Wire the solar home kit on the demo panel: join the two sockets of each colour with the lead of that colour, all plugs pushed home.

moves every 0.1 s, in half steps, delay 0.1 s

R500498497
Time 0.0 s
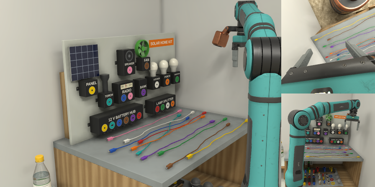C513 R615554599500600500422500437110

E496510
E488535
E476568
E465600
E458619
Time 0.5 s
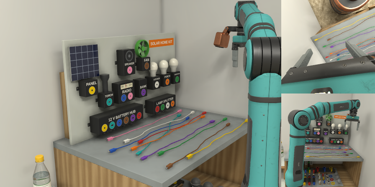C513 R615554599500600500422500437110

E457620
E464603
E475570
hold
hold
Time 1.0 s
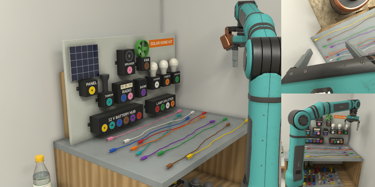C513 R615554599500600500422500437110

hold
hold
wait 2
R482500491508498506460
R463504483517496514460
R443508475531492525460
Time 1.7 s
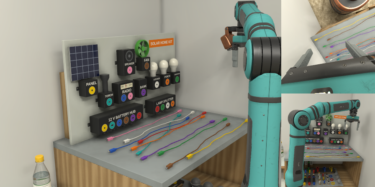C513 R614554599499600501422500437101

R432510470542490534460
R431510470548490543460
R431508469551488548500
R435508471552488550500
R437508471551488551500
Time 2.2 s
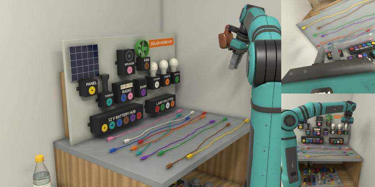C513 R600557594474592528427500432021

R437510472550488552500
R438510471549488553500
R433512470547488552500
R434514468544490549500
R438514472536492541500
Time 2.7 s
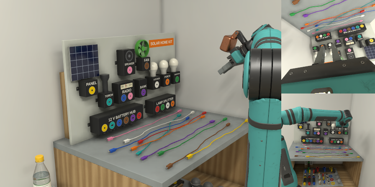C513 R586559588439560553434500425021

R450510475527494532500
R468506483515496518500
hold
R497498497
hold
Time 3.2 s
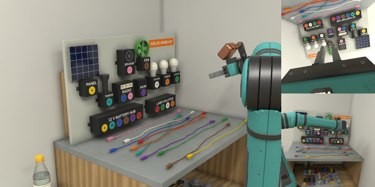C513 R576562583427534559437500422021

R502498499
hold
hold
hold
R502496496
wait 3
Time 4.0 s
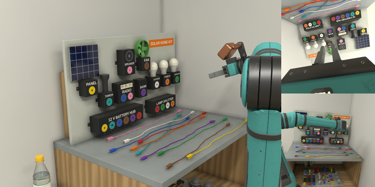C513 R576561583427535559438500422021

R482508497500500500485
R459520497
R424540494499500498500
R398552492496500495500
R380562488494500492500
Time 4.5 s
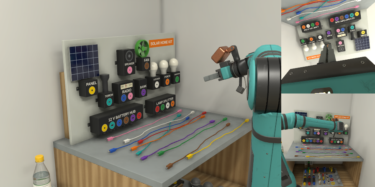C513 R567566583427535558438500422003

R373564486492500491500
R373566486491502489500
R375564485491502489500
R377564484490502488500
R376564485490500488500
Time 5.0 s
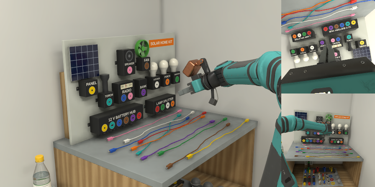C513 R540581581431544557437500423003

R375564486490500488500
R372566489488500489500
R370566490487502487500
R366566492489502486500
R363568495490502488500
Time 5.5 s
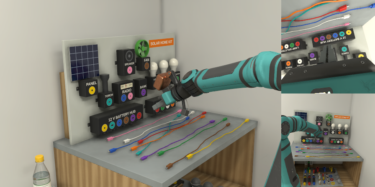C513 R512596579436556553436500423003

R361570497491500489500
R364570500492500491500
R369566504494500492500
R386558508493500495500
R415544512
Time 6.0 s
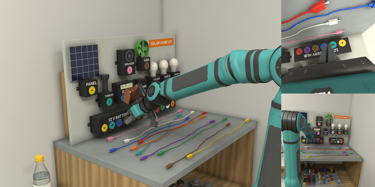C513 R485610579442564550435501424003

R447528511
R475510508500500500500
hold
hold
hold
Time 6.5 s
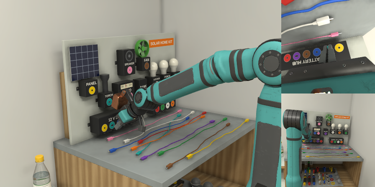C513 R473616581443566549435500424003

R488516508
R476532518
R471546522
R479544518
R486536512
R489526509
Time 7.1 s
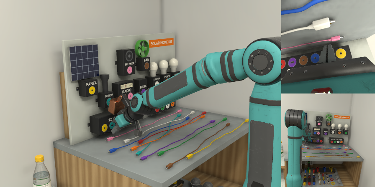C513 R469623584443566549435500424003

R492518506
R497510503
R511502491
R521498482
R529498475
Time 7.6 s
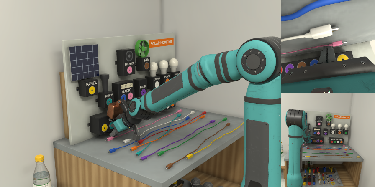C513 R468627586443566549435500424003

R530498474
R532498473
R531500471
R531498471
R530500474
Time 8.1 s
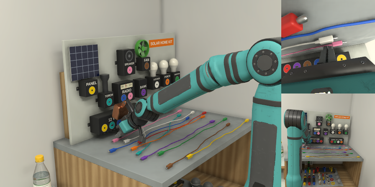C513 R474627580442565549435500424003

R521500482
hold
hold
hold
R500486497500494500500
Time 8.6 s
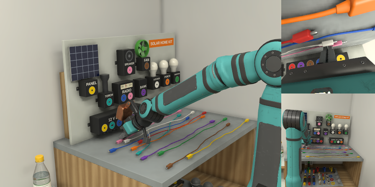C513 R478627577442565549435500424003

R499474496500484500500
R499464496500472500500
R499464496500460500500
R496464495500450500518
R496466493500440500500
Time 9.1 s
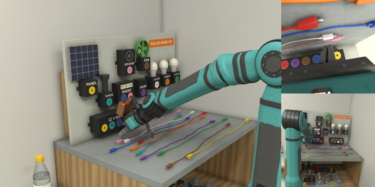C513 R478623576436566540446500416003

R496464493501434502500
R499466492501430502500
R500466492501430502500
R498468492500430500500
R497472490498430500500
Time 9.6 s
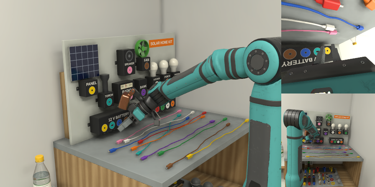C513 R477615575424565503497501400021

R494474486498430500500
R492480481498430500500
R487486476500430500500
R487498476500432500500
R488514479500434500500
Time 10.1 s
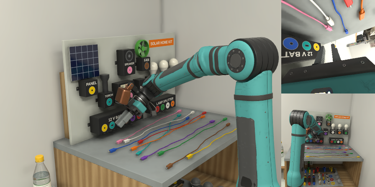C513 R475610571433565464547501412021

R493526484499442497500
R497532490498456499500
R500526494499472499500
R501514496
hold
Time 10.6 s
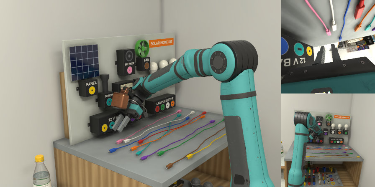C513 R474615569449565444574500433021

hold
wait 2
R502508493500496500496
R504518489500494500500
R505534485502490499500
R507544484502490499500
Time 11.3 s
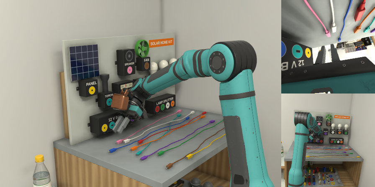C513 R474617568451565442577500436017

R505544488
R504536492
R502520499
R498508501
R497500502
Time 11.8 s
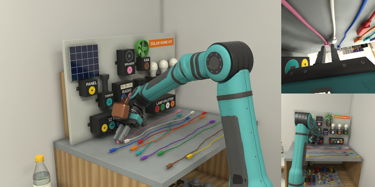C513 R475626566454566440579500439017

R495498504
R498498504
R501500504
R504500505
R506498505
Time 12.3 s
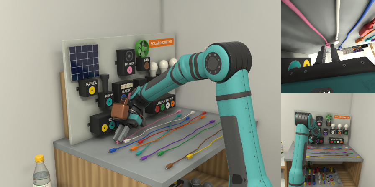C513 R474626567454566440579500439017

R508498507
R506498505
R505498504
hold
R502498499500500500483
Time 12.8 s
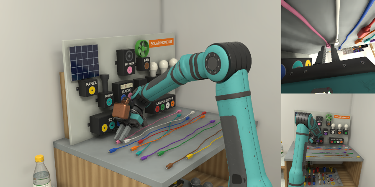C513 R475627569454566440579500439017

hold
hold
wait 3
R502476499500504500500
R503454500500512500500
R508426507500530500500
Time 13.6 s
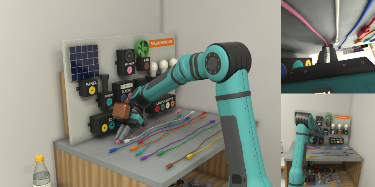C513 R475626569454566440579500439010

R515414516501548502500
R522414528501560501500
R528424538501566501500
R530438546500568500500
R533448552500570500500
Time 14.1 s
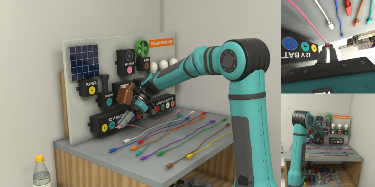C513 R478610573437566459554500416010

R534454553500570500500
R533456555502570501500
R531456554502570501500
R532458555502570500500
R533456558502570500500
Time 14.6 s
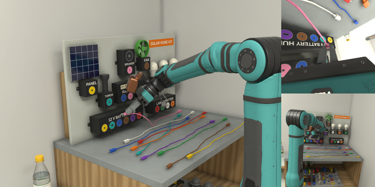C513 R485599585424565496505499400010

R536456560502568500500
R537456565502568500500
R536456573501568498500
R532462578502562499500
R524472578502550499500
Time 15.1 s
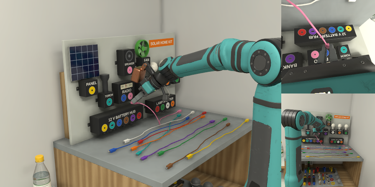C513 R493590599432566533455499411010

R511490559503532501500
R500502537
R497506515
hold
hold
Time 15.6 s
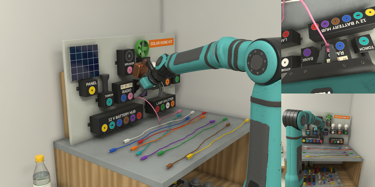C513 R495588611442565549435500424010

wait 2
R498498501
R497498505499500498500
R492498509
R491498508
R491496505
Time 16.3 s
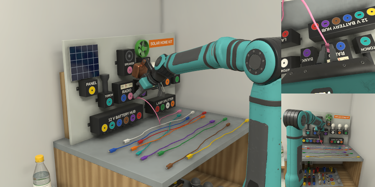C513 R495589612443566549435500424010

R493496504
R494496505
R492498506
R492498506
R491498505
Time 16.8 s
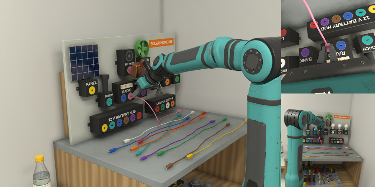C513 R493588614443566549435500424010

R491498505
R490498506
R488498508
R488498508
R487498509
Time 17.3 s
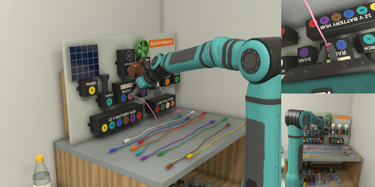C513 R491588615443566548435500424010

R487498509
R485498510
R483498511
R482500516
R500498500
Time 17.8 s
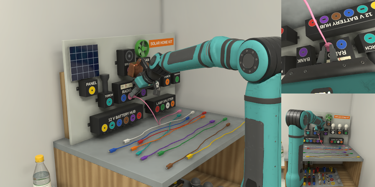C513 R490588616444567548435500424010

hold
hold
R499498498
hold
hold
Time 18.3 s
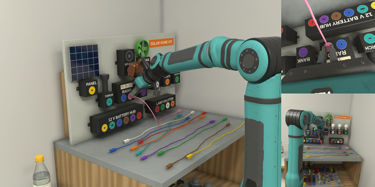C513 R490588616443566548435500424010

R499498498
R500498497
hold
R502498496
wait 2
R502498496500500500510
R502498496500500500508
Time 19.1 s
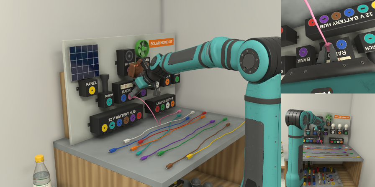C513 R490588616443566549435500424010

hold
hold
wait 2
R513486491
R528474487
R548452491
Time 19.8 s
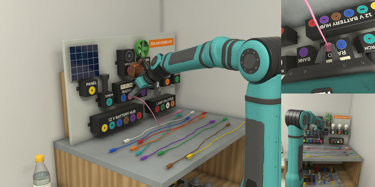C513 R491588615443566549435500424018

R563438509500500500488
R577436544
R590444575
R600466599
R605488608
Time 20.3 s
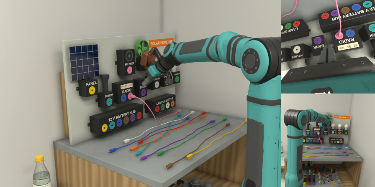C513 R507576623442566549435500424003

R605508608
R603524606
R600546599
R594566593
R590586581
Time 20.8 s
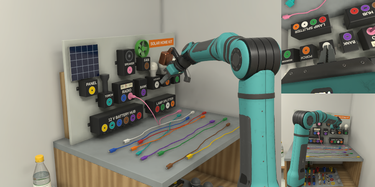C513 R527579644442566548435499424003

R583600574
R580608566
R573610564
R559608563
R540600560
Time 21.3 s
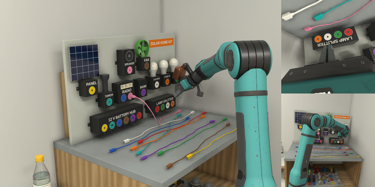C513 R547603663442566548435499424003

R518572545
R502542530
R495514512
hold
hold
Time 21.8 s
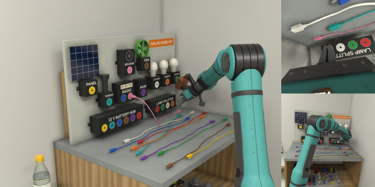C513 R550616671442566549435500424003

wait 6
R488512508
R479528518
R474542522
R479542518
R483536511
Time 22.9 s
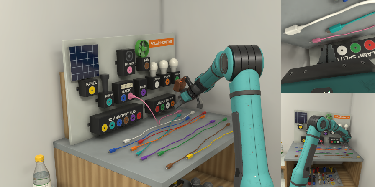C513 R547621674443566549435500424003

R487526509
R491516505
R497508500
R508502491
R520498480
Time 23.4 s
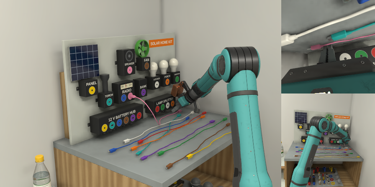C513 R545627676443566549435500424003

R528496474
R529496473
R529496473
R531498471
R531496471
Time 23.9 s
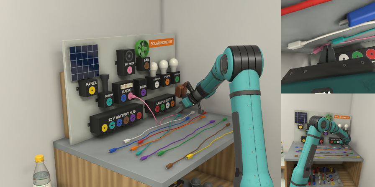C513 R550627672442566549435500424003

R528496474
R518496482
hold
R503498495
hold
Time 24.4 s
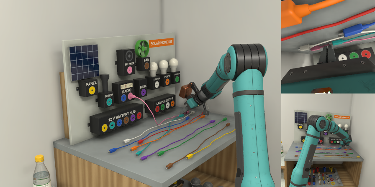C513 R555627667442566549435500424003

hold
hold
R500482500502508499500
R501470502502516499500
R504458502500534500500
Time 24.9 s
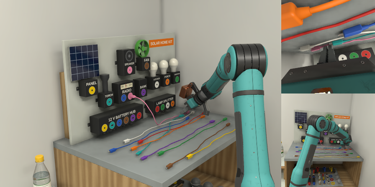C513 R555627667443566549435500424003

R507458502500548500518
R507460501500558500500
R504466501501560498500
R504468501503556499500
R503474502503548499500
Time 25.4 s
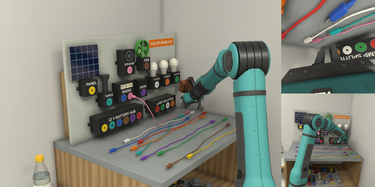C513 R556619668463566565413500451021

R504476500502542501500
R504480500500538500500
R504480499500538500500
R506482501500538500500
R506482501502538500500
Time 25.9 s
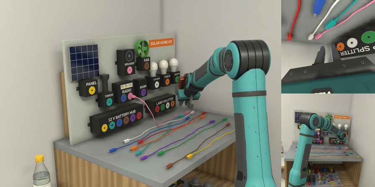C513 R557615669486566574402500481021

R508482501502540500500
R512480503500546500500
R514478504500552500500
R519482511500558498500
R518484516502564498500
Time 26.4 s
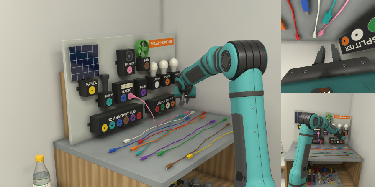C513 R559612669507566575400500509021

R516498515502566500500
R509514510502566499500
R506526504502556499500
R503530501501544497500
R503522498500526500500
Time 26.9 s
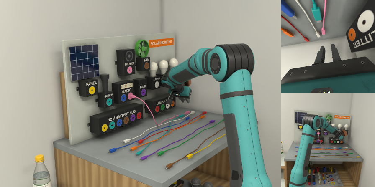C513 R562612673543566562418500557021

R500512497500512500500
hold
hold
hold
R503506497500500500496
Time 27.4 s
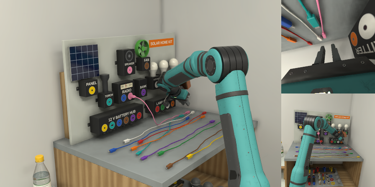C513 R562616673550565557425500566021

R505518496
R507536496
R507546496
R507544496
R505532496
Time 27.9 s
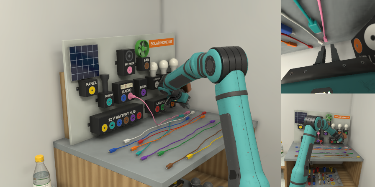C513 R563621673550566557425500566017

R500518497
R500508497500502500500
hold
hold
hold
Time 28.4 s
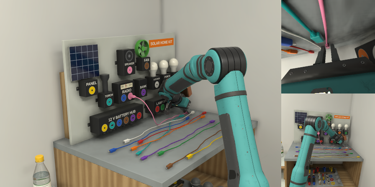C513 R564626673550566556425500567017

R499498499500500500483
hold
hold
R500498497
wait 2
R497478494
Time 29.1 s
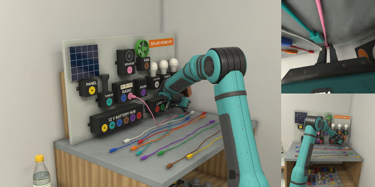C513 R564626673550565556425500567011

R495456488500496500500
R485420468500484500500
R474396446500472500500
R461382423500458500500
R449384410500446500500
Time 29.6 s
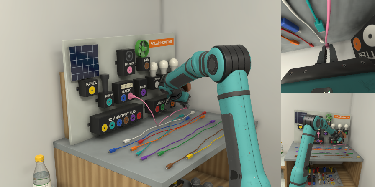C513 R562616668546566560420500561011

R440392406501438502500
R432398405501434502500
R424406409501430502500
R419410415500430500500
R414416420500428500500
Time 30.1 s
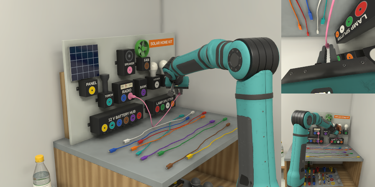C513 R550595651519565573403500525011

R409420424500430502500
R405420425500428502500
R402420424500428502500
R399416422500430502500
R394416419499432502500
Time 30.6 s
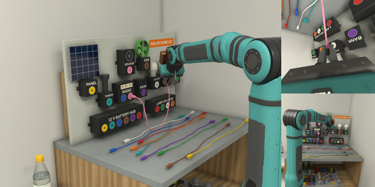C513 R529576632476566572405501468011

R388416417499436502500
R385422419499440502500
R390434430499454502500
R401454446499468502500
R428478468499482501500
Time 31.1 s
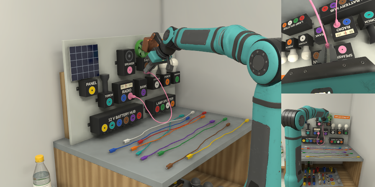C513 R506559615447566554429501429011

R454496485
hold
hold
R499500498
hold
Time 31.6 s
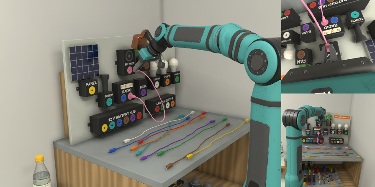C513 R495557611443566549435500424011

hold
hold
hold
R502498499
R503498500
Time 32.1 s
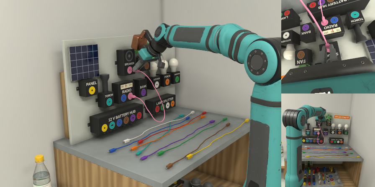C513 R495557611443566549435500424011

hold
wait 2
R500498497
R497498500
R494498502
R492498507
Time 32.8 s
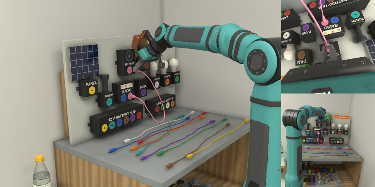C513 R495557612443566549435500424011

R492498507
R492498507
R493496504
R493496504
R493496504
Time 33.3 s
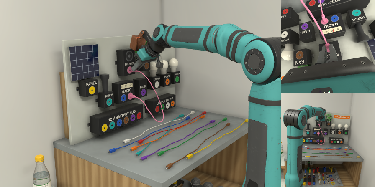C513 R494557613443566549435500424011

R492498507
R491498508
R489498509
R488498508
R488498508
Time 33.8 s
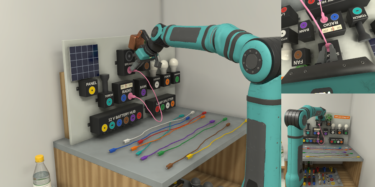C513 R492557615443566549435500424011

R487500509
R484500511
R484500511
R484500511
R480500514
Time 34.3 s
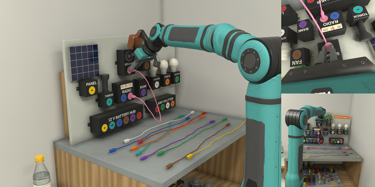C513 R491557616444567549435500424011

R499498498501500502500
hold
hold
hold
hold
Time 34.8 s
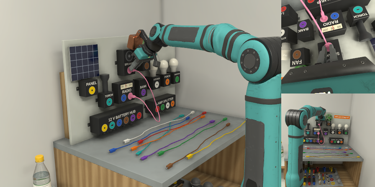C513 R491557616444567548435500424010

hold
R499498498503498503500
R500498497
hold
hold
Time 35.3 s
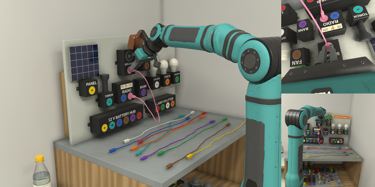C513 R491557616443566549435500424010

R502498496500500500510
R502498496500500500508
hold
R500498497
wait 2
R514484488
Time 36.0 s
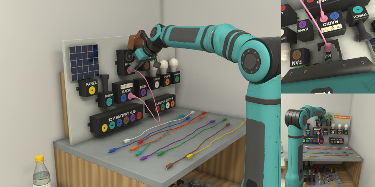C513 R491557615443566549435500424018

R531470481500502500500
R552454484501508502500
R567454501500516500503
R581478532500528500500
R595508562500536500500
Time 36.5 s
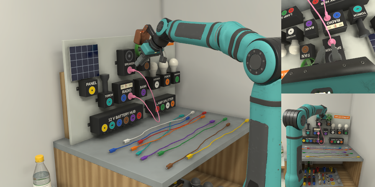C513 R500550614445566552431500428021

R605544579500548500500
R608566586500556500500
R609580584501562498500
R608588583501566498500
R606592582501570498500
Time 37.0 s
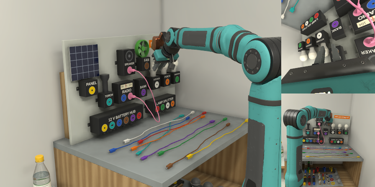C513 R523562632469566568409499459021

R604594580501572498500
R602596580501572498500
R598596581502572498500
R598598582502570498500
R596600579502568498500
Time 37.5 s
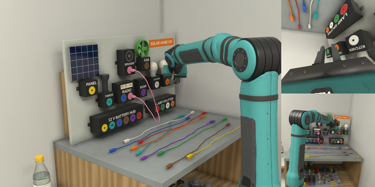C513 R543581648503566575400500505021

R597602578502562498500
R594604577501556498500
R588606572501548497500
R577602563500538500500
R556582544500524500500
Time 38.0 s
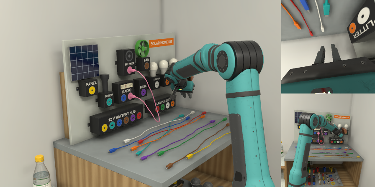C513 R565606667538566565414500551021

R534558524
R514530507
hold
hold
hold
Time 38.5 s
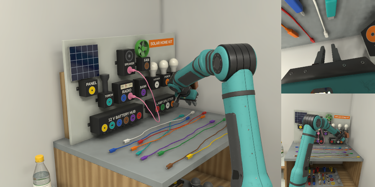C513 R571616672543566562418500557021

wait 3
R499496498
hold
hold
R499506498
R499520498
R499538498502502499500
R499548498
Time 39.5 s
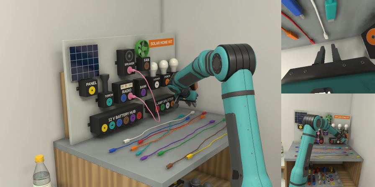C513 R571618672543566562418500557021

R499546498
R499534498
R500518497
R500508497
hold
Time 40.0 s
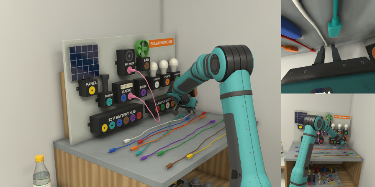C513 R571627672544565562418500558021

hold
R500496497500500500478
hold
hold
hold
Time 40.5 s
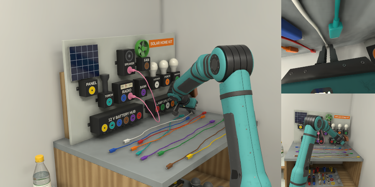C513 R571627672544565562418500558011

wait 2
R498480497500494500500
R495464496500486500500
R493446493500468500500
R487440492500454500500
R480444486500442500500
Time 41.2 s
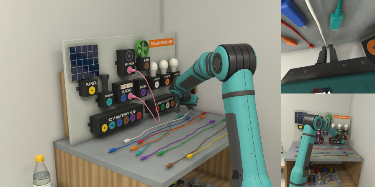C513 R570621672536566566412501548010

R473450482501438502500
R471462479501440502500
R469472479501446502500
R472478479500452500500
R472482481500454500500
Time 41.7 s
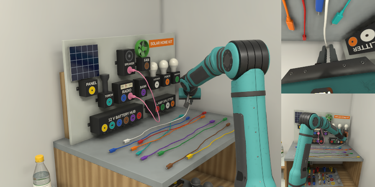C513 R565613668505566575400500506010

R473484481502456500500
R473486481502456500500
R468488481500454500500
R467488480500452500500
R461488481500448502500
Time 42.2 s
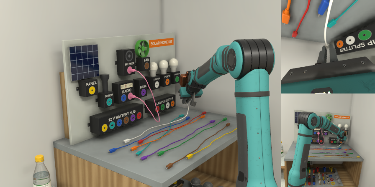C513 R558611664480566572404501473010

R454490479499442502500
R447498483501438503500
R443510489502438501500
R444520498502444501500
R454526505500458500500
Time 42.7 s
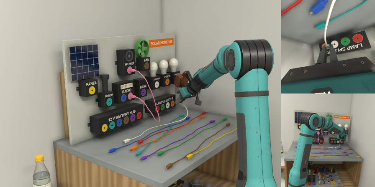C513 R548611661452566558424501435010

R469526507499474501500
R484514504
hold
R497498497500498500500
hold
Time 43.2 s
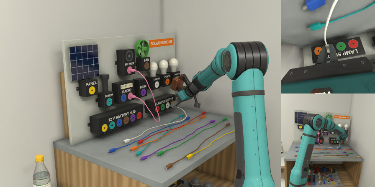C513 R543615663443566549434500424011

R500498497
R499498498
R496498501
R491498505
R490498506
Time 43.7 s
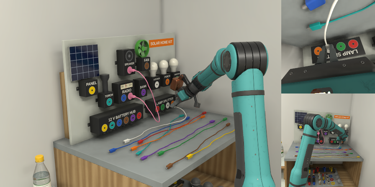C513 R542615663443566549435500424011

R490496506
R490496506
R491496505
R491496505
R493498504
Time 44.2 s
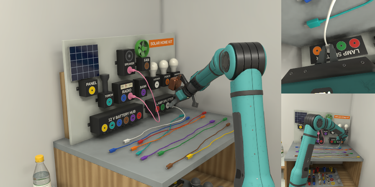C513 R540615665443566549435500424011

R491498505
R490498506
R488498508
R487498509
R485498510503500500500
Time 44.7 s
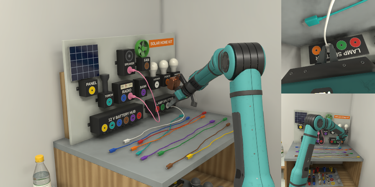C513 R539615666443566549435500424010

R485498510
R484498511
R482498516
R499498498501500502500
hold
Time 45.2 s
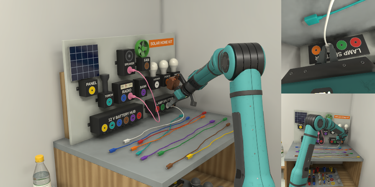C513 R539615666444567548435500424010

hold
hold
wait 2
R497498497501500502500
hold
R499498496
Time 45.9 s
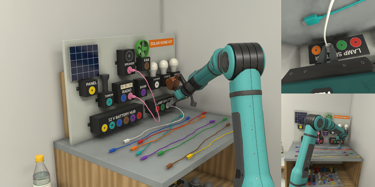C513 R539615666443566549435500424010

hold
hold
R500496497500500500500
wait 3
R500496497500500500510
R500496497500500500508
hold
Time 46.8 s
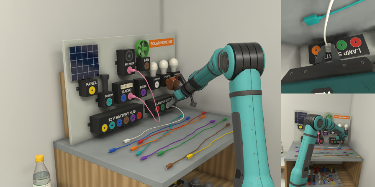C513 R539615666443566549435500424020

hold
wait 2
R513486484
R528474468501498502500
R538450440501490502500
R536434416500480500503
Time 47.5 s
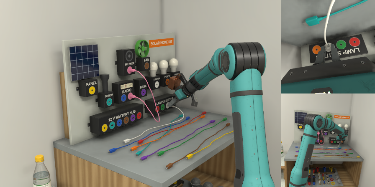C513 R541614664443566549435500424018

R518424391500470500500
R498428374500464500500
R482442363500456500500
R472454357500452500500
R466468353499448498500
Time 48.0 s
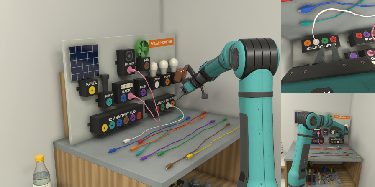C513 R544600642434565536452501412021

R461476351498444501500
R456484350498440501500
R453490351498438501500
R446492353498438500500
R440496355498438500500
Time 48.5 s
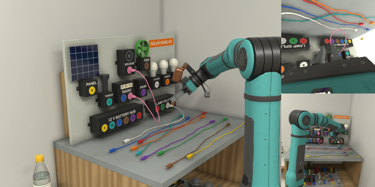C513 R536595610425566507492501400021

R433498359498438500500
R425502364498438500500
R417504370498440500500
R406510377498442499500
R396518393498444499500
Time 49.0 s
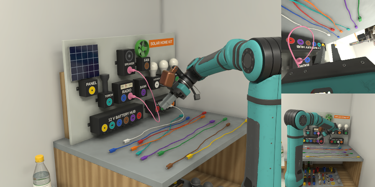C513 R521595580430566473536501407021

R387528411500448500500
R380544447499454502500
R380558479499458502500
R392572512497466500500
R411578529500474500500
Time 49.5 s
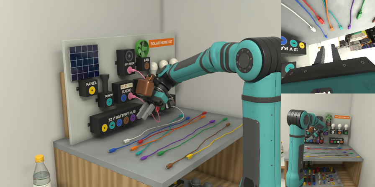C513 R497603564445566449568500427021

R440568527500486500500
R469548517
R488524505
R497510500
hold
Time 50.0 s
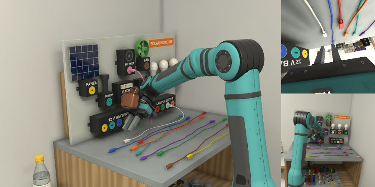C513 R485616569451566443576500435021

R500500500
hold
hold
hold
hold
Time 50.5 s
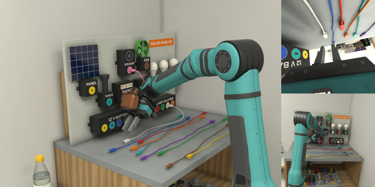C513 R484616569451566443576500435021

R500498500
hold
hold
hold
R500508497
R500520497
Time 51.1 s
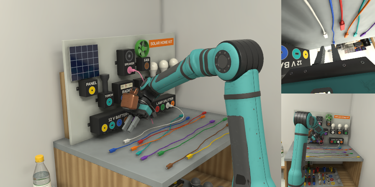C513 R484616569451566443576500435021

R499538498
R499548498
R499546498498498501500
R502534499
R502518499
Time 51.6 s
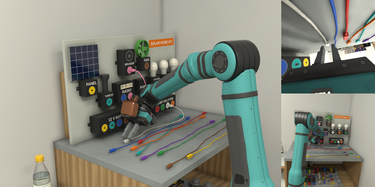C513 R484625569451565442576500435021

R502510499
hold
hold
hold
R500498497500500500478
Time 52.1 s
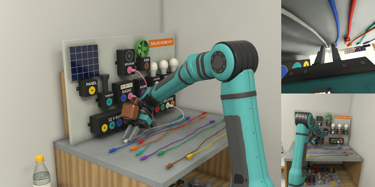C513 R484627569451565442576500436021

hold
hold
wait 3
R503474497502502499500
R508448494502504499500
R521408488500514500500
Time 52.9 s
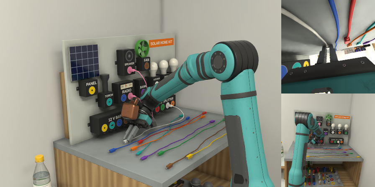C513 R484627569451565442576500435010

R536382480501526502500
R555366480501540501500
R572364485501548501500
R587374508500556500500
R596386533500562500500
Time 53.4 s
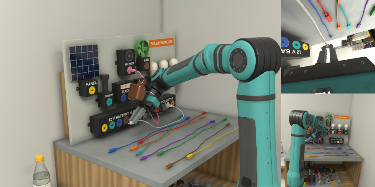C513 R493603566440566454561500421010

R597406564500566500500
R595424591500570500500
R590444612500570500500
R584458624500572500500
R580468632502572498500
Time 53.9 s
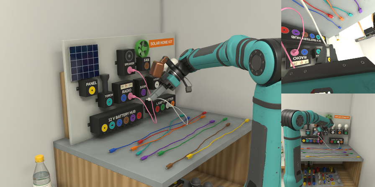C513 R513583581425565487516499401010

R573472640502572498500
R557480649502570498500
R540488656502566500500
R526496661502562499500
R517504661502556499500
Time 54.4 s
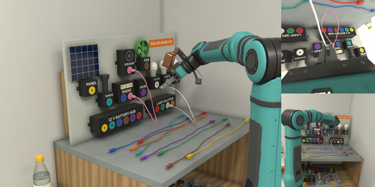C513 R528577612429566526464499407010

R506514653502546499500
R498524637504536500500
R490530600503522500500
R487528561
R489518527
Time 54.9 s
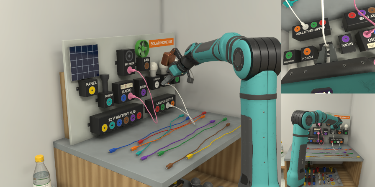C513 R529580643442566548436499423010

R494508508502500499500
hold
hold
hold
hold
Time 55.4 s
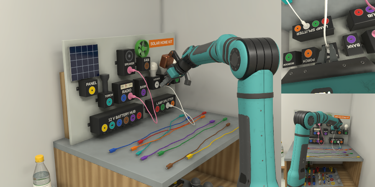C513 R528583647442566549435500424010

hold
R499496496
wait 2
R496496498
R493496501
R490496503
R488496505
R488496505
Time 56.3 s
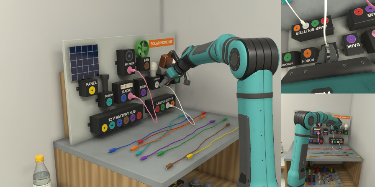C513 R527583647443566549435500424010

R490496506
R491496505
R493496504
R491498502
R490498503
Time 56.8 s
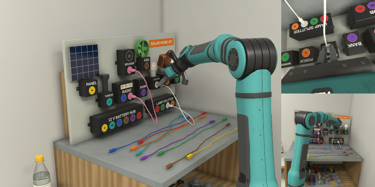C513 R525583649443566549435500424010

R488498505
R487498506
R485498507
R482498510
R481498511
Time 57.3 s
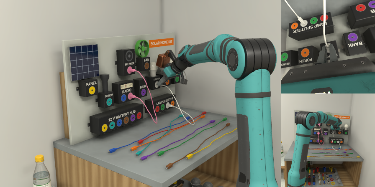C513 R524583650443566549435500424010

R482498510
R479498513
R497498497501500502500
hold
hold
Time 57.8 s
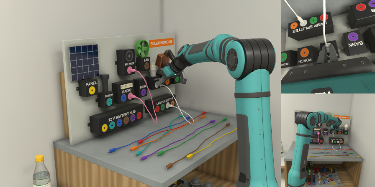C513 R524583650444567548435500424010

hold
hold
hold
R496498495501498502500
R498498494
hold
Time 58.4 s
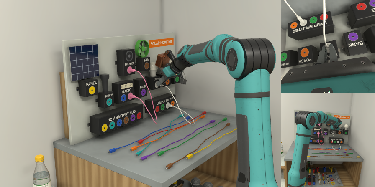C513 R524583650443566549435500424010

hold
R500496497500500500500
hold
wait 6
R500496497500500500510
R500496497500500500508
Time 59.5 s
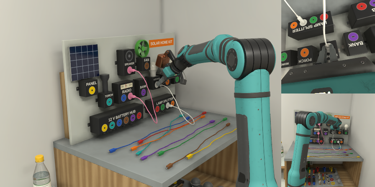C513 R524583650443566549435500424011

hold
R500498497
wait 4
R515486484501504502500
R532474470501514502500
R554456455501532502500
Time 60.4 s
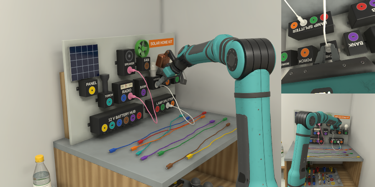C513 R524583650443566550434500425018

R564448452500550500503
R572450458500564500500
R573458469500570500500
R576470484501572498500
R576484493501572498500
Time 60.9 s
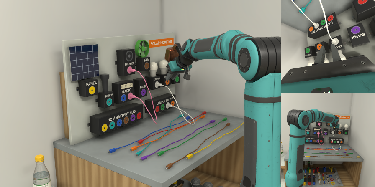C513 R538573641464566566412499453021

R578498499501572498500
R577506499500572500500
R577514499500574498500
R578522499500574498500
R576532500500574498500
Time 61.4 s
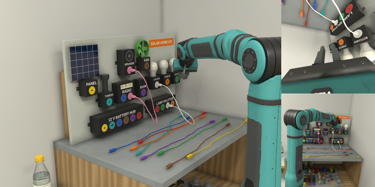C513 R555573641503566575400499505021

R573542502502574498500
R569556502501572498500
R560570500501568497500
R542574498499552498500
R523568499499536498500
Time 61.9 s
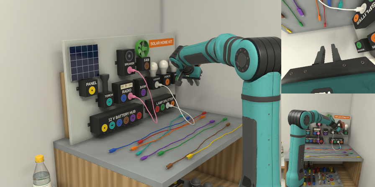C513 R570583641541566563417499555021

R510544497
hold
hold
R500498497
hold
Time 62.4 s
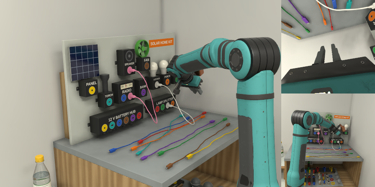C513 R573593641551566556426500568021

hold
hold
R507500507
R515506516
R527520529
R534536537
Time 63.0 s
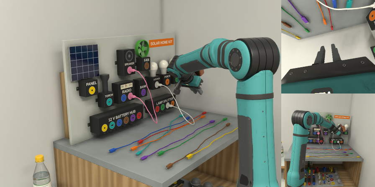C513 R574593643551566556426500568021

R537556537500498500500
R528572531
R519578518
R511576509
R504562502
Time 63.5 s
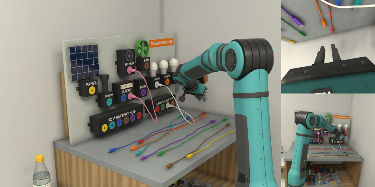C513 R581606650551566556426500567021

R501544499
R500524497
hold
hold
hold
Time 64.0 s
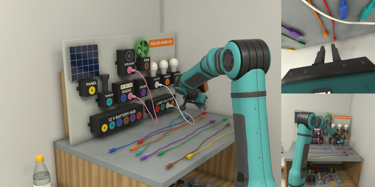C513 R582616651551566556426500567021

R499508499
R499520499
R499538499
R500548497
R500546497
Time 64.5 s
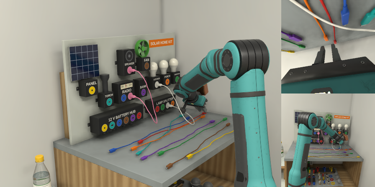C513 R581621651551566556426500567021

R500534497
R500518497
R500508497
hold
hold
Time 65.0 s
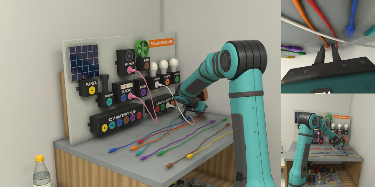C513 R582627651550566556426500567021

R500498497500500500478
hold
hold
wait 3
R499484499
R499468499
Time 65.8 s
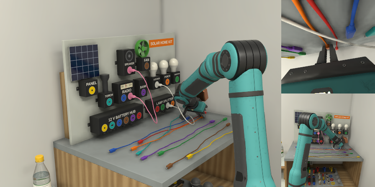C513 R582627651550566556426500567010

R500442497
R500424497
R500412497
R500412497
R499424499
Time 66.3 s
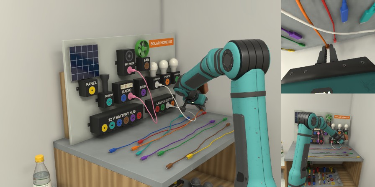C513 R582618651550566556426500567010

R500444497
R500466497
hold
hold
hold
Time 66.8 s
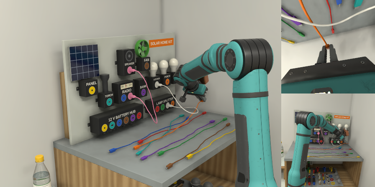C513 R582605651550566556426500567010

hold
hold
R499484499501492501500
R499472499501482501500
R500460497501464499500
R503458497500450500500
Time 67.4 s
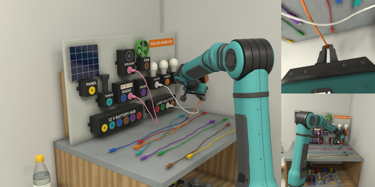C513 R581603651548566558423500564010

R503458498500438500500
R505460497501434502500
R507466496503438501500
R511472496503446501500
R511476495502452499500
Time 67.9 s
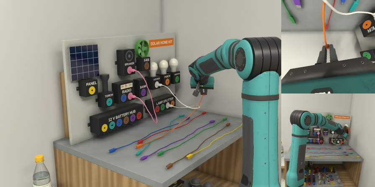C513 R582595651519566572403500526010

R511480492500454500500
R509480491500454500500
R507478488500452500500
R502476486502448500500
R494474483502444500500
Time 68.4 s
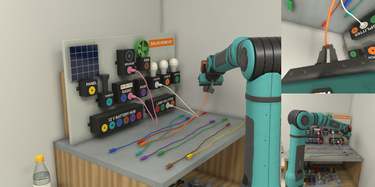C513 R584592650496566575400500494011

R482476487502438500500
R472482488502434501500
R467492498502432501500
R462504506502432501500
R452524520499440502500
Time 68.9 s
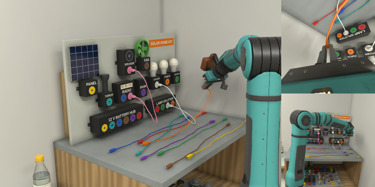C513 R582588648464566566412501452011

R444540533499454502500
R435556547499474501500
R429564553500488500500
R427568556
R426568558
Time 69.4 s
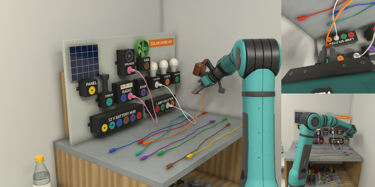C513 R569597656443565549435500424011

R429566558
R432564556
R444554545
R455540533
R474522519
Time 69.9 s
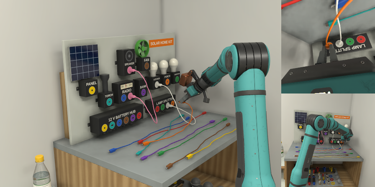C513 R554612669443566549435500424011

hold
R497500500
hold
hold
R497498500
R494498502500498500500
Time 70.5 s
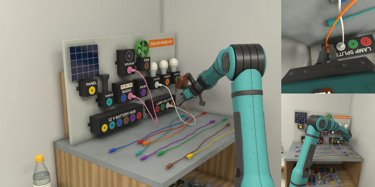C513 R550615671443565549435500424011

R491498505
R490496506
R490496506
R491494505
R493496504
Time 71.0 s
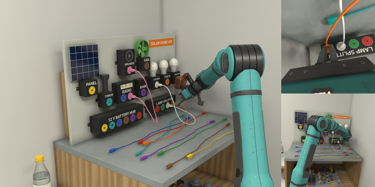C513 R548615673442566549436500423011

R493496504
R493496504
R491498505
R488498507
R486498509
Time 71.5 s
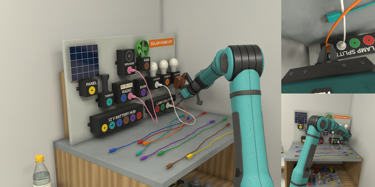C513 R547615674442566548436500423011

R485498510
R483498511
R482498513
R480498514
R480498514
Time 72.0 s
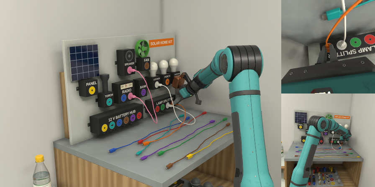C513 R546615675443566548436500423011

R499498498500500500500
R499498498501500502500
hold
hold
hold
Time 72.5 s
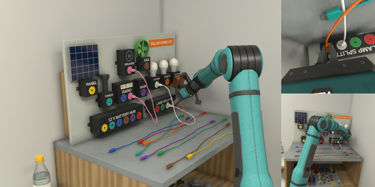C513 R546615675443567548436500424010

hold
R496498495503500503500
R498498494
hold
R499496496500498500500
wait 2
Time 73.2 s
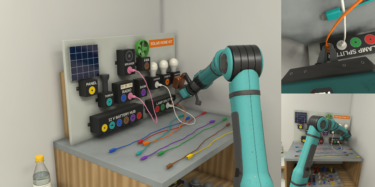C513 R546615675442565549435500424010

R499498496500498500510
R499498493500498500508
R499498496
R500496497500500500500
R500496497
R508488491
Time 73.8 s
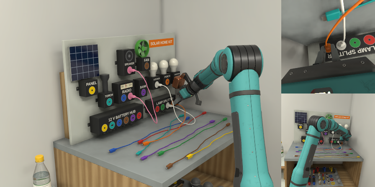C513 R546615675442565548436500423018

R519478482
R536462468
R548450457
R557438447
R562436443
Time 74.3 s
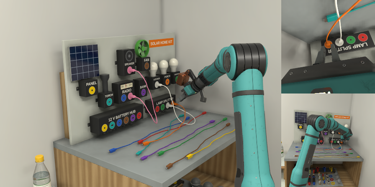C513 R553609669442565549436500423018

R566432442
R566432442
R563436444
R556440448
R546452459
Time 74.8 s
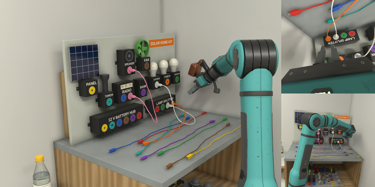C513 R567595657442565549436500423018

R533464467
R520478480
hold
hold
hold
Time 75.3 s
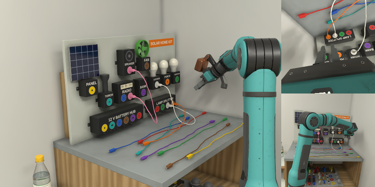C513 R572590652442565549436500423018

hold
hold
hold
R502496496
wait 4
R498496488
R492494475
R475492442500492500500
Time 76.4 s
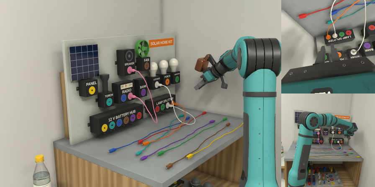C513 R573589652442566548436500423018

R455492412500482500503
R437492389500468500500
R425496376500458500500
R421500372500448500500
R417500370500442500500
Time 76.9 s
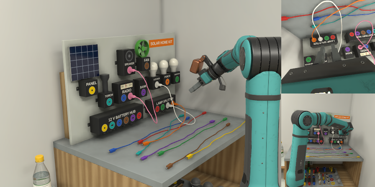C513 R561589631434566537452501412021

R418500371498438501500
R420502373498434501500
R422502377498432501500
R424502380498432500500
R422502382498432500500
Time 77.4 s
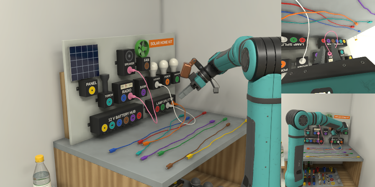C513 R543590604425566503497501400021

R422504383500432500500
R419506384500430500500
R415510385498432500500
R409518388498432499500
R403526390497436501500
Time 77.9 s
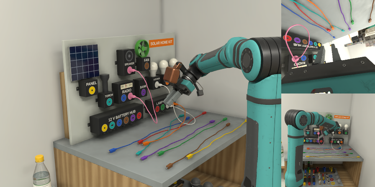C513 R526592579433566466546500411021

R397536399499440502500
R395546410499446502500
R401560428500456500500
R412568446499466501500
R441562466
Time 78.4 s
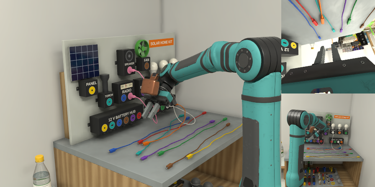C513 R504602560452566442577500436021

R468548482
R488526494500498500500
hold
hold
hold
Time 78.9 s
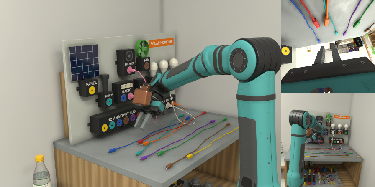C513 R498610557456566439581500441021

hold
hold
R502498499
hold
R503500500
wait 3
R504504499500504500497
R510512503500512500500
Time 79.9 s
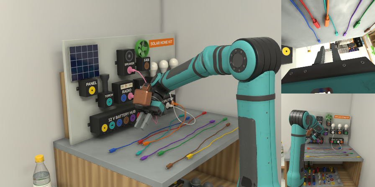C513 R498610557456566439581500441021

R516522508500522500500
R519528511500530500500
R520536512500536500500
R522544512500538500500
R521550510500528500500
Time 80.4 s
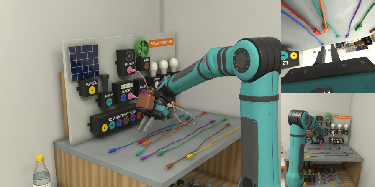C513 R501615559446565447570500429018

R517550507
R510542503
R506530502
R503516500
R501508498
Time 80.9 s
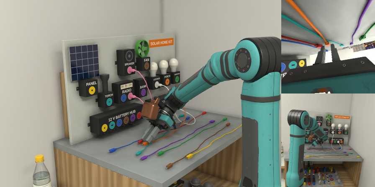C513 R504625561440565454561500421018

hold
hold
R501498498501500498481
hold
hold
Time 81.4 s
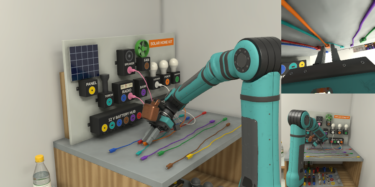C513 R504627561440565454561500421017

hold
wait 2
R500488500
R501476498
R501458498
R500446497
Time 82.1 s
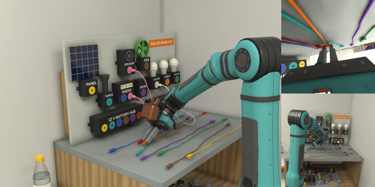C513 R504625561441566454561500421010

R500438497
R500436497
R501446498
R501460498
R501476498
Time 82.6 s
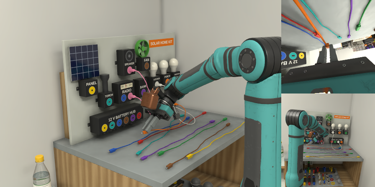C513 R504613561441566454561500421010

hold
hold
hold
R505488504
R513476515500502500500
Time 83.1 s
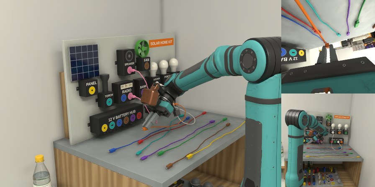C513 R504610561441566454561500421010

R534456541500510500500
R555438567500518500500
R572428591502530501500
R580424602502540501500
R581426608500548500500
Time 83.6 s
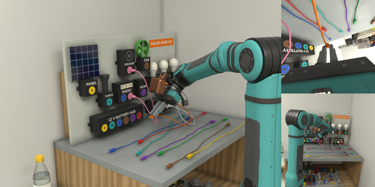C513 R514599574435566462551500414010

R580428612500554500500
R576432618500558500500
R575436622502562501500
R570440628502564501500
R565444632502566500500
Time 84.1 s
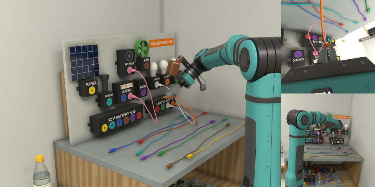C513 R531585600425565491512499401010

R557450638502566500500
R552456640502566500500
R543464646502564500500
R536472650502560500500
R526484654502556499500
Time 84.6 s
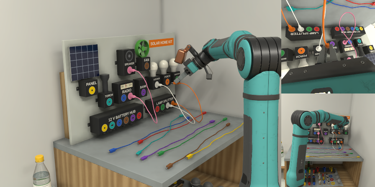C513 R543575631429566526464499407010

R518496651502550499500
R505514633503540501500
R495528608503530501500
R482540572503518500500
R476540544502510499500
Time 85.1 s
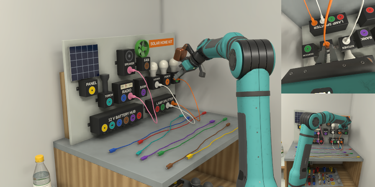C513 R546577660441566547437500422010

R480528519
R488514505500502500500
hold
hold
R499496498
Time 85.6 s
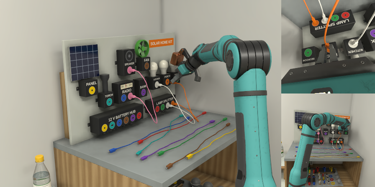C513 R543582664443566549435500424010

hold
hold
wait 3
R497496500
R493496504
R488496505
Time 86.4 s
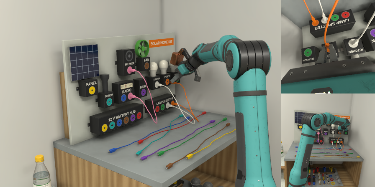C513 R543582664443566549435500424010

R487498506
R488498505
R491498505
R491496505
R493496504
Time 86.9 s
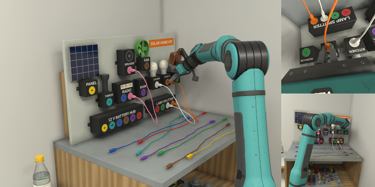C513 R540582666443566549435500424010

R491496505
R491498505
R490498506
R488498508
R487498509
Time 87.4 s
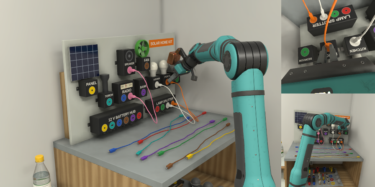C513 R539582667443566549435500424010

R487498509
R487498509
R485498510
R483498514
R499498498500500500500
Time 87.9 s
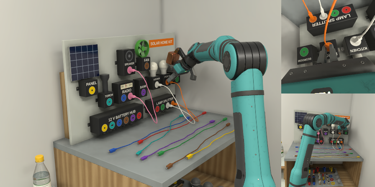C513 R538582668443567548435499424010

R499498498504500502500
hold
hold
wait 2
R499498498503500503500
R500498497
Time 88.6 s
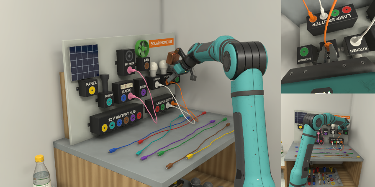C513 R538582668443566549435500424010

hold
R500498497500500500500
hold
hold
R500498497500500500510
R500498497500500500508
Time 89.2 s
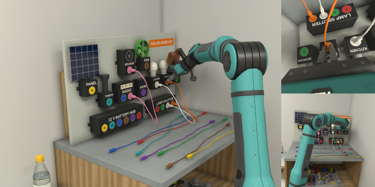C513 R538582668442565549435500424010

hold
hold
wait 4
R499494496
hold
hold
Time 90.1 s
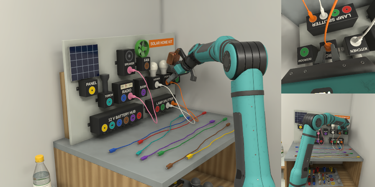C513 R538582668442565549435500424018

hold
R500498497
hold
R503496495
R513484484
R524468466500498500500
R532448436500488500500
R530436406500478500503
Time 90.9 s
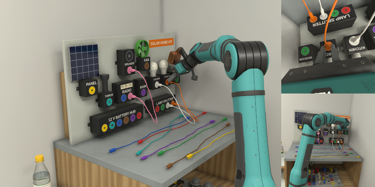C513 R540580666442565549435500424018

R515442376500466500500
R495462358500458500500
R472488349500450500500
R460508347499444498500
R456524348499438498500
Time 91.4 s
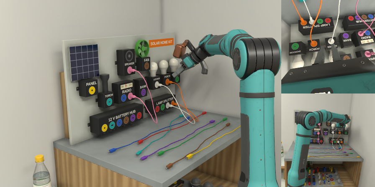C513 R542571640432565534456501410021

R453534349497434499500
R450540352498432501500
R450544355498430500500
R450546356498430500500
R449548357498428500500
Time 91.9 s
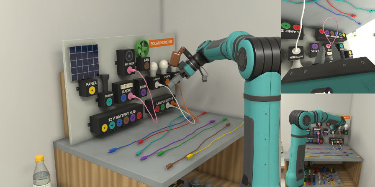C513 R532578609424566499502501400021

R445548358498428500500
R442550361498428500500
R437556366498430499500
R434560369498432499500
R432562370500436500500
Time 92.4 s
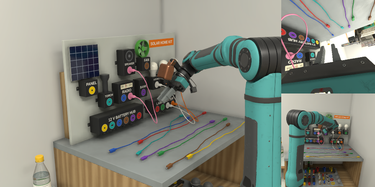C513 R520589579435566461552501415021

R432564371500440500500
R432566373500446500500
R433570377499452499500
R438572384499460498500
R445572397499470498500
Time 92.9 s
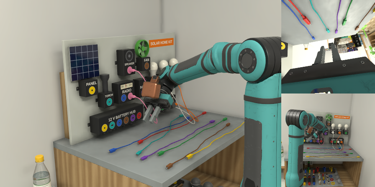C513 R505603551458566438583501444021

R462560427498482501500
R478544458
R491524482
hold
R501502497
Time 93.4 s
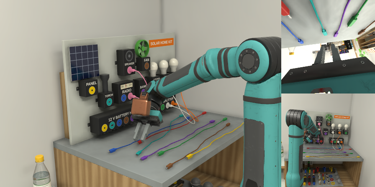C513 R497615537467565432590500457021

hold
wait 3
R500500500
hold
hold
hold
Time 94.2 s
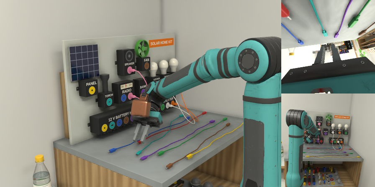C513 R497616537467565432590500456021

R502510499502498499500
R500522500
R501540502500496500500
R501548502500496500500
R501546502
R502534499
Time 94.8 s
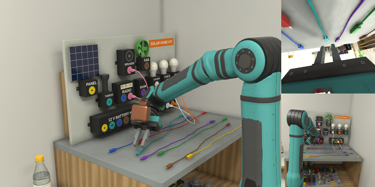C513 R497621537468566432591500458021

R501520497
R502510499
hold
hold
R499498498500500500478
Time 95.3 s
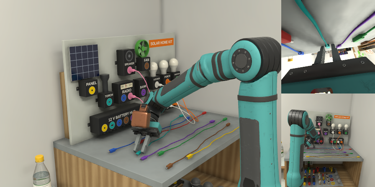C513 R497627537469566431591500459021

hold
hold
R502498499
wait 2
R505480496
R508460490
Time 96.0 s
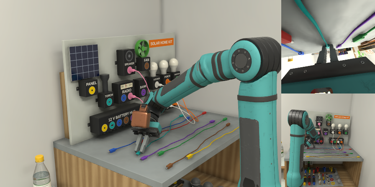C513 R497627537469566431591500459011

R527434468
R548418445
R570416418
R583424398
R588438385
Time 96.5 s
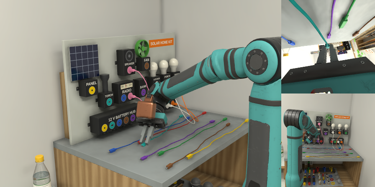C513 R504614530469566432591500459011

R589448378
R583456369
R576460364
R564464356
R550466354
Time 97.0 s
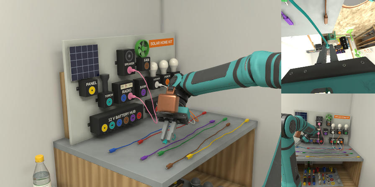C513 R523603503469566432591500459011

R526470354
R500472361
R468474391
R443476432498502501500
R421478494498512501500
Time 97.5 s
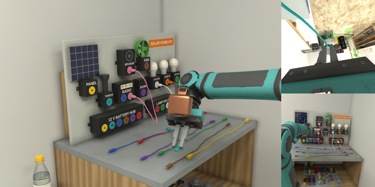C513 R527597472469567432591500459011

R408478548498526501500
R409476598499544503500
R420478628501556502500
R432478642501566502500
R443480644501570502500
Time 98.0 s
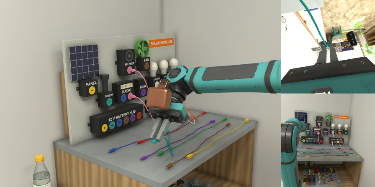C513 R511592479458566437583500444011

R450480642501572501500
R456482638501574501500
R460480634502574501500
R464480632502574501500
R465480631502574501500
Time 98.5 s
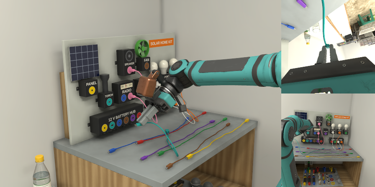C513 R499588512431565470540500408011

R466480632502574501500
R464478634502574500500
R463478635502574500500
R460478641502574500500
R456478646502572500500
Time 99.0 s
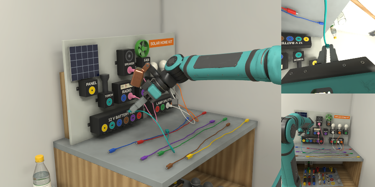C513 R491584540426566510486499401011

R450482651502568501500
R444490653503562501500
R439508644503548501500
R437524630503534501500
R444536597503520500500
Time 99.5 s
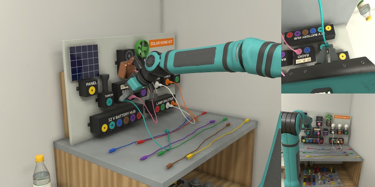C513 R480582572439566543442499419012

R457538565
R477528532
hold
hold
R500498500
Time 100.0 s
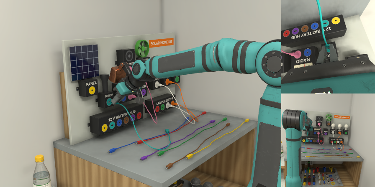C513 R472588586443566549435500424012

hold
hold
hold
R500498500
R497498503
R492498507
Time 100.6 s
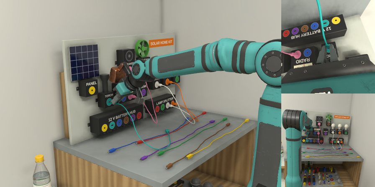C513 R472589586443566549435500424012

R491498508
R491498508
R492498507501500502500
R492498507
R494498505
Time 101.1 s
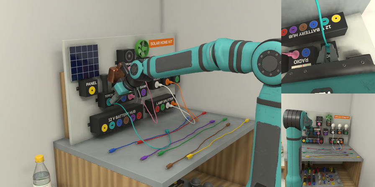C513 R469589588442565549435500424012

R494498505
R494498505
R491498508
R489498509
R488498510
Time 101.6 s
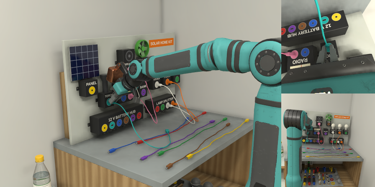C513 R468589589443566549435500424011

R485498510
R485498510
R482498513
R500498500500500500500
R500498500503500503500
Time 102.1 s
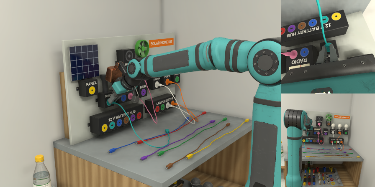C513 R468589590444567548435500424011

hold
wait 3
R500498500
R502498499
R503498497
R503498497501500502500
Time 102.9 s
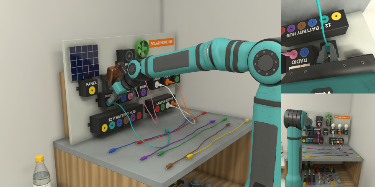C513 R468589590443566549435500424011

hold
hold
hold
R503498497500500500510
R503498497500500500508
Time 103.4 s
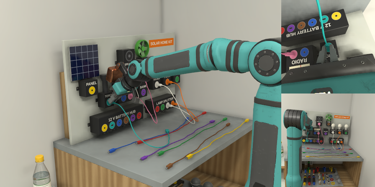C513 R468589590442565549435500424012

hold
hold
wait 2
R517486486502502499500
R536472472500506500500
R568452457500516500500
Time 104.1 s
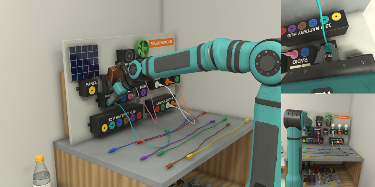C513 R469588588443565550434500425019

R595444454500528500506
R623458462500542500500
R643482475500552500500
R653514492500560500500
R655534509501566498500
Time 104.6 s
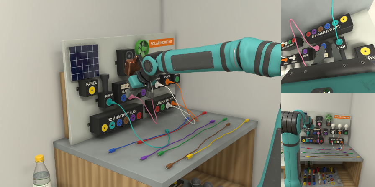C513 R490580581455565561419500441025

R649552527501568498500
R644564542501570498500
R639574550500566500500
R633580553500562498500
R622586552500552498500
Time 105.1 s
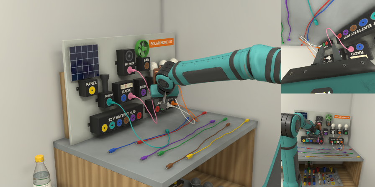C513 R524593588492565575400499491025

R606586545500542498500
R575574532500528498500
R544554518
R519528508
R508512501
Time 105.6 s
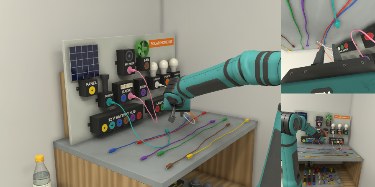C513 R542609596511565575401500515025

hold
hold
hold
R490500501
R479506505500498500500
R457522512498490500500
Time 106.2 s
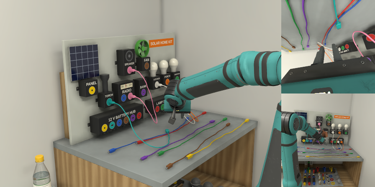C513 R542610596511565575401500515025

R442540517498484500500
R442560516500478500500
R453570511500476502500
R472564506500482502500
R488546500500488502500
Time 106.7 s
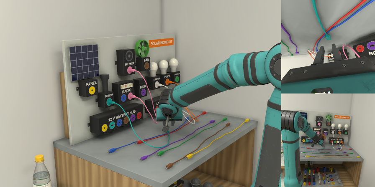C513 R531621599501566575400500502025

R496528498
R500514498
hold
hold
hold
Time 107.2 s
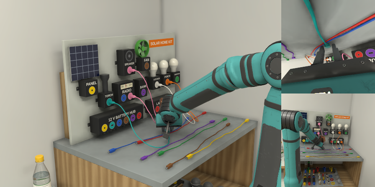C513 R530627600498566575400500498025

R500498498500500500474
hold
hold
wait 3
R502488500
R502476500
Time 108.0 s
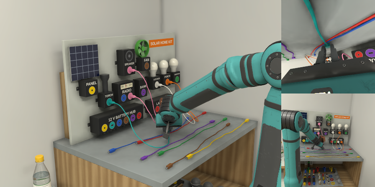C513 R530627600498566575400500498015

R502458498
R500446498
R500436498
R500436498
R502446498
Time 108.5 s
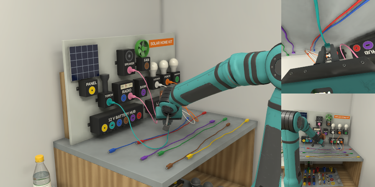C513 R530617600498566575400500498015

R500458498
R500476500
hold
hold
R502498498
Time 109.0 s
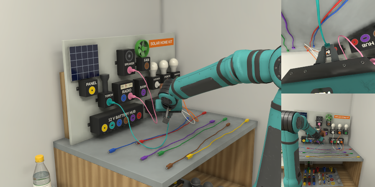C513 R530610600498566575400500498015

hold
R502496498
R500488494
R496476484500498500500
R483456454500488500500
R466442421500474500500
R440440396500458500500
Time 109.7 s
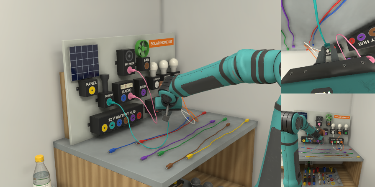C513 R528606595496566575400500494015

R412454393500448500500
R385480413500440500500
R366502441500436502500
R360524471499436502500
R363534495499438502500
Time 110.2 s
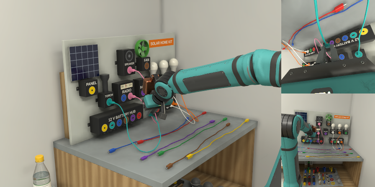C513 R506600577467566568410501456015

R366548510499444502500
R372556521501450503500
R393558527500462503500
R424550525501476501500
R459532517
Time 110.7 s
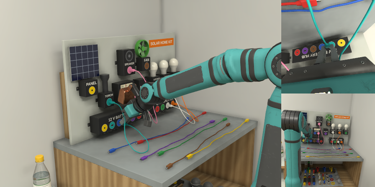C513 R479611580444566551433500426015

R483516507
hold
hold
hold
E504500
E523500
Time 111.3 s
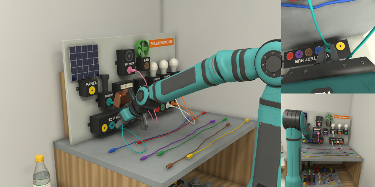C513 R475614582443566549435500424015

E554500
E589500
E616500
E627500
E620500
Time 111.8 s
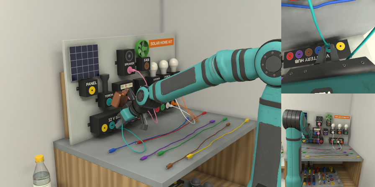C513 R475614582443566549435500424015

E595500
E560500
hold
hold
hold
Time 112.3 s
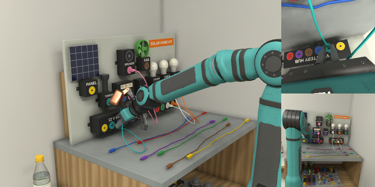C513 R475614582443566549435500424015

hold
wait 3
R498498502
R494498504
R490498507
R489498509
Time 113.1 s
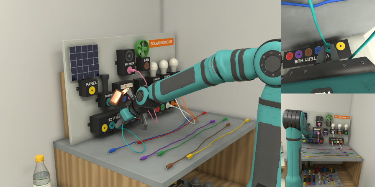C513 R475615582443566549435500424015

R489498509
R491496509
R490496507500500502500
R492496506
R492498504
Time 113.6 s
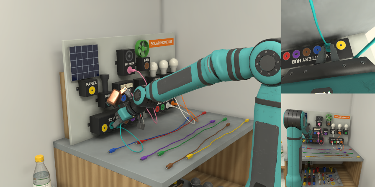C513 R472614584443565549435500424015

R494498504
R494498504
R492498506
R491498509
R489498511
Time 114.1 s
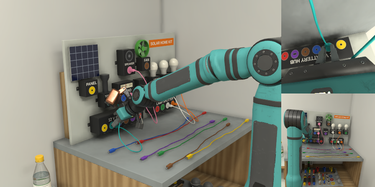C513 R471614585443566549435500424015

R485500513
R485500513
R483500515
R483500513
R500498498500500500500
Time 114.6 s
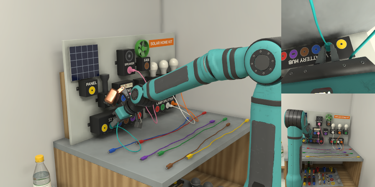C513 R470614586443566549435500424015

R500498498502500502500
hold
hold
R500498500
hold
hold
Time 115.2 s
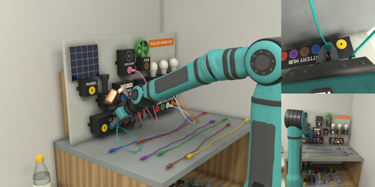C513 R470614586443566549435500424015

R500498498
R502498496
R504498496
hold
hold
R502496498500500500500
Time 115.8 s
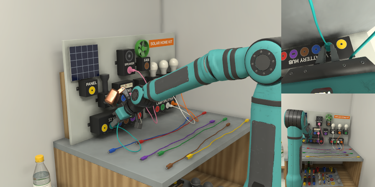C513 R470614586442565550435500424015

hold
hold
hold
R502498498
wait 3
R502498498500500500510
R502498498500500500508
hold
hold
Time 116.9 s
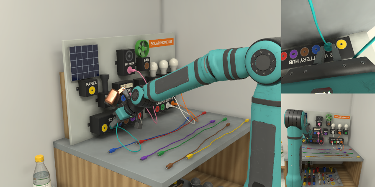C513 R470614586442565550435500424023

R502496498
R511488491
R523478479
R542460463
R555446453
R567434444
R571430440
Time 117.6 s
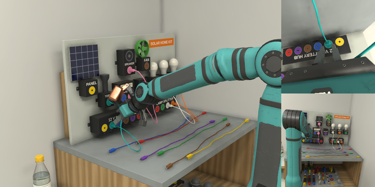C513 R476609581442565550435500424023

R571428440
R567432442
R555444451
R542458463
R525474478
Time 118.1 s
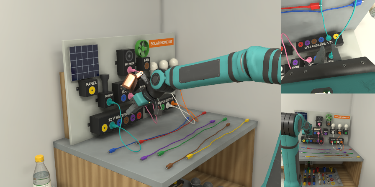C513 R490595569442565550435500424023

hold
hold
hold
E498500
E484500
E456500
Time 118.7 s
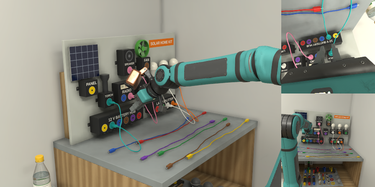C513 R493592566442565550435500424023

E421500
E391500
E375500
E376500
E396500
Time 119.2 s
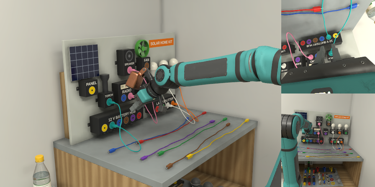C513 R493592566442565550435500424023

E429500
hold
hold
hold
hold
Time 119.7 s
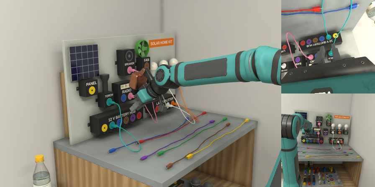C513 R493592566442565550435500424023

hold
hold
R511490491500492500500
R520484483500484500500
R530482477499468498500
R535486477499456498497
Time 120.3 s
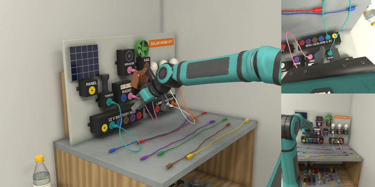C513 R495590565440565546439500421023

R534500483500444500500
R529514487500438500500
R521526494501434502500
R513532499499432503500
R505534503499432502500
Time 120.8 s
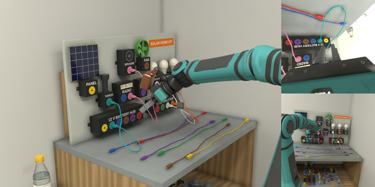C513 R502593562426566517478500402020

R499536506498432500500
R496536506500432498500
R494534508500430498500
R491534509498430500500
R489534512498430500500
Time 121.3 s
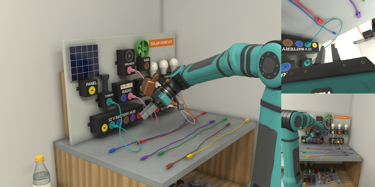C513 R501600563427565478529501404020

R490536511498432499500
R491540509498432499500
R494544506498434499500
R495546504500436500500
R497546500501448499500
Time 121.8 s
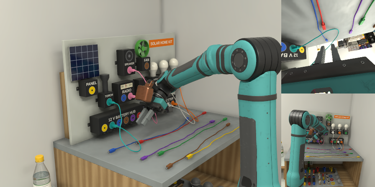C513 R499608565445565448569500427020

R499542498502464499500
R500528497499480498500
hold
R502504499
hold
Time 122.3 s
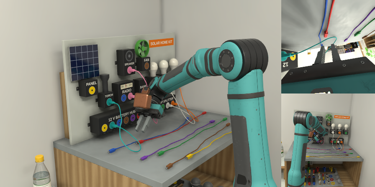C513 R499616566461565435585500448020

hold
R502500499500506500500
R503502501500514500500
R506504501503526501500
R508508504503536501500
R510510503502540499500
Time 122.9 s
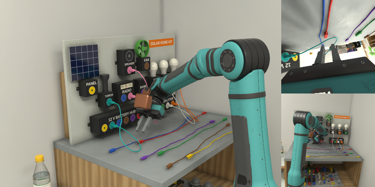C513 R499617566456565438581500442020

R508512504500540500500
R507516505500528500500
R504522501
R497530495
R491536489
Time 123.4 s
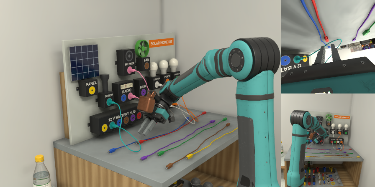C513 R501620567443565451565500424020

R489532488
R491524489
R494514492
hold
R500502497
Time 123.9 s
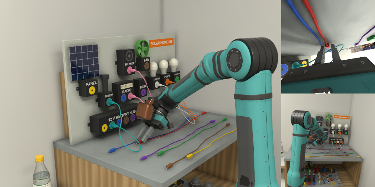C513 R499627566443565451565500424020

R500502497500502500479
hold
hold
hold
hold
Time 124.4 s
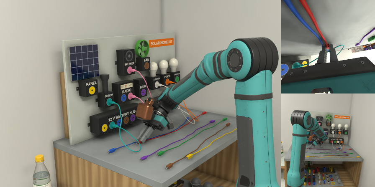C513 R498627566442565452564500423011

hold
R503488497
R506476499
R510466506
R515460510
R512448510
R507438504
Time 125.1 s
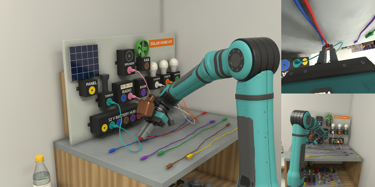C513 R500622567442565451564500423011

R503438500
R501450498
R500470497
hold
R500494497
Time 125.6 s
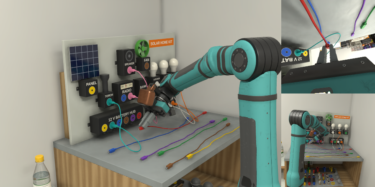C513 R501611567442566451564500423011

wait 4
R500498497
hold
hold
R512492479
R524486455
R544476419
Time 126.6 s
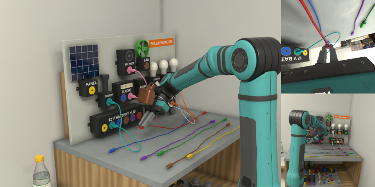C513 R501611567442565451564500423010

R556470393
R562468370
R559468357
R554470350
R547470347
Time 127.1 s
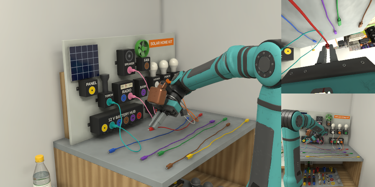C513 R512605544442565452564500423010

R538472344
R532474342
R522478342500498500500
R514478340
R502480345
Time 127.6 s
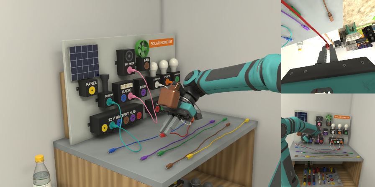C513 R520600513442566452564500423010

R492480352
R481480371
R470480393
R466480447
R469480508
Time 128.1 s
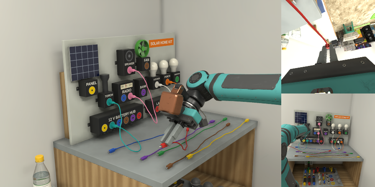C513 R518596479443566452565500424010

R484484568499502502500
R500488605498504499500
R516490626500512500500
R527490640500522500500
R533492647501532498500
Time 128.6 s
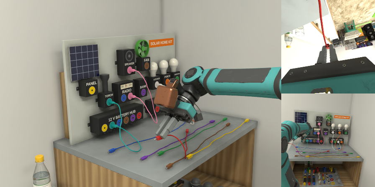C513 R516593491441565452563500422010

R537494655500542497500
R540494659499550497500
R542496661498558499500
R542496660501562498500
R541498661501564498500
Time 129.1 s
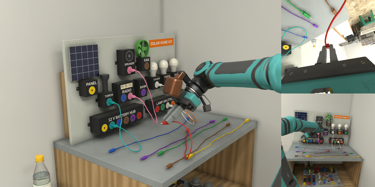C513 R523591521431565469540499408010

R540498663501566498500
R540500664500568500500
R537502663500568500500
R536504665500568500500
R530508666500564500500
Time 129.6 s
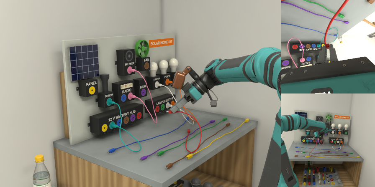C513 R531591556425565504493497400010

R523514665500562500500
R511520663502556499500
R496532658502552499500
R477542653503542501500
R453556639503530501500
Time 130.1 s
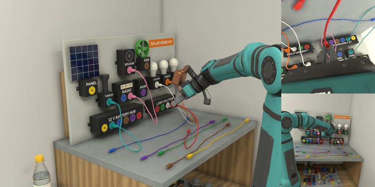C513 R536595595435566538447496415010

R430564622503518500500
R411570600
R398566574
R392552533
R397536496
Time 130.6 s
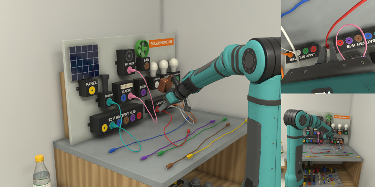C513 R522609621441566547435497424010

R415518468
R436508462
R463502472
hold
R496498495498500501500
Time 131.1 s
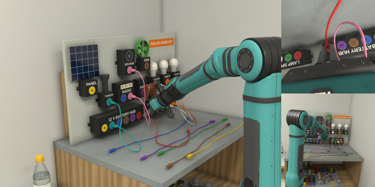C513 R505615618441565548435497424010

hold
hold
hold
R499498498
R497498503
R494498505
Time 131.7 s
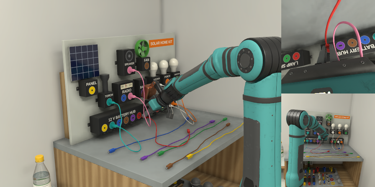C513 R504615617441565547435496424010

R491498508
R490498506
R490498506
R491498505
R494498505
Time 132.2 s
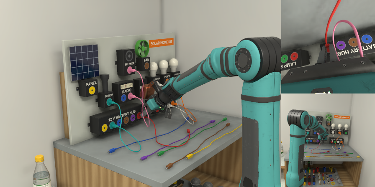C513 R502615619441566547435496424010

R494496505
R491498505
R490498506
R490498506
R488498508
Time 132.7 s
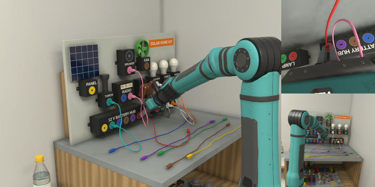C513 R501615620441566547435496424010

R487498509
R485498510
R485498510
R482498513
R499498498500500500500
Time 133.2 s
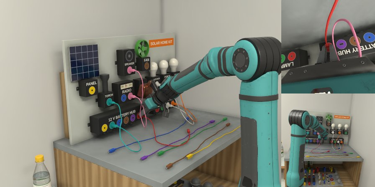C513 R500615621442567546435496424010

R499498498501500502500
hold
hold
hold
hold
R499498498504500502500
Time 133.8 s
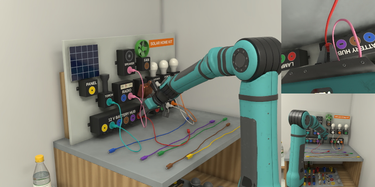C513 R500615621442567546435496424010

R500498497
hold
R502498496
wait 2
R502498496499500498510
R502498496499500498508
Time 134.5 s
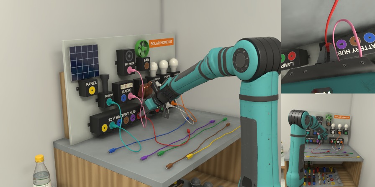C513 R500615621441565548435497424010

hold
hold
R505492493
R515482484
R532464470
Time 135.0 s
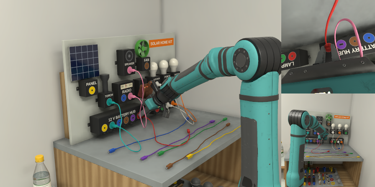C513 R501615620441566547435497424018

R552446456
R565432444
R574428436
R573426435
R571426436
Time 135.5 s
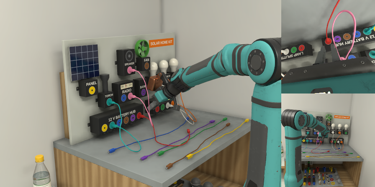C513 R513602610441566547435497424018

R562434444
R552448456
R535466470
R518482484
hold
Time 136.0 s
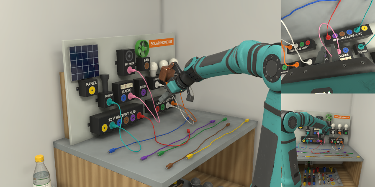C513 R525591600441566547435497424018

hold
hold
hold
hold
hold
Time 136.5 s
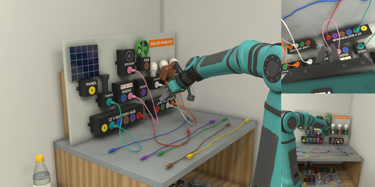C513 R525591600441566547435497424018

hold
hold
hold
hold
hold
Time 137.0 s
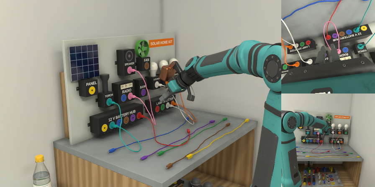C513 R525591600441566547435497424018

hold
hold
hold
hold
hold
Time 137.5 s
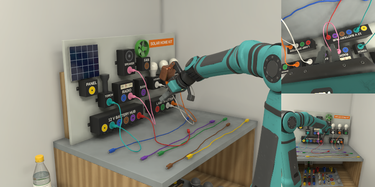C513 R525591600441566547435497424018

hold
hold
hold
R511490491500508500500
R521482485500518500500
R534476478502536499500
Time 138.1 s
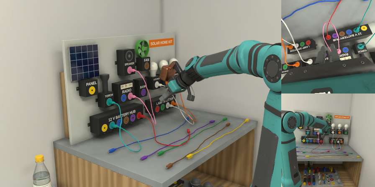C513 R525590600442566548434497425018

R542478474501550499503
R542486479501558499500
R541492484501558498500
R538496490501556498500
R537500491501556498500
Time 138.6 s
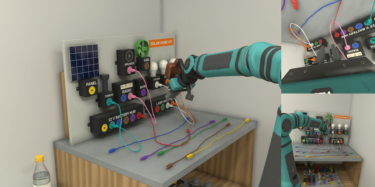C513 R533587595462566565412497452021

R537502490501556498500
R537506492503556499500
R539512494502560499500
R536522494500562498500
R531534492500564498500
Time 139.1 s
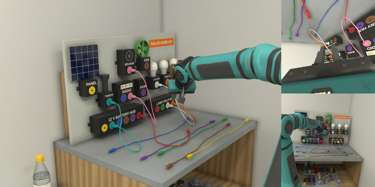C513 R541589594493566575400498492021

R524540494500558498500
R518542496502546498500
R510534498502530498500
hold
hold
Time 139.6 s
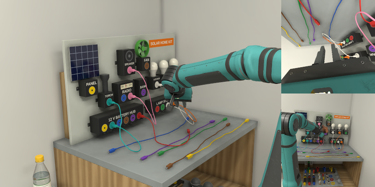C513 R546597593522565572405499530021

hold
R501498497
hold
R506502500498498501500
R519506506498490501500
R532518513498478501500
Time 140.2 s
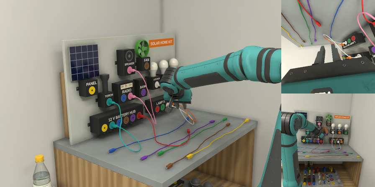C513 R546598593524566572405500532021

R541536516500462500500
R539554514500458500500
R531570510502466500500
R517570506502480500500
R508562501
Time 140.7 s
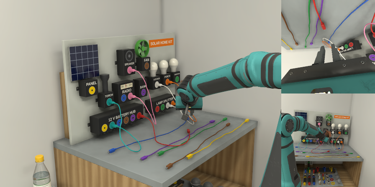C513 R554609596506566575400500508021

R504542500
R502520498
hold
hold
hold
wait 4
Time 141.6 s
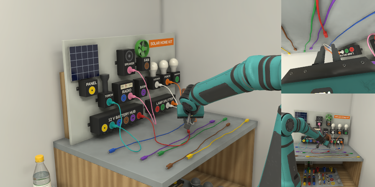C513 R554616597504566575400500505021

R502508500
R502520500500500502500
R502538500
R502548498
R502548498
R500536498
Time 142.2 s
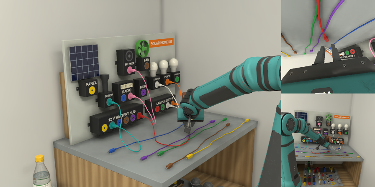C513 R554622597504566575400500505021

R502522498
R502510498
hold
hold
R500498498500500500478
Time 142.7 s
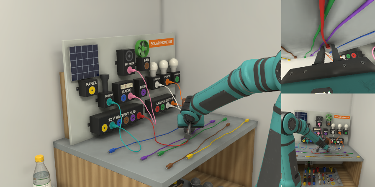C513 R554627597504566575400500505021

hold
hold
hold
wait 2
R498474500
R494450504500496498500
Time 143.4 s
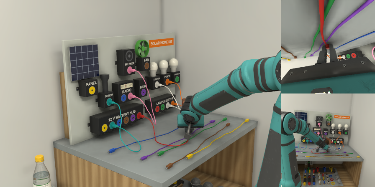C513 R554627597504566575400500506010

R477422515500482494500
R459412526501466488500
R441420541504450482500
R430440550505442478500
R431462555506442479500
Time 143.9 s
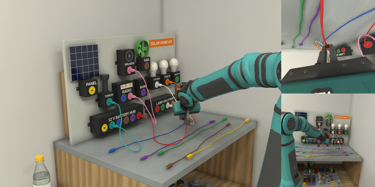C513 R548613601496566575401506489010

R436478552508446481500
R445490550509450484500
R448498551510452485500
R451502552511454485500
R451508557510454487500
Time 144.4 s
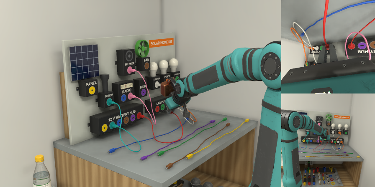C513 R533608614473564572417523449010

R451514566511456488500
R452520579511458489500
R471524594509468492500
R496524609
R519518601
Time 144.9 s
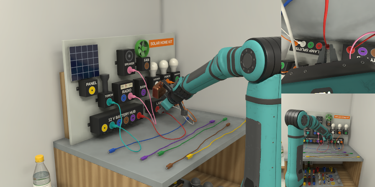C513 R524613631458562566438533429010

R528512581
R525504547
hold
hold
R499496498
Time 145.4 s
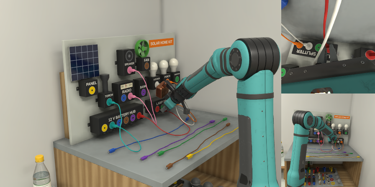C513 R528615645457562566439534429010

hold
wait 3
R499498496
hold
hold
hold
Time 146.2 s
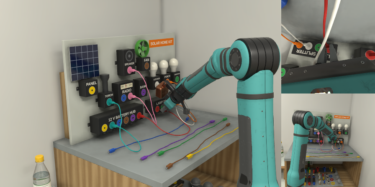C513 R528615645457562566439534429010

R499496498
R497496500
R493496504
R491496505
R490498506
R490498506
R491498505
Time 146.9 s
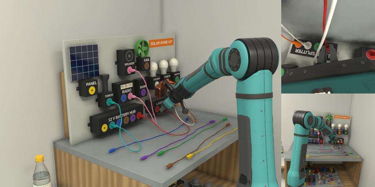C513 R527615646457562566439534429010

R491496505
R493496504
R493496504
R491498505
R490498506
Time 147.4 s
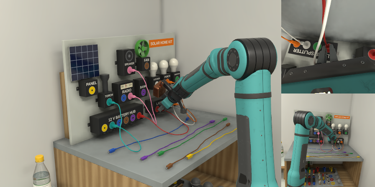C513 R525615647457562566439534429010

R488498508
R487498509
R484498512
R484498512
R484498512
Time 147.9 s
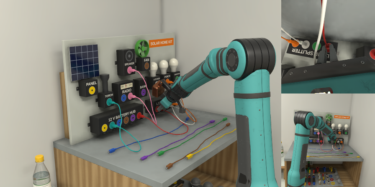C513 R524615648458562566439534429010

R480498514
R499498498500500500500
R499498498503500500500
hold
hold
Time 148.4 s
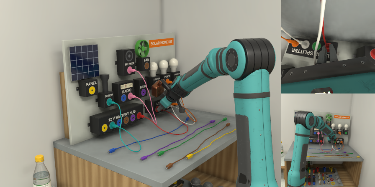C513 R524615649458563565439533428010

hold
hold
R499498498501498502500
R500498497
hold
hold
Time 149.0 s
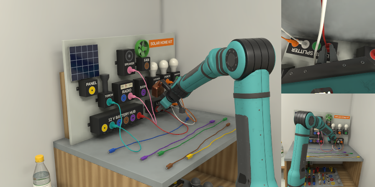C513 R524615649457562566439534429010

hold
R500498494500500500510
R500498494500500500508
hold
hold
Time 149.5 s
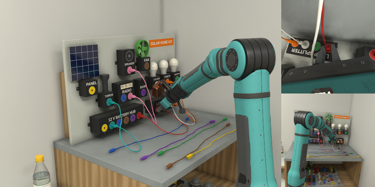C513 R524615648457562566439534429018

R503492495
R512484487
R526470475
R542456464
R555444453
R562438447
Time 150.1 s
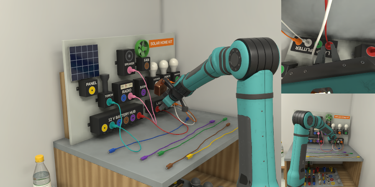C513 R528612645457562566439534429018

R564434442
R565434441
R564434442
R561436445
R552446453
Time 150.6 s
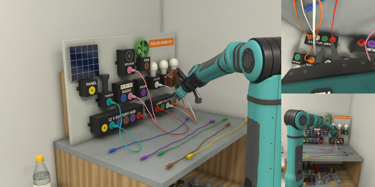C513 R542598633457561566439534429018

R540458463
R526472475
hold
R505492493
hold
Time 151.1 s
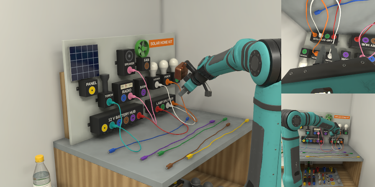C513 R550590626457562566439534429018

hold
hold
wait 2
R497494490
R490490477
R470486444498492501500
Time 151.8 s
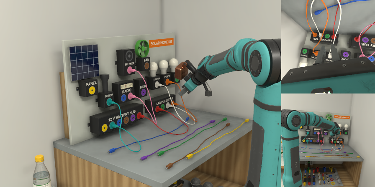C513 R550589626457562566439534429018

R444486414497480503503
R423486390494466505500
R410488380492454506500
R405490376489444505500
R401490375487438506500
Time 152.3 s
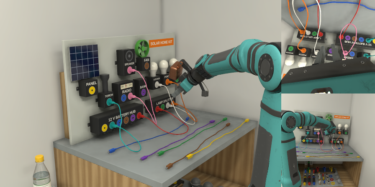C513 R538587608446562556451531419021

R402490379485434505500
R406490382484432504500
R408492386484430502500
R408494388482430501500
R407496390482430499500
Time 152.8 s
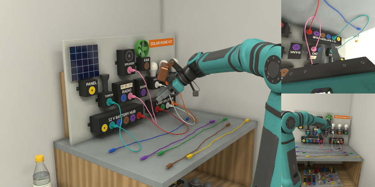C513 R517586582426565519494521402021

R404498390482430499500
R400504391484430498500
R397512394484430496500
R390528403485434495500
R388546415487440494500
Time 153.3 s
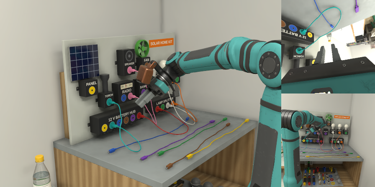C513 R495586559430566473543509410021

R395572438490448494500
R410590461492456494500
R438586483494472498500
R466568495
R489538500
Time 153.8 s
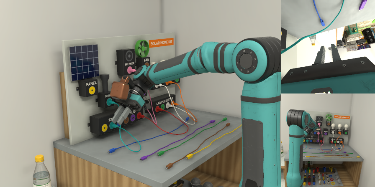C513 R474602547449566445573500432021

R499516499
R500504500500500500500
hold
hold
hold
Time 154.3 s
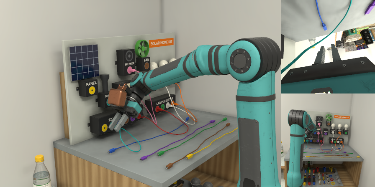C513 R473607547449565444574500433021

hold
R503498500
hold
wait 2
R500506497
R497516494500498500500
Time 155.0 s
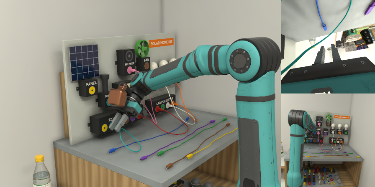C513 R473607547449565444574500433021

R495532491500496500500
R493544490500494500500
R494554490
R494560490500494500500
R494562492
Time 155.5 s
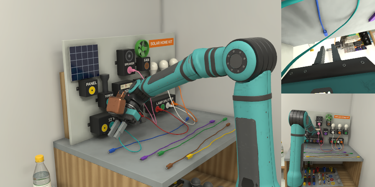C513 R471616545451565442576500435021

R495556494
R499544496
R500530497
R502516499
R502508499
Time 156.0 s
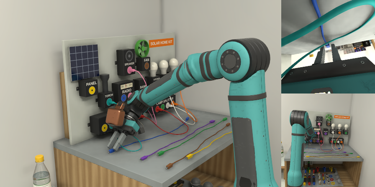C513 R471626544452565442577500437021

hold
hold
R502498499500500500478
hold
hold
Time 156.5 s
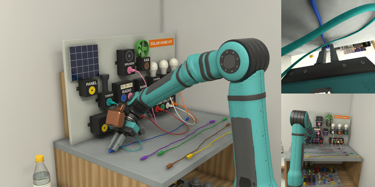C513 R471627544452565442577500437011

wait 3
R502488499
R500476500
R497458497
R495446497
R492436494
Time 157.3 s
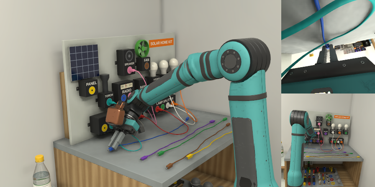C513 R470624544452565442577500437010

R489436493
R489446493
R493458495500500500500
R497476497
hold
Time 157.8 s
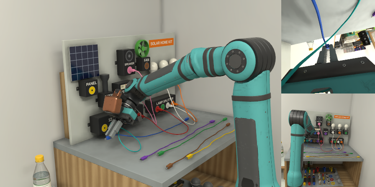C513 R468612543452566442577500437010

hold
hold
R519498485
R541496468
R575490440
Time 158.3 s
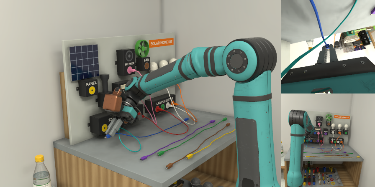C513 R469611542452566442577500437010

R599486419
R613484401
R615482391
R607478382
R597472373
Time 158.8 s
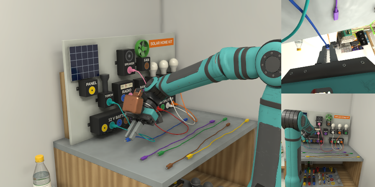C513 R491608523451565442577501436010

R574468361
R549464353
R514462351
R485462354
R457466367
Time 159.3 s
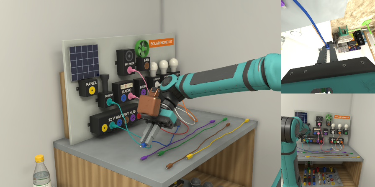C513 R503601492452566442577500436010

R439470382
R424472395
R410476403
R402476410
R401478426
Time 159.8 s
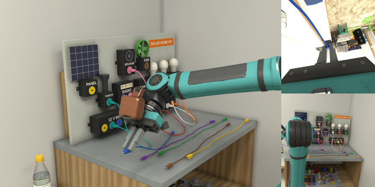C513 R488596468453566442577500437010

R407480450
R445482499498504501500
R487482547498510501500
R535484593498526501500
R565486618500542500500
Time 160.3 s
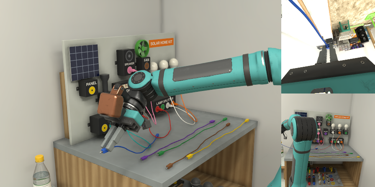C513 R476592465450565443575499434010

R580490631501556499500
R581494632501564499500
R577496628501570498500
R573498623501572498500
R567498619501572498500
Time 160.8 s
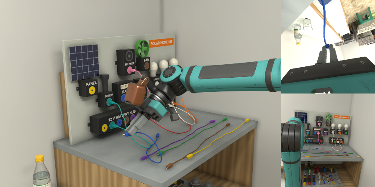C513 R492590493431565468541498409010

R563500620501572498500
R559500621501572498500
R556500624500574498500
R552498628500574498500
R549498635500572500500
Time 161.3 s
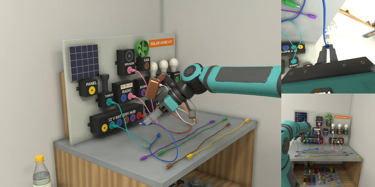C513 R506590519425566507488497401010

R542498647502572500500
R532498655502568499500
R510496664502560499500
R490498664500548500500
R461510654500530500500
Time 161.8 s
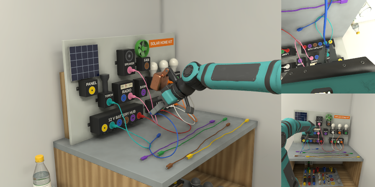C513 R512590551437566541443496418010

R439524636
R427544609503506500500
R422560587
R424568571
R426572564
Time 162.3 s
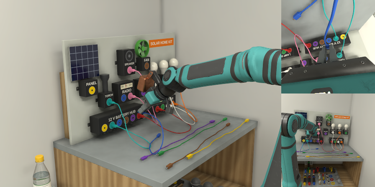C513 R499598577442566547435497424010

R429572562
R431568557
R444554548
R458538534
R476520518
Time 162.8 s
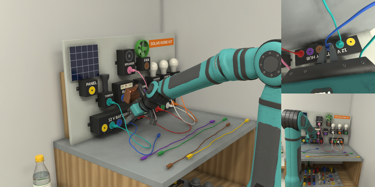C513 R485612589442566548435497424010

hold
hold
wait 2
R500498503
R495498507
R491498508
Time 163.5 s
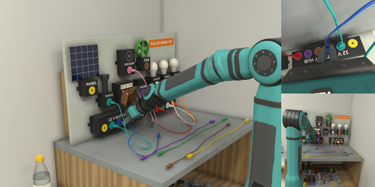C513 R482615591441566548435497424010

R491498508
R491498505
R492496507
R492496507
R492496507
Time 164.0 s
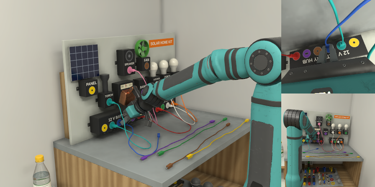C513 R480615593442566548435497424010

R492498507
R492498507
R491498508
R489498509
R488498510
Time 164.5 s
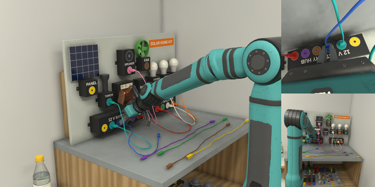C513 R478615594442566547435497424010

R488498510
R486498512
R483498514
R500498500500500500500
R500498500503500503500
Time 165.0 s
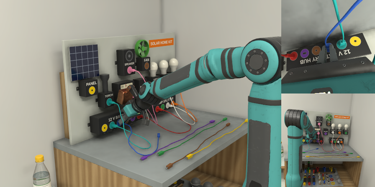C513 R478615595442567547435496424010

hold
hold
hold
hold
R503498500
hold
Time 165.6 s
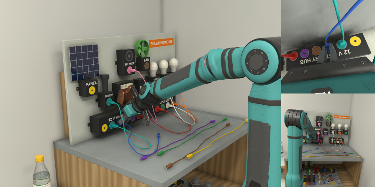C513 R478615595442566547435496424010

R504498499
hold
hold
R503498497500502500510
R503498497500502500508
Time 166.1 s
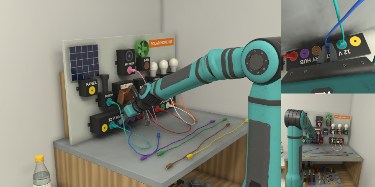C513 R478615595441566547435496424012

hold
hold
R506492495
R517482486
R532466472
R548450458
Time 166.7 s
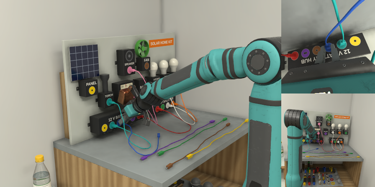C513 R479614594442566548434496425018

R562438449
R569430442
R571428438
R569430439
R562440446
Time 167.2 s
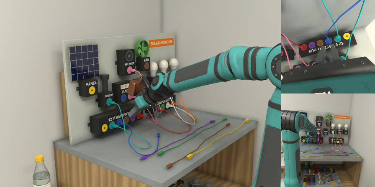C513 R490603585441565548434496425018

R548452458
R532468472
hold
hold
R502498499
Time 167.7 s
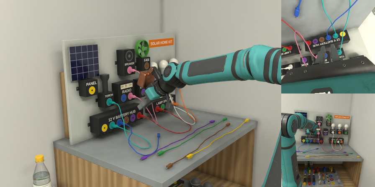C513 R501592575441566548434496425018

hold
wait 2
R509490492502502499500
R521486490502508499500
R541494501502524499500
R559512517501540499503
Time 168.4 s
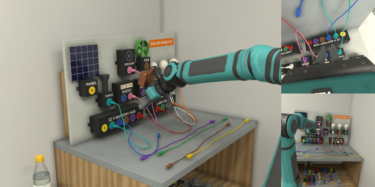C513 R502591575443566549433497426018

R562526529501552499500
R555532531501556499500
R545534530501556498500
R535538527501554498500
R530542525504552497500
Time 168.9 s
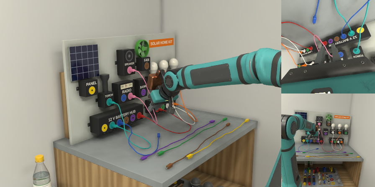C513 R514596580464566566412498453021

R524552521502554496500
R521562518503558497500
R515568514502554499500
R511566510502542498500
R506550504502528500500
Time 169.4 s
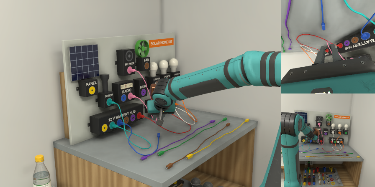C513 R519607584491566575401500489021

R504528500
hold
hold
hold
hold
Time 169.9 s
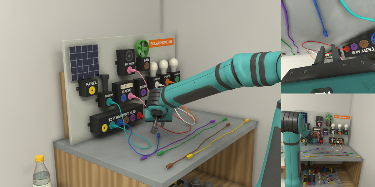C513 R520616585503565576400500505021

R500510500
R500522500
R502540500498500498500
R502550498
R502546498
R500536498
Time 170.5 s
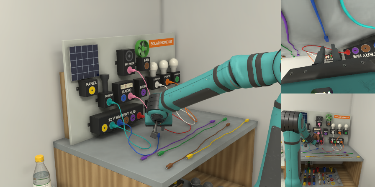C513 R520622585504566575400500505021

R500520498
R500510498
hold
hold
hold
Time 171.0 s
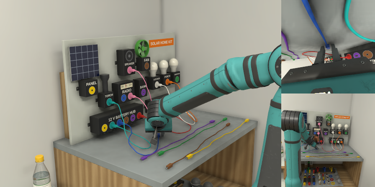C513 R519627585504566575400501505021

R502498500500500502478
hold
hold
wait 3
R500476498500498500500
R500450498500492500500
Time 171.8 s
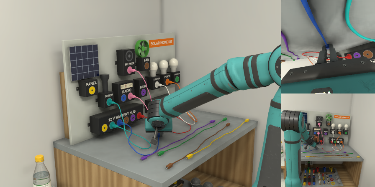C513 R520627586504566575400500505010

R500414500500476500500
R500390500500462500500
R498386500500454500500
R494394500502452500500
R492406501502452500500
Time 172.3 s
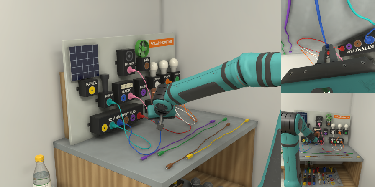C513 R519613586492566574401500490010

R488412499502452500500
R484412497502452501500
R477410498500450500500
R468402499500448500500
R459392500499446502500
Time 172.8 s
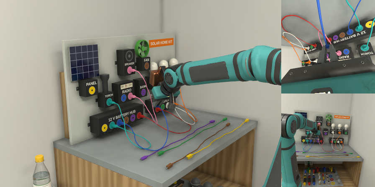C513 R516591586464566566412501452010

R454392501501450503500
R454406504500456503500
R450456520501472501500
R446508536
R436552552
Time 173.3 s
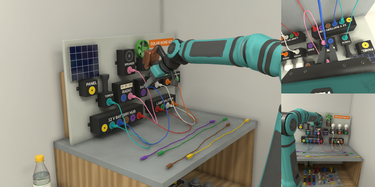C513 R507571587444566550434500425010

R432566556
R432568556
R437562552
R449550542
R464536531
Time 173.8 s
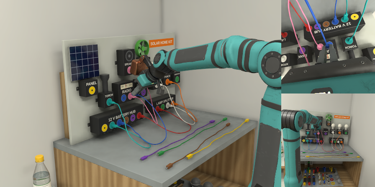C513 R492584599443566549435500424010

R480520517
hold
hold
hold
hold
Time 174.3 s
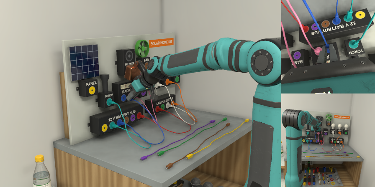C513 R487589603443566549435500424010

hold
R497498500
R494496502
R491496505
R491496508
R491498508
R492498507
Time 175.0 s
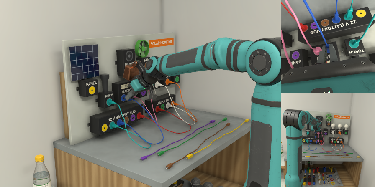C513 R485589605443566549435500424010

R493498504
R493496504
R494496505
R492498507
R491498508
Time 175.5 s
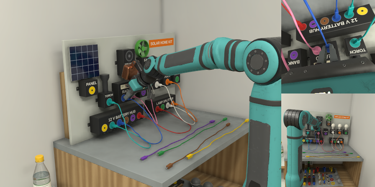C513 R484589606443566549435500424010

R489498509
R488498510
R485498513
R485498513
R485498513
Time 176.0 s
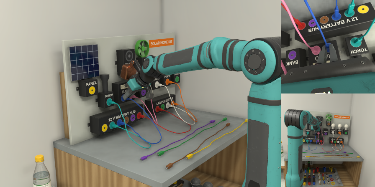C513 R483589607444567549435500424011

R482498516503500503500
R500498500501500502500
hold
hold
hold
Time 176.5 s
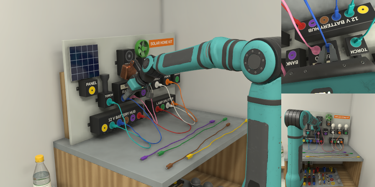C513 R483589607444567548435500424010

hold
hold
R499498498503500503500
R500498497
R502498496
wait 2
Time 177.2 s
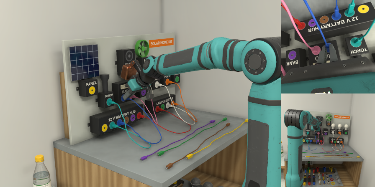C513 R483589607443566549435500424010

R502498496500498500510
R502498496500498500508
hold
R502498499
R506494495
R514486488
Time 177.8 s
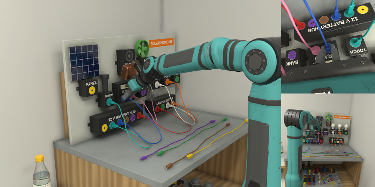C513 R483589607442565549435500424018

R527470477
R543456464
R554444452
R560438447
R562436447
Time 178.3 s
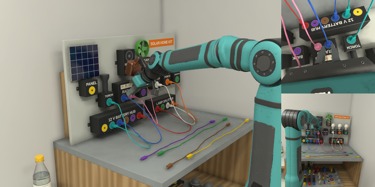C513 R489583601442565549435500424018

R561438448
R553448455
R541458462
R527472477
hold
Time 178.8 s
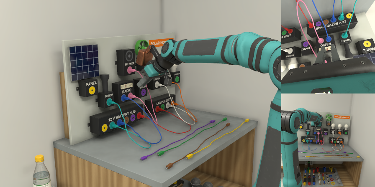C513 R501571591442565549435500424018

hold
hold
R512498498
R527498501500502500500
R564508517500514500500
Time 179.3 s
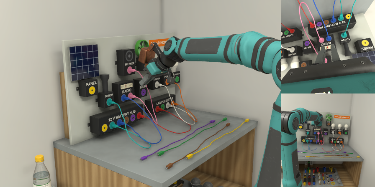C513 R504569590442566549435500424018

R601522535500528500507
R629536552500544500500
R641542558500556500500
R639544560501566499500
R633544560501572498500
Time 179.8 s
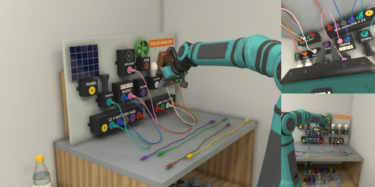C513 R527576599457566562417499444018

R626542558501574498500
R621542557501574498500
R621540556501574498500
R619540555500574498500
R619542555502574498500
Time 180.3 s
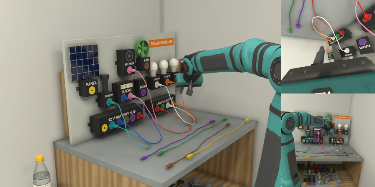C513 R554586612495566575400499495025

R620548558502574498500
R621558561502574498500
R621568563502572498500
R608586556501564497500
R588598547501554497500
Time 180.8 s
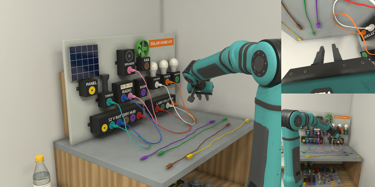C513 R580598625535566567412499547025

R557594529501536497500
R530578516499522498500
R512548503
hold
hold
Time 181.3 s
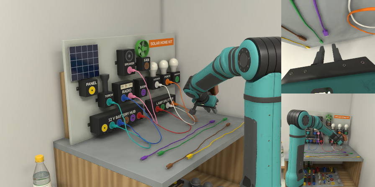C513 R590616630549566557424500565025

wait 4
R497496497
hold
hold
hold
R500508497
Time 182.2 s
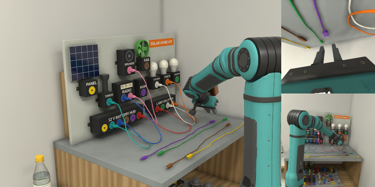C513 R589616630549566557424500565025

R500522497
R500540497503498500500
R499550498
R500546497
R499534498
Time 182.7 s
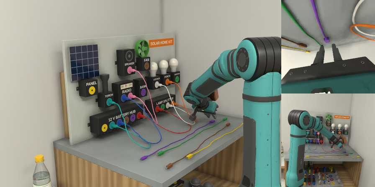C513 R589623630548565558423500564025

R500520497
R500510497
hold
hold
hold
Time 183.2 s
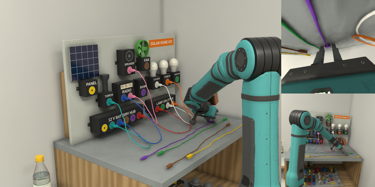C513 R589627630548565558423500564025

R499498498500500500474
hold
hold
R500496497
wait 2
R498476494
R494452492500496500500
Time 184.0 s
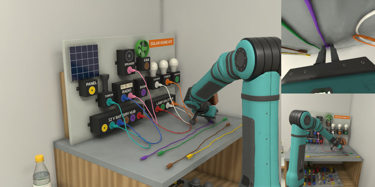C513 R589627630548565558423500564015

R482424478500478500500
R469410466500458500500
R458414452500442500500
R449428448500436500500
R446446450500436500500
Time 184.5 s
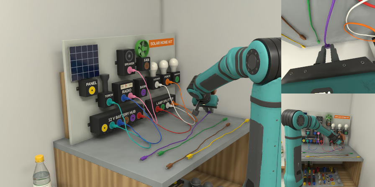C513 R584611624533566568410501543015

R448456452501438502500
R452466458501442502500
R455470462500446502500
R456472467500448502500
R455474468500450500500
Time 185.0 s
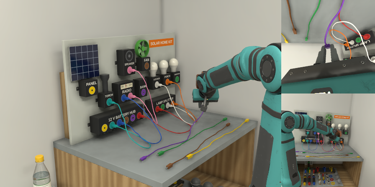C513 R573603615500566575400500500015

R453474468502450500500
R449476468502448500500
R439476468500442502500
R425474470499436502500
R411474476499430502500
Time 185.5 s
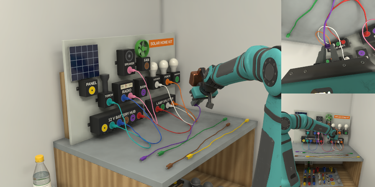C513 R561598608471566570408501461015

R398478487502432501500
R382490510500440500500
R371506535499454502500
R368526561499472501500
R376540573
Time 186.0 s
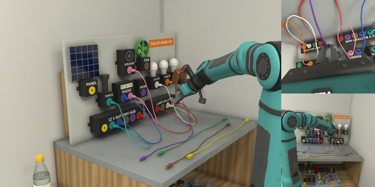C513 R537596610445566551433501426015

R386546561
R393546535
R393536486
R393528446
R403530427
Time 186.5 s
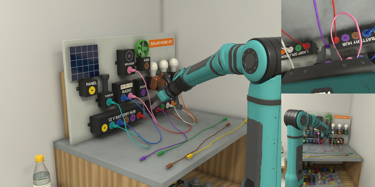C513 R513606618443566549435500424015

R418540433
R444546456
R466542476
R485524492
R495510497
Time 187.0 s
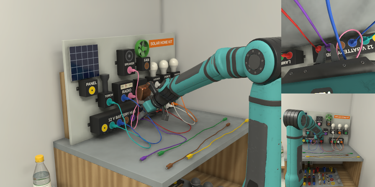C513 R498614608443566549435500424015

hold
hold
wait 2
E491500
E466500
E432500
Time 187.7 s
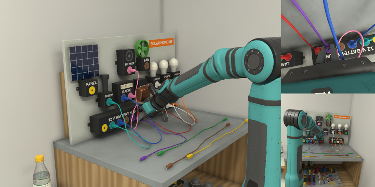C513 R498615608443566549435500424015

E399500
E378500
E374500
E388500
E418500
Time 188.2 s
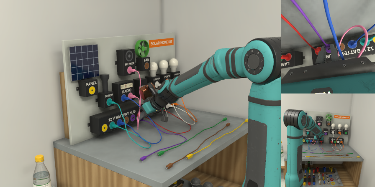C513 R498615608443566549435500424015

hold
hold
hold
hold
hold
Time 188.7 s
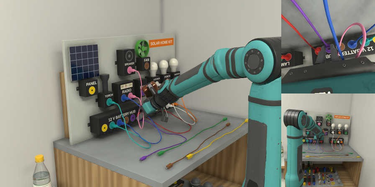C513 R498615608443566549435500424015

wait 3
R495498503
R492498507
R490498508
R490496508
R490496508
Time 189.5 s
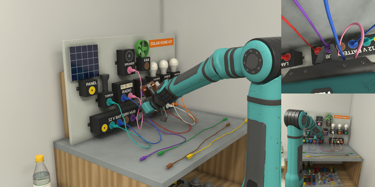C513 R497615608443566549435500424015

R490496508
R490498506
R493496505
R493496505
R493496505
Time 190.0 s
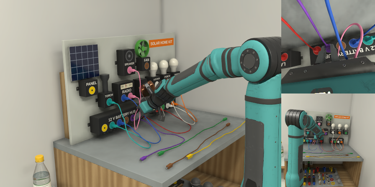C513 R494615611443566549435500424015

R493498505
R492498507
R490498508
R488498510
R486498509
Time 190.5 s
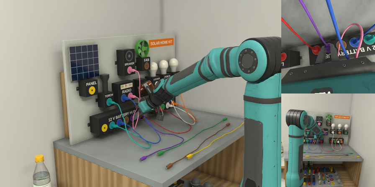C513 R493615612443566549435500424015

R485498511
R485498511
R483498513
R480498514
R500498498502500502500
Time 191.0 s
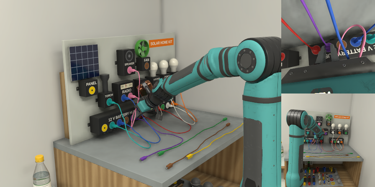C513 R492615613443567548435500424015

hold
hold
R498498500
hold
hold
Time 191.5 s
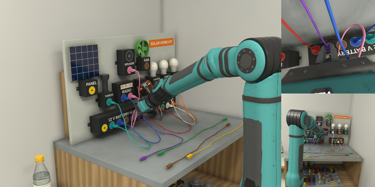C513 R492615613443566549435500424015

R498498498502500500500
R501498496
hold
hold
R501498496500500500500
R501498496500500500510
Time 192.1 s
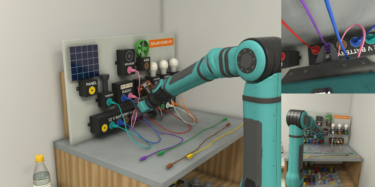C513 R492615612443566549435500424015

R501498496500500500508
hold
hold
R508492493
R517482485
R535464469
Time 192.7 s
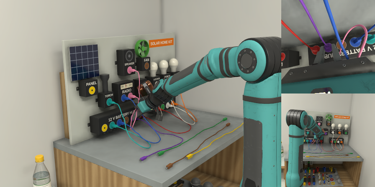C513 R493615612443566549435500424023

R551446454
R566432443
R571426437
R573426436
R573428438
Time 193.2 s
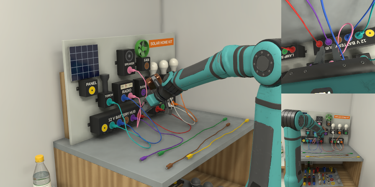C513 R504604603443565549435500424023

R564436442
R551448454
R533466470
R517482485
hold
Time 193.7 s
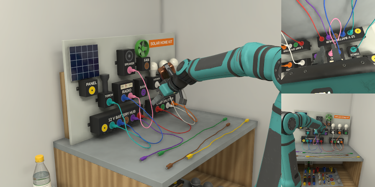C513 R516591591443565550435500424023

hold
hold
E508500
E532500
E565500
E598500
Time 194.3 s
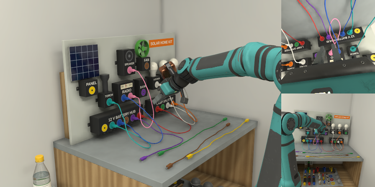C513 R517591591443566549435500424023

E620500
E626500
E614500
E586500
hold
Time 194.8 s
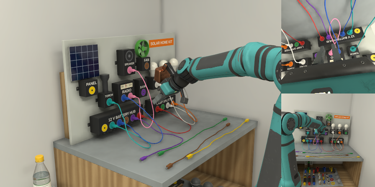C513 R517591591443566549435500424023

hold
hold
hold
hold
hold
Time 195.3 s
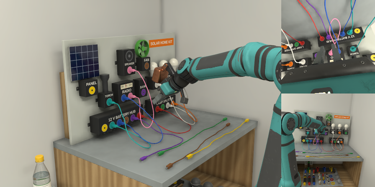C513 R517591591443566549435500424023

hold
R508490488
R515484471500496500500
R525478437500480500500
R526478407500460500500
R516484389500444500500
R500494388500436500500
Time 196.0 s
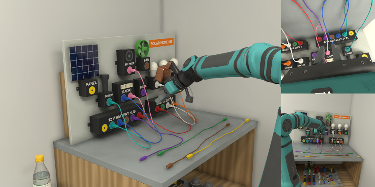C513 R520588582438566543443500418023

R486506395500432500500
R476514403498430501500
R471520408498430501500
R469522415498432500500
R466524417498432500500
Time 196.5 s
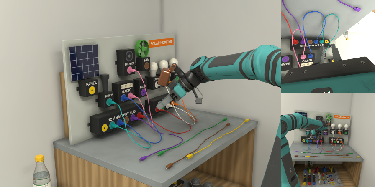C513 R518589560425566509489501401023

R465526419498430500500
R465528419498430500500
R465534418498430500500
R464544418498430499500
R464556420498432499500
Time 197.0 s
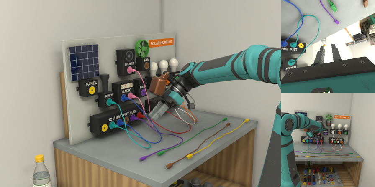C513 R510596542431566471539501408023

R466574424497434501500
R469584432499440502500
R479578451500458500500
R487562470500476500500
R497536487
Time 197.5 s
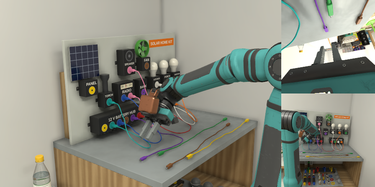C513 R503611527450566443576500434023

hold
hold
hold
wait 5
R500510497
R499522496
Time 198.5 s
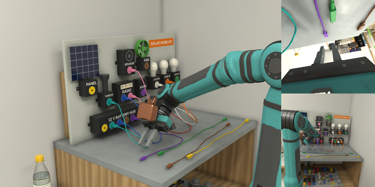C513 R502616526453566441578500438023

R498540494
R498548494
R499546496
R500536497
R500522497
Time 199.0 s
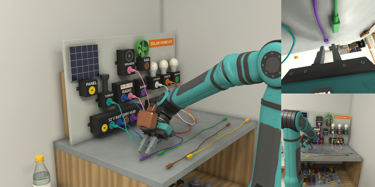C513 R502624525453566441578500438023

R500512497
hold
hold
R502498499500500500476
hold
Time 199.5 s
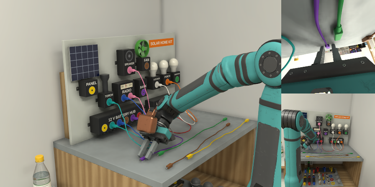C513 R501627525453566441578500438023

hold
hold
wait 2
R501474502500502500500
R505448506500504500500
R519412523500514500500
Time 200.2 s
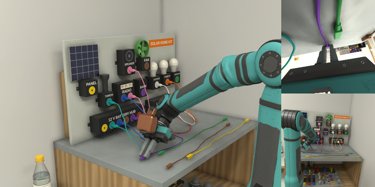C513 R501625525452566441578500437012

R533392543500526500500
R547388573500540500500
R557400597500548500500
R563416617500556500500
R563428629500562500500
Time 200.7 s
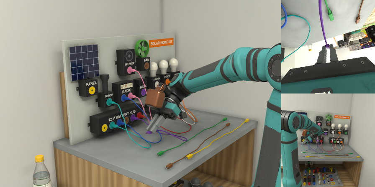C513 R510604539440566455560500420012

R563438635500568500500
R562444639503570499500
R560450641503572499500
R557452643502574499500
R545456647502574500500
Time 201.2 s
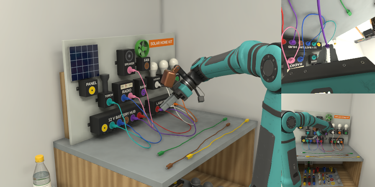C513 R523591569425566489514499401011

R532460651502574500500
R509468656502570500500
R486476658502568500500
R461486656502564500500
R440494649503558501500
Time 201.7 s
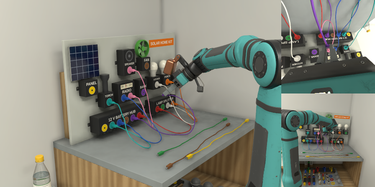C513 R527584602431566528462499408011

R425508637503550501500
R420520621503540501500
R431528588503526501500
R452528555
R475518523
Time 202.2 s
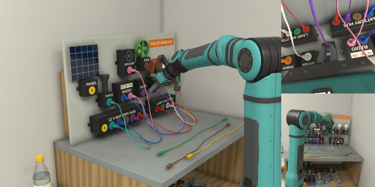C513 R512587629443566548435500424011

R488508508
hold
hold
hold
hold
R497498500
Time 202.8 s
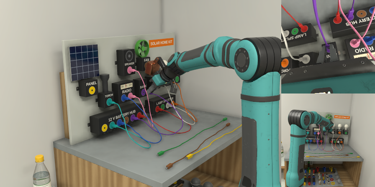C513 R510589631443566549435500424011

R493498504
R490498506
R488498508
R491498505
R493498504
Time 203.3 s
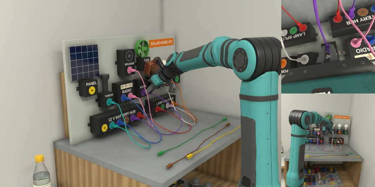C513 R508589632443566549435500424011

R493496504
R493496504
R491496505
R490498506
R488498508
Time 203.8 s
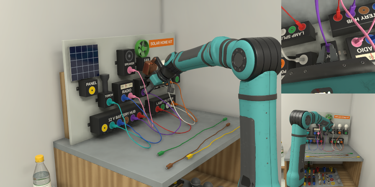C513 R507589633443566549435500424011

R485498510
R482498513
R482498516
R480498517
R500498497500500500500
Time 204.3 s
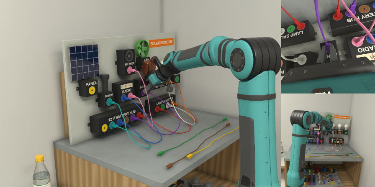C513 R506589634444567548435500424012

R499498498504500502500
hold
R499498498
hold
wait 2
R499498498503500503500
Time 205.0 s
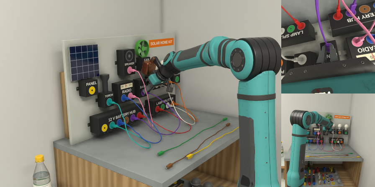C513 R506589634444567549435500424011

R500498497
R502498496
hold
hold
R502498496500500500510
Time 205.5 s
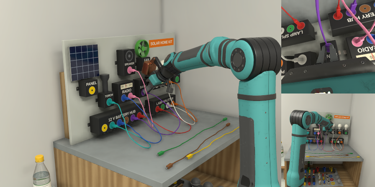C513 R506589634443565549435500424011

R502498496500500500508
hold
hold
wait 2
R515486487
R532472475500502500500
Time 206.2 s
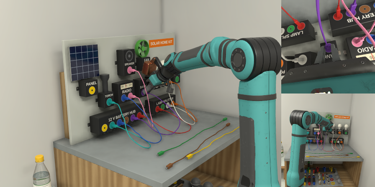C513 R506589634443566549435500424019

R560452459500514500500
R584440451500528500500
R611440456500542500500
R630450469500552500500
R640476487500560500500
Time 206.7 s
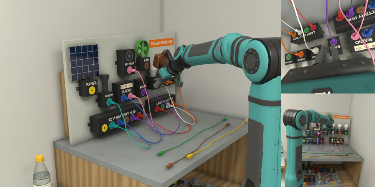C513 R523579626452565558423500437019

R643500500500564497500
R640520506501566498500
R635532511501568498500
R630540512501568498500
R628544517501568498500
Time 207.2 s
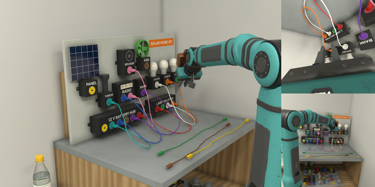C513 R553581626484566574402499479019

R624550520500568498500
R623556525500570498500
R623564527500570498500
R626570530500568498500
R625576530501564498500
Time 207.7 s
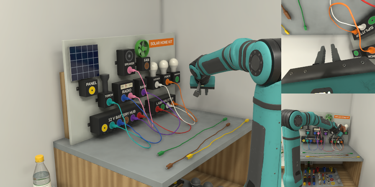C513 R580593631522566572405499530019

R624580529501560497500
R614584525501550497500
R601582522499538498500
R571568514499524498500
R541548506
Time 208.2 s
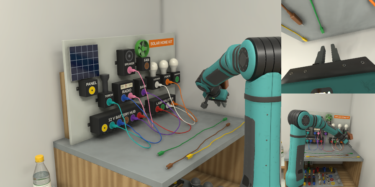C513 R605611637547566559422500563019

R514526501
hold
hold
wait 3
R500496497
hold
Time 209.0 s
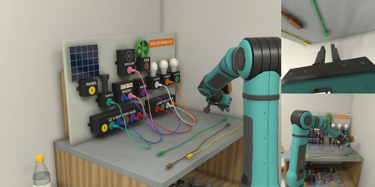C513 R608616638550566557425500566019

R500496494
hold
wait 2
R499508498
R497520500
R496538498
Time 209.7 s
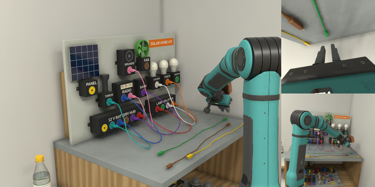C513 R608617638550566557425500566019

R496548498501498502500
R497546497
R499536498
R499520498
R500510497
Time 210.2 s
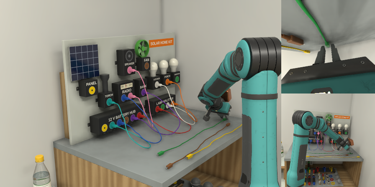C513 R607626638549566557424500565019

R500502497
hold
hold
R500496497502500499480
hold
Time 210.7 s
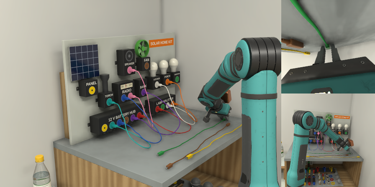C513 R607627638549566557424500565019

hold
hold
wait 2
R497474497500498500500
R493446495500494500500
R482414489500474500500
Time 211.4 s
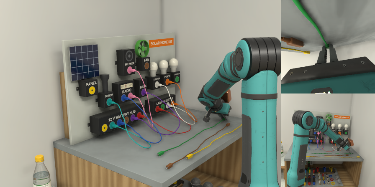C513 R607625638549565558423500564010

R469400482501456502500
R458404475501442502500
R450420471501440502500
R447440474501442502500
R449452476501446502500
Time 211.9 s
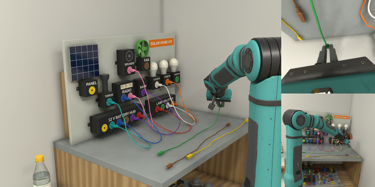C513 R599607634526566571406500535010

R453460477501450502500
R451464477500450502500
R452466477500450502500
R450466478502450502500
R444464479502446502500
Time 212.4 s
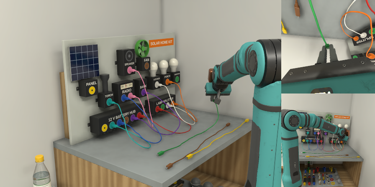C513 R589599629497566575400499497010

R435462478500440502500
R424460479500432502500
R414462482499428504500
R402464489499426504500
R389470500498428504500
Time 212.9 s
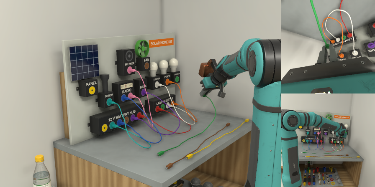C513 R573591625463566566412498452011

R380486520499438502500
R374512542499456502500
R383546566499476501500
R400576583
R421596594500496500500
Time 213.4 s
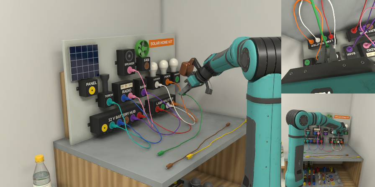C513 R548593633442566548434497425011

R438606596
R452596586
R465578567
R477548541
R489522518
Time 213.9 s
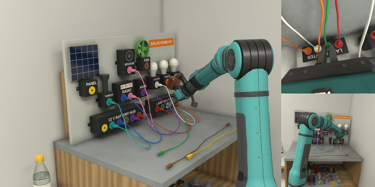C513 R536613652441566547435497424010

hold
hold
hold
R497500500
R495500504
R492500507
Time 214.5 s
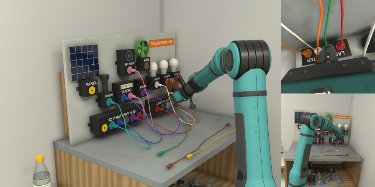C513 R535615654441566547435497424010

R491498508
R490498506501500502500
R490496506
R491496505
R493496504500500500500
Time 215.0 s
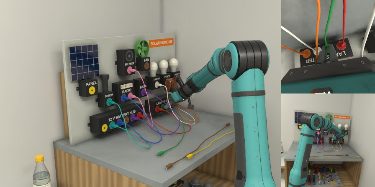C513 R533615656441565548435497424010

R493496504
R491496505
R490496506
R488496508
R487496509
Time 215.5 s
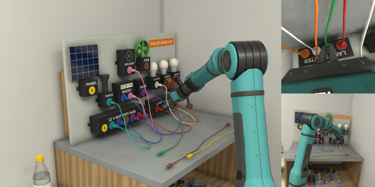C513 R532615657441566547435497424010

R488496510
R488498510
R485498513
R482498516
R499498498500500500500
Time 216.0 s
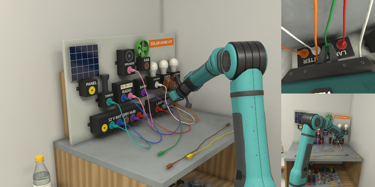C513 R531615658442567546435496424010

R499498498503500503500
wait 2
R497498500
hold
R497498500504500502500
R499498498
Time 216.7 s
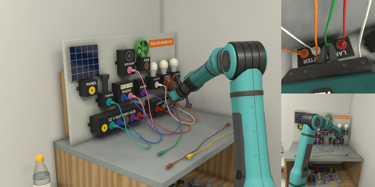C513 R531615658441567546435496424010

R500498497
hold
hold
R500496497500500500510
R500496497500500500508
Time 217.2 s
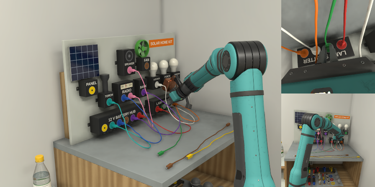C513 R531615658441565547435497424010

hold
hold
R505494493
R512486487
R525472476
R540458463
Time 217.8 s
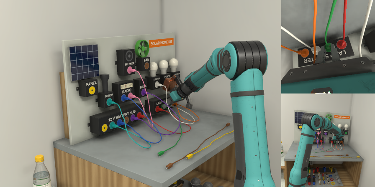C513 R532615657441565547435497424018

R552444453
R560438447
R564434443
R566434441
R564434443
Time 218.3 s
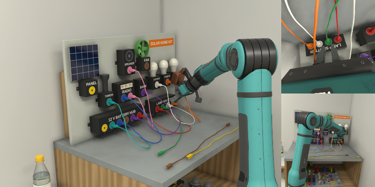C513 R543604648441565547435497424018

R561436445
R553444452
R540456461
R528470474
R514484485
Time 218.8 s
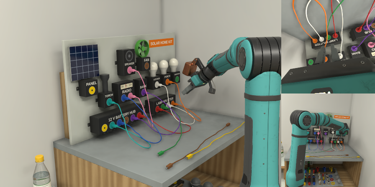C513 R555592638441565548435497424018

hold
hold
hold
hold
R500494487
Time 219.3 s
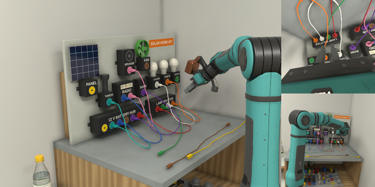C513 R558590635441565547435497424018

R498492473500498500500
R487492435500490500500
R474492399500478500503
R460496370500462500500
R452500358502448499500
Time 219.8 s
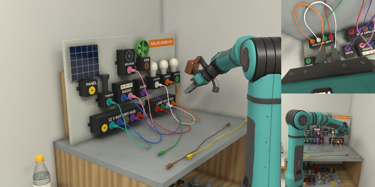C513 R556589626439565544439497421020

R450506358502438499500
R449506361500434500500
R450506364500432500500
R451508371500430500500
R453514375500430500500
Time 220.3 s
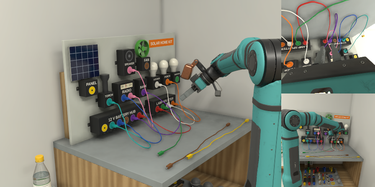C513 R545590597426566515478498402021

R453518379500430500500
R452528381500430500500
R450534381500428500500
R450540382500428502500
R447546379499430502500
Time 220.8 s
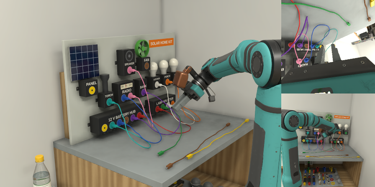C513 R535595570428566478529500404021

R445552376499434502500
R445558373500438500500
R447566380500446500500
R454568396500458500500
R469556429500474500500
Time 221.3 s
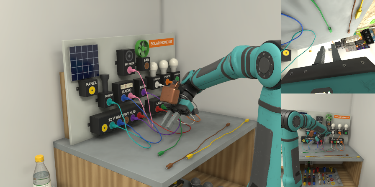C513 R523607544446566447570500429021

R482540459
R493522482
hold
hold
hold
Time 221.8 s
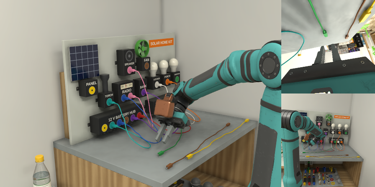C513 R518616534453566441578500438021

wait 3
R500498500
hold
hold
R502498499
hold
hold
R502510499
R502522499500498500500
R502540499
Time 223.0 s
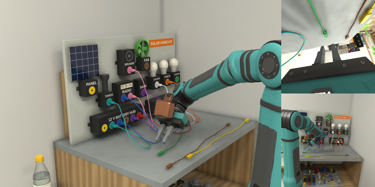C513 R518617535453566441578500438021

R502550499500496500500
R502548499
R502536499
R502520499500500500500
R502510499
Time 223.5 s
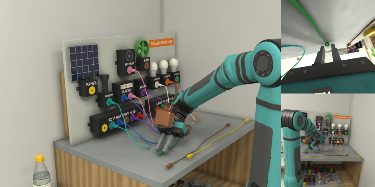C513 R518626535454566440579500439021

hold
hold
R500498497500500500478
hold
hold
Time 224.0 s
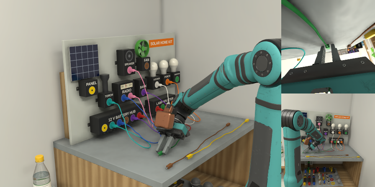C513 R518627535454565440579500439011

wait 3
R502476503
R505450509500502500500
R513418530500508500500
R521398552500516500500
R532394582500526500500
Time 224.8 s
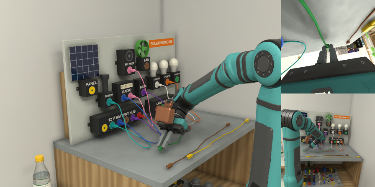C513 R519620537453565441578500438010

R539400603500532500500
R547412620500538500500
R549424630500542500500
R551432633500546500500
R552438636500550500500
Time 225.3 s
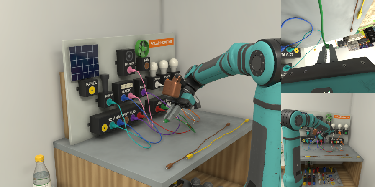C513 R528600559440566454561500421010

R552442638502554501500
R551446641502556501500
R551448642502556501500
R551450642500556500500
R550454644500558500500
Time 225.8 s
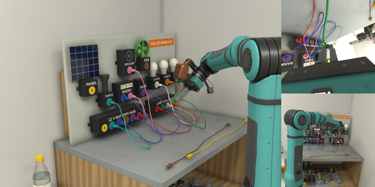C513 R539587590427565480526499404010

R550456646502558500500
R550458646502558500500
R550460647502558500500
R547464649502556500500
R546470651502554500500
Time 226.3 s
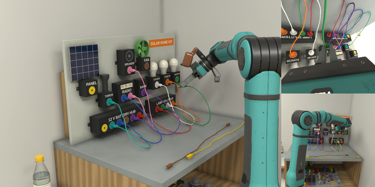C513 R550578621425566511484499401010

R544476652502550500500
R542482652502548499500
R536490654502544499500
R528502654502540499500
R512522644503534501500
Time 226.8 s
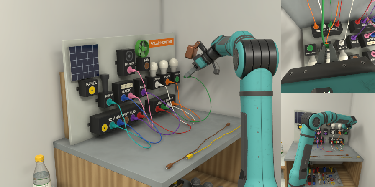C513 R560573655435566537450499414010

R495542626503528501500
R480550591
R475546558
R482530528
hold
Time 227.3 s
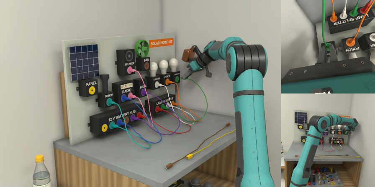C513 R559581680442566549435499424010

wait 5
R499496496
hold
hold
R499496498
R494496502500502500500
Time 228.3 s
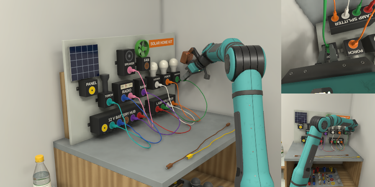C513 R558583681442566549435500424010

R491496505
R488496505
R488496505
R491496505
R493496504
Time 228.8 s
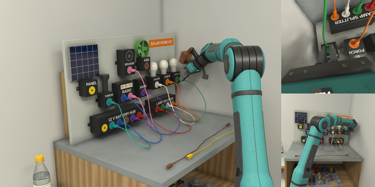C513 R556583683443566549434500425010

R493496504
R493496504
R491498505
R490498506
R488498508
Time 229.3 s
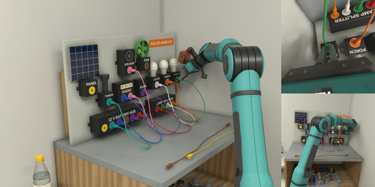C513 R555583684443566549434500424010

R485498510
R484498512
R482498513
R481498514
R481498514
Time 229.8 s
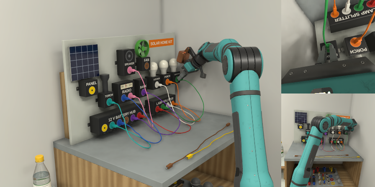C513 R554583685443567548435499424010

R499498498500500500500
R499498498504500502500
R499498498504500502500
hold
hold
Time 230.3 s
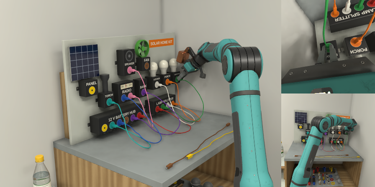C513 R554583685444566549434500424010

hold
R497498497503500503500
R499498496
hold
hold
R499498496500500500510
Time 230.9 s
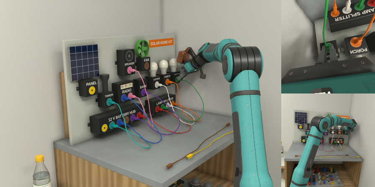C513 R554583685443565550434500425010

R499498496500500500508
hold
hold
hold
R500496497
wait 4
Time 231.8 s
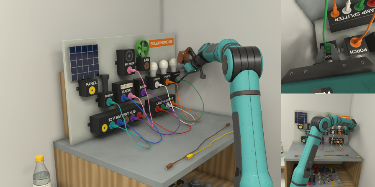C513 R554583685443565550434500425018

R502496496
hold
hold
R500496497
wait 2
R514484485
R528472468500498500500
R541452438500494500500
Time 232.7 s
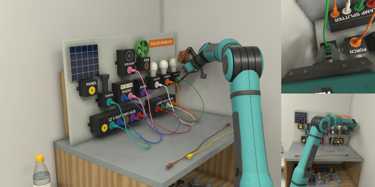C513 R555582684443566550434500425018

R545440411500486500503
R528444384500480500500
R507456366500474500500
R481480353500468500500
R469496348499464498500
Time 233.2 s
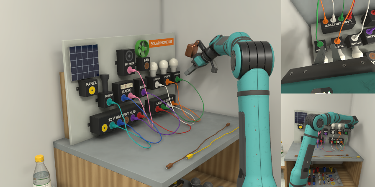C513 R561572662437565542444500417021

R465512347499460498500
R464520346497456499500
R465526346498454501500
R466530347498452501500
R467532347500450500500
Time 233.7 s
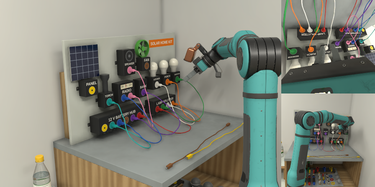C513 R554575629427565521472500404021

R466534348500448500500
R465536348498448500500
R465538349498448500500
R465536349498448498500
R463536348498446498500
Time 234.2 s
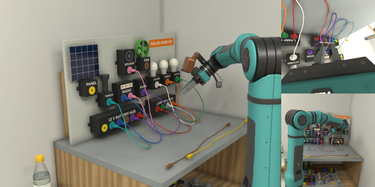C513 R547583597425565493510501400021

R460536349498448500500
R459540350498448500500
R461540353500450500500
R462542353500450500500
R464542352500452500500
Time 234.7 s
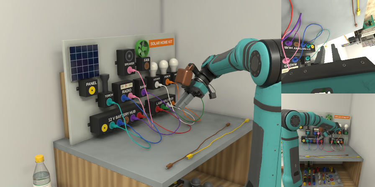C513 R538592565433566466546501411021

R464544351498454499500
R466544353498458499500
R466546353498462499500
R467548355500464500500
R468552358500468500500
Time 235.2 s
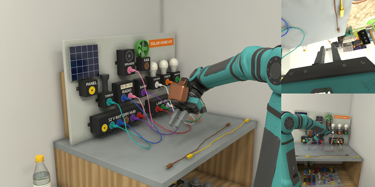C513 R530602533447566446572500430021

R472554367500474500500
R476556384500482500500
R483548417
R489538451
R495522479
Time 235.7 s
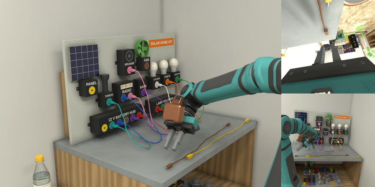C513 R525614508456566439581500442021

hold
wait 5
R500500500
hold
hold
hold
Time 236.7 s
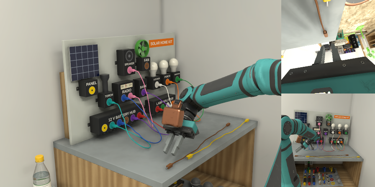C513 R524616507456566439581500442021

R502510499
R503522498500502500500
R503540498
R502548499500504500500
R500546500
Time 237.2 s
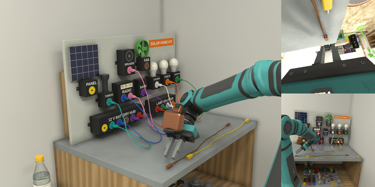C513 R524621507456566439581500441021

R502536499
R502522499
R502510499500500500500
hold
hold
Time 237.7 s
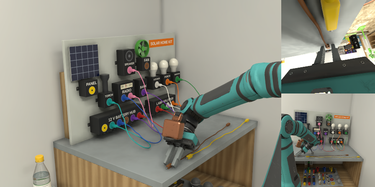C513 R524627507455566439580500440021

R502498499500500500478
hold
hold
hold
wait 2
R502478499
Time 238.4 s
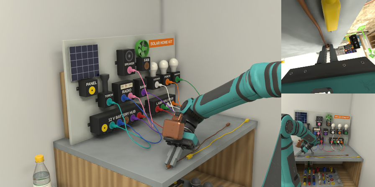C513 R524627507455566439580500440010

R501452504500506500500
R499420518500522500500
R497402535500540500500
R496404555501554502500
R495416571501562501500
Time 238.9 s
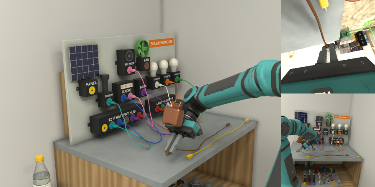C513 R524614511447566447570499429010

R494436581501566501500
R492448584500568500500
R491458585500568500500
R489464583500568500500
R487470585502568501500
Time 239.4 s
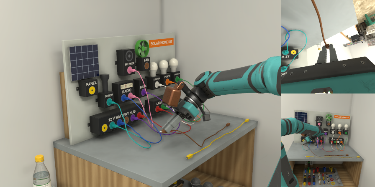C513 R522601529428566478528499404010

R486472585502568500500
R484474587502570500500
R481476587502570500500
R476482592502570500500
R470486597502568500500
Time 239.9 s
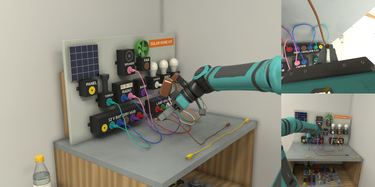C513 R518595547427566516477499403010

R460492605502568501500
R446498612503564501500
R428514617503548501500
R416530616503528501500
R407552609503512500500
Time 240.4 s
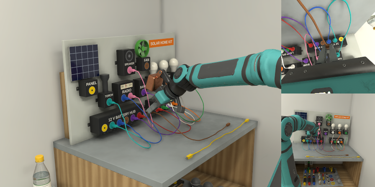C513 R508595571441566547437499422010

R407568601
R422578593
R442578586
R472564574
R493548559
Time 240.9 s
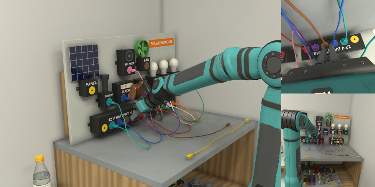C513 R491610593443566549435500424010

R503526534
hold
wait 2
R502498499
E502500
E518500
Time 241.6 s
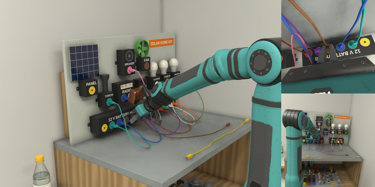C513 R490615599443566549435500424010

E547500
E582500
E611500
E626500
E623500
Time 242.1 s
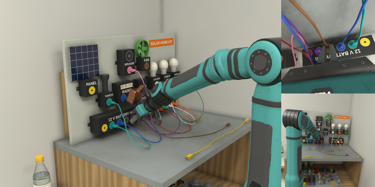C513 R490615599443566549435500424010

E602500
E567500
hold
hold
hold
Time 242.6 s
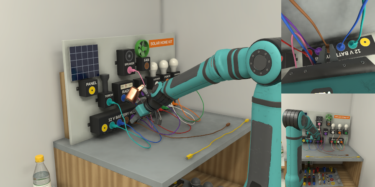C513 R490615599443566549435500424010

hold
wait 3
R498498500
R494498504
R490498507
R491498509
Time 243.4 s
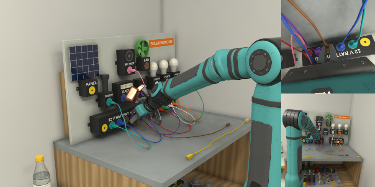C513 R490615599443566549435500424010

R491496509
R491496509
R490496507
R490496507
R492498504
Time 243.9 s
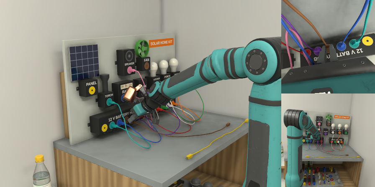C513 R488615602443566549435500424010

R492498504
R492498504
R492500506
R491500509
R489500509
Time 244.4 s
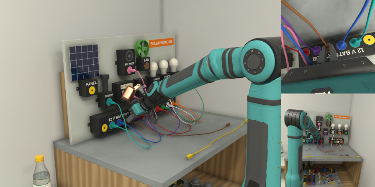C513 R486615603443566549435500424010

R489500511
R485500513
R483500513
R485500513
R500498500
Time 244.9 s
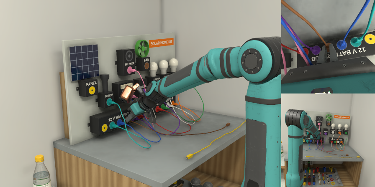C513 R485615604443566548435500424011

hold
hold
hold
R500498500
hold
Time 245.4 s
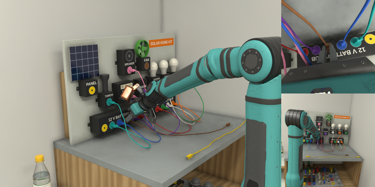C513 R485615604443566549435500424010

hold
R502498498
R504498498
hold
hold
hold
R502498498500500500500
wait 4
R502498498
hold
hold
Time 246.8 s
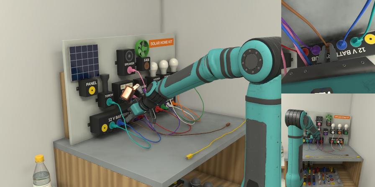C513 R485615604442565549435500424010

R502498498500500500510
R502498498500500500508
hold
R509490491
R523480481
R542460465500502500500
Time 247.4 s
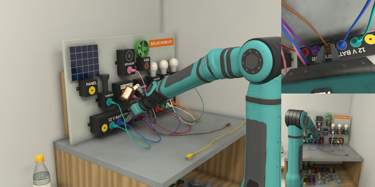C513 R485615604442565549435500424018

R557444452
R566432442
R572426437
R574426435
R572428437
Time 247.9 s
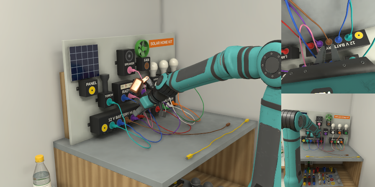C513 R497604594443565550434500425018

R562438446
R549452459
R530470474
hold
hold
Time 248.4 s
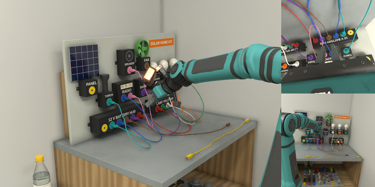C513 R509592583443565550434500425018

hold
hold
E488500
E462500
E428500
E396500
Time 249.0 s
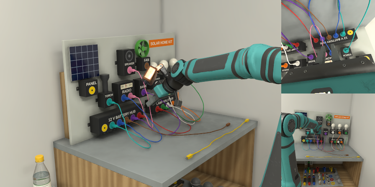C513 R510591583443565550434500425018

E377500
E375500
E391500
E422500
hold
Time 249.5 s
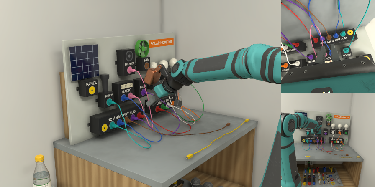C513 R510591583443565550434500425018

hold
hold
hold
hold
hold
hold
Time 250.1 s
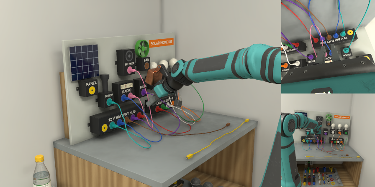C513 R510591583443565550434500425018

R511494498
R528492499500502500500
R569494512500512500500
R607498525500526500503
R635504539500544500500
R648508545501558499500
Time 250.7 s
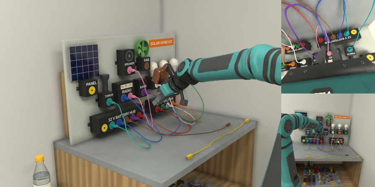C513 R520591585446565553430499429021

R647510548501568499500
R642512547501572498500
R635512547501572498500
R631514546501572498500
R626520545501572498500
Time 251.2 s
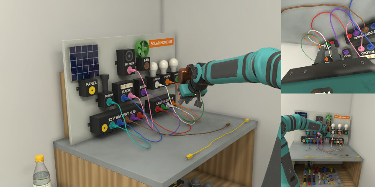C513 R550593595476566571405499469021

R625526547500574498500
R626534549500574498500
R628538551502574498500
R633546551502572498500
R635550551502568498500
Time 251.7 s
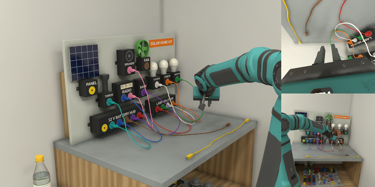C513 R577600605516566573402499522021

R629560551501560497500
R616564546501548497500
R581556530501530497500
R546540515
R518520504
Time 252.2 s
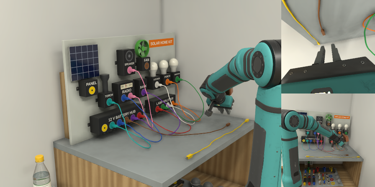C513 R603613616544566561419500559021

hold
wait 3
R500498497
hold
hold
hold
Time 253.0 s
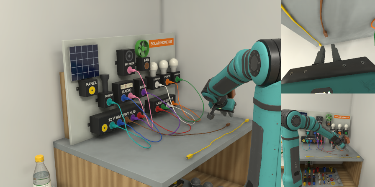C513 R606616617546566560420500561021

R498508497
R498520497
R498538497501502502500
R500548497
R500546497
R500536497
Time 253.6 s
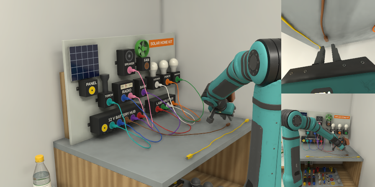C513 R605622617546566560421500561021

R500520497
R500510497
hold
hold
R500498497500500500478
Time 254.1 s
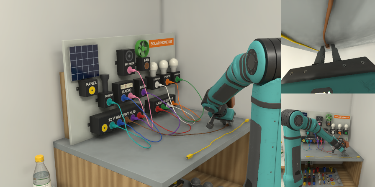C513 R605627616546566560421500561021

hold
hold
hold
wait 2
R496478498
R490456500500498500500
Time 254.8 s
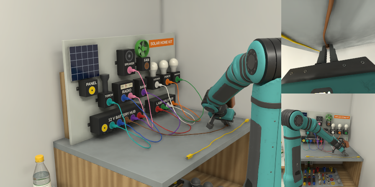C513 R605627616546566560421500561010

R471424505500488500500
R450400511500474500500
R425384516500460500500
R410382520500450500500
R398386521503442501500
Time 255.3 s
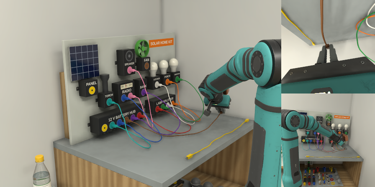C513 R596609619536566566412500548010

R393390523503436501500
R391396523503434501500
R388404523501432502500
R386412522500430502500
R383416521502430502500
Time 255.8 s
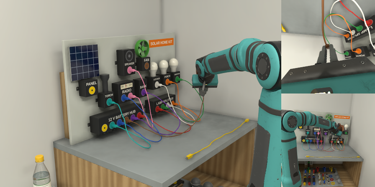C513 R572587624502566575400500502010

R381418520502430502500
R378418520502430502500
R376416519501432502500
R372416520501434503500
R368418521499438502500
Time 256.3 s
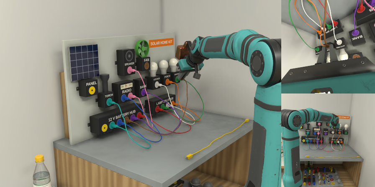C513 R546569628465566567412501453010

R367424523499444502500
R375440525499456502500
R390458526502468501500
R421480520501482501500
R451496515
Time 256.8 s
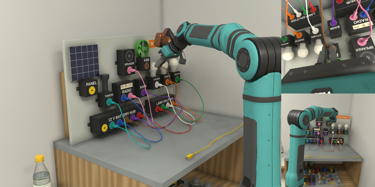C513 R520556634444566551433501426010

R478502506
hold
hold
hold
hold
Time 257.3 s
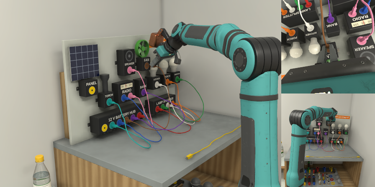C513 R515556636443565550435500424010

hold
hold
R500498497
hold
hold
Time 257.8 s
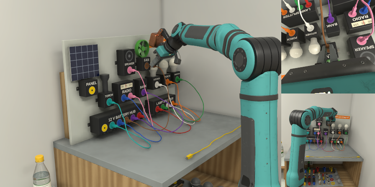C513 R515556636443565550435500424010

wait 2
R496498501
R493498504500498500500
R490498506
R490496506
R491496505
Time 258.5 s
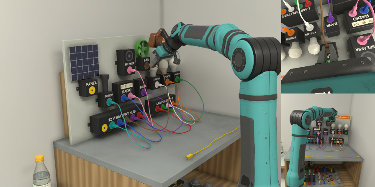C513 R514556637443566549435500424010

R491498505
R493498504
R493498504
R491496505
R490496506
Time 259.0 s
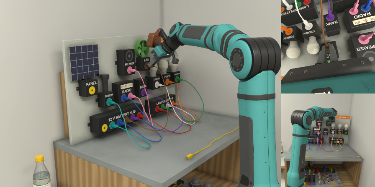C513 R513556638443566549435500424010

R488496508
R487496509
R485496510
R483498511
R480498514
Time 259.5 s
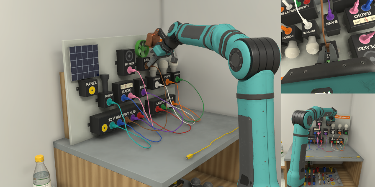C513 R512556639443567548435500424010

R482496513
R499498498500500500500
R499498498503500503500
hold
hold
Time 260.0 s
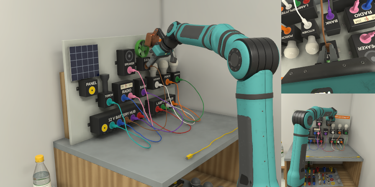C513 R511556640443567548435500424010

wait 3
R497496497
R499496496
R500496494
R500496494501500502500
hold
hold
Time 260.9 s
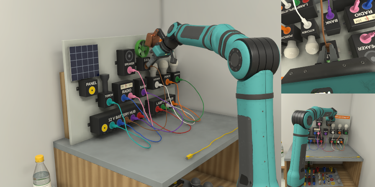C513 R511556640443566549435500424010

hold
hold
R500496494500500500510
R500496494500500500508
hold
hold
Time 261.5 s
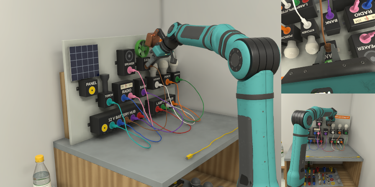C513 R511556639443566549435500424018

hold
hold
R515486484
R532472470500496500500
R551452443500488500500
R562446424500480500503
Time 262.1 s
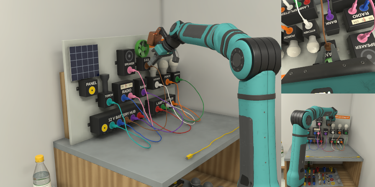C513 R514554636442566548436500423018

R557468399500470500500
R549498382500464500500
R540534368500454500500
R535556361500448500500
R533572361500442500500
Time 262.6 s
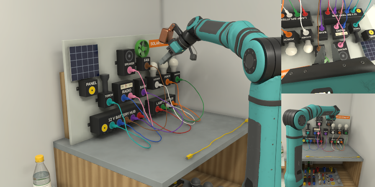C513 R526552613432566532457500410021

R532578360500438500500
R533580361498434501500
R534582361498432498500
R533582361498430498500
R533584361498430498500
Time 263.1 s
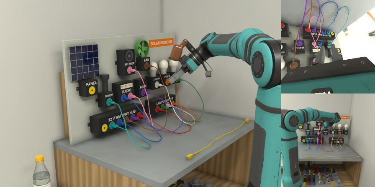C513 R532567586424565502498501400021

R529586362498432500500
R526588362498434500500
R525592366498436499500
R523594367499438497500
R525596369499444497500
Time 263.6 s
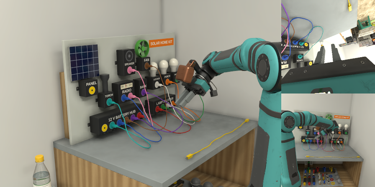C513 R539588554434565463550501413021

R524598373498450499500
R524600380498458499500
R522600394498466499500
R515582422500478497500
R509558454
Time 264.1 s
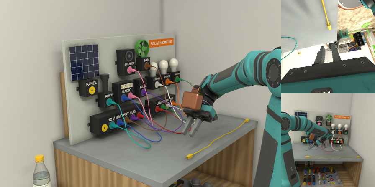C513 R544610529450565443575501434021

R504530480
hold
hold
hold
R502510499
R503522500
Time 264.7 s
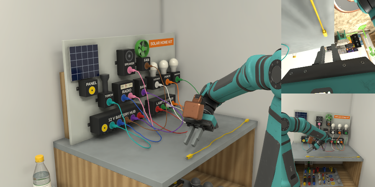C513 R544616525452566442577500436021

R504540502
R504550505500502500500
R503548503
R503536500
R502520499
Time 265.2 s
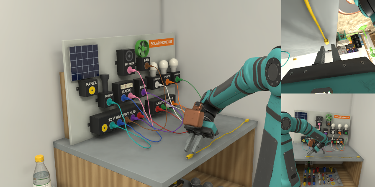C513 R545624526452565442577500436021

R502510499
hold
R502500499
R502500499500500500478
hold
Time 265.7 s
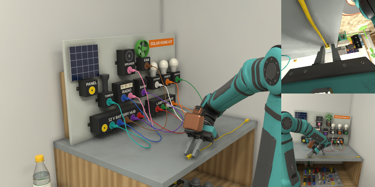C513 R545627526452566442577500436021

hold
hold
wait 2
R497474497
R495448497501506502500
R478414495501524502500
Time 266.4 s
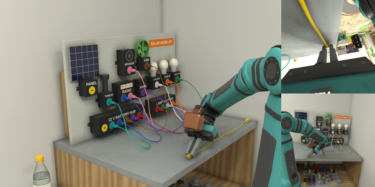C513 R545625526452566442576500436011

R459398495500544500500
R436400496500560500500
R422416498499566501500
R414434504500570503500
R412448509501572503500
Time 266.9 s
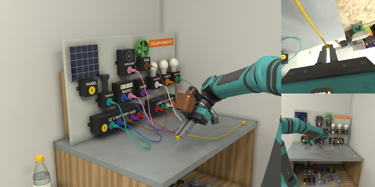C513 R533606525435566463549499413011

R412458512501572503500
R414464515501572503500
R419470521501570502500
R422474526502566502500
R425480530502564502500
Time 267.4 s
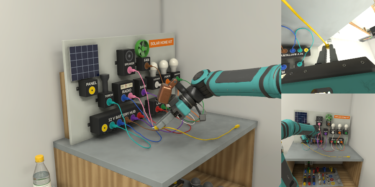C513 R514598529425566501498499400011

R424482533502562502500
R425486535502558502500
R427490538502552501500
R429494538503548501500
R424500545503544501500
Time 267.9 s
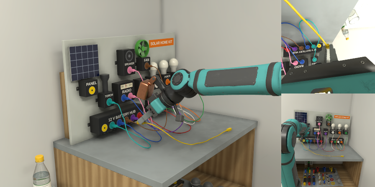C513 R498595536433566533456500410011

R407510559501538502500
R391524578501532502500
R387546593501520502500
R396562600
R417574606
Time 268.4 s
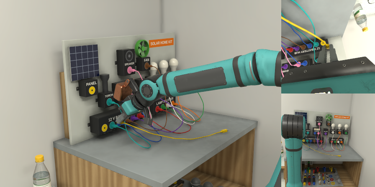C513 R477601552443566549435500424011

R440574606
R470562594
R493542572
R504522541
hold
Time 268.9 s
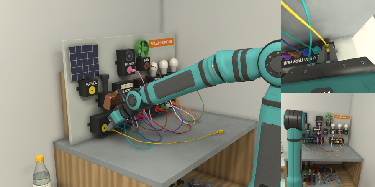C513 R467614572443566549435500424011

hold
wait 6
R498498504
R495498507500502500500
R492498509
R491496508
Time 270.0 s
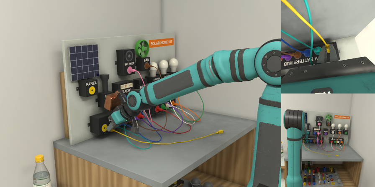C513 R466615574443566549435500424011

R491496508
R492496507
R494498505
R494498505
R494498505
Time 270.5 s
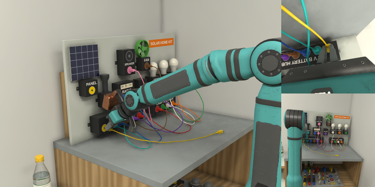C513 R464615576443566549434500425011

R492496507
R489496509
R488498511
R486498512
R485498513
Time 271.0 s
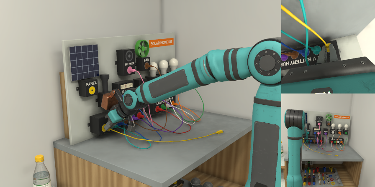C513 R463615577444567549434500425011

R482498516
R482498516
R502498499500500500500
R502498499501500502500
R502498499503500503500
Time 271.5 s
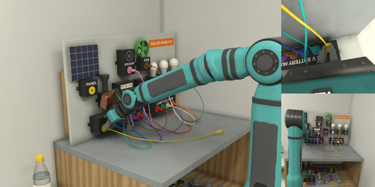C513 R462615578444567549434500425010

hold
hold
hold
R503496500501500502500
R504496499
hold
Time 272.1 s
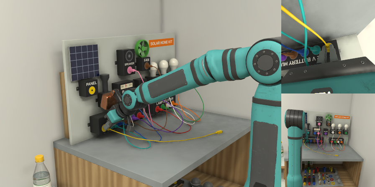C513 R462615578443566549435500424010

hold
R503496497500500500510
R503496497500500500508
hold
hold
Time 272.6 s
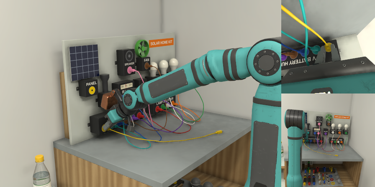C513 R463615578443566549435500424018

R503498497
R512488490
R524476479
R542458466
R557444453
R565434444
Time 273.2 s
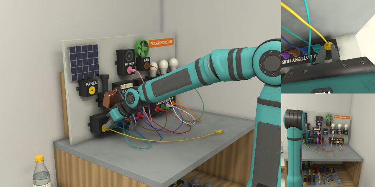C513 R466612575443566549435500424018

R570428440
R570430440
R568434444
R554446453
R541458465
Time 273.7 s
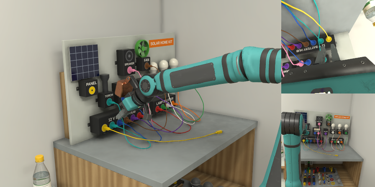C513 R481597562443566549435500424018

R523476480
hold
R503496497
hold
hold
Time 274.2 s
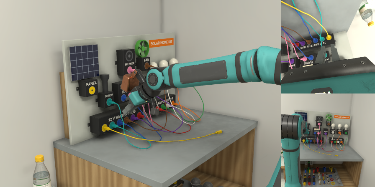C513 R486592558443566549435500424018

R513494497
R530490498500504500500
R571484505501516502500
R608482514500530500503
R636482524500548500500
R642484530500560500500
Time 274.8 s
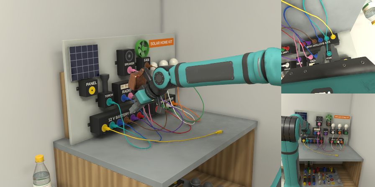C513 R493591558445566552431500428018

R636488535501568498500
R631492536501572498500
R623496535501572498500
R618498535501572498500
R612504537501572498500
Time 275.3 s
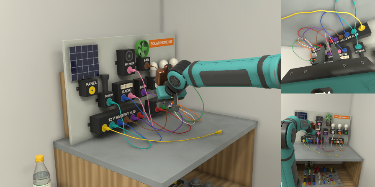C513 R525589566477566572404499471021

R606510539500574498500
R603516543502574498500
R599520548502572498500
R600524551502572498500
R599526552500572498500
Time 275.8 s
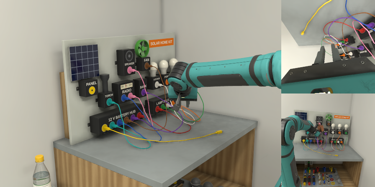C513 R548591575517566573403499524021

R604528552499572498500
R606530553499572498500
R614536559501572497500
R621542560500570497500
R619550560501560499500
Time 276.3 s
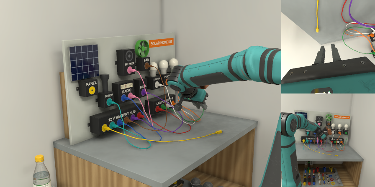C513 R570598587552566554428500570021

R607554553501548498500
R576548538501530498500
R543536521
R517518507
hold
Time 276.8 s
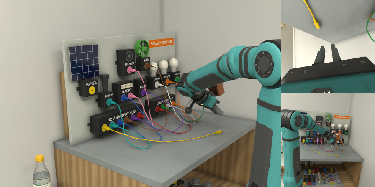C513 R590609597567566535454500589021

hold
hold
R499508493
R497520485
R493538474
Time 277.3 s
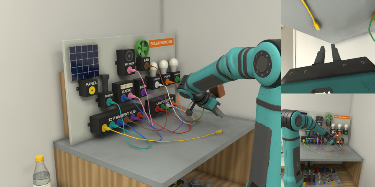C513 R591611597567566535454500589021

R489550469500502500500
R490562468
R491564473
R494556481
R496540489
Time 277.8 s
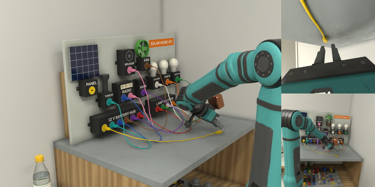C513 R589623591568565534455500589021

R498522495
R502510496
hold
R501500498
hold
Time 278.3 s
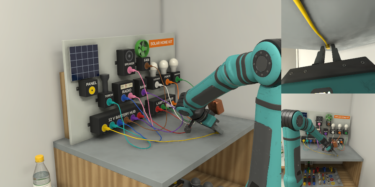C513 R589627591567565534455500589021

R499498497500500500478
hold
hold
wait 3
R496476498
R491452496500498500500
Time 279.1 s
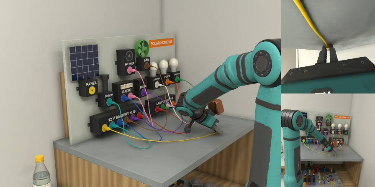C513 R588627591568565534455500589010

R468420488500488500500
R443400480500476500500
R413392472500462500500
R395396466500452500500
R378406463499444502500
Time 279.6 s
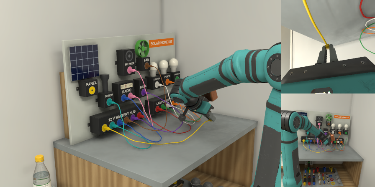C513 R580611588563565542445500583010

R371416461500438503500
R367424459500432503500
R366430459501430501500
R368436458501428502500
R369440460501428502500
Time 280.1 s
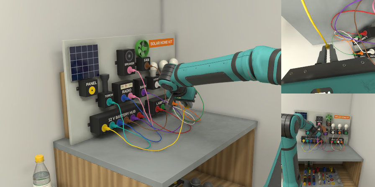C513 R549592579535565567411501545010

R370442459499428503500
R371444459499428503500
R370446462500428502500
R364448465500428502500
R358452473500428502500
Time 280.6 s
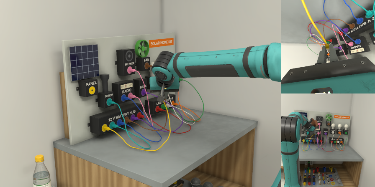C513 R521580570496566575400501494010

R349458478500428502500
R346462484500430502500
R341466488499434502500
R340470492501438503500
R342478497501444503500
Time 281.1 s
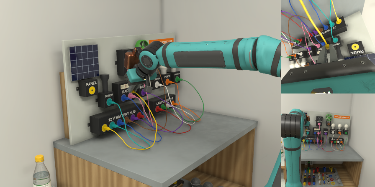C513 R488571566460566563416501445010

R348488502500456503500
R364500508500466503500
R398510510500480503500
R437516509
R473512508
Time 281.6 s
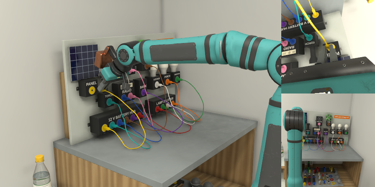C513 R459570567443566550434500425010

hold
hold
hold
hold
R497498503
R494498505500498500500
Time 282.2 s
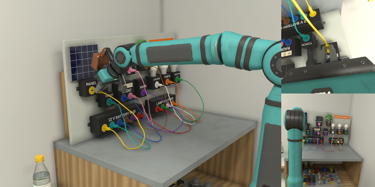C513 R457572568443565549435500424010

R491500508
R491500508
R492498506
R494496505
R494496505
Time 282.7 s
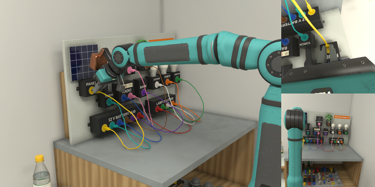C513 R454572570442566549435500424010

R494496505
R494498505
R492498506
R491498508
R489500509
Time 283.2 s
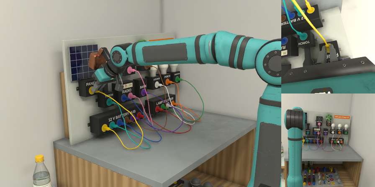C513 R453572571443566549435500424010

R488500510
R488500510
R486500512
R485498513
R500498500500500500500
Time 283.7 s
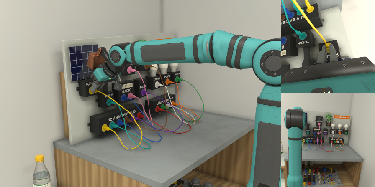C513 R452572572443567548435500424010

R500500500501500502500
hold
hold
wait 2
R502500499501500502500
R503500497
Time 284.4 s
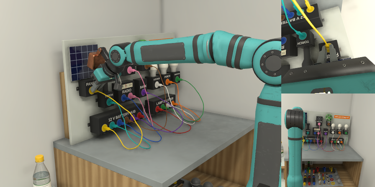C513 R452572572443566548435500424010

hold
hold
R502496499500500500500
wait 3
R502498499500500500510
R503498497500500500508
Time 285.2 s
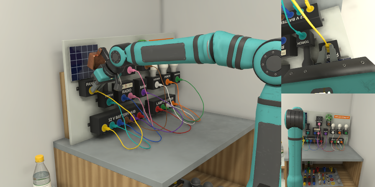C513 R452572572443566549435500424010

hold
hold
R502496499
hold
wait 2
R518488487500500500511
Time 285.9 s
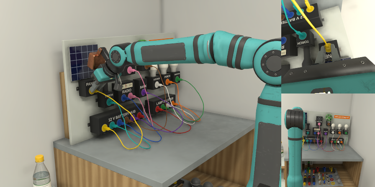C513 R452571571443566549435500424018

R536476475
R567456461503500503500
R593444458506500508500
R621452466510500512500
R640470476513500515500
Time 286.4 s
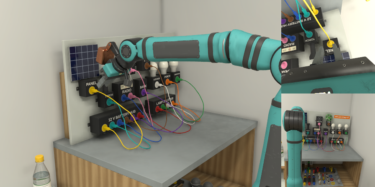C513 R464564565441563550435500424029

R650494491514500517500
R651512498516500518500
R650526504515502518500
R649534506515502518500
R640536508516502516500
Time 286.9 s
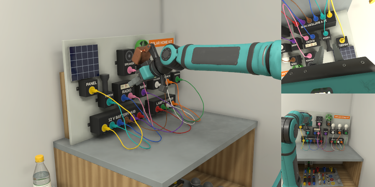C513 R496565564433549556436499424029

R631538510514502514500
R621536513512502511500
R617534514509502511500
R607532514506502508500
R590526513
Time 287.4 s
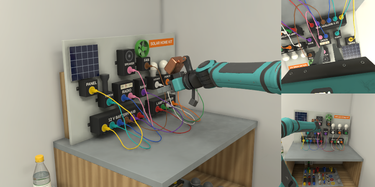C513 R524573566429536561435499424029

R566520509
R538512507500500500500
R517506504
hold
hold
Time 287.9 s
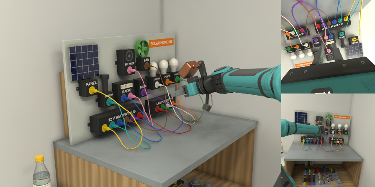C513 R535577568429534561435500424029

hold
hold
hold
hold
R500500500
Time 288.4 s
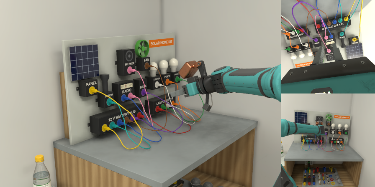C513 R535577568429534561435500424029

hold
hold
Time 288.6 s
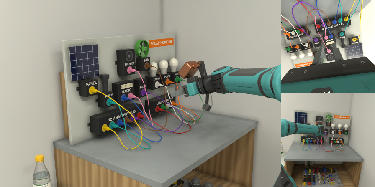C513 R535577568429534561435500424029

hold
hold
hold
hold
hold
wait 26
done
